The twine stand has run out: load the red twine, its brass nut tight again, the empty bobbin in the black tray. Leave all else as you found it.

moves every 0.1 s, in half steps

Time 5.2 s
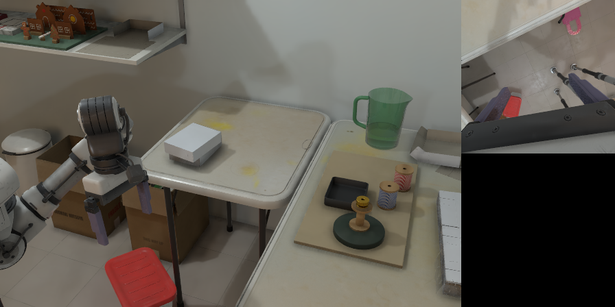C531 R447657442508599489445495417110e423649521

hold
R500498500
R500490500e500490500
R500480500e500480500
R500472500e500470500
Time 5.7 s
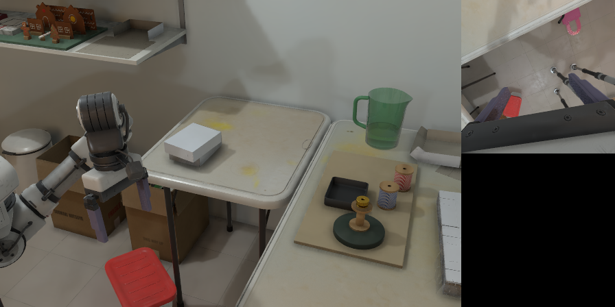C531 R447654442508599489445495417110e423646520

R500464500e500464500
R500454500e499456499
R500450500e499454496
R500456500e500458497
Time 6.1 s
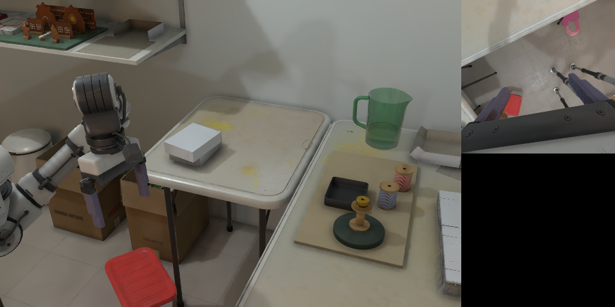C531 R447645442508599489445495417110e422637520

R500460500e500460500
R500460500e500460500
R500460500e500460500
R500462500e500460500
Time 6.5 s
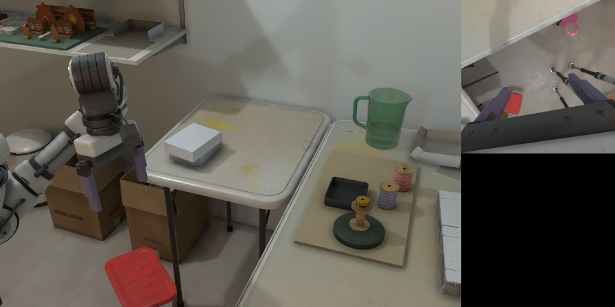C531 R447636442508599489445495417110e422629520

R500460500e500460500
R500460500e500460500
R500458500e500460500
R500460500e500460500
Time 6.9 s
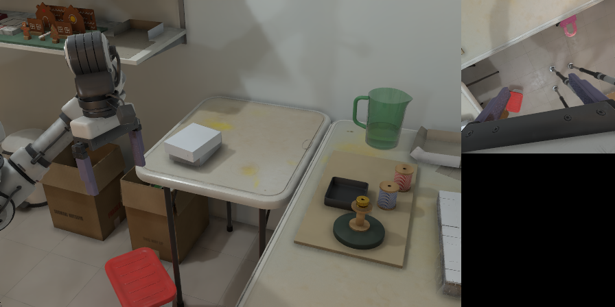C531 R447627442508599489445495417110e422620520

R500462500e500460500
R500462500e500460500
R500462500e500460500
R500460500e500460500
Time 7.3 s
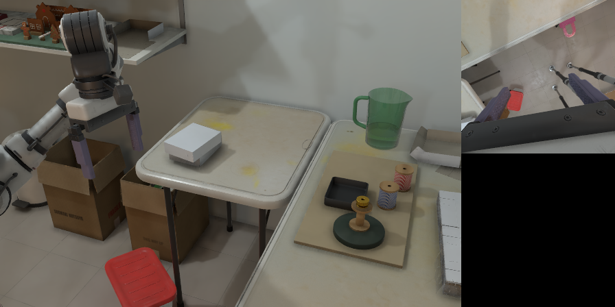C531 R447618442508599489445495417110e422611520

R500460500e500460500
R500460500e500460500
R500462500e500462500
R500464500e500464500
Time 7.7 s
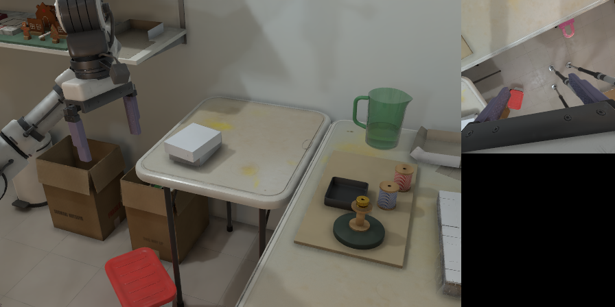C531 R447610442508599489445495417110e422602520

R500464500e500464500
R500462500e500462500
R500462500e500462500
R500464500e501462501
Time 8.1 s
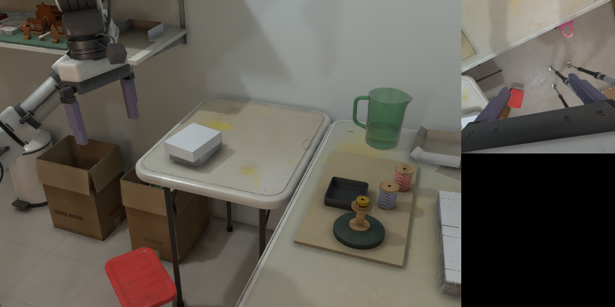C531 R447602442508599489445495417110e422594520

R500470500e503464503
R500480500e501474504
R500490500e501488501
hold
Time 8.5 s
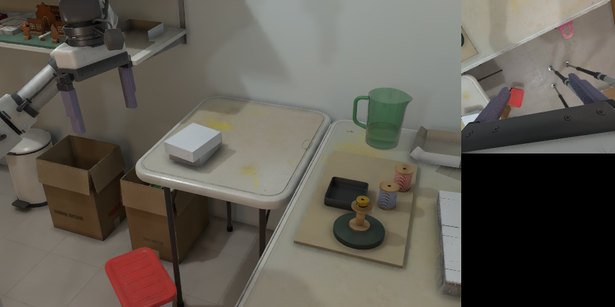C531 R447597442508599489445495417110e423589521

hold
hold
B502499500
B508495500
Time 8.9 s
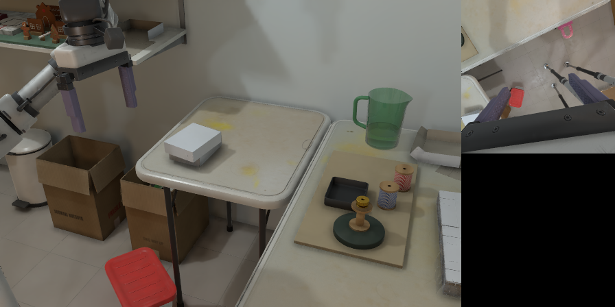C531 R447597442509599489445496417110e423589521

B517491500
B526486500
B534481500
B541477500
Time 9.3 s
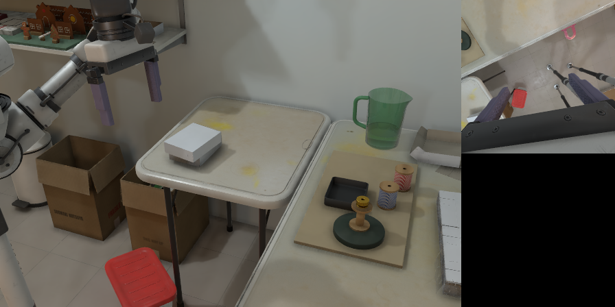C531 R460597448509599489445496417110e434589526

B546475500
B551472500
B555470500
B558468500
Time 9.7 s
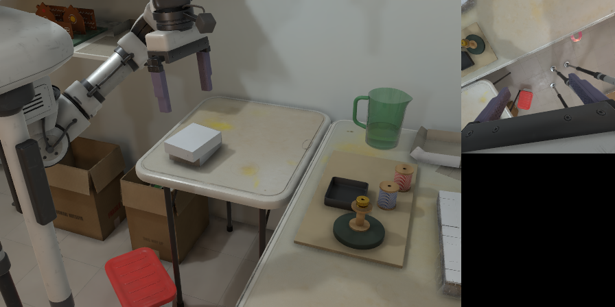C531 R483597459508599489445495417110e456589537

B559467500
B560467500
R500500500 B559468500
B556469500
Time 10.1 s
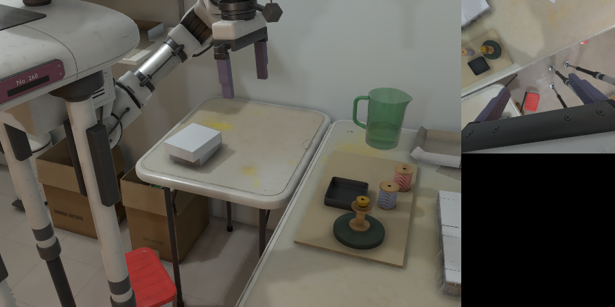C531 R510597472508599489445495417110e483589549

B553471500
B548473500
B543476499
B536480500
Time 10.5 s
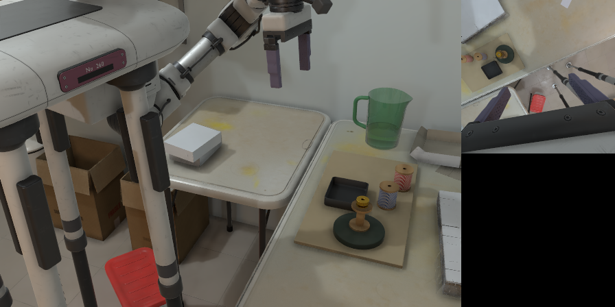C531 R532597482508599489445495417110e505589560

B529484500
B521489500
B513493500
hold
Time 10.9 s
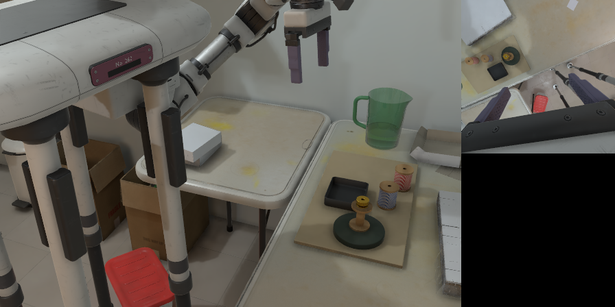C531 R540597486508599489445495417110e516589565

hold
R500502500500502500460
R512520508501508499460
R526544517503516500460
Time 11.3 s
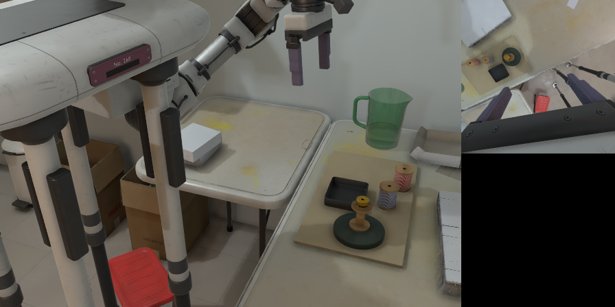C531 R541600487508599489441496419098e516590565

R537564523504526499460e500530527
R545578526506532497460e498536531
R548586529507534499473e498538531
R549588531506534500500e497536530
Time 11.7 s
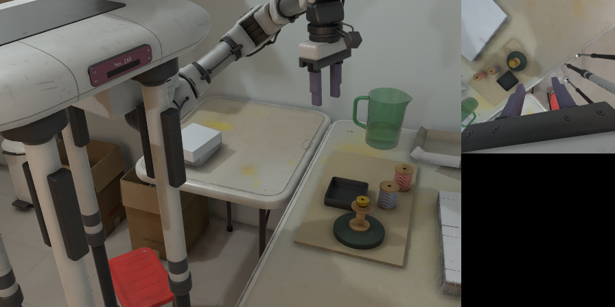C531 R551617493506599492424500436050e517598571

R549588531504534499500e491528529
R548588532504536499500e493526525
R547588531506536500500
R548590529506534500500e503538516
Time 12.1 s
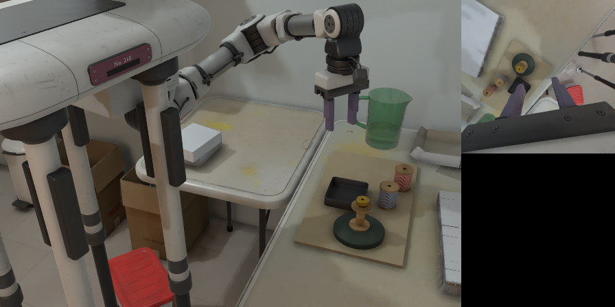C531 R561637500504600494409501458050e516606577

R547590528504534499500e498524513
R545588529504536499500
R545590529504536499500
R545592526506534500500
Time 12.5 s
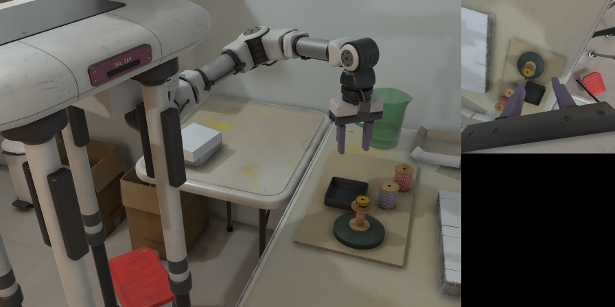C531 R571657506502600496401502484050e517614579

R542592526506534500500
R538594525504536502500
R536594522503536500500
R531590520503532500500
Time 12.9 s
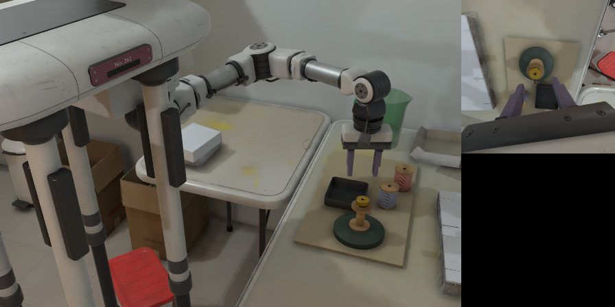C531 R580678511501600499401501511050e520625579

R521572514503524500500
R510550508503518500500
R503524503
R500506500500502500500
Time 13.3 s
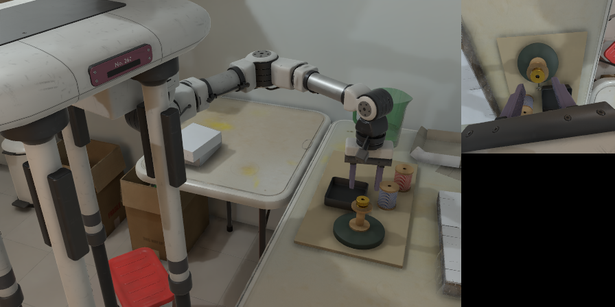C531 R582687513500600500402500522050e521630579

R500500500
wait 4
R503498500
hold
R500500500
hold
hold
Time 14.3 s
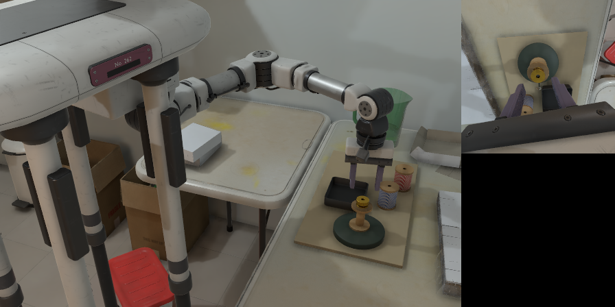C531 R582687513500600500402500521050e521630578

R500510500500514500500
R499520499500528500500
R499524499501534501500
R499524499501534501500
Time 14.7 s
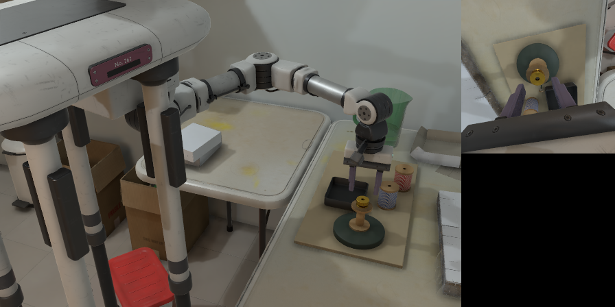C531 R582690513500600500407499538050e521632578

R499526499500534500500
R499528499500532500500
R500534500500520500500
R501536501
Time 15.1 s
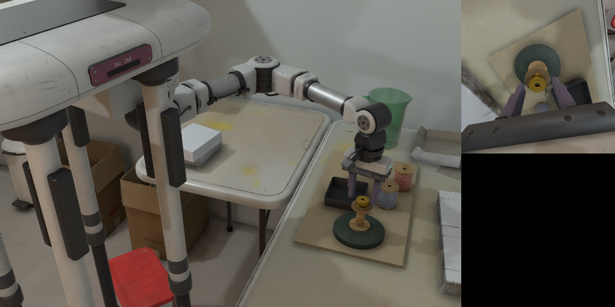C531 R581696512499600500418499557050e521635578

R500522500
R500508500
hold
R500500500500500500470
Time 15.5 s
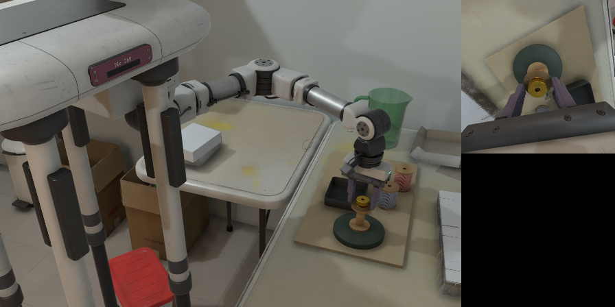C531 R582700512499600500418499557050e521636578

hold
hold
hold
hold
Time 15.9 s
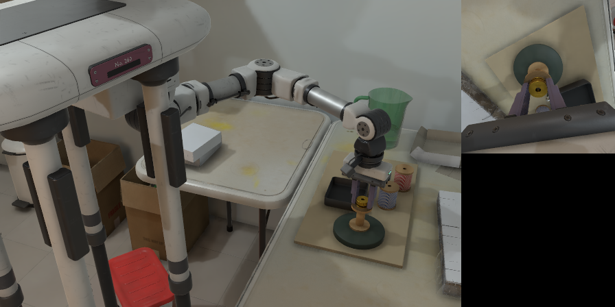C531 R582700512500600500418500557030e521636578

hold
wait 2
R499500501500454500500
R499500501500408500500e499508501
R499500501500390500500
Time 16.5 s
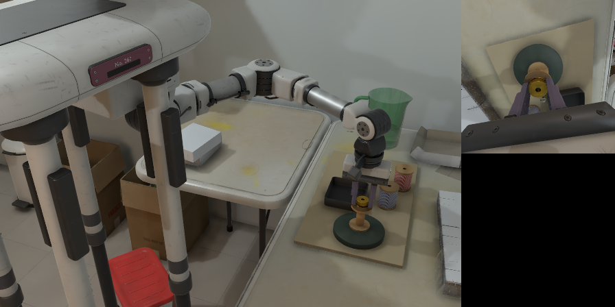C531 R582699512500600500404500528030e521637578

R499500501500390500500
R499500501500390500500
R499500501500390500500
R499500501500390500500
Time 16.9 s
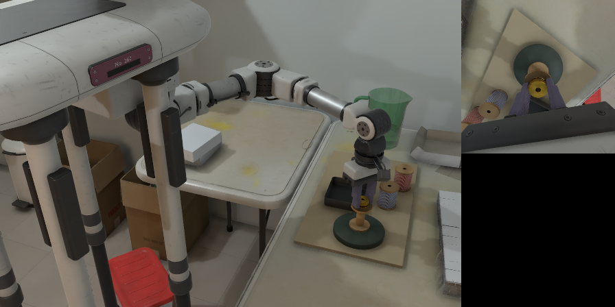C531 R582699512500600500414500449030e521637578

R499500501500390500500e499508501
R499500501500390500500
R499500501500390500500
R499500501500390500500
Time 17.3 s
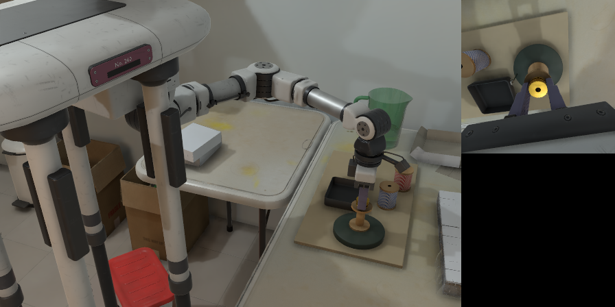C531 R582699512500600500479500402030e521639578

R499500501500390500500
R499500501500390500500e499508501
R499500501500390500500
R499500501500390500500
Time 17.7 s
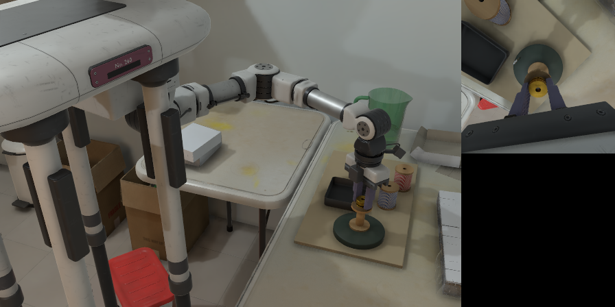C531 R582699512500600500557500418030e521640578

R499500501500390500500
R499500501500390500500e497508503
R499500501500390500500
R499500501500390500500
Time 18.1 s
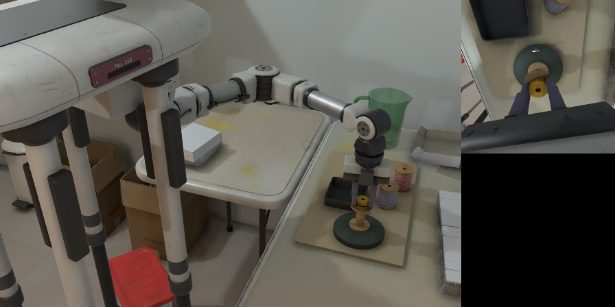C531 R582699512499600500599501485030e521641578

R499500501500398500510e499514499
R499500501500432500500
R499500501500470500500
hold
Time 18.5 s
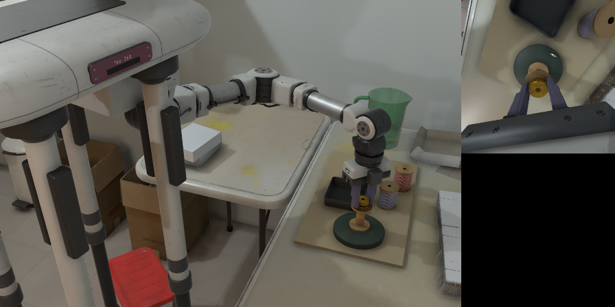C531 R582699512499600500594500535040e521643578

hold
hold
hold
hold
R500500500500544500500
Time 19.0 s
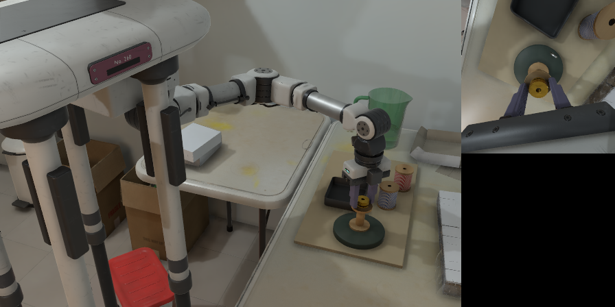C531 R582699512499600500595501532040e521643578

R500500500500590500500
R500498500500606500500
R500498500500606500500
R500500500500608500500
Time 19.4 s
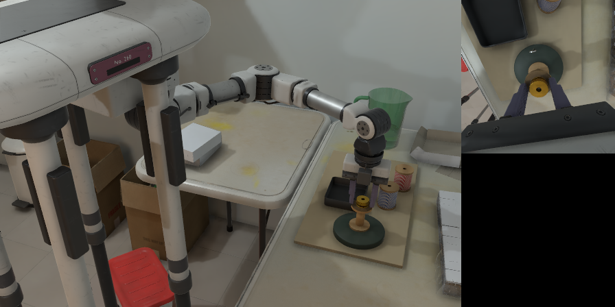C531 R582699512499600500589501455040e521640578

R500500500500608500500
R500500500500608500500e501502499
R500500500500608500500
R500500500500606500500
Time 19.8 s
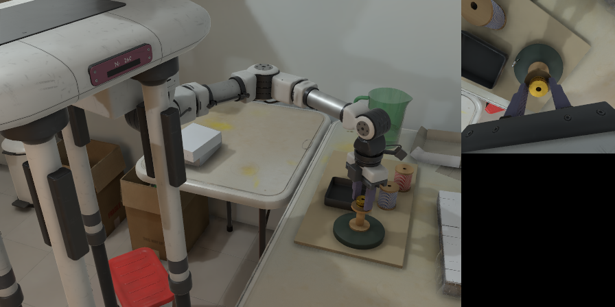C531 R582699512500600500529500404040e521640578

R500498500500606500500
R500500500500608500500
R500500500500608500500
R500500500500606500500
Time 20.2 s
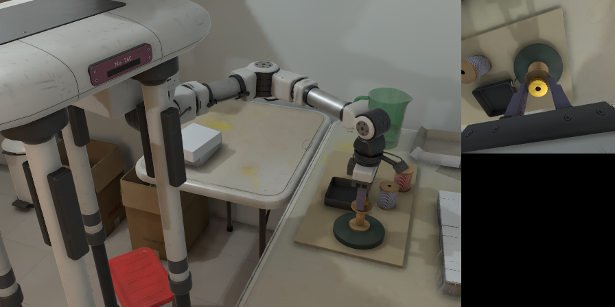C531 R582699512500600500450500413040e521638578

R500500500500606500500
R500500500501608501500e500500500
R500500500501608501500
R500500500499606501500
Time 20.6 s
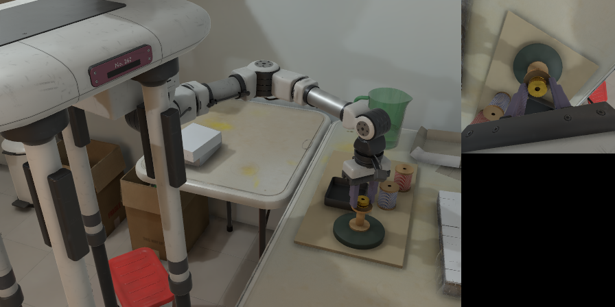C531 R582699512499600501403500476040e521637578

R500498500499606501500
R500500500500608500500
R500500500500608500500
R500500500500608500500
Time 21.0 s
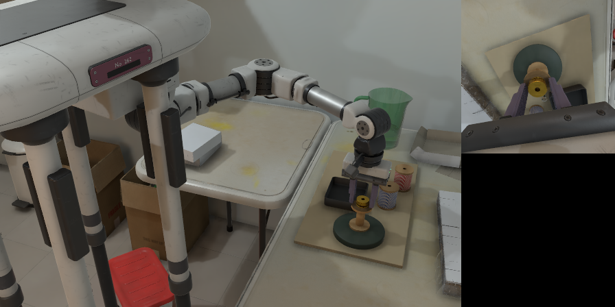C531 R582699512499600500416499554040e521636578

R501500501500606500500e499506501
R500500500500606500500
R500500500500608500500
R500500500500608500500
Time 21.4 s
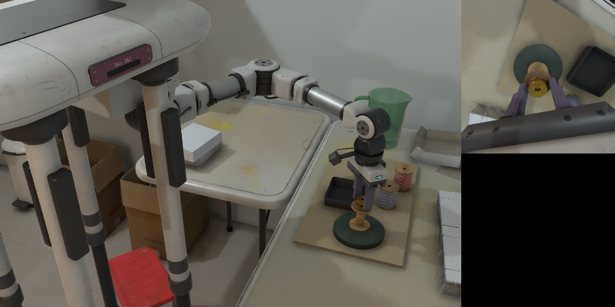C531 R582699512500600500481500598040e521636578

R500500500500608500500
R500500500500606500500
R500500500500600500500
R500500500500562500500
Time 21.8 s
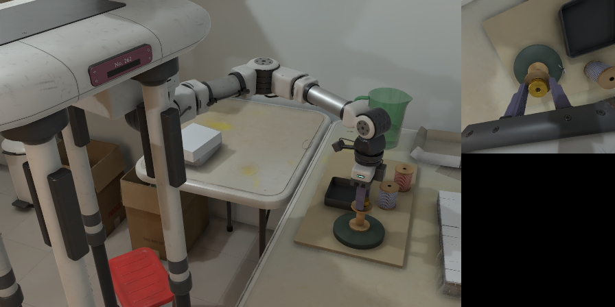C531 R582699512499600500553501585040e521636578

R500500500500522500500
hold
R500498500500500500479
hold
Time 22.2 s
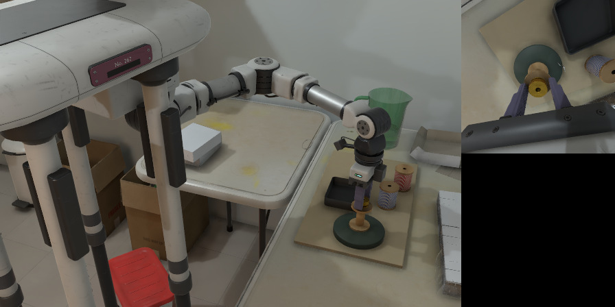C531 R582699512499600500556501583040e521635578

R500500500
hold
hold
hold
R500502500500492500500
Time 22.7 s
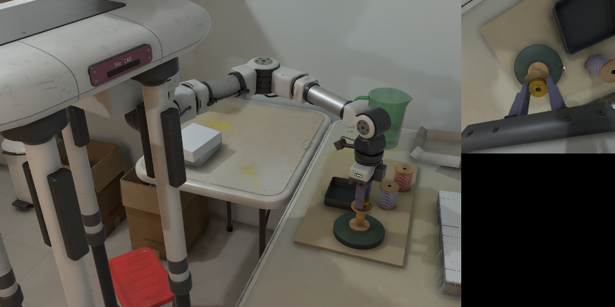C531 R582699512499600500556501583031e521635578

R500502500500454500500
R500500500500414500500e500504500
R500500500500396500500
R501500501500394500500
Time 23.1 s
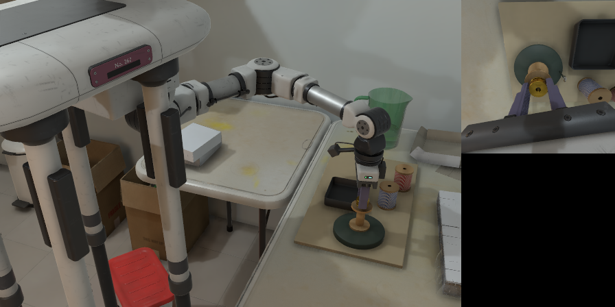C531 R581699512499600500506500600031e521636578

R501500501501394501500
R501500501501394501500
R501500501501392499500
R500500503501392499500e499510501
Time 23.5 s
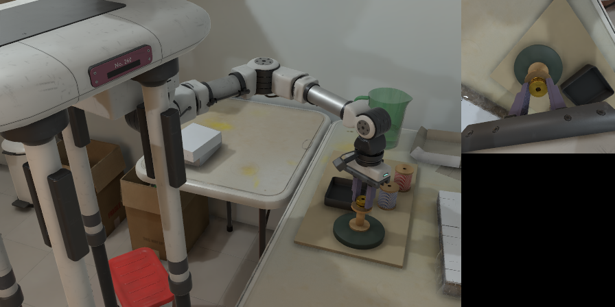C531 R582699512499600500432500574031e521635578

R500500503500394500500
R500500503500394500500
R500500503500392500500
R500500503500392500500
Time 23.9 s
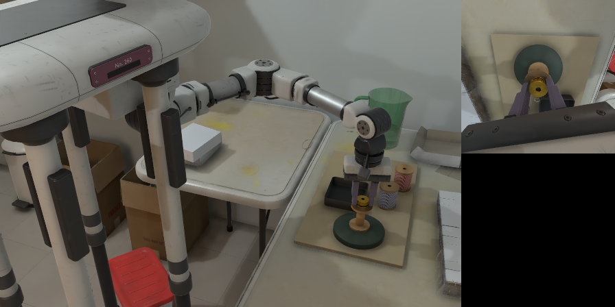C531 R582699512500600500400500502030e521637578

R498500504501394501500
R498500504501394501500e499506501
R497500503500392500500
R497500503500392500500
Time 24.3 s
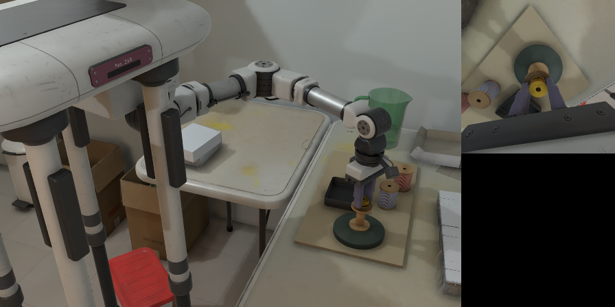C531 R582699512500600500429500429030e521638578

R497500503501392501500
R497500503501394501500
R497500503501394501500e497508503
R496500501500394500500
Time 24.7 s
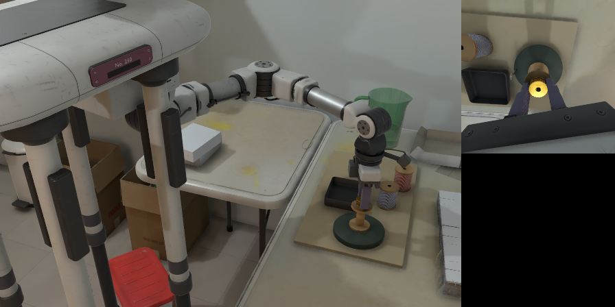C531 R582699512500600500502500400030e521638578

R496500501500392500500
R496500501500392503500
R496500501499394501500
R497500500500394500500e499508501
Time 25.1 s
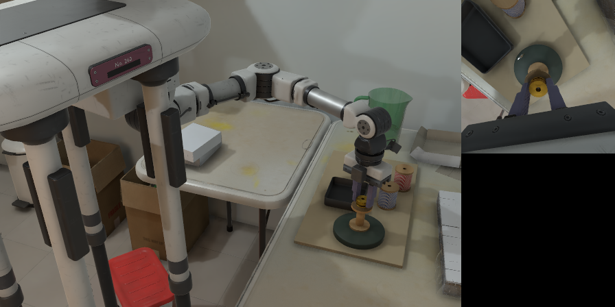C531 R582698512500600500574500432030e521639578

R497500500500394500500
R497500500500394500500
R497500500500392500500
R497500500500400500510
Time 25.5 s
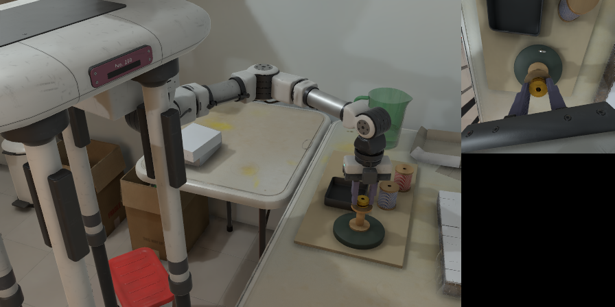C531 R582698512500600500600500506030e521640578

R499500499500436500509e500512497
R499500499500472500500
hold
hold
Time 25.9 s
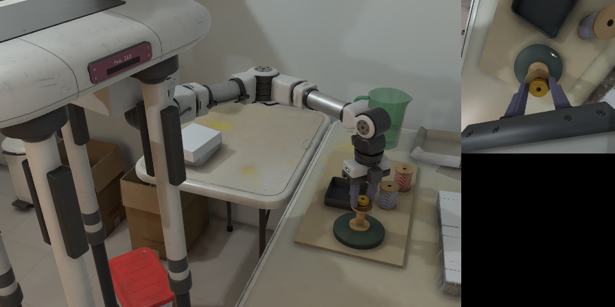C531 R581698512500600500593500536040e521642578

hold
hold
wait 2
R500500500500544500500
R500500500500590500500
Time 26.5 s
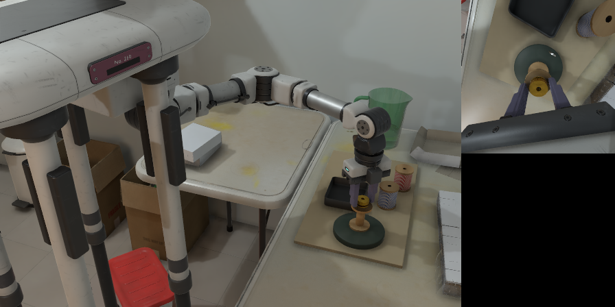C531 R582698512500600500597500524039e521641578

R500500500500606500500
R500500500500608500500
R500500500500608500500
R500500500500606500500
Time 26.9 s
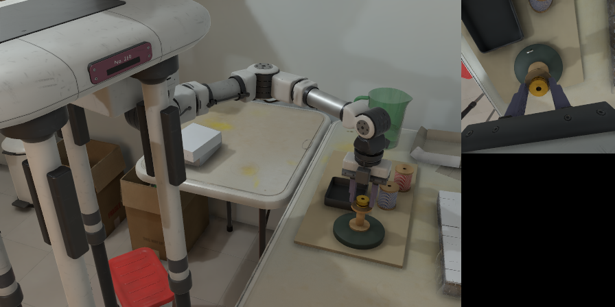C531 R582698512500600500584500446039e521639578

R500502500500606500500e501504499
R501502501500608500500
R501500501500608500500
R500498500500608500500
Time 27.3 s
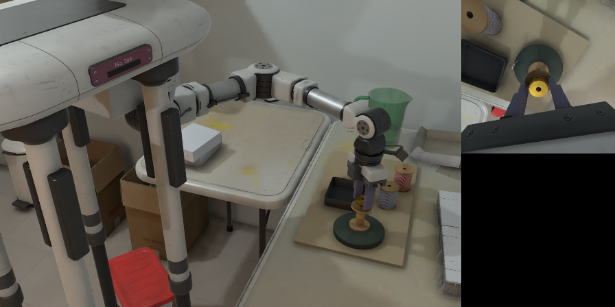C531 R582699512500600500519500402039e521639578

R499500499501608501500
R500500500500606500500
R500500500500606500500
R500500500500608500500
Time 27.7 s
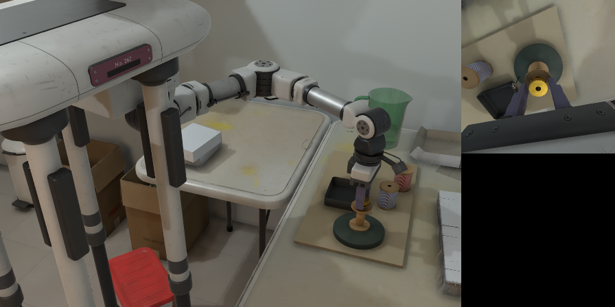C531 R582699512500600501442500418039e521637578

R500500500499608501500e499506501
R500500500499606501500
R500500500500606500500
R500500500500608500500
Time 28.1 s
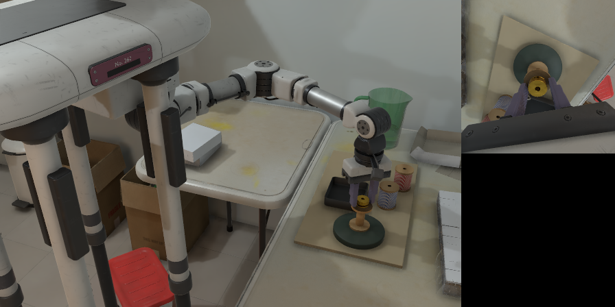C531 R582699512499600500401499486039e521637578

R500500500500608500500
R500500500500606500500
R500500500500606500500
R500500500500608500500
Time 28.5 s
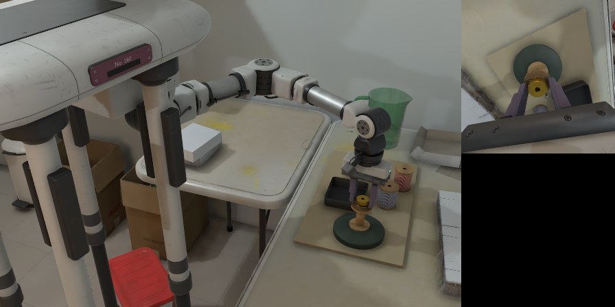C531 R582699512499600500421500562039e521636578

R500502500500608500500
R500502500500608500500e499506501
R500500500500606500500
R500500500500606500500
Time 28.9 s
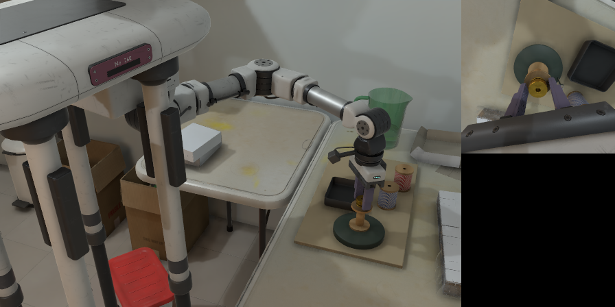C531 R582699512499600500491500600039e521636578

R500500500500608500500
R500500500500600500500
R500500500500562500500
R500500500500522500500
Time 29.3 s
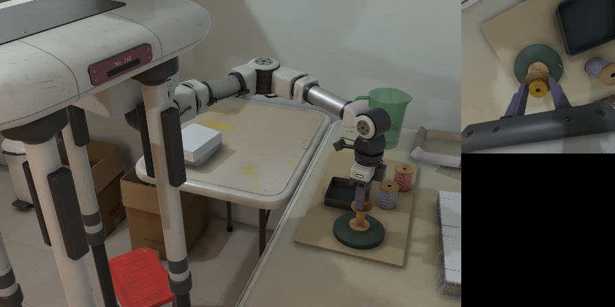C531 R582699512499600500554501584039e521636578

hold
R500500500501500499480
hold
hold
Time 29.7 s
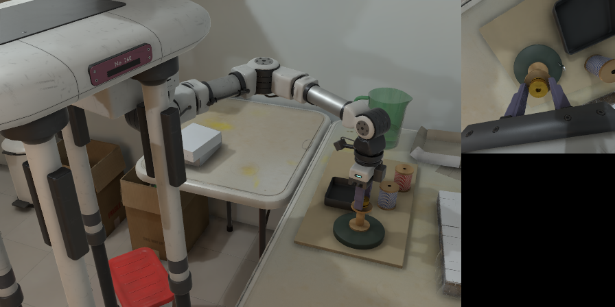C531 R582699512500600500556500583039e521635578

hold
hold
hold
R500500500500492500500
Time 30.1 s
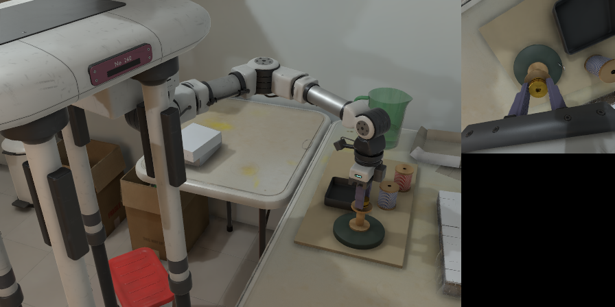C531 R582699512500600500556500583031e521635578

R500500500500454500500
R500500500500414500500
R500500500500398500500e499510501
R500500500500394500500
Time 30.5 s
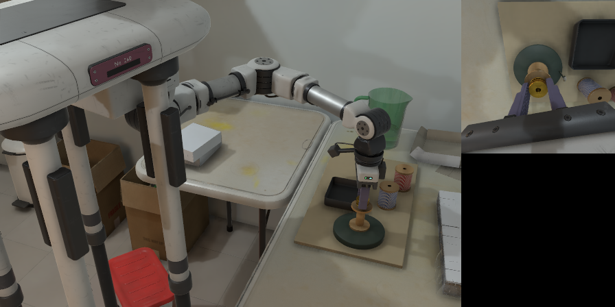C531 R582699512500600501506499600031e521636578

R501500501500394500500
R501500501500394500500
R501500501500392500500
R500500503500392500500
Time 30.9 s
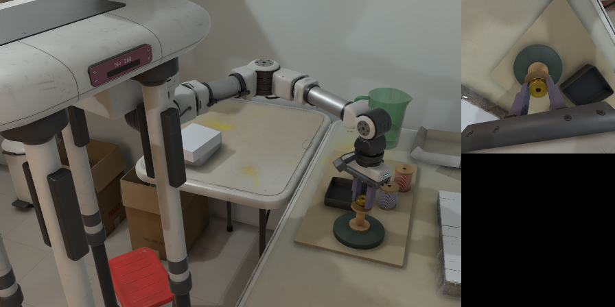C531 R582699512499600500432499574031e521636578

R500500503500392500500
R500500503500394500500
R500500503501394499500e499508501
R500500503501392499500
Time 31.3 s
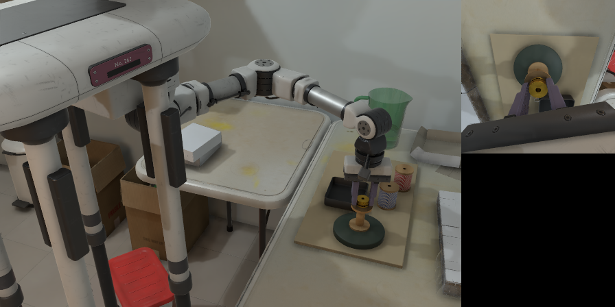C531 R582699512499600500400499502031e521637578

R500500503500392500500
R498500504501394499500
R498500504501394499500
R497500503501392499500
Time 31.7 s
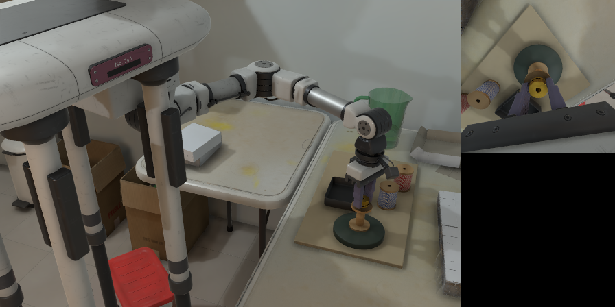C531 R582699512499600500429499429031e521638578

R497500503501392499500
R497500503500394500500
R497500503501394501500e499506501
R497500503501394501500
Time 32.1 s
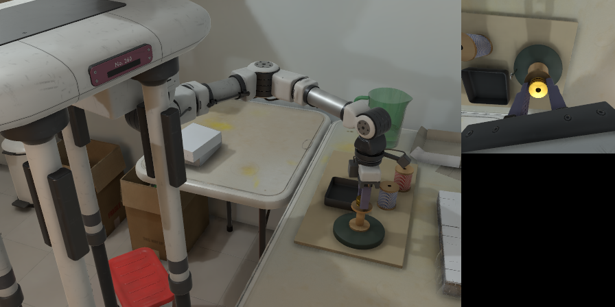C531 R582699512500600500502500400031e521638578

R496500501501392501500
R496500501501392501500
R496500501501394501500e499506501
R497500500501394501500
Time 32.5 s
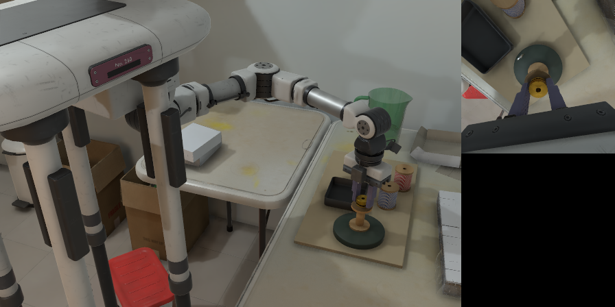C531 R582699512500600500574500432031e521639578

R497500500500394500500
R497500500500394500500
R497500500500392500500e499508501
R497500500500400500510
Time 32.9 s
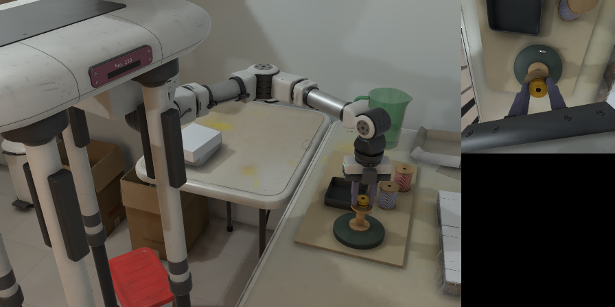C531 R582699512500600500600500506031e521640578

R499500499500436500509
R499500499500472500500
hold
hold
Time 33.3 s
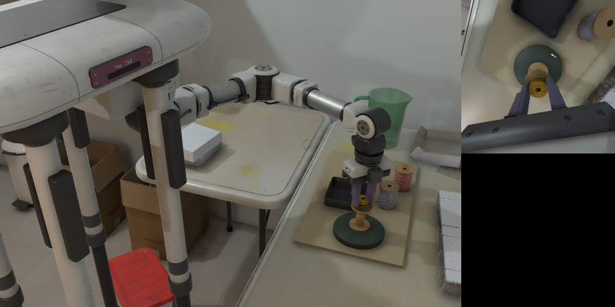C531 R582699512500600500593500536031e521641578

hold
hold
hold
hold
R501500501500544500500
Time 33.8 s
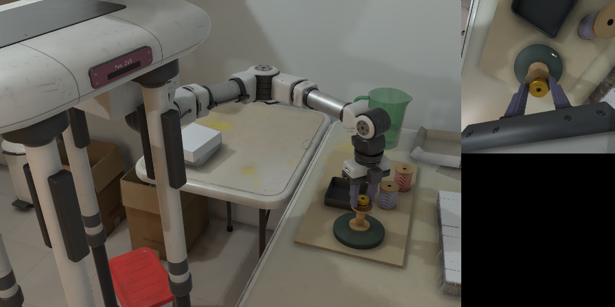C531 R582699512500600500595500532040e521641578

R501500501500590500500
R500498500500606500500
R500498500500608500500
R500500500500608500500e499498501
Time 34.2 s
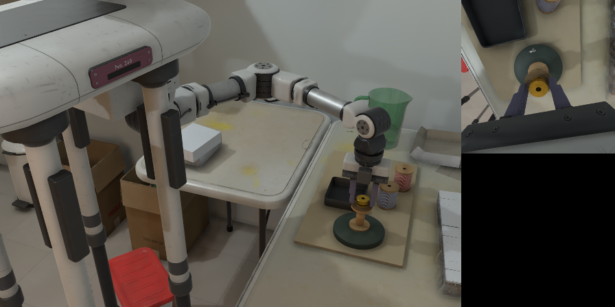C531 R582698512500600500589500455040e521639578

R500500500501606501500
R500500500501606501500
R500502500499608501500
R500500500499608501500
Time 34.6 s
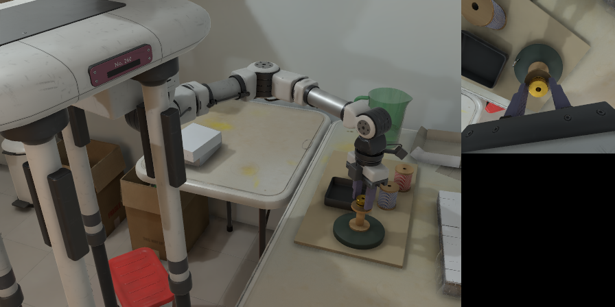C531 R582699512499600500529500404040e521638578

R500500500500606500500e499502501
R500500500500606500500
R500500500500608500500
R500500500500608500500
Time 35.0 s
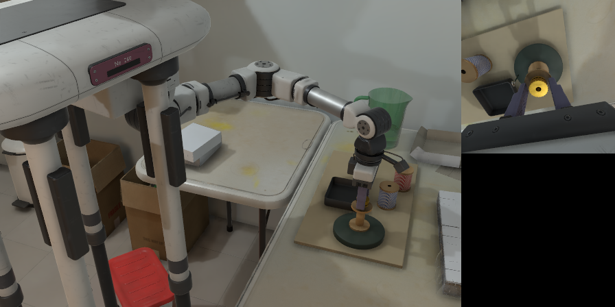C531 R582699512499600501451500413040e521638578

R499500499500608500500
R500500500499606501500
R500500500499606501500e500504500
R500500500500608500500
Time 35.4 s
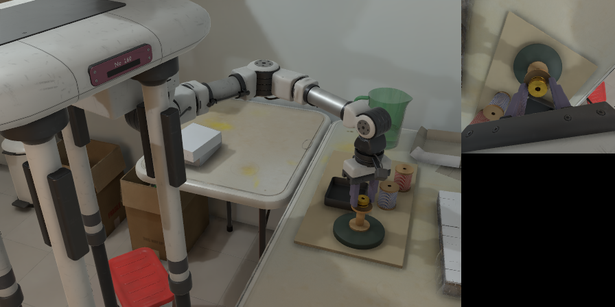C531 R582699512499600500403499476040e521637578

R500500500500608500500
R500498500500606500500
R500500500500606500500
R500500500500608500500
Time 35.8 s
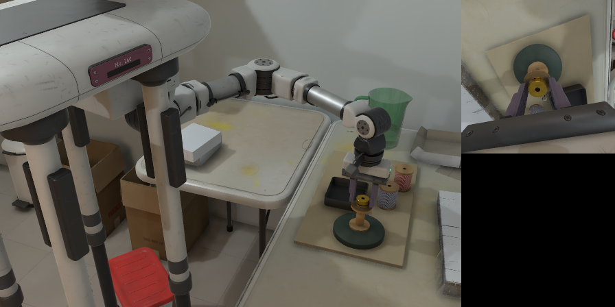C531 R582699512500600500415499553040e521636578

R500500500500608500500
R500500500500606500500
R500500500500606500500e499506501
R500500500501608501500
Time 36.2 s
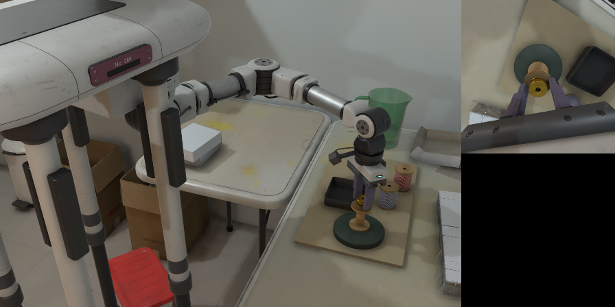C531 R582698512500600500480500598040e521636578

R500500500501608501500
R501500501500608500500
R500500500500600500500
R499500501500562500500
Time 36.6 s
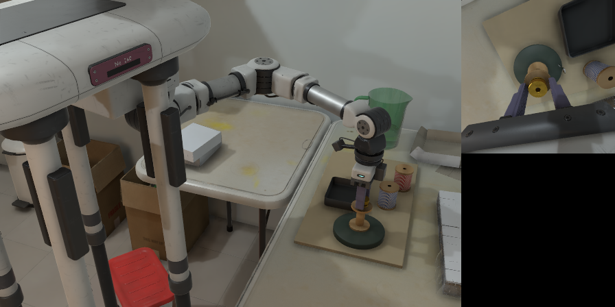C531 R582698512499600500552500585040e521635578

hold
R500500500
R501500499500500500480
hold
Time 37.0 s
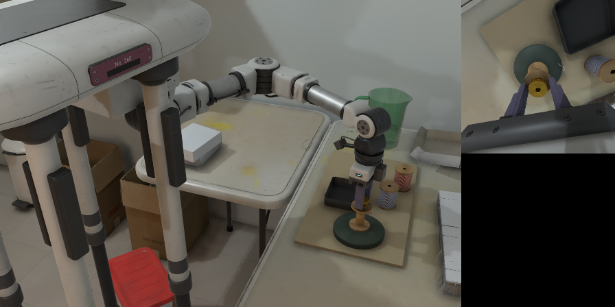C531 R582698512499600500556500583040e521635578

R500500500
hold
hold
hold
R499500501500492500500
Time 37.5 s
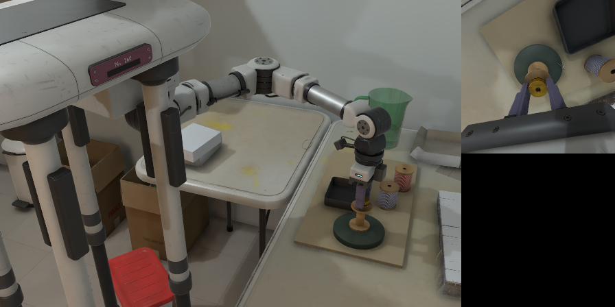C531 R582698512499600500555500583031e521635578

R499500501500454500500
R500500500500416500500
R500500500500398500500e499508501
R499500501500392500500
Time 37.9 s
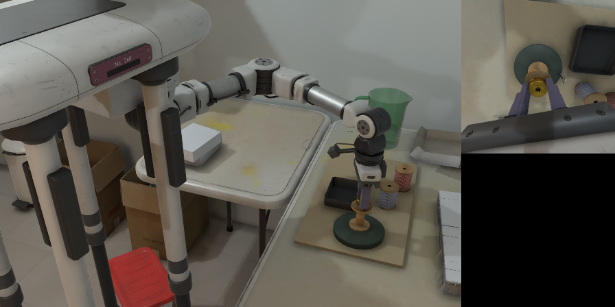C531 R582698512499600500496500600031e521636578

R499500501500392500500
R499500501500394500500
R499500501500394500500
R499500501500392500500
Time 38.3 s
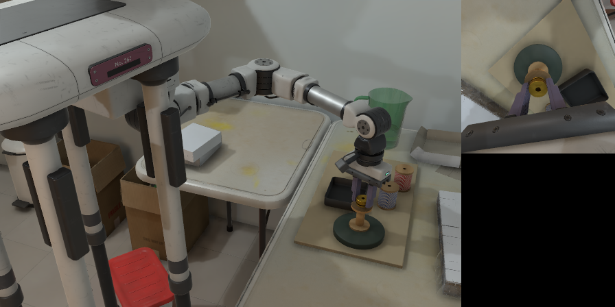C531 R582698512499600500425499566031e521636578

R499500501500392500500
R499500501500394500500e500506500
R499500501500394500500
R499500501500394500500
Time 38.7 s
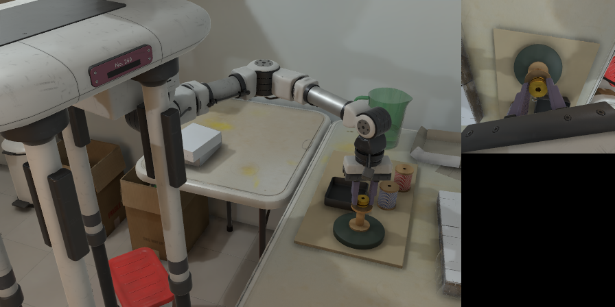C531 R582698512499600500400499492031e521637578

R499500501500394500500
R499500501500392500500
R499500501500392500500e499504501
R499500501500394500500
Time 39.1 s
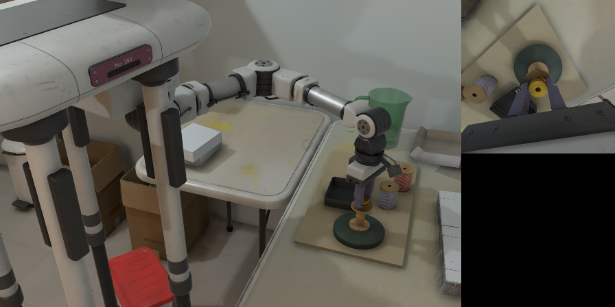C531 R582698512499600500437499422031e521637578

R499500501500394500500
R499500501501392501500e499506501
R499500501501392501500
R499500501500394500500
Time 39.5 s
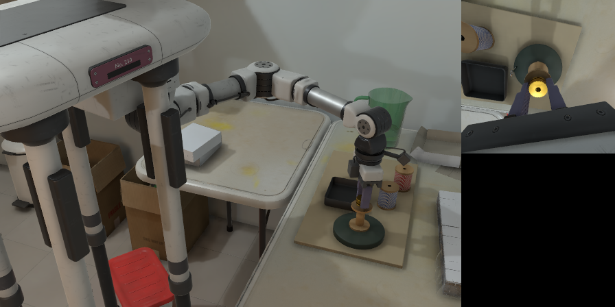C531 R582698512499600500512500401031e521638578

R499500501500394500500
R499500501501394501500e499506501
R499500501500394500500
R499500501500392500500
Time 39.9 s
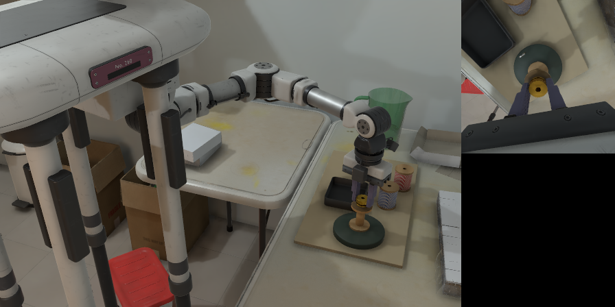C531 R582698512500600500580500440031e521639578

R499500501501392501500
R499500501501394501500e499506501
R499500501500394500500
R499500501500400500510
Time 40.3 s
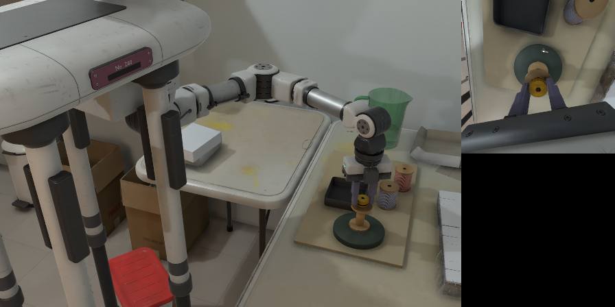C531 R582698512500600500599500515031e521640578

R499500501501434501509
R499500501501472501500
hold
hold
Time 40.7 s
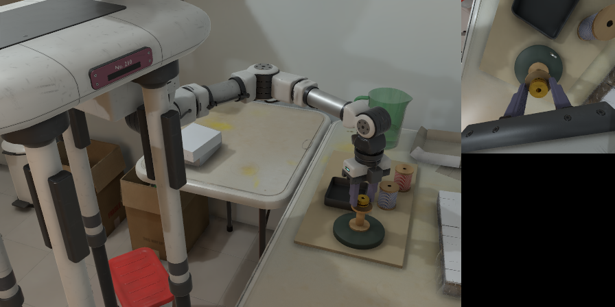C531 R581698513499600501593501536040e521640578

hold
hold
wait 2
R501500499500544500500
R501500499500590500500
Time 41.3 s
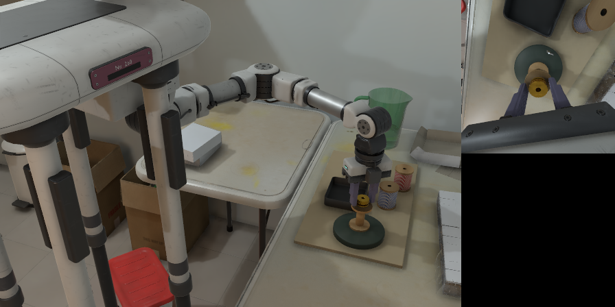C531 R582698512499600501599501514040e521639578

R500500500500606500500
R500500500499606501500
R500500500499608501500
R500500500500608500500
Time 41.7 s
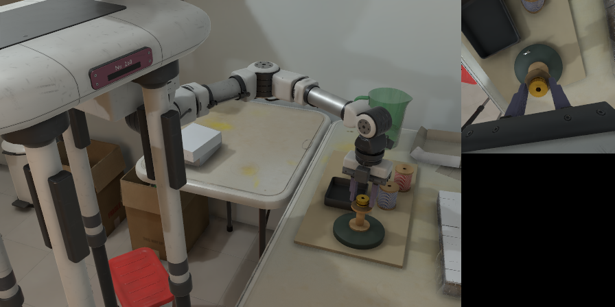C531 R582698512499600500578501438040e521638578

R499500501500608500500
R500500500500608500500e499506501
R500500500500606500500
R500500500500606500500
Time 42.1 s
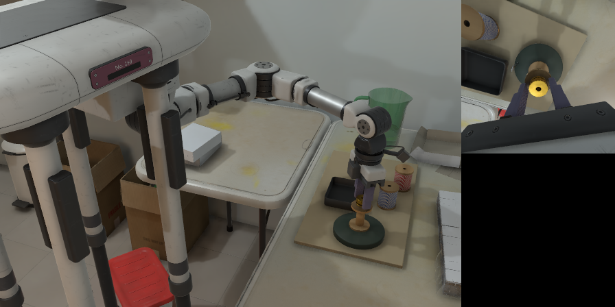C531 R582698512499600501509501400040e521638578

R500500500500608500500
R500500500499608501500
R500500500499608501500
R500500500500606500500
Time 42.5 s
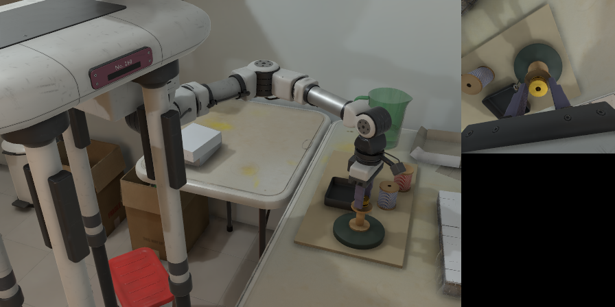C531 R582698512499600500434500425040e521637578

R500500500500606500500
R500500500500608500500
R500500500500608500500e499508501
R500500500500606500500
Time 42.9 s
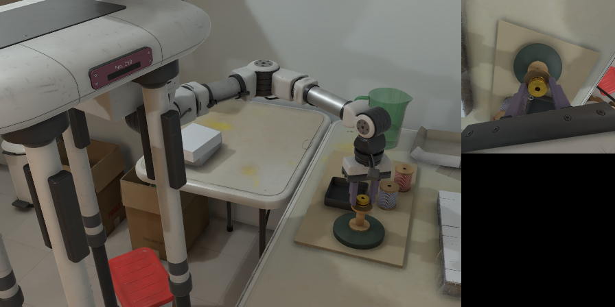C531 R581698512500600500400500496040e521637578

R500500500499606501500
R500500500500608500500
R500500500500608500500
R500500500500608500500
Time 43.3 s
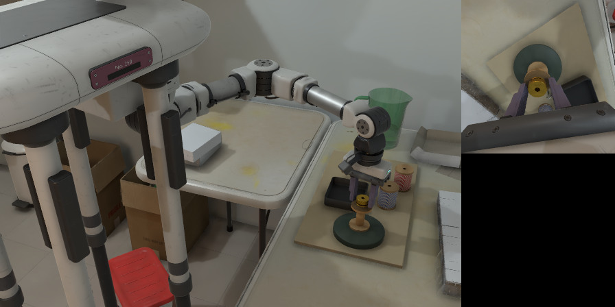C531 R582698512500600500428500570040e521637578

R500500500500608500500
R500500500501606501500
R500500500501606501500
R500500500500608500500e499504501
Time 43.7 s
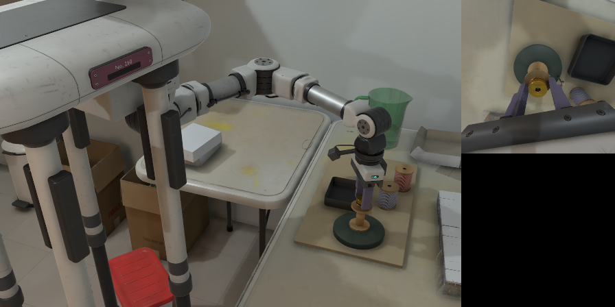C531 R582698512499600500501500600040e521636578

R500500500500608500500
R500500500500600500500
R500500500500562500500
R500500500500522500500
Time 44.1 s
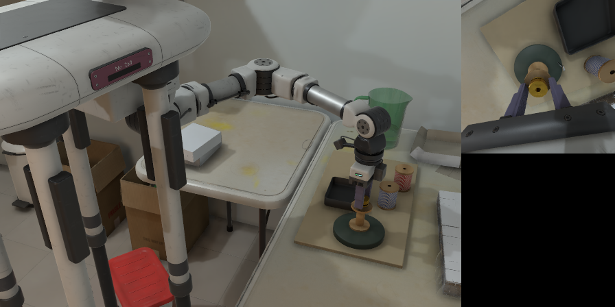C531 R582698512500600500556500583040e521636578

hold
R500500500500500500480
hold
hold
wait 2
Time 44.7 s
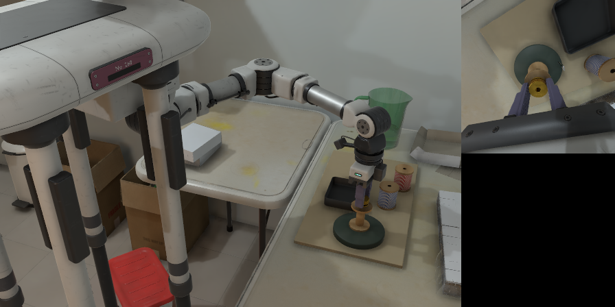C531 R582698512500600500556500583031e521636578

hold
R500500500500492500500
R500500500500454500500
R500500500500414500500
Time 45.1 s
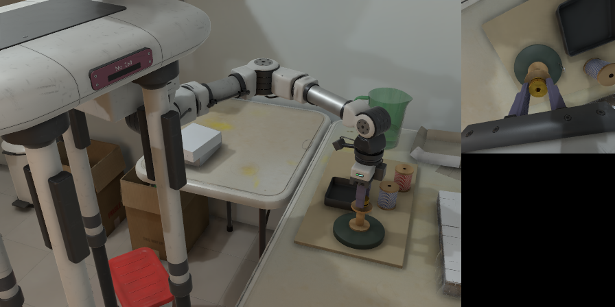C531 R582698512500600500544500590030e521636578

R500500500500398500500
R500500500500394500500
R501500501500392500500
R501500501500392500500
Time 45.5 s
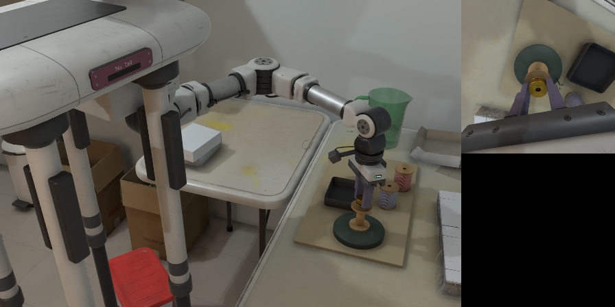C531 R582698512499600500467500594030e521635578

R501500501500394500500
R500500503500394500500
R500500503500392500500
R500500503500392500500
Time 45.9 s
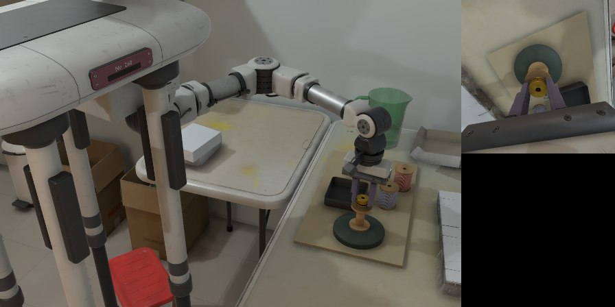C531 R582698512499600500409499541030e521635578

R500500503500394500500
R500500503500394500500
R500500503501392499500
R500500503501392499500
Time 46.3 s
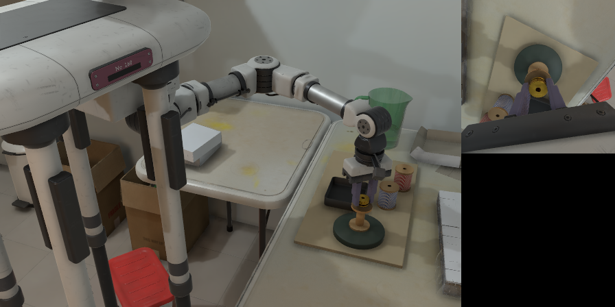C531 R582698512499600500407499463030e521634578

R497500503500392500500
R497500503500394500500
R497500503501394501500
R499500501501392501500
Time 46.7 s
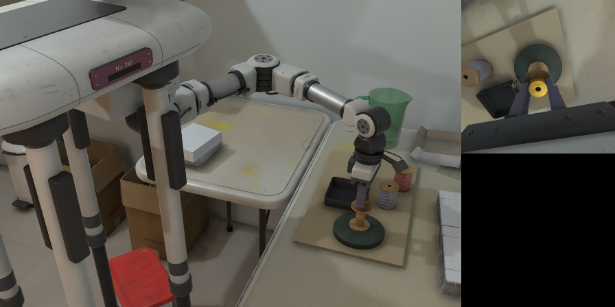C531 R582698512499600500462500407030e521633578

R499500501500392500500
R499500501500394500500
R499500501500394500500
R499500501500392500500
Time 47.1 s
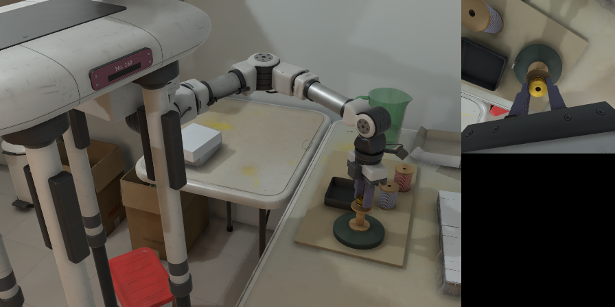C531 R582698512500600500541500409030e521632578

R499500501500392500500
R499500501500394500500
R499500501500394500500
R499500501500392500500
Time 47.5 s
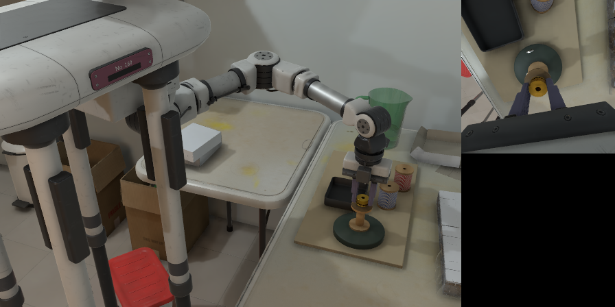C531 R582698512500600500594500466030e521631578

R499500501500392500500
R499500501500400500510
R499500501500436500500
R499500501500474500500
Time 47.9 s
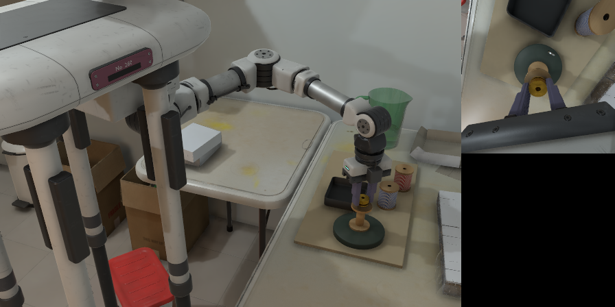C531 R582698512499600500595500533030e521629578

R499500501500492500500
hold
hold
hold
hold
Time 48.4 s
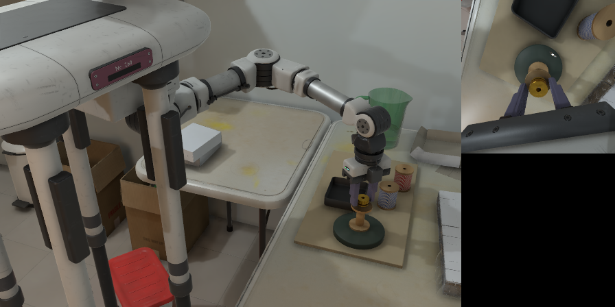C531 R581698512499600500593500536040e521629578

R500500500500546500500
R500500500500592500500
R500500500500608500500
R500500500500608500500
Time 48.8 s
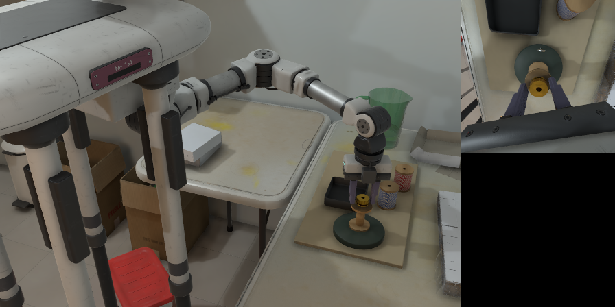C531 R581698512499600500599501483040e521630578

R500500500500608500500
R500500500500608500500
R500500500500608500500
R500500500500608500500
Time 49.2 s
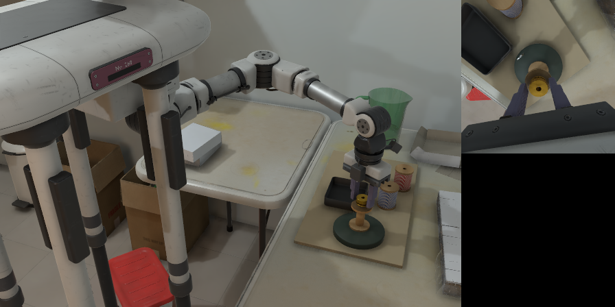C531 R581698512499600500555500416040e521630578

R500500500500608500500
R500500500500608500500e501508499
R500500500500608500500
R500500500500608500500
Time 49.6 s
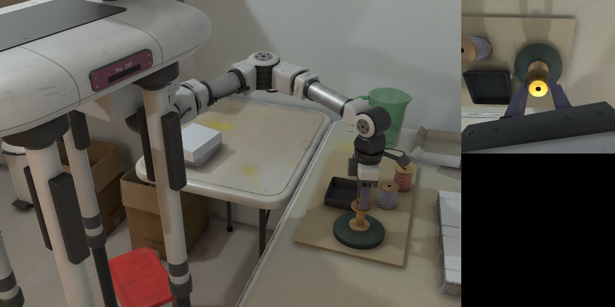C531 R582698512499600500477500403040e521632578

R500500500500608500500
R500500500500608500500
R500500500500608500500
R500500500501608501500
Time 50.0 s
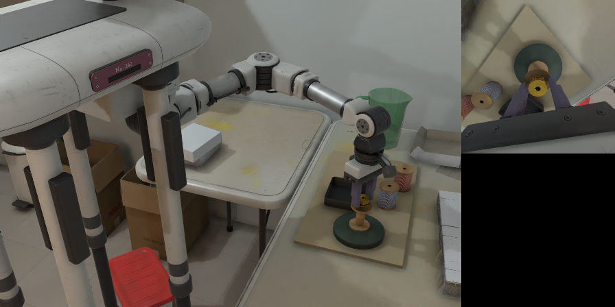C531 R582698512500600500413500450040e521632578

R500500500501608501500
R500500500499608501500
R500500500499608501500
R500500500500608500500
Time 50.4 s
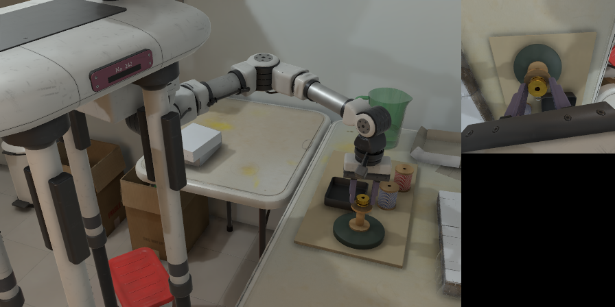C531 R582698512499600500404499529040e521633578

R500500500500610500500
R500500500500610500500
R500500500500608500500
R500500500500608500500
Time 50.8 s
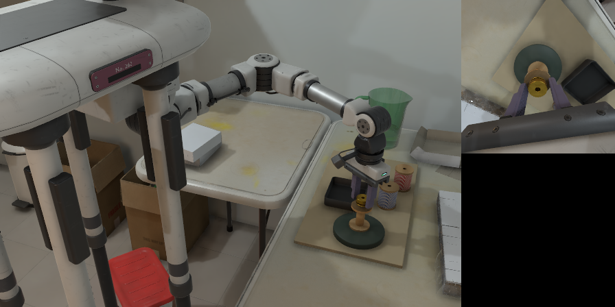C531 R582698512499600500456500590040e521633578

R500500500500608500500e501508499
R500500500500608500500
R500500500500608500500
R500500500500600500500
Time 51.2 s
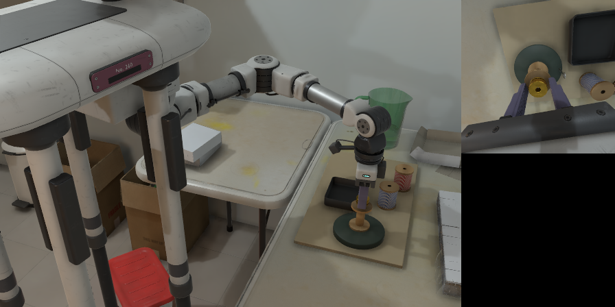C531 R581698512499600500536500593040e521634578

R500500500500562500500
R500500500500522500500
hold
R500500500500500500480
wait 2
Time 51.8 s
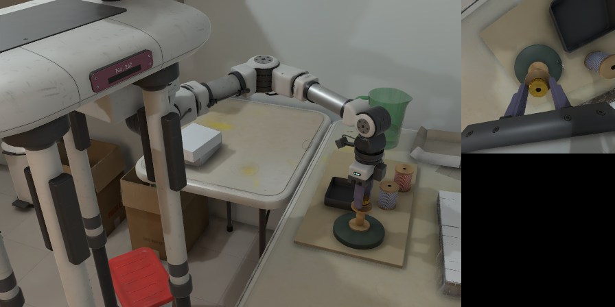C531 R581698512499600500560500580040e521634578

hold
hold
hold
R500500500500492500500
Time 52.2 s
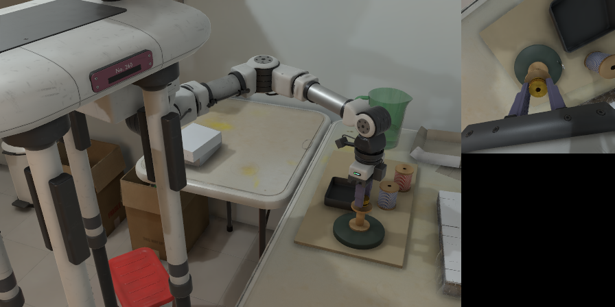C531 R581698512499600500560500580030e521634578

R500500500500456500500
R500500500500418500500
R500500500500400500500
R500498500500396500500e501500499
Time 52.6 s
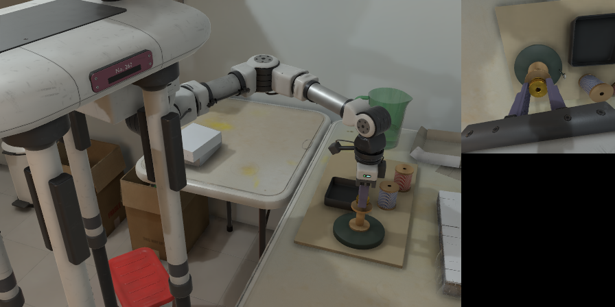C531 R581698512499600500513500599030e521633578

R501498501500396500500
R501498501500396500500
R501498501501396499500
R501498501501396499500
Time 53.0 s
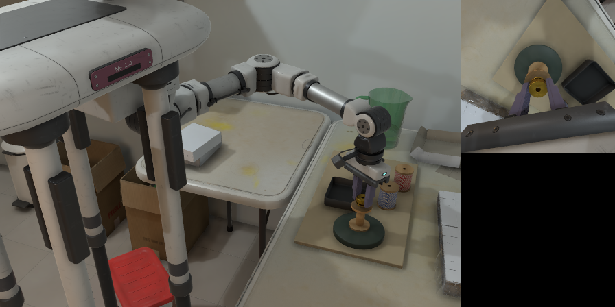C531 R581698512499600500439500580030e521633578

R500498503500394500500
R500496503500394500500e501502499
R500496503501396501500
R500496503500396500500
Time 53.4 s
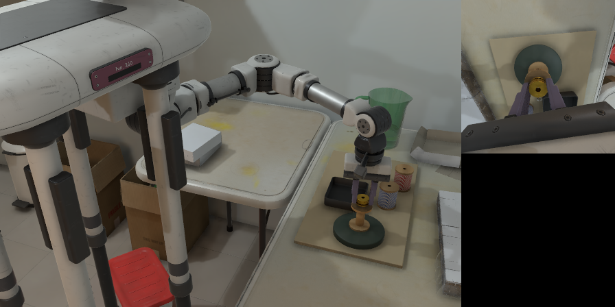C531 R582698512499600500401499513030e521633578

R500496503500396500500
R498496504501396501500
R498496504501396501500
R497494503501396501500
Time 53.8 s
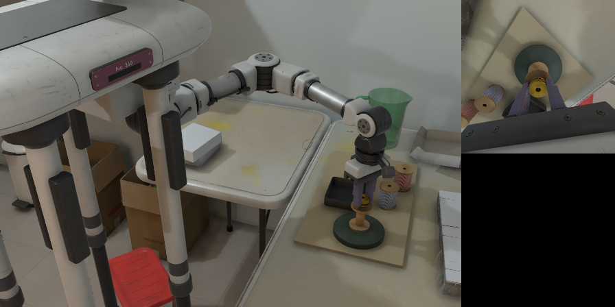C531 R582698512499600500421499439030e521632578

R497494503501394501500
R497494503500394500500e500498500
R497494503500396500500
R497494503501396501500
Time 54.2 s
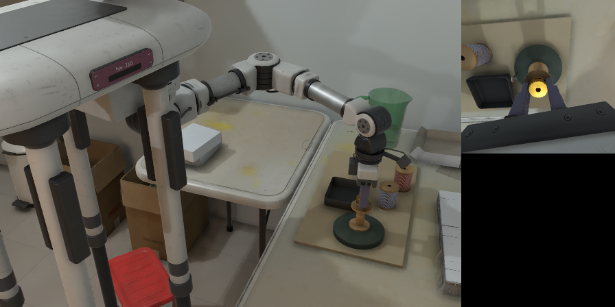C531 R582698512500600500487500401030e521632578

R496494501501396501500
R496492501500396500500
R497492500500396500500
R497492500500396500500
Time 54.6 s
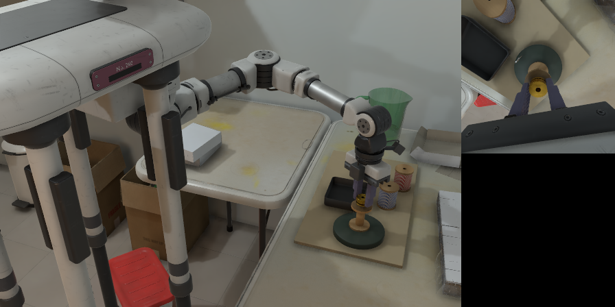C531 R582698512500600500561500421030e521630578

R497492500500396500500
R497492500500396500500
R497494500500396500500e500498500
R500500500499402501500
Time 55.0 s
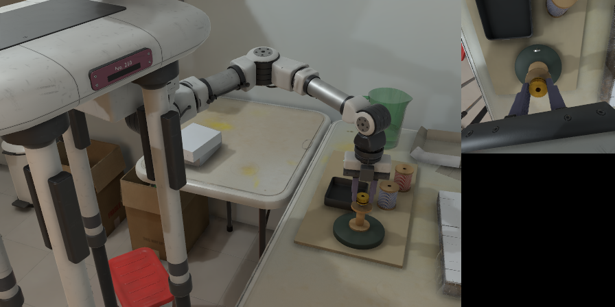C531 R582696512500600500599500488030e521628578

R500500500499440501500
R500500500500480500500
hold
hold
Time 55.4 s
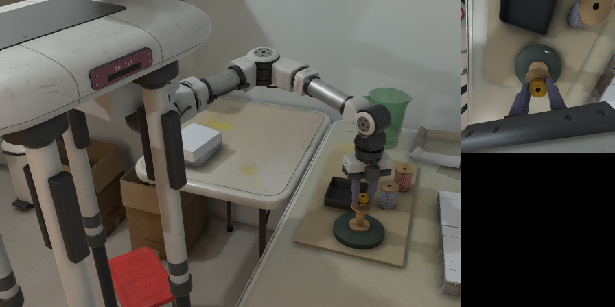C531 R582697512500600500599500515030e521628578

R500484500
R499468499500502500500
R494464500500514500500
R490468504501530501500
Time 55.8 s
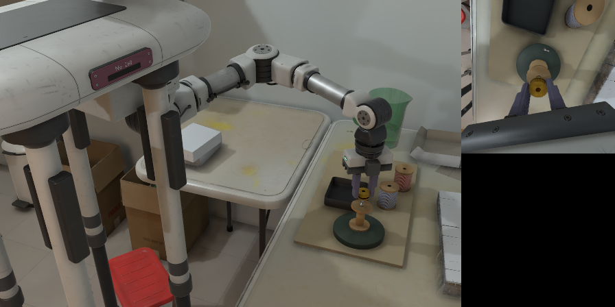C531 R581691512500600500599500510030e520626578

R486474505501538501500
R480478505500538500500
R474482507500538500500
R473486508500538500500
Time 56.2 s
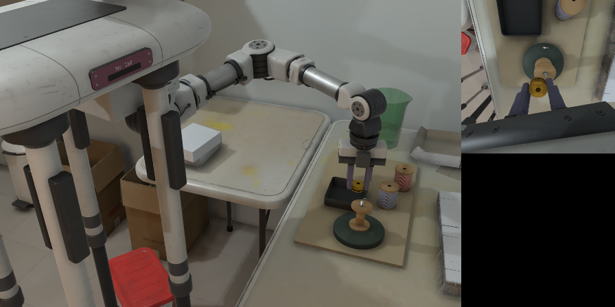C531 R577687514499600501598501481030e518623581

R470492508500538500500
R470498508500538500500
R470502508499538501500
R470508508499538501500
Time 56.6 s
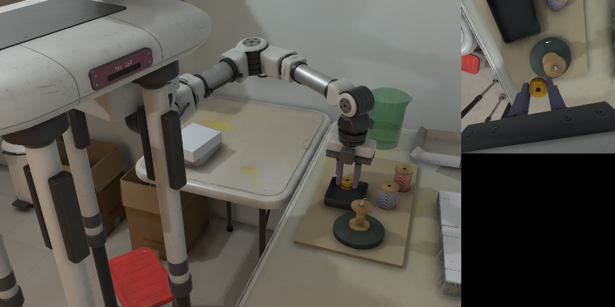C531 R570686515499600500589501454030e514623585

R473512508500538500500
R474516507500538500500
R476520506501538501500
R478522506501538501500
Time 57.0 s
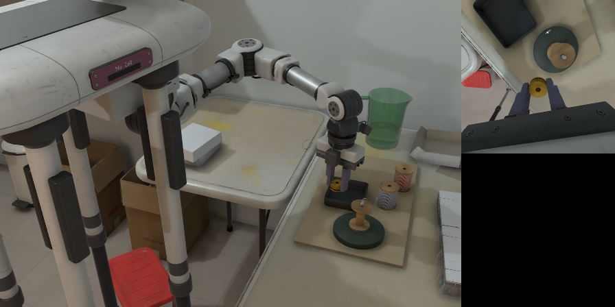C531 R565689517499600500572501430030e511625588

R481524506500538500500
R483526505500538500500
R484528503500538500500
R487528504500538500500
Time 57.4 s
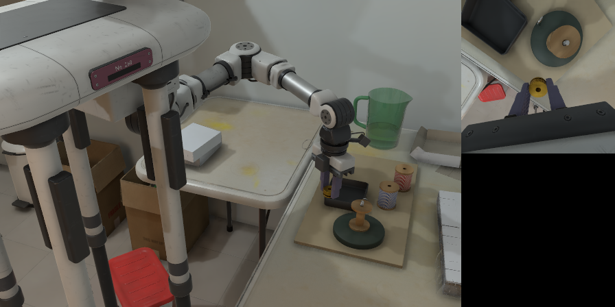C531 R561695518499600501548501412030e509628590

R490528504499538501500
R490530504500538500500
R491530502500538500500
R493530501500538500500
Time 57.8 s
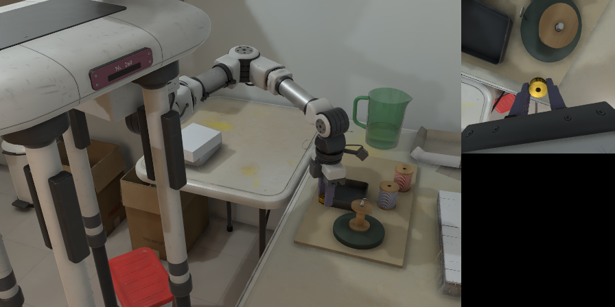C531 R559702519499600500521501402030e508632591

R494530503500538500500
R494530503500538500500
R494530503500538500500
R496530501500538500500
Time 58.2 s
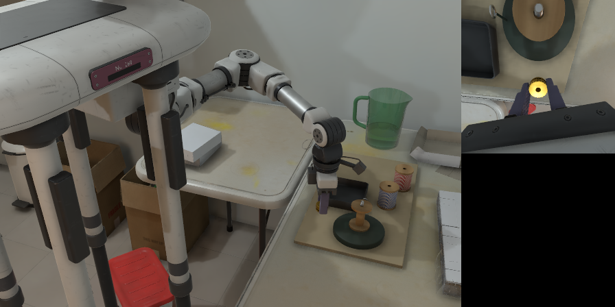C531 R557708519499600501492500400030e507635592

R497532500500538500500
R497532500500538500500
R497532500500538500500
R499530501500538500500
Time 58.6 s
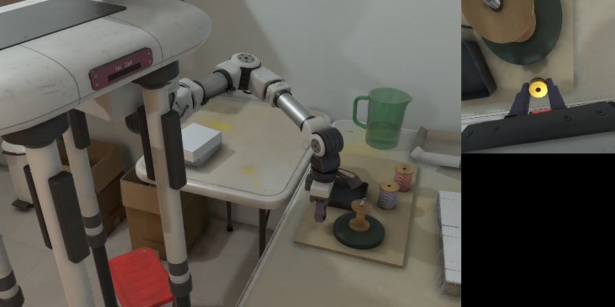C531 R557716519499600501463500407030e508637591

R499528501500532500500
R500524500500526500500
R500522500500516500500
R500520500500506500520
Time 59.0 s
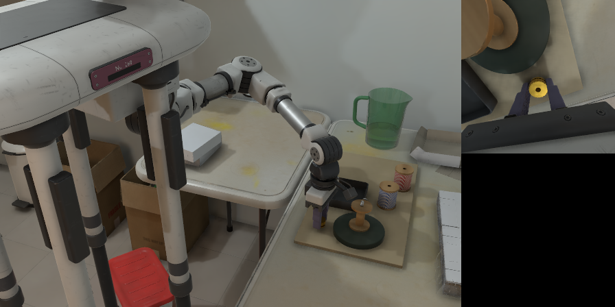C531 R556721519499600501446500416030e508640591

R500512500
hold
hold
hold
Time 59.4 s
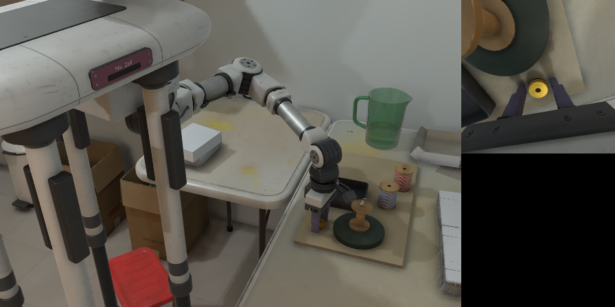C531 R556723519499600501445500416050e508640591

hold
R500500500
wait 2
R500476500499498499524
R503452500499494496500
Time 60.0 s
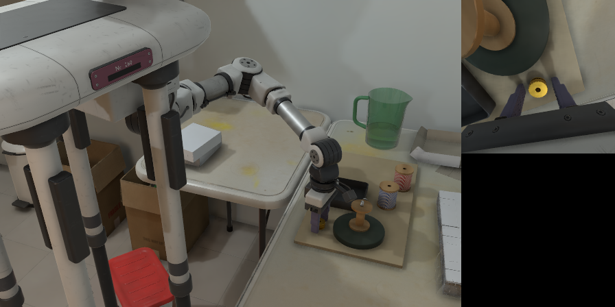C531 R556721519500600500446500416050e508640591

R511432498499484490500
R519424494497476484500
R532422490495472480500
R543426488495472480500
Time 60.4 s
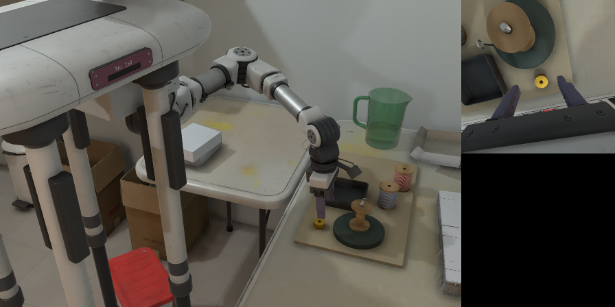C531 R561705518511599499460504408074e506632593

R553432484495472480500
R563440484493472480500
R572452481493472480500
R573466480491474481500
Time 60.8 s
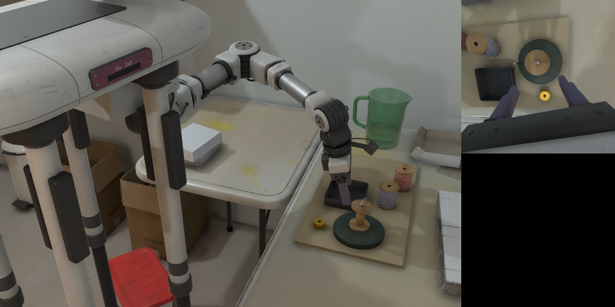C531 R574692515526597499482504402074e509627590

R558488483491480484500
R539508489494486487500
R519512497
hold
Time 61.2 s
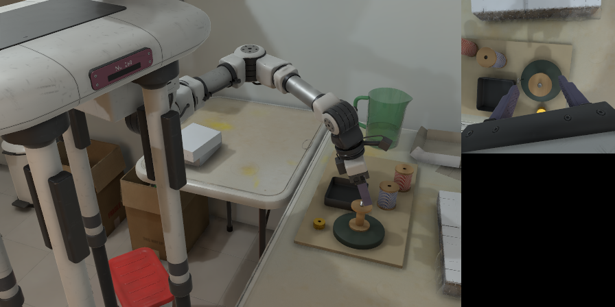C531 R583692512534594498493500400074e512629587

hold
R499500499
hold
hold
R500520500500498500500
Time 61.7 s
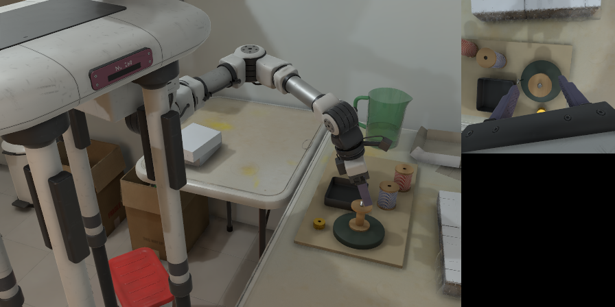C531 R583692512535594498493500400074e512629587

R500538500
R501548499500500500500
R500550500
R501544501
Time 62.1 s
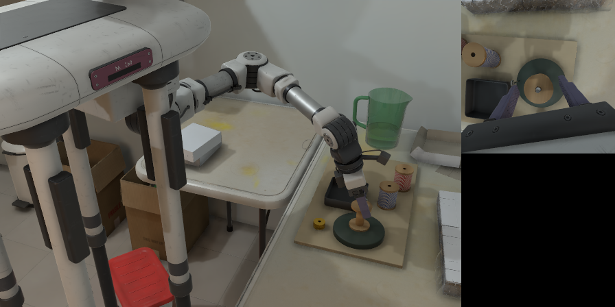C531 R583703512535594498493500400074e513634587

R500534500
R500520500
hold
hold
R499500501500500500466
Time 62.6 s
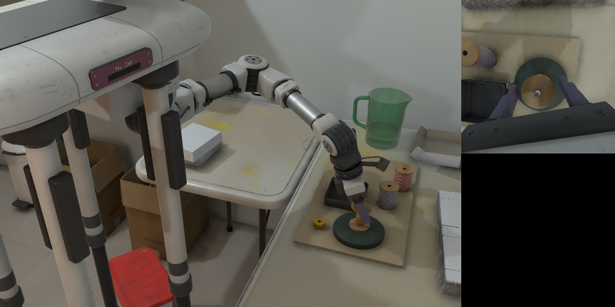C531 R584706512535594498493500400074e513637587

hold
R500500500
hold
hold
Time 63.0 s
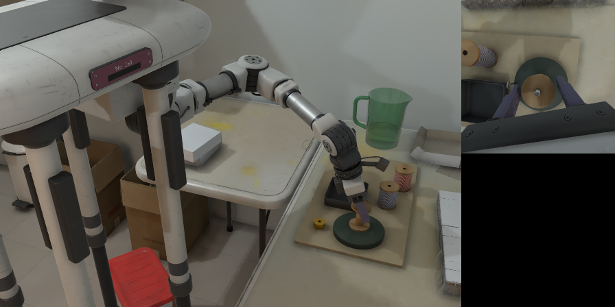C531 R584706512535594498493500400058e513637587

hold
hold
hold
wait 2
R500480500
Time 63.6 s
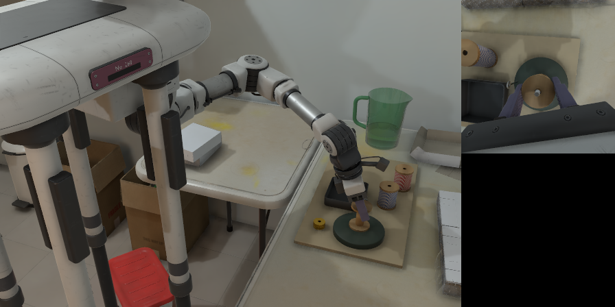C531 R583706512535594498493500400052e513637587

R500460500
R500446500
R500440500
R500438500
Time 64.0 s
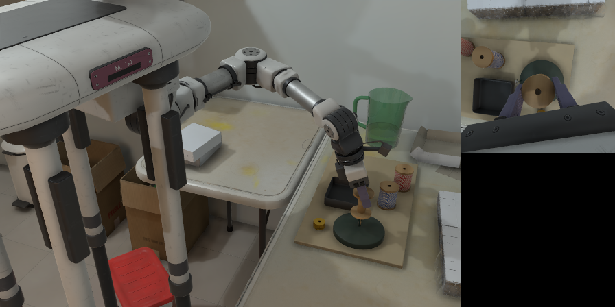C531 R584694512535594498493500400052e513631587

R499438499
R499438499
R500440506
R501460537500492500500
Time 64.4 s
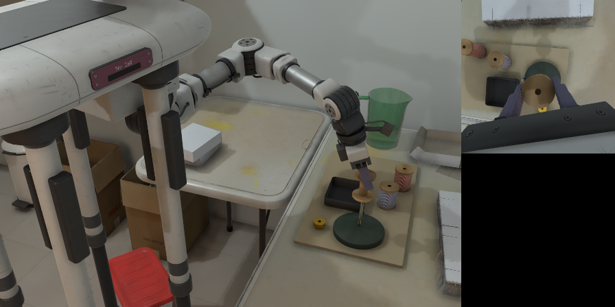C531 R583681513535594498494500400052e511624587

R500484572500486500500
R499508592500482500500
R499524598500482500500
R499538595500482500500
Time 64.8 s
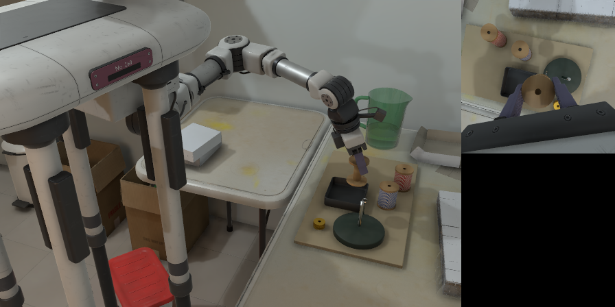C531 R583683533535594503507500400052e502625595

R499546592500482500500
R498552585500482500500
R498556572501484499500
R499552547501486499500
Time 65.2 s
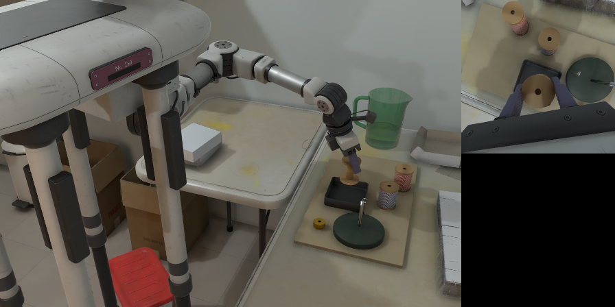C531 R583695550534594507520500402052e493630601

R500542524500490500500
R500524508
hold
hold
R500498500
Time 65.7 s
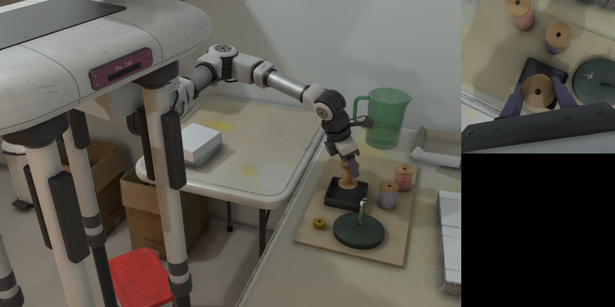C531 R583699552534594508523500403052e492633601

R500502500
R500520500501500501500
R500540500
R501548499
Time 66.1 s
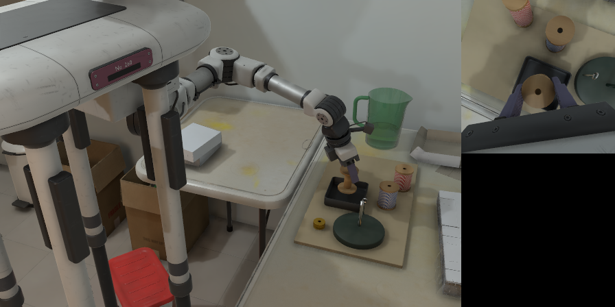C531 R583705552533594509523501403052e493635601

R500544500
R500532500
R500522500500500500522
R500512500
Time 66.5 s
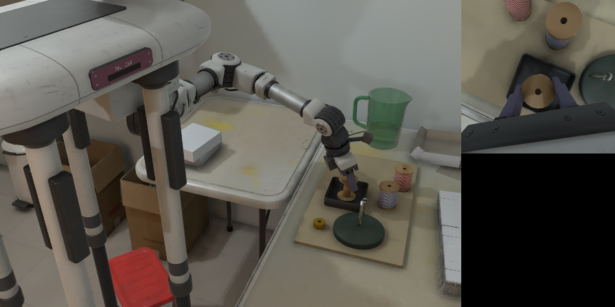C531 R583711552534594508523501403052e493639601

hold
hold
hold
hold
hold
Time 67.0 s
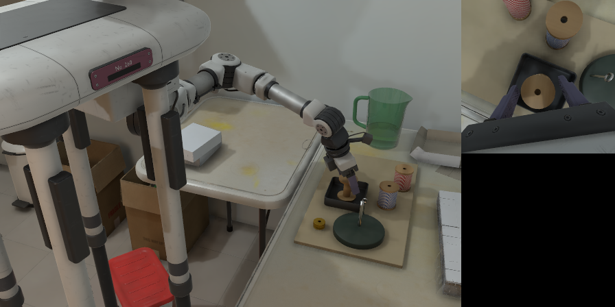C531 R583712552533594508523501403074e493640601

hold
R500476500
R506452500
R532444509500500497500
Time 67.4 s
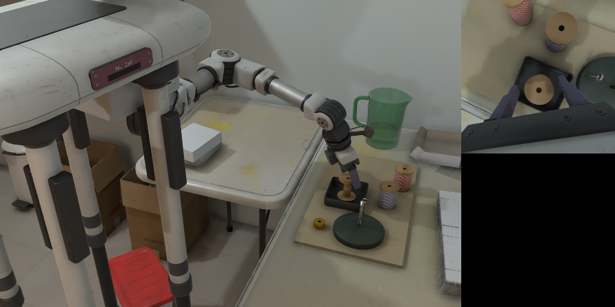C531 R584705552534594509523501403074e493637601

R564450518
R585460523500498497500
R595472528500498497500
R599482529502500496500
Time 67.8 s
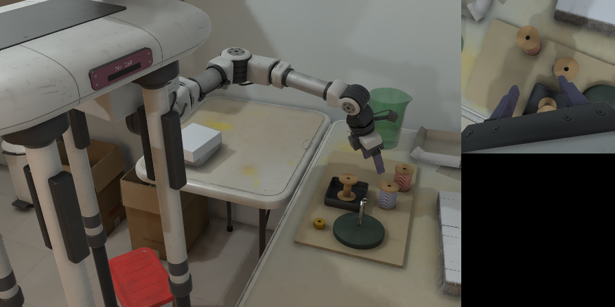C531 R603697557535593509523500403074e502634596

R600488528502500496500
R598492528500500494500
R591498526
R570506521502498496500
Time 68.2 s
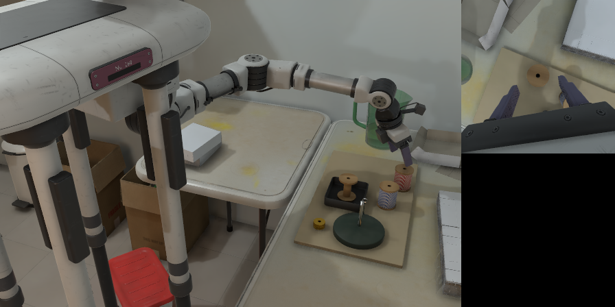C531 R623696563538592509523500403074e514636586

R547512514
R524510508
hold
hold
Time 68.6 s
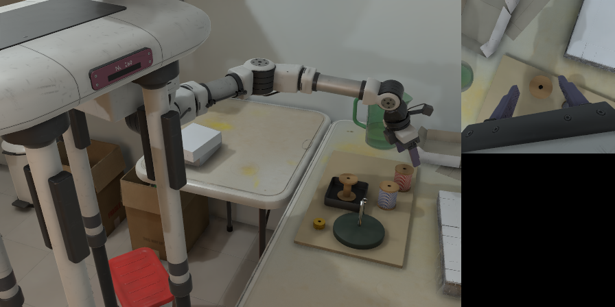C531 R628698565538592510524500403074e518637581

hold
R499520499
R499540499
R499550499
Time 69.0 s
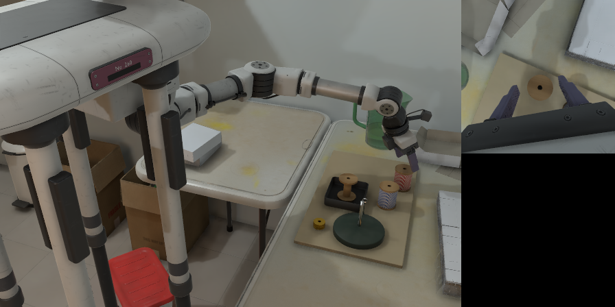C531 R627703564538592510524500403074e518639581

R501550499
R500544500
R500534500
R500520500
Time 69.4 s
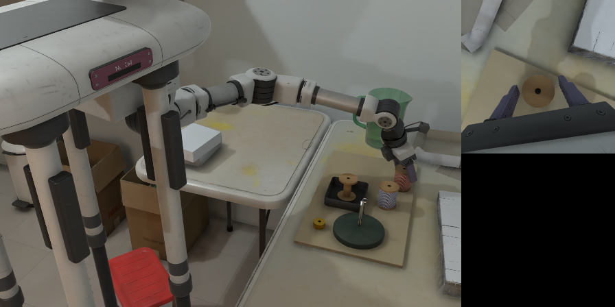C531 R627712564538592510524500403074e519644580

hold
hold
R499500501500500500466
hold
R500500500
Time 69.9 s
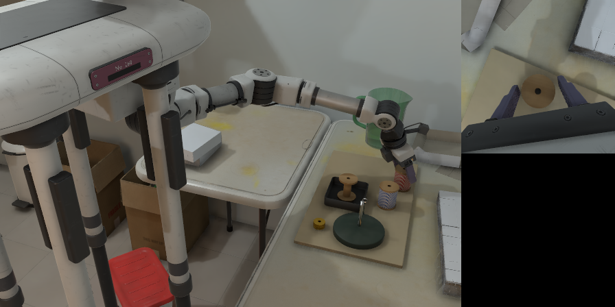C531 R627712564538592510524500403064e518644580

hold
hold
hold
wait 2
R499472499500502500500
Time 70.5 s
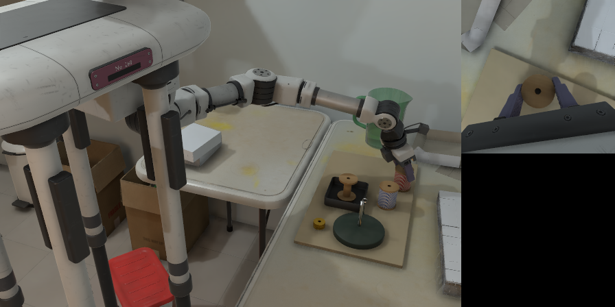C531 R627712564538592510524501403053e519644580

R496444496500504500500
R483422481500508500500
R468416459500510500500
R454420442500512500500
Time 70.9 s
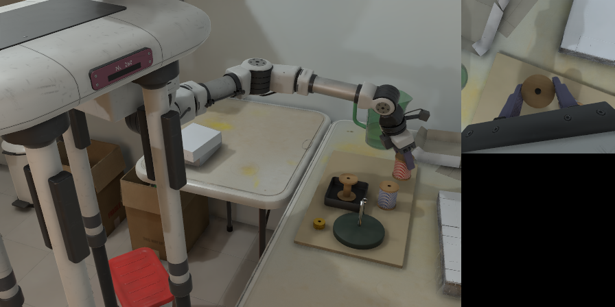C531 R624697560539592508519501402053e516636584

R444432432499512501500
R436444426499512501500
R433454423499512501500
R432462418500512503500
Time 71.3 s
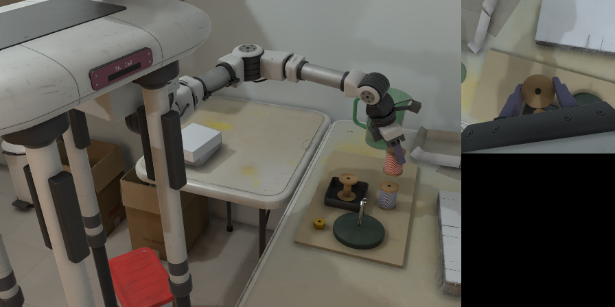C531 R610684544540592504510500401053e510628589

R431468417500512500500
R428476414500512500500
R428482414499512501500
R428492414499512501500
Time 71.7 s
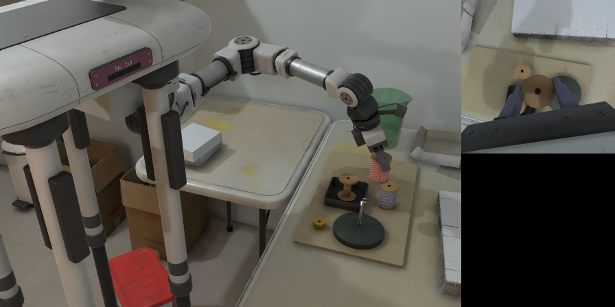C531 R595679526540592501501501400053e509623590

R432504418499512501500
R451518439500510500500
R469524463500508500500
R487518482
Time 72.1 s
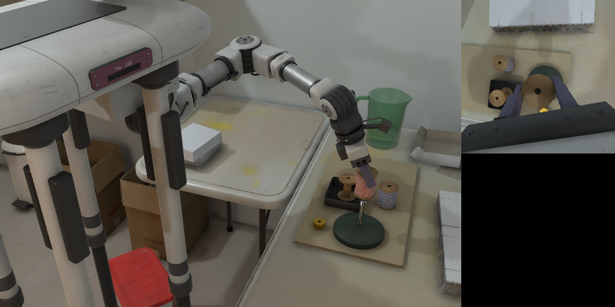C531 R584681513540592498494501400053e510623588

R495506494
hold
hold
R503510500
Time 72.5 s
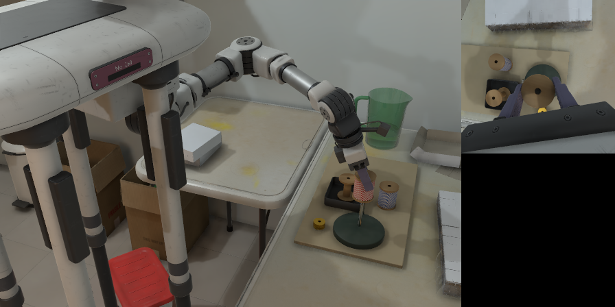C531 R583682512540592498493500400053e510624588

R503520500
R503522500
R501522501
R500530500
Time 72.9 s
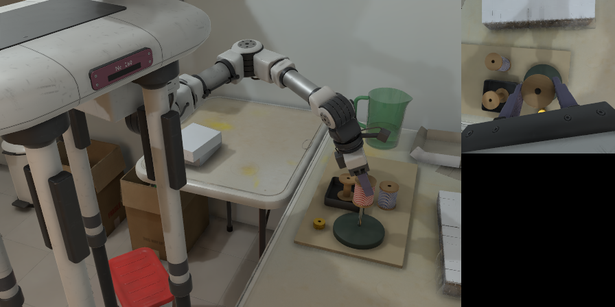C531 R584687512540592497493500400053e511626588

R500542500
R500554500
R501566501
R500556500
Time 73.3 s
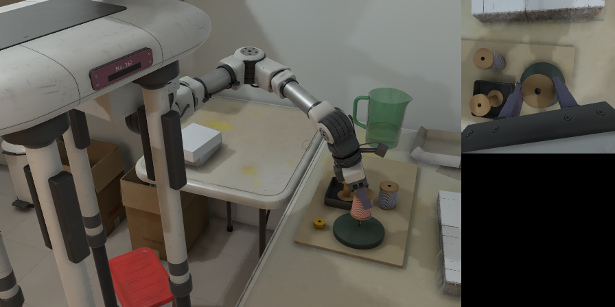C531 R584698512540592498493500400053e511632588

R500544500
R500532500
R500524500500500500521
hold
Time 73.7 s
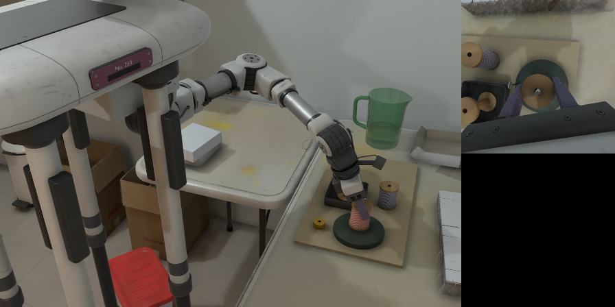C531 R584706512540592498493500400053e512636588

R501504501
hold
hold
hold
hold
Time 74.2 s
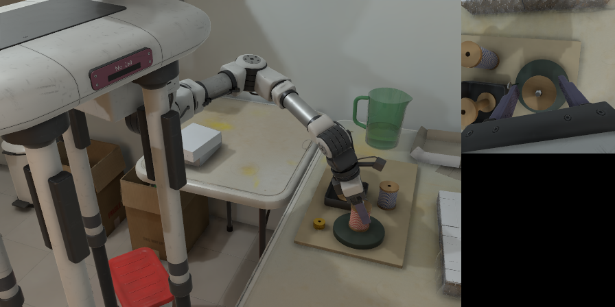C531 R584707512540592498493500400074e512637588

hold
R499474499
R496452501501502501500
R478450506505510509500
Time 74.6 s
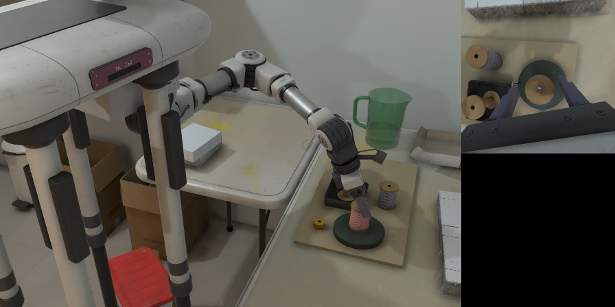C531 R583700512539592498492501400074e512634588

R457462512508518517476
R441484515509522522500
R432504518510526523500
R430518520509528525500
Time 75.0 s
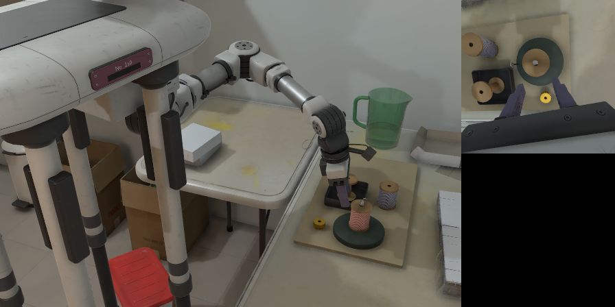C531 R570698516524597499473505404050e508628591

R432528520507528526500
R440540517507526526500
R450550513506526524500
R467550508503524521500
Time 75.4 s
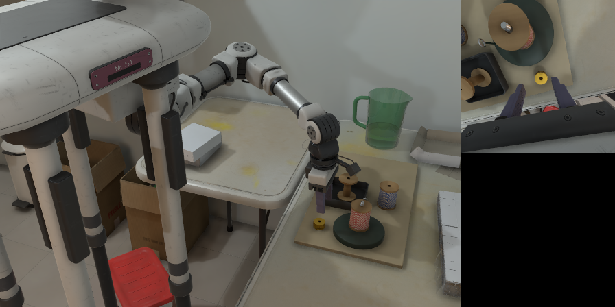C531 R558707519505600500454502411050e506629593

R480544505502518517500
R491526502501510510500
hold
hold
hold
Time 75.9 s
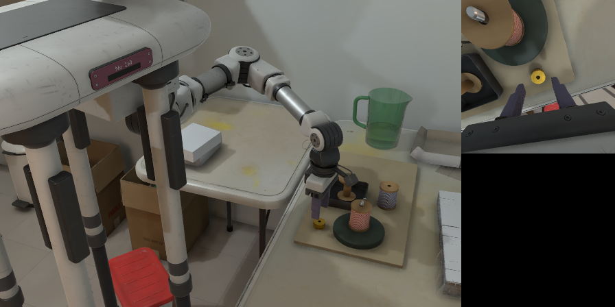C531 R556711520499600500448500415050e507632592

R501516499
R501532499
R500542500
R500540500
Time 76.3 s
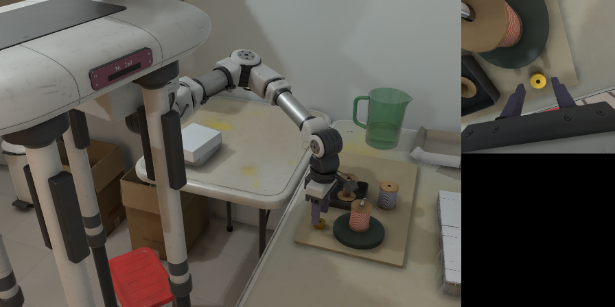C531 R556717520499600500448500415050e508635591

R499536499
R500528500
R500516500
hold
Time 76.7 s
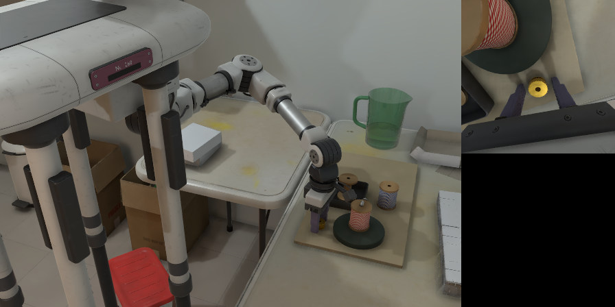C531 R556723519499600500448500415050e508638591

hold
R500498500500500500470
hold
R500500500
hold
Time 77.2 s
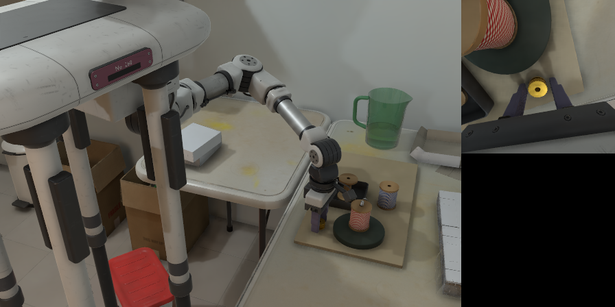C531 R556723519499600500448500415036e508638591

hold
hold
hold
hold
R500482500500496500500
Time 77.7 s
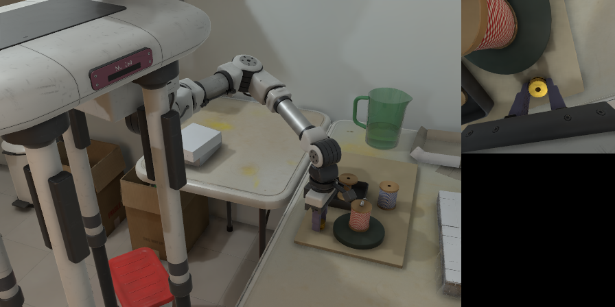C531 R556723519499600500448500414030e508638591

R500464500500488500500
R501462501500478500500
R500468500500468500500
R501470499500462500500
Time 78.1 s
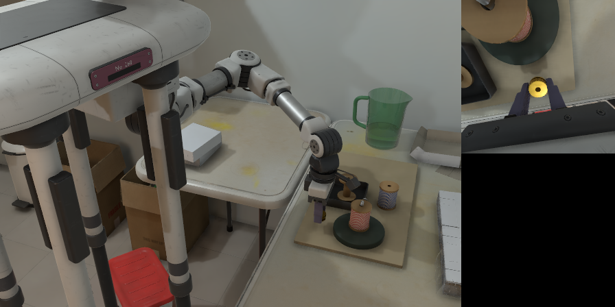C531 R556715519499600500466500406030e507635592

R503470500500462500500
R503470500500462500500
R504472499500462500500
R504472499500464500500
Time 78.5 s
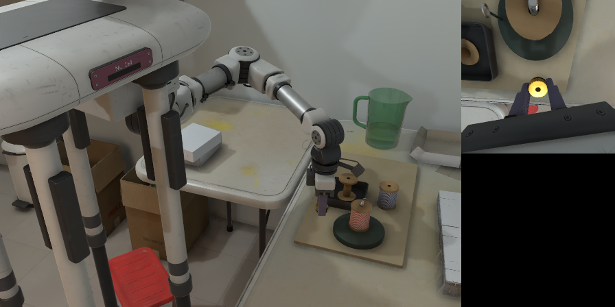C531 R557709519499600500494500400030e507632592

R504472499501464501500
R506470497500462500500
R506472497500462500500
R507472499500462500500
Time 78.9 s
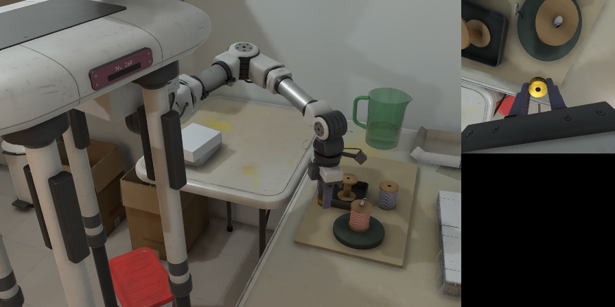C531 R558702519499600500523500403030e507629591

R510472496500462500500
R510472496500464500500
R510474496500464500500
R513474496500462500500
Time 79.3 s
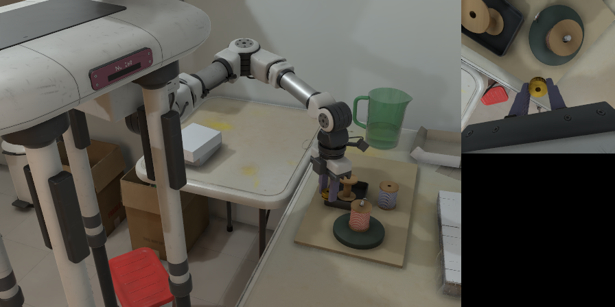C531 R560696518499600500549500413030e508626590

R516476497500462500500
R517476495500462500500
R517476495501462499500
R519478494500464500500
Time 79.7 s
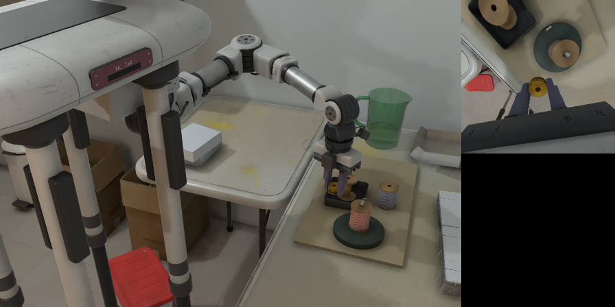C531 R564691517500600500572500431030e510622588

R520482493500464500500
R524484494500462500500
R524486494500462500500
R526488493500462500500e516500488
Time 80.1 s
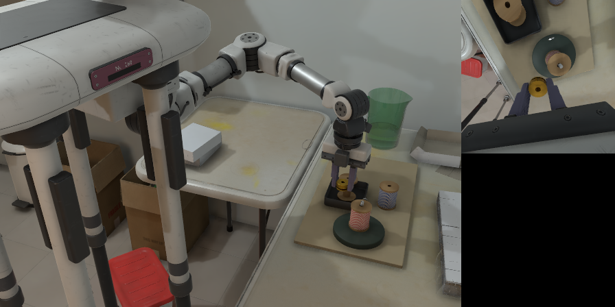C531 R569688516499600500589501454030e513620585

R526492493500462500500e518502487
R527496492500464500500
R527500492501464499500
R527502492501462499500
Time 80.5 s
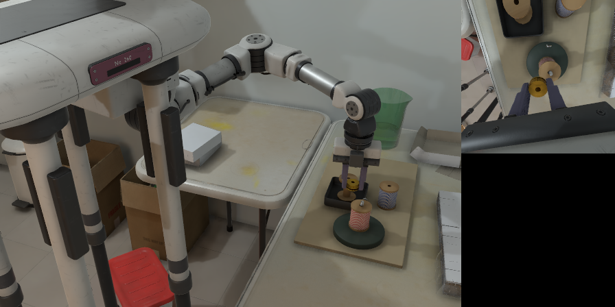C531 R575687514499600501598501481030e516620582

R526506493500462500500
R526510493500462500500
R524512494500464500500
R517516495499466499500
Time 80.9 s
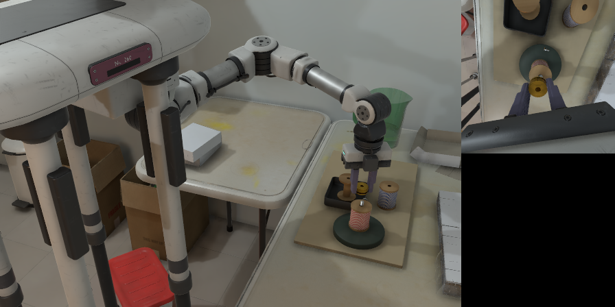C531 R581690513499600500600501509030e520620578

R510518496499472499500
R504510499500484500500
hold
hold
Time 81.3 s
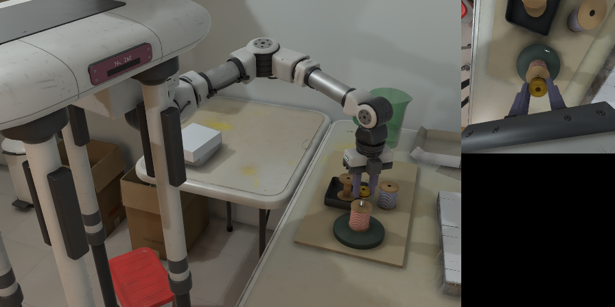C531 R582692512499600500598501519030e521621577

R500508500
R501516499
R501518499
R500516500
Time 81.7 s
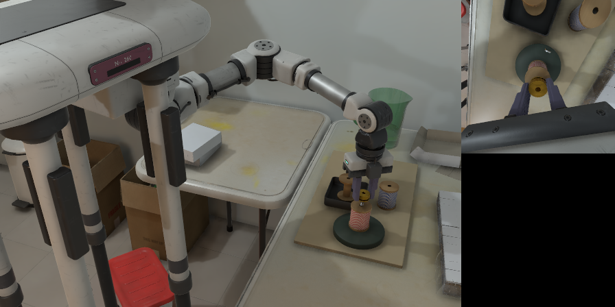C531 R582695512499600500598501519030e521623577

R500514500
R499512499
R499512499
R500512500500506500500
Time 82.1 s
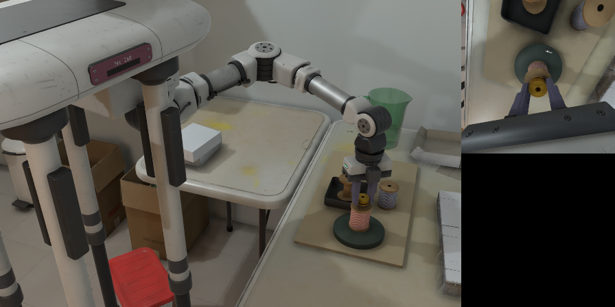C531 R582698512499600500598501518030e521624577

R500506500500542500500
R500504500500582500500
R500504500500602500500
R500504500500606500500
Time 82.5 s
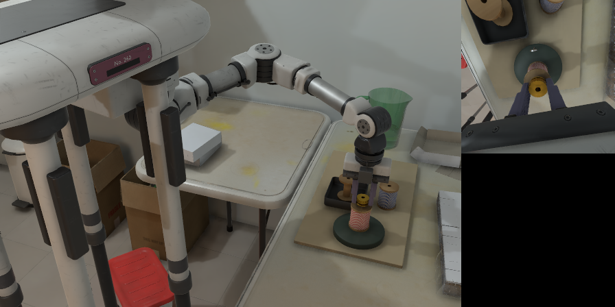C531 R582698512499600500591501459030e521625577

R500504500500606500500
R500504500500606500500
R500504500500606500500
R500504500500606500500
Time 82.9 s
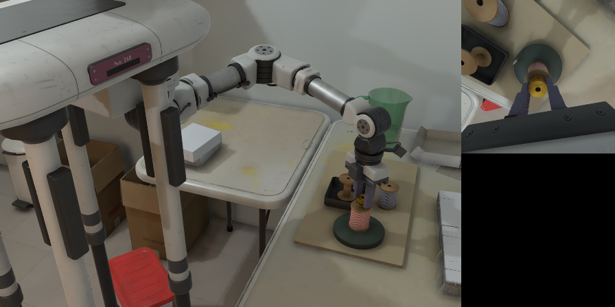C531 R582698512499600500535500406030e521626577

R500504500500606500500
R500504500500606500500e501512499
R501504499500606500500
R501504499500604500500
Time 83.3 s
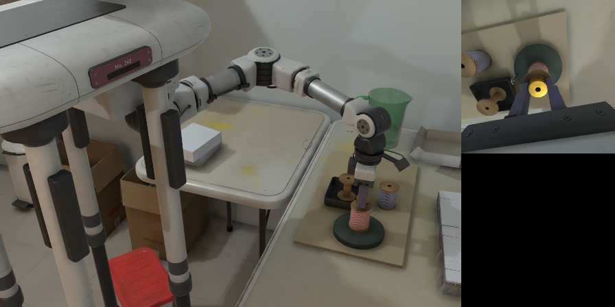C531 R582698512499600500458500409030e521628577

R501504499500604500500
R501504499500606500500
R501504499500606500500
R500504497500606500500
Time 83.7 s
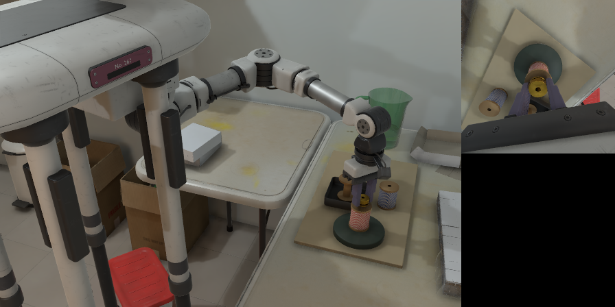C531 R582698512499600500406499466030e521629578

R500504497500606500500
R500504497500606500500
R500504497500606500500
R499504499500606500500
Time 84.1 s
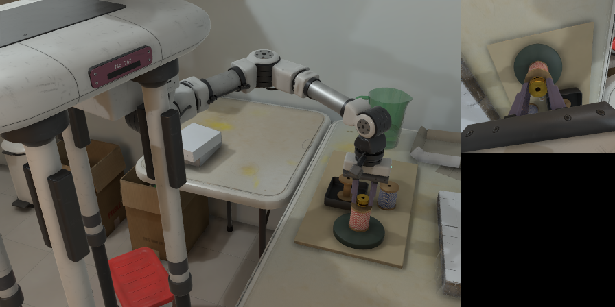C531 R582698512499600500410499543030e521630578

R499504499500606500500
R499504499500606500500
R499504499500606500500
R499504499500606500500
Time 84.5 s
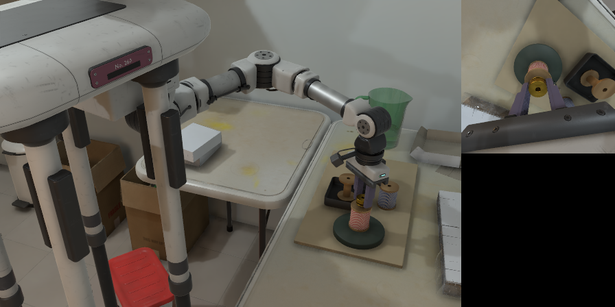C531 R582698512500600500467500594030e521630578

R499504499500606500500
R499504499500606500500
R499504499500606500500
R499504499500598500500
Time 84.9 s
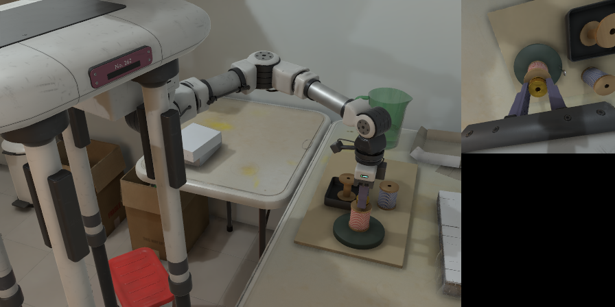C531 R582698512500600500544500590030e521631578

R499504499500562500500
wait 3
R500504500500500500510
hold
hold
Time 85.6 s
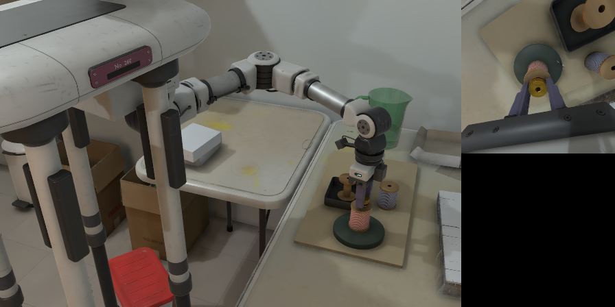C531 R582698512500600500559500581030e521631578

hold
hold
hold
R499500501500476500500
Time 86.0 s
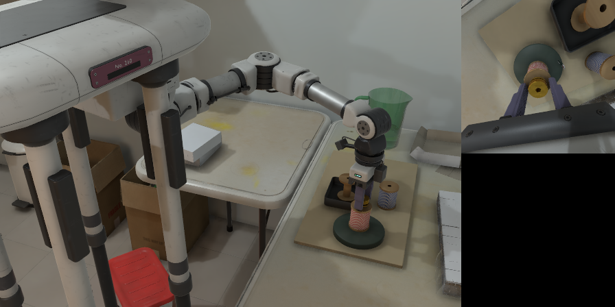C531 R582699512500600500557500582040e521631578

R499500501500434500500
R500500500500404500500e501500499
R500498500500394500500
R500498500500392500500
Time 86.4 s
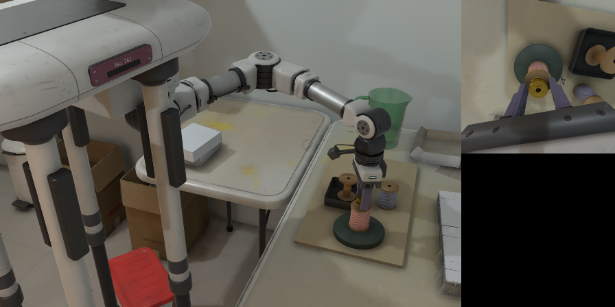C531 R582699512499600500490500600040e521631578

R500500500500394500500
R500500500500394500500
R500500500500392500500
R500500500500392500500e501504499
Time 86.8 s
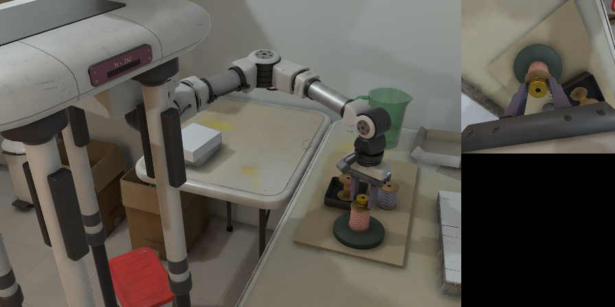C531 R582698512499600500421499562040e521630578

R500500500500394500500
R500500500500394500500
R500500500500394500500
R500500500500394500500
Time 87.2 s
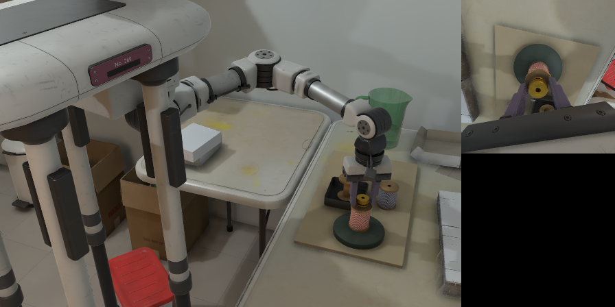C531 R582699512499600500401499486040e521630577

R500500500500394500500
R499500499500392500500
R499500499500392500500
R500498500501394499500
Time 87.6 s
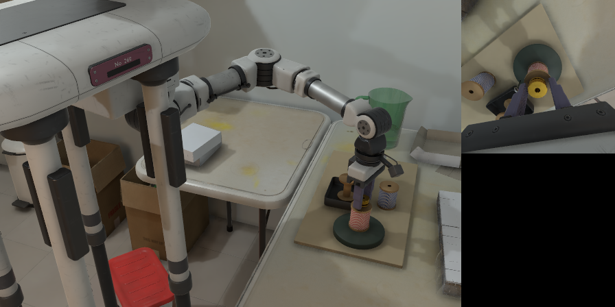C531 R581699512499600500442499419040e521629577

R501498501501394499500
R501500499500394500500
R500500500500394500500e500500500
R500500500500392500500
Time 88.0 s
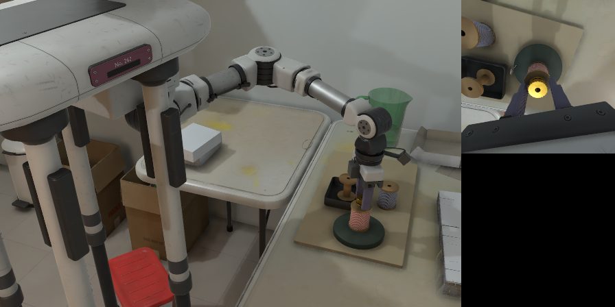C531 R582698512499600500518500402040e522628577

R500500500500392500500
R500498500501394499500
R500500500501394499500
R500500500500394500500
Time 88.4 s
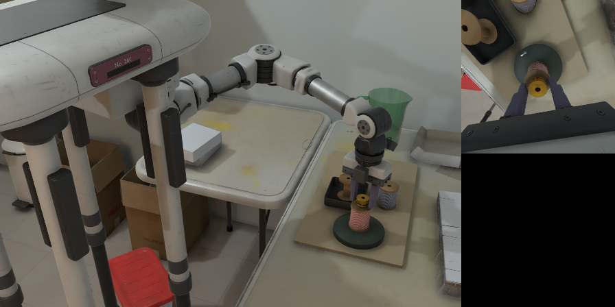C531 R582698512499600500583501445040e522626577

R500500500500394500500
R500498500500416500500
R500498500500460500500
R500500500500490500500
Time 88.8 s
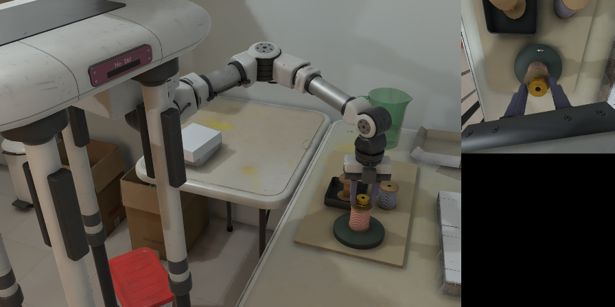C531 R582698512499600500599501490040e522624577

hold
R500500500500500500479
R500500500
hold
hold
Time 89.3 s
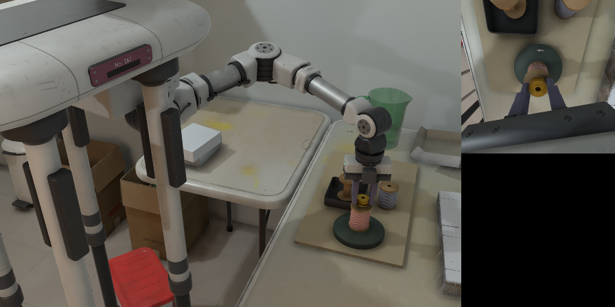C531 R582698512499600500600501490031e522624577

hold
hold
R500500500500524500500
R500502500500568500500
R500502500500598500500e500516503
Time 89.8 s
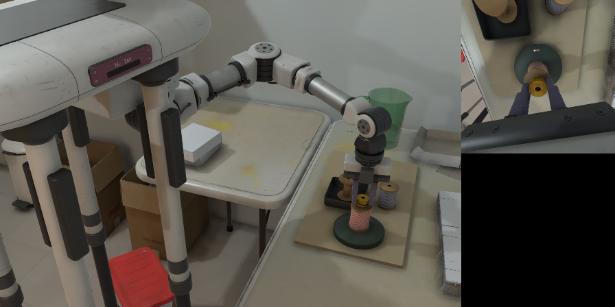C531 R582698512499600500594501467030e521625577

R500502500500606500500
R500502500500606500500
R500502500500606500500
R500502500500606500500
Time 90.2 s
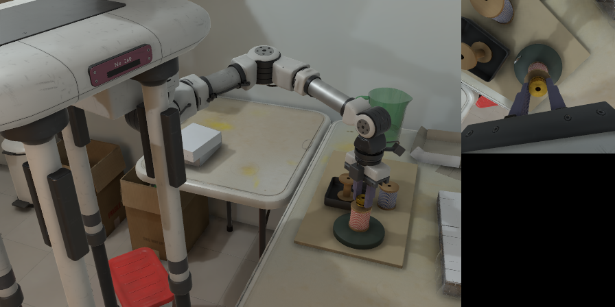C531 R582698512500600500542500409030e521627577

R500502500500606500500
R500502500500606500500
R500502500501608501500
R500502500501608501500
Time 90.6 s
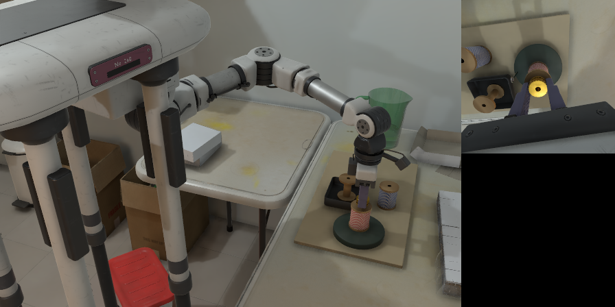C531 R582698512500600500464500407030e521628578

R501502499500606500500
R501502499500606500500
R500502500500606500500
R499502499500608500500
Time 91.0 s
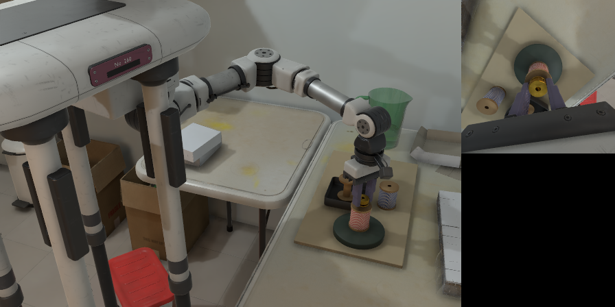C531 R582698512500600500408500461030e521629578

R499502499501608501500
R500502497501606501500
R499502499500606500500
R499502499500608500500
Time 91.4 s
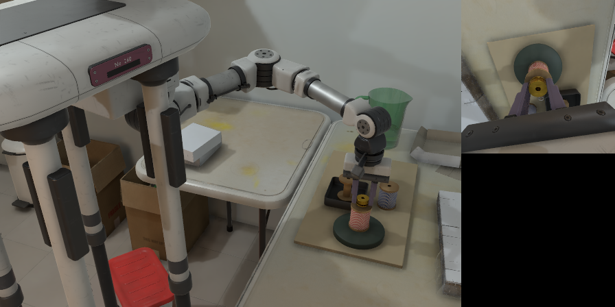C531 R582698512500600500408500539030e521629578

R499502499500608500500e501510499
R499502499500606500500
R499502499501606501500
R499502499501606501500
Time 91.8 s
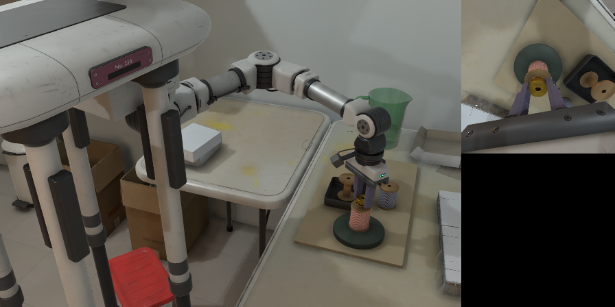C531 R582698512500600500465500594030e521631578

R499502499500606500500
R499502499501608501500
R499502499501608501500
R499502499500584500510
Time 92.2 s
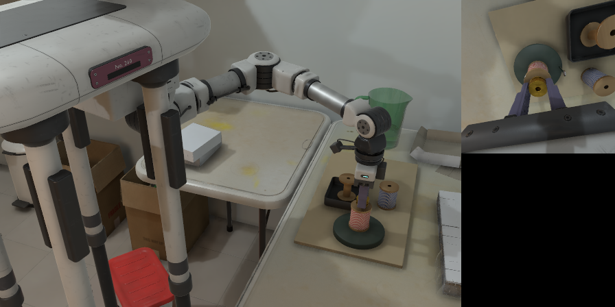C531 R582698512500600500543500590030e521631578

R499502499500544500500
R500502500501516501500
hold
hold
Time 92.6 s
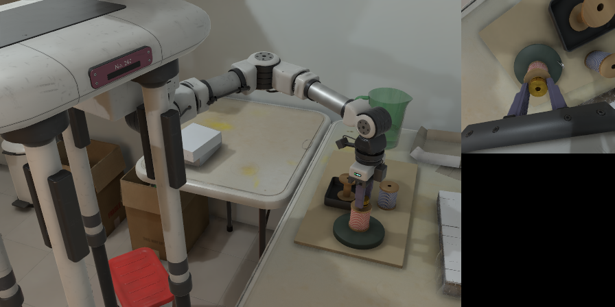C531 R582698512499600500561500579040e521631578

R500500500500498500500
hold
hold
R500500500
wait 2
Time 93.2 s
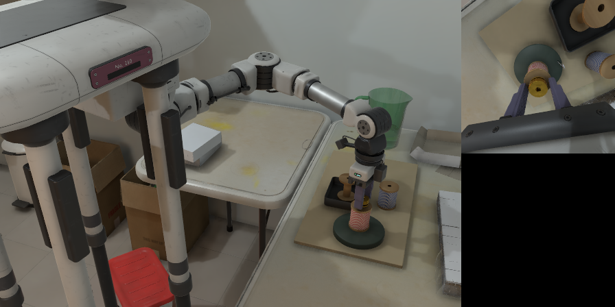C531 R582698512499600500560500580040e521631578

R500500500500456500500
R500500500500410500500
R500500500500394500500
R500500500500394500500e501502499
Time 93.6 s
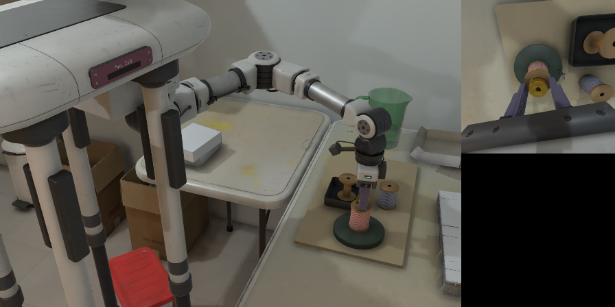C531 R582698512499600500512500599040e521631578

R500500500500392500500
R500500500500392500500
R500500500500394500500
R500500500500394500500
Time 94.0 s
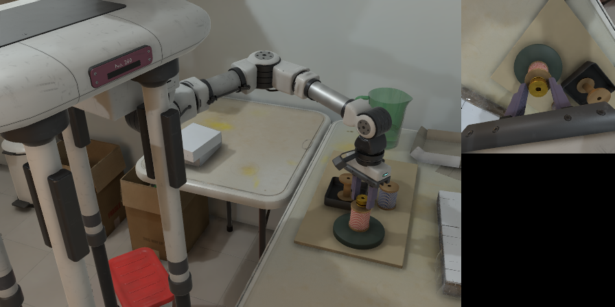C531 R582698512499600500436499577040e521630578

R500500500500392500500
R499500499500392500500e501500499
R499502499500394500500
R500502500500394500500
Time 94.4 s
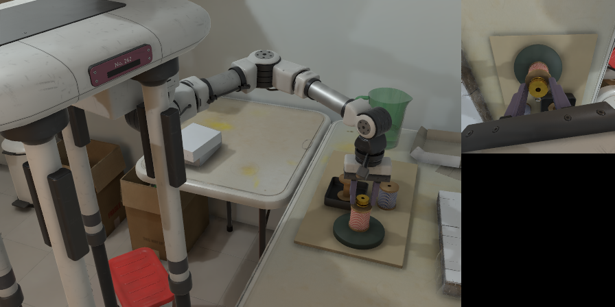C531 R582698512499600500400499507040e521630577

R500500500500394500500
R500500500501392499500
R500500500501392499500
R500500500500394500500
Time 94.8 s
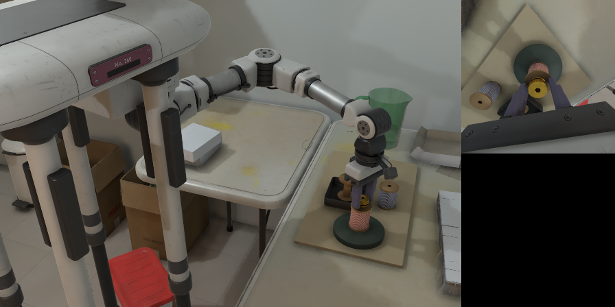C531 R582699512499600501426500433040e522629577

R500498500500394500500e500500500
R500498500500392500500
R500500500500392500500
R501500501501394499500
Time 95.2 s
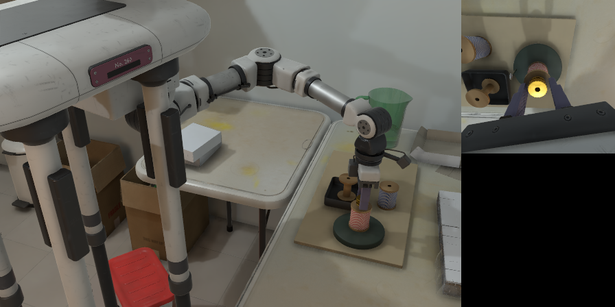C531 R582698512499600500498500400040e521628577

R500500500501394499500
R499500499500394500500
R500500500500394500500
R500500500500392500500e500498500
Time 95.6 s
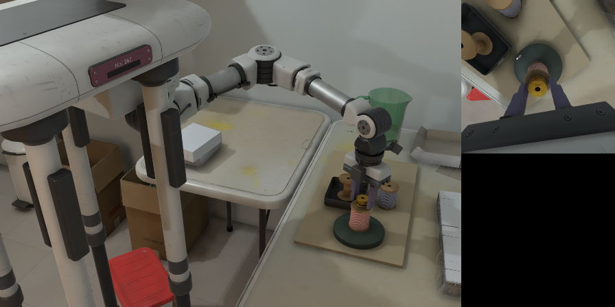C531 R582698512499600500570501429040e522626577

R500500500500392500500
R500500500500400500500
R500500500501438499500
R500500500
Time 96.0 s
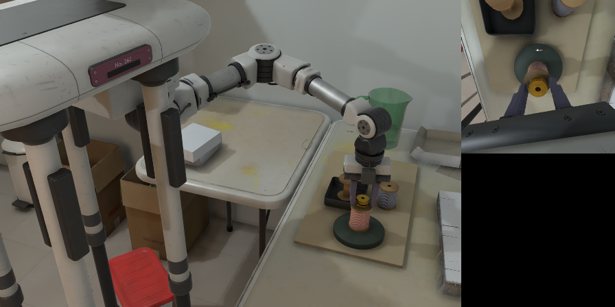C531 R582698512499600500599501488040e522625577

R500500500500498500500
R500500500500500500480
hold
hold
hold
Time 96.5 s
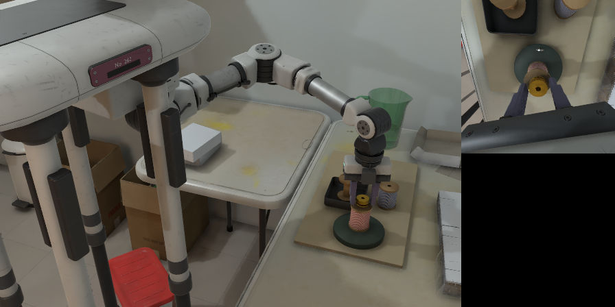C531 R582698512499600501599501489039e522625577

hold
hold
R500500500500508500500
R500500500499544501500
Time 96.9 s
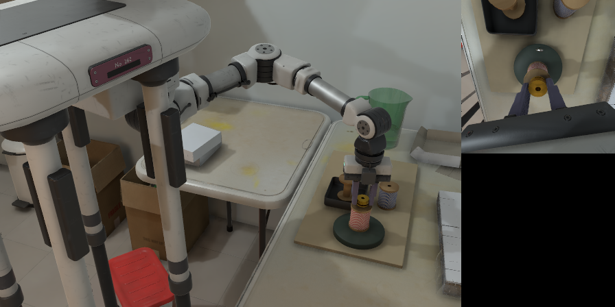C531 R582698512499600501599501487030e522625577

R500500500499584501500
R500500500500602500500
R500500500500606500500
R500500500500608500500
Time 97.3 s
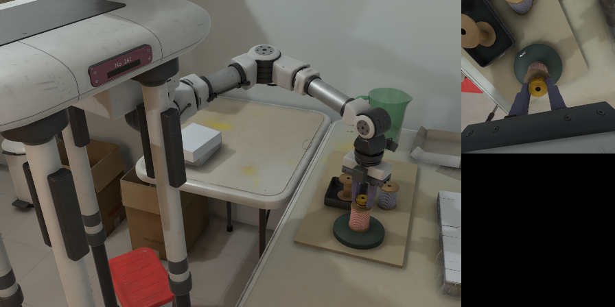C531 R582698512500600500567500426030e521627577

R500500500500606500500
R500500500501606501500
R501500499501606501500
R501500499500606500500
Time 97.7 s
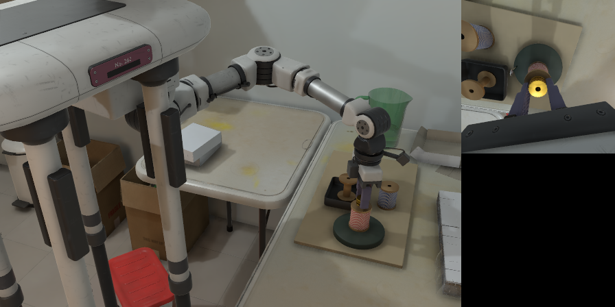C531 R581698512500600500494500400030e521628577

R501500499500608500500
R501500499500608500500e503510497
R501500499500606500500
R501500499500606500500
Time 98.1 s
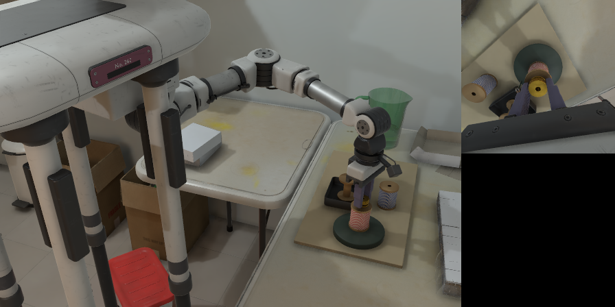C531 R582699512499600500424500435030e521629578

R500500497500608500500
R500500497500608500500
R500502497500606500500
R500502497500606500500
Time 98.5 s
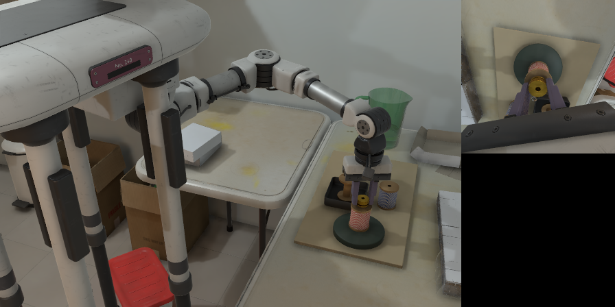C531 R582699512500600500401500510030e521630578

R500502497500606500500
R500502497500608500500
R499502499500608500500
R499502499500606500500
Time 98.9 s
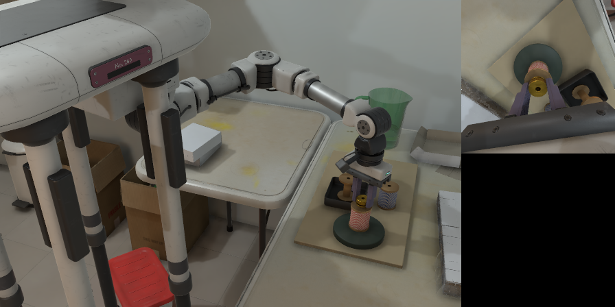C531 R582699512499600500439500579030e521631578

R499502499500606500500
R499502499500608500500
R499502499500608500500
R499502499500606500500
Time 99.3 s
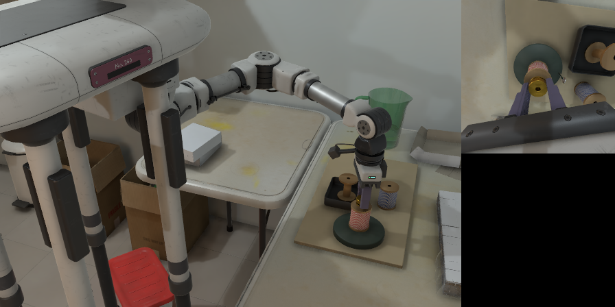C531 R582699512499600500515500599030e521631578

R497502500500600500510
R497502500500564500500
R497502500500526500500
R500500500500508500500
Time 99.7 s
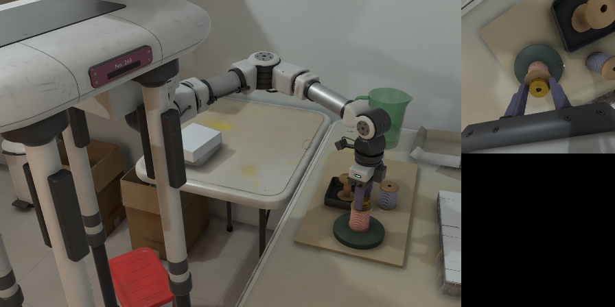C531 R581699512499600500560500580040e521631578

hold
hold
hold
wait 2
R500500500500454500500
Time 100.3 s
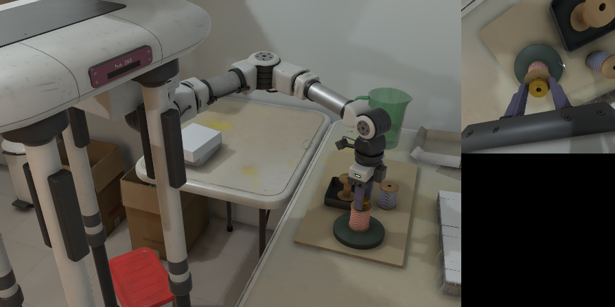C531 R582699512499600500557500582040e521631578

R500500500500408500500e501502499
R500498500500394500500
R501500501500394500500
R500500500500392500500
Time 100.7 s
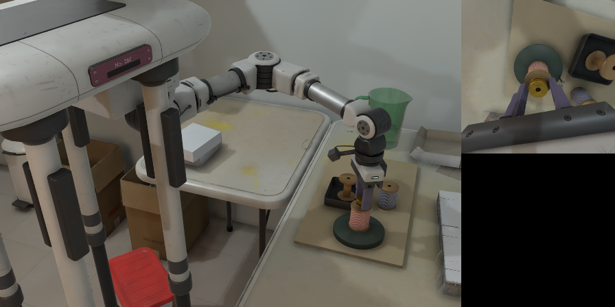C531 R582699512499600500481500598040e521631578

R500500500500392500500
R500500500500392500500
R500500500500392500500e501504499
R500500500500392500500
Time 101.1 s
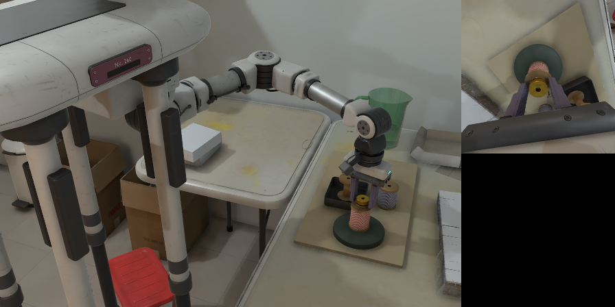C531 R582699512499600500416499554040e521631578

R500500500500392500500
R500500500500392500500
R500500500500394500500
R500500500500394500500
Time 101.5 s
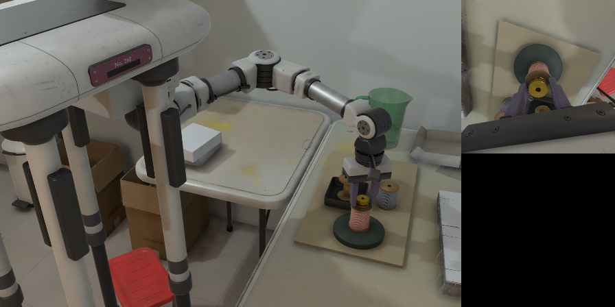C531 R582699512499600500403499476040e521630578

R500500500500392500500
R499500499500392500500
R499500499500392500500
R500498500500392500500
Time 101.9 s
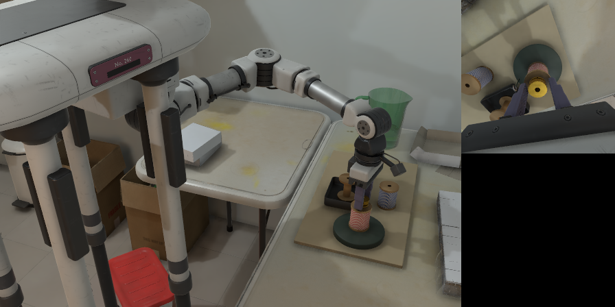C531 R582699512499600500451499413040e521629577

R501498501501392499500
R500500500501392499500e500500500
R500500500500394500500
R500500500500392500500
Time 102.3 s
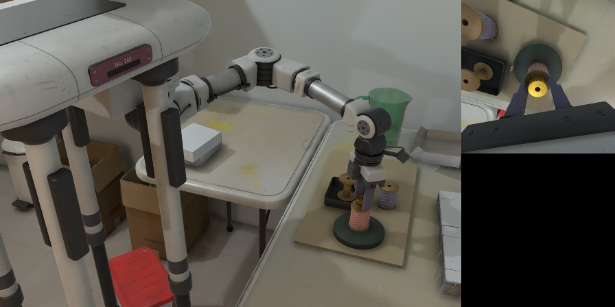C531 R582699512499600500530500404040e521628577

R500500500500392500500
R500500500500392500500
R500500500500392500500
R500500500500392500500
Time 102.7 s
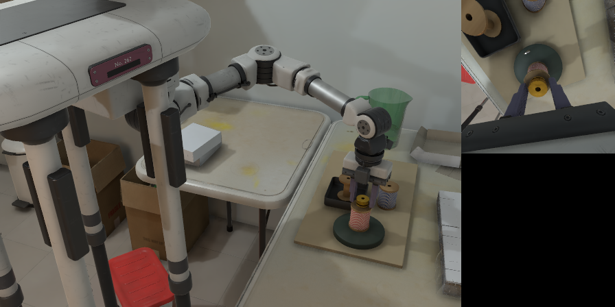C531 R582699512499600500590501456040e521627577

R500500500500400500500
R500500500500438500500
hold
hold
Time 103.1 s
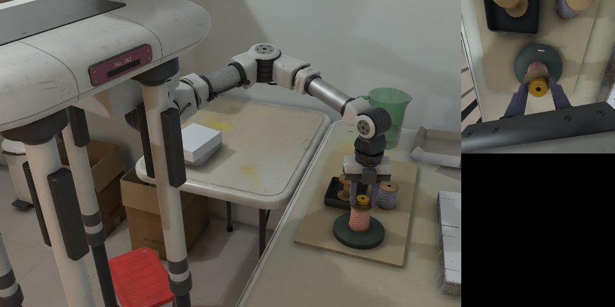C531 R582699512499600500600501493040e521625577

R500498500500500500479
hold
R500500500
hold
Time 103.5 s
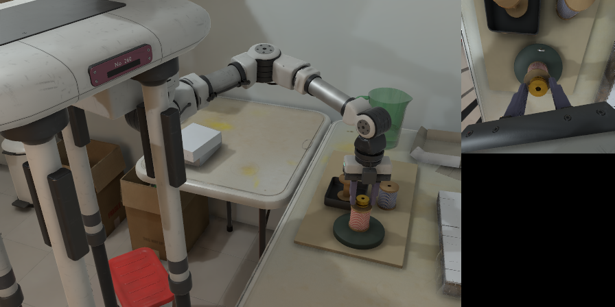C531 R582698512499600500600501493033e521625577

hold
hold
R500500500500508500500
R500500500500544500500
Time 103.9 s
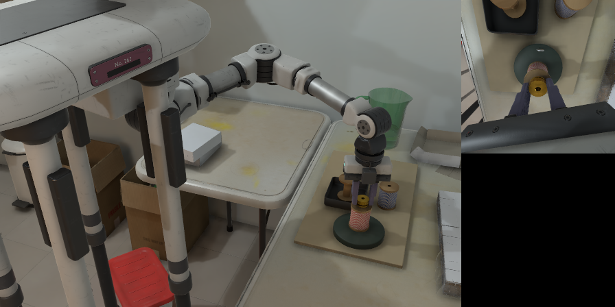C531 R582698512499600500599501486030e521625577

R500500500500584500500
R500500500500604500500
R500500500500608500500
R500500500500608500500
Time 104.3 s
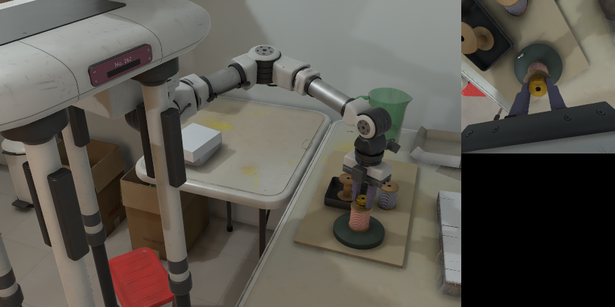C531 R582698512499600500561501421030e521627577

R500500500500606500500
R500500500500606500500
R500500500500608500500
R500500500500608500500e501512499
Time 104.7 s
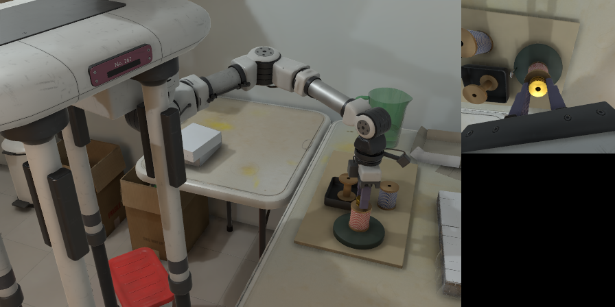C531 R582699512499600500485500401030e521628577

R500500500500608500500
R500500500500608500500
R501500499500608500500
R501500499500606500500
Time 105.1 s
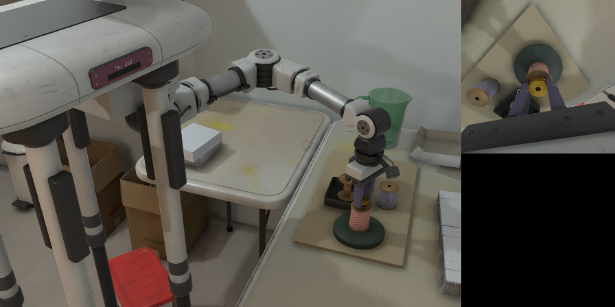C531 R582699512499600500418500442030e521630578

R501500499500606500500
R499500499500608500500
R499500499500608500500
R499500499500608500500
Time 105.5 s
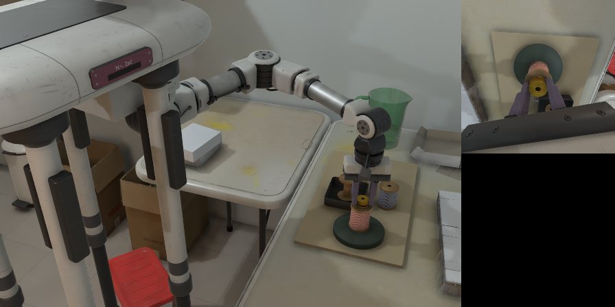C531 R582699512500600500402500519030e521630578

R499500499500608500500
R499500499501606501500
R499500499501606501500
R499500499500608500500
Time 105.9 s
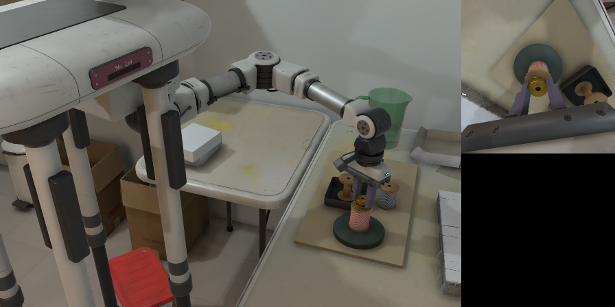C531 R582699512500600500446500584030e521631578

R499500499501608501500
R499500499501608501500
R499500499500608500500
R499500499501608501500
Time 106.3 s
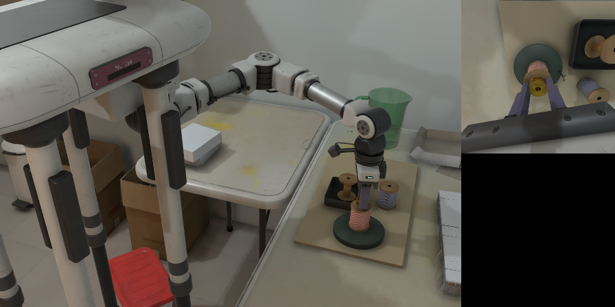C531 R582699512500600500524500597030e521631578

R499500499501600501510
R499500499500564500500
R500500500500528500500
hold
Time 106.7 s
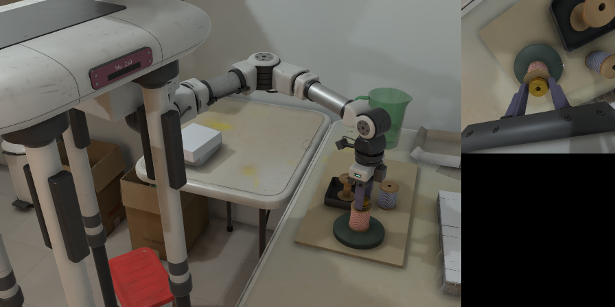C531 R582699512499600500561500579040e521632578

hold
hold
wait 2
R500500500500454500500
R500500500500410500500
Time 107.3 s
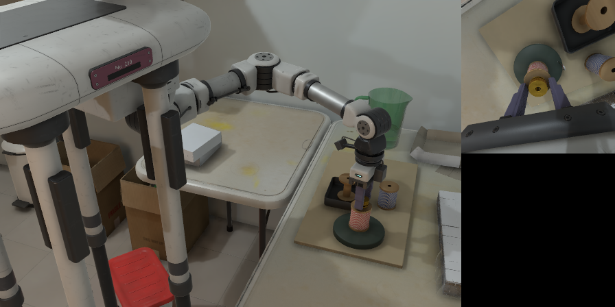C531 R582699512499600500549500587040e521632578

R500500500500394500500
R500500500500392500500
R499500499500392500500
R499500499500392500500
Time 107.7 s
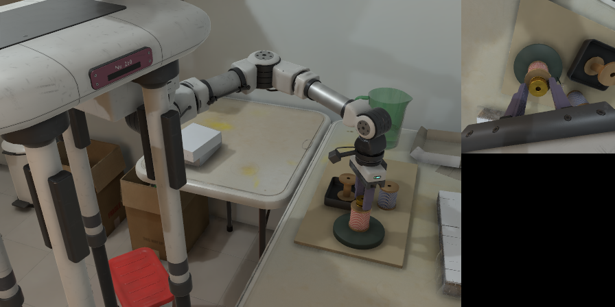C531 R582699512499600500471499596040e521630577

R500502500500392500500
R500502500500392500500
R500500500500392500500
R500498500500392500500
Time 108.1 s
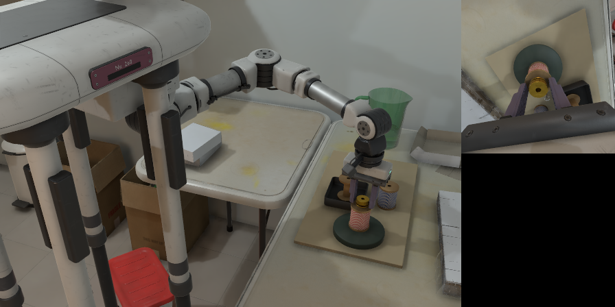C531 R582699512499600500411499545040e522629577

R500498500500392500500
R500500500500392500500
R500500500500392500500e500500500
R500500500501392499500
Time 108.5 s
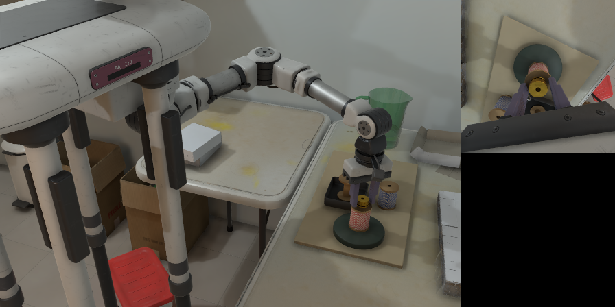C531 R582699512499600500406499465040e522628577

R500500500501392499500
R500500500500394500500
R500500500499392499500
R500500500499392499500
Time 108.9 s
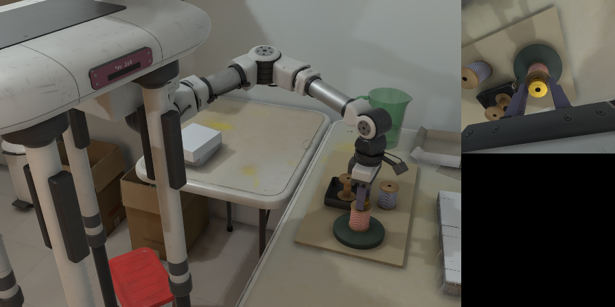C531 R582699512499600500461500408040e521626577

R500500500500392500500
R500500500500392500500
R500500500500392500500
R500500500500392500500
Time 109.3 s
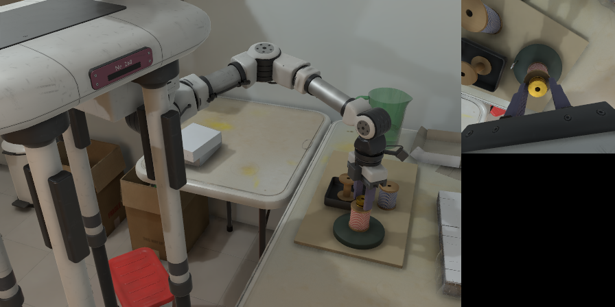C531 R582699512499600500540500408040e521624577

R500500500500392500500
R500500500500392500500
R500500500500392500500
R500500500500400500500e502494496
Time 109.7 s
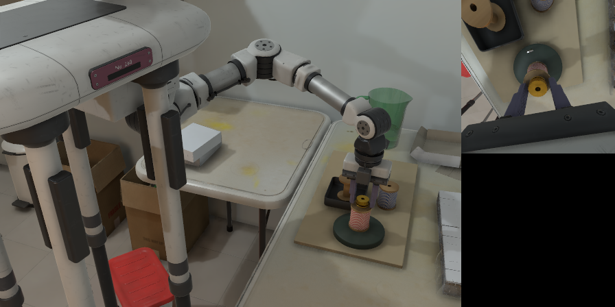C531 R582699512499600500594500466040e521622576

R500500500500438500500
hold
hold
R499500501501500501480
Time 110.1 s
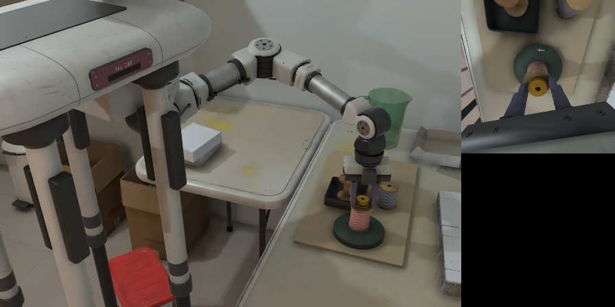C531 R582699512500600500600500493040e521621576

hold
R500500500500500500500
hold
R500500500
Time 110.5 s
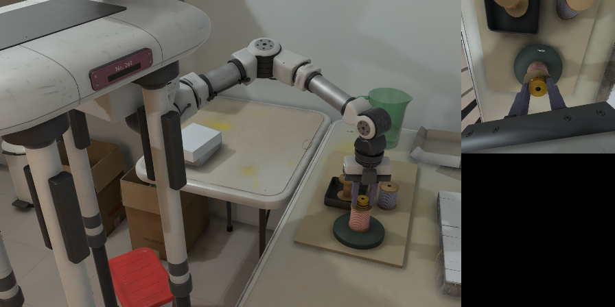C531 R582699512499600500600501493030e521621576

hold
R500500500500508500500
R500500500500544500500
R500500500500586500500
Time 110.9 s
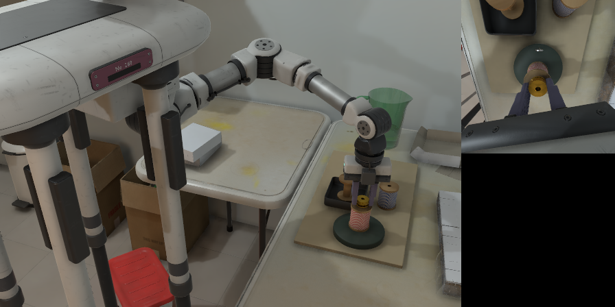C531 R582699512499600500598501479030e521622576

R500500500500604500500
R500500500500606500500
R500500500500608500500
R500500500500608500500
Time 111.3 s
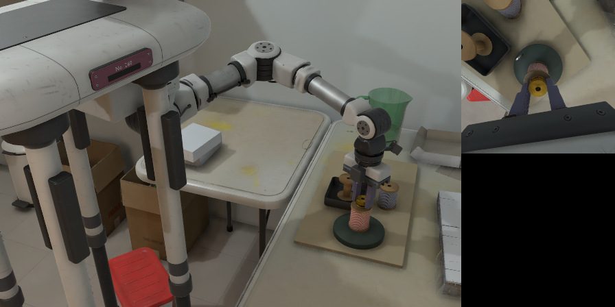C531 R582699512499600500554501416030e521624576

R500500500500608500500
R500500500500608500500
R501500499500606500500
R501500499500606500500
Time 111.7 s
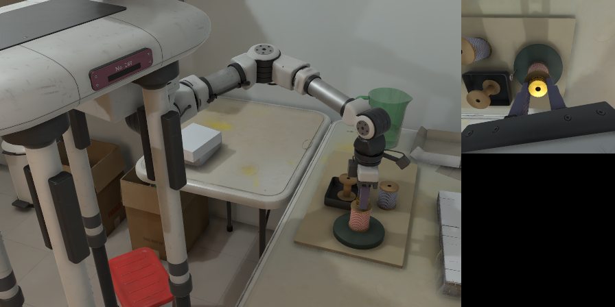C531 R582699512500600500476500403030e521626577

R501500499500608500500
R501500499500608500500
R501500499500608500500
R501500499500608500500
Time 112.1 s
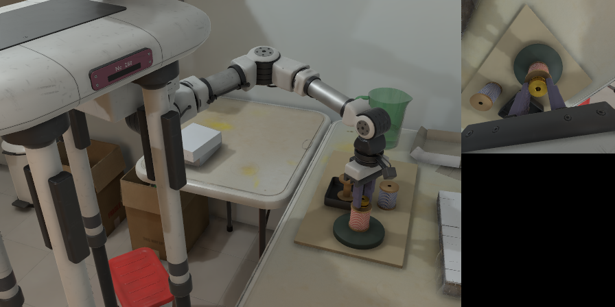C531 R582699512500600500413500451030e521628577

R500500497500608500500
R500500497500608500500
R500500497500608500500
R499500499500606500500
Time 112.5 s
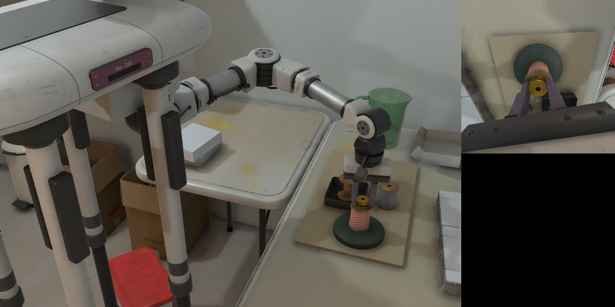C531 R582699512500600500404500529030e521629577

R499502499500606500500
R499502499501608501500
R499502499501608501500
R499502499500608500500
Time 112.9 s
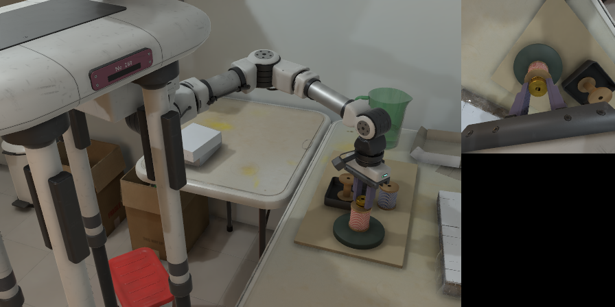C531 R582699512500600500455500589030e521630578

R499502499500608500500
R499502499501608501500
R499502499501608501500
R499502499501600501510
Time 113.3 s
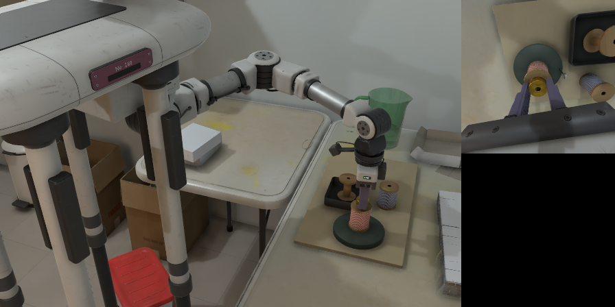C531 R582699512500600500534500594030e521631578

R497502500500566500500
R499502501500528500500
hold
R500500500501500501500
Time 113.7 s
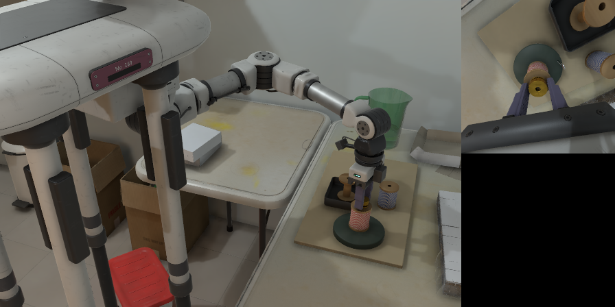C531 R582699512500600500561500579040e521631578

R500500500
hold
hold
hold
R500500500500454500500
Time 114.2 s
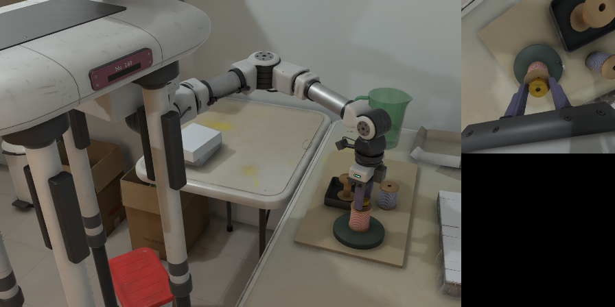C531 R582699512499600500561500580040e521631578

R500500500500410500500e501502499
R500500500500394500500
R500500500500392500500
R500500500500392500500
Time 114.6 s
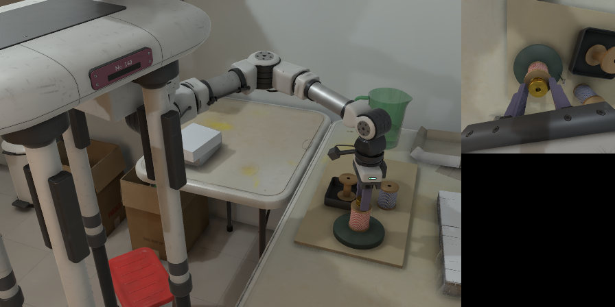C531 R582699512499600500491500600040e521631578

R500500500500392500500
R500500500500392500500
R500500500501392499500
R501500499501392499500
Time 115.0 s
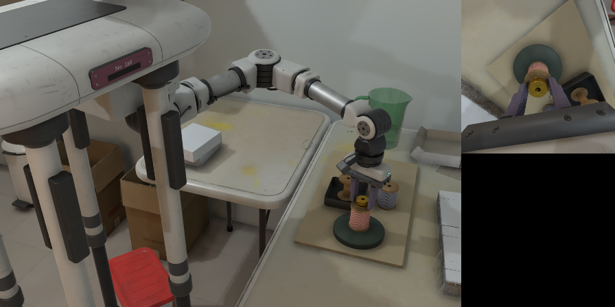C531 R582699512499600501421499562040e521629577

R501498499500392500500e500500500
R500500500499390499500
R500500500500390500500
R500500500500392500500
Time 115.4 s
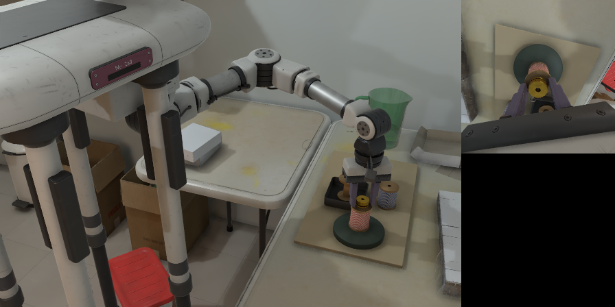C531 R582699512499600500401499484040e521629577

R500500500500392500500
R499500501500392500500
R500500500500392500500
R500500500501392499500
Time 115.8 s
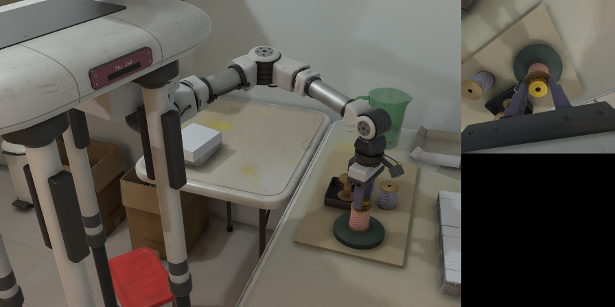C531 R582699512499600500444499417040e521627577

R500500500501392499500
R500500500500392500500
R500500500500392500500
R500500500500392500500e500498500
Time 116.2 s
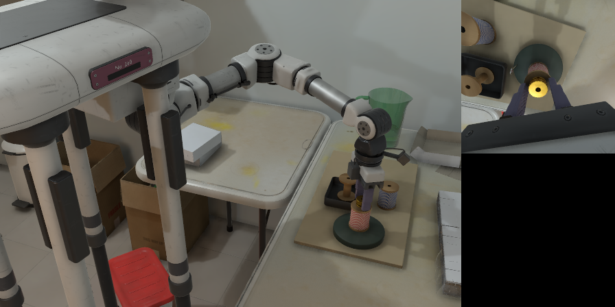C531 R582699512499600500522501402040e522625576

R499500499500392500500
R500500500500392500500
R500500500501392499500
R500500500501392499500
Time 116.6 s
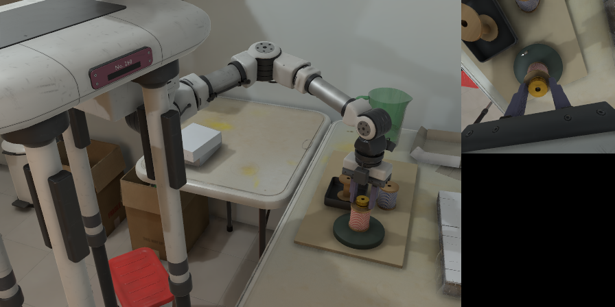C531 R582699512499600500586501449040e522623576

R500500500500392500500
R500500500500392500500
R500500500500398500500
R500498500500436500500
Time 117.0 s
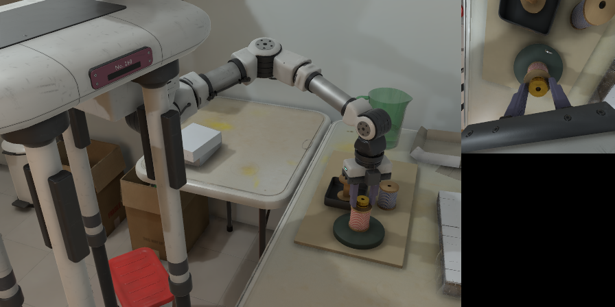C531 R582699512499600500597501526040e522621575

hold
hold
R500500500500500500480
hold
hold
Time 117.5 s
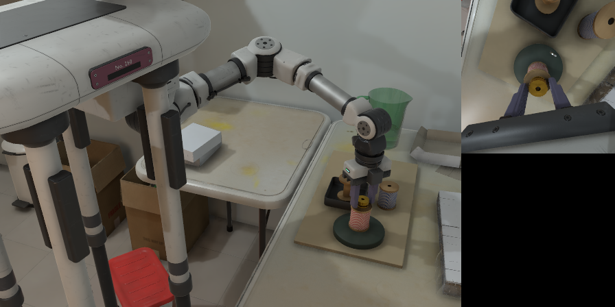C531 R582699512499600500593501536040e522620575

hold
hold
hold
R500502500500508500500
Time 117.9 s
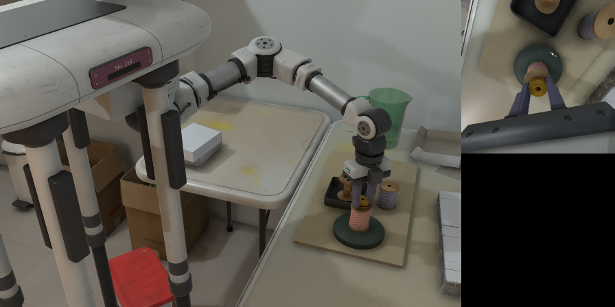C531 R582699512499600500594501535030e522620575

R500502500500546500500
R500502500500586500500
R500502500500606500500
R500502500500610500500
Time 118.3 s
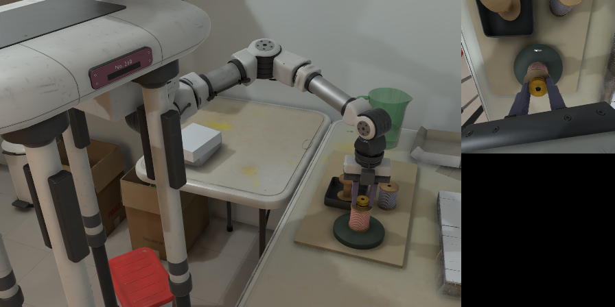C531 R582699512499600501596501472030e522622576

R500502500500608500500
R500502500500608500500
R500502500500608500500
R500502500500610500500
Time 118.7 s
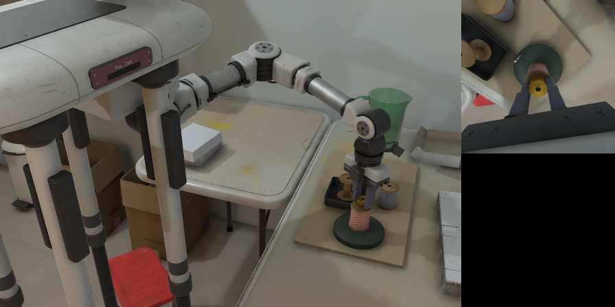C531 R582699512500600500546501411030e521624576

R500502500500610500500
R500502500500608500500e501518501
R500502500501608501500
R501502499501610501500
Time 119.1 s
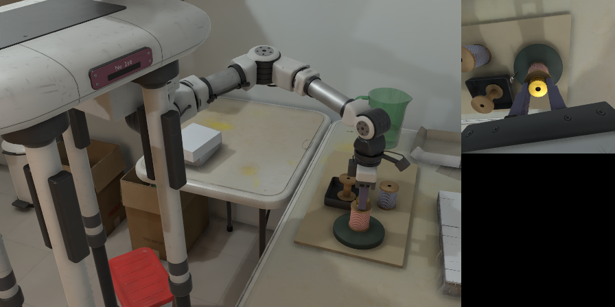C531 R582699512500600500466500406030e521627577

R501502499500610500500
R501502499500608500500
R500502500500608500500
R500502500500610500500
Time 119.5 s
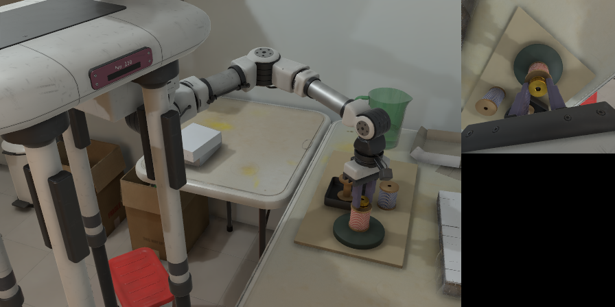C531 R582699512500600500408500461030e521628577

R500502497501610501500
R500502497500608500500
R499502499500608500500
R499502499500610500500
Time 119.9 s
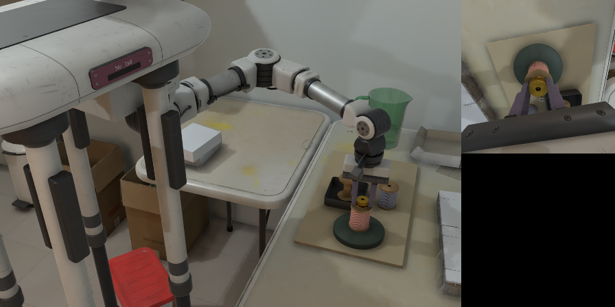C531 R582699512500600500409500541030e521629578

R499502499499610501500
R499502499501606501500
R499502499501592501500
R499502499500578503500
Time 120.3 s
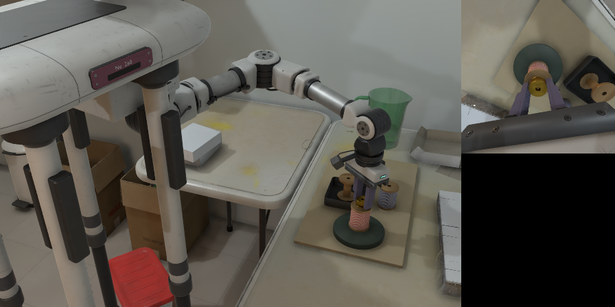C531 R582699512500600500460500592030e521630578

R499502499501572501500
R499502499500570500500
R499502499500570500500
R499502499500566500500
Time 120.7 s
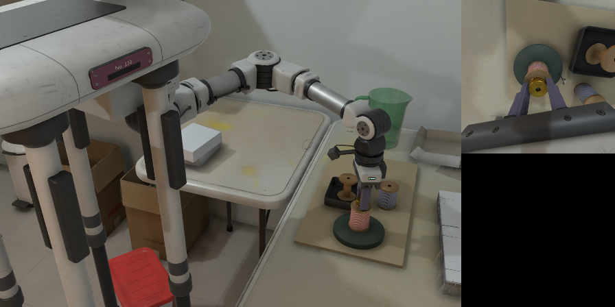C531 R582699512500600500509500600031e521631578

R500502500500544500500
hold
hold
hold
R500502500500502500529
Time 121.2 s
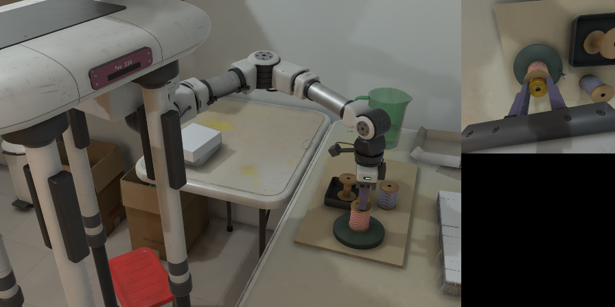C531 R582699512500600500522500598031e521631578

hold
hold
hold
hold
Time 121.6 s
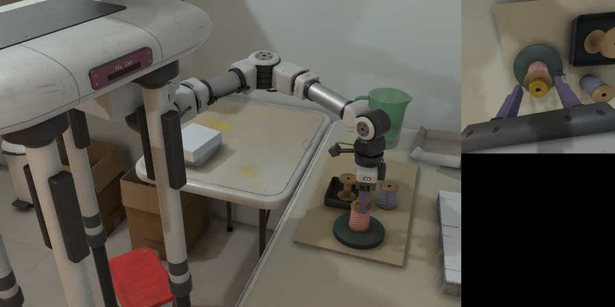C531 R582700512500600500523500597060e521631578

hold
R500486500500500500520
R500464500
R497442500500500492500
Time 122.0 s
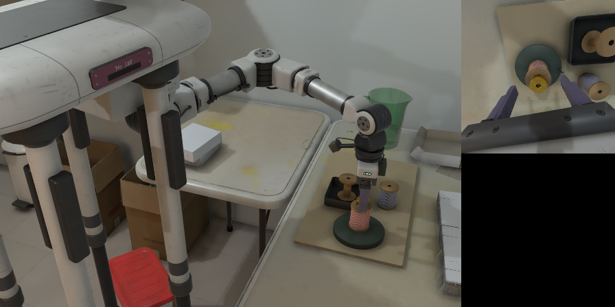C531 R582694512500600500523500597080e521629578

R493424501498500477500e472468528
R483416502497500470500e455462543
R470418503497500467500e448458544
R466432501497500470500
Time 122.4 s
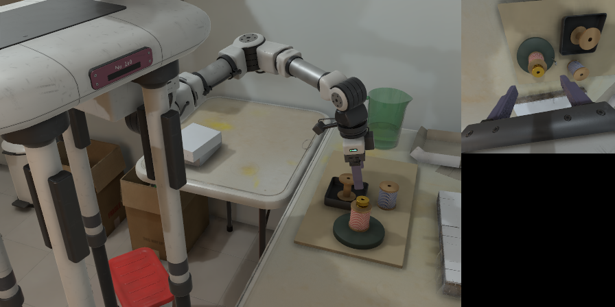C531 R577677512523597499522496597080e513621585

R474452501497500479500
R486470502498500489500
R494488500
R499498499
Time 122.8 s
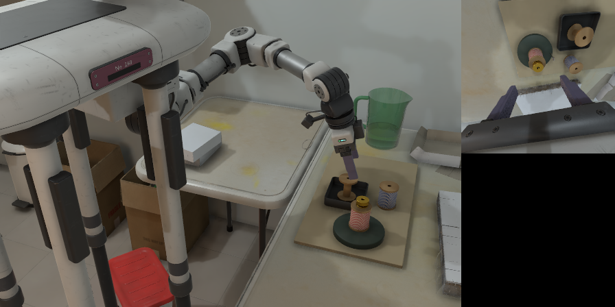C531 R574671513531595498522495597080e507617589

R500502500500500500500
hold
R500500500
hold
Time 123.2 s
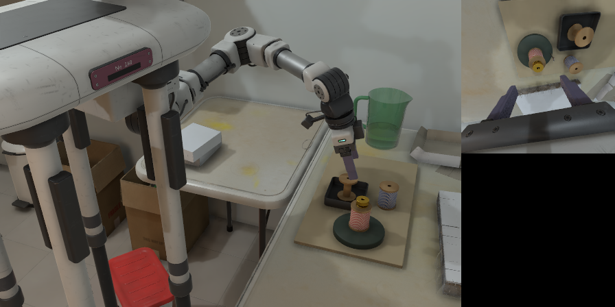C531 R574672513531595498522495597080e507617589

hold
hold
hold
hold
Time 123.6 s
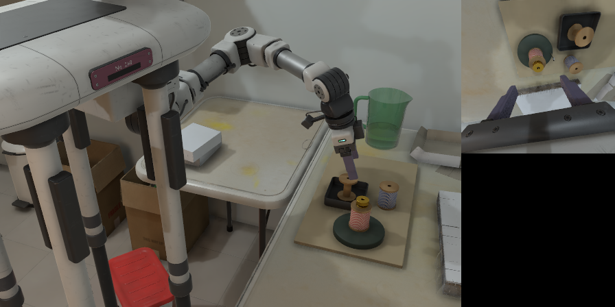C531 R574672513531595498522495597080e507617589

hold
hold
hold
hold
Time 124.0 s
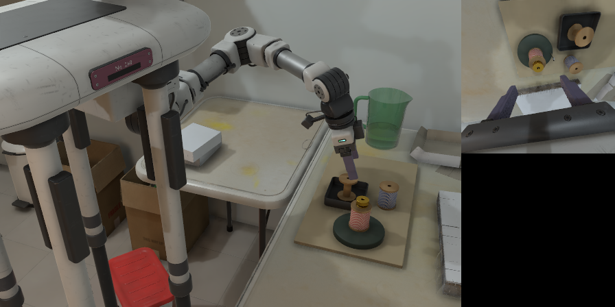C531 R574672513531595498522495597080e507617589

done
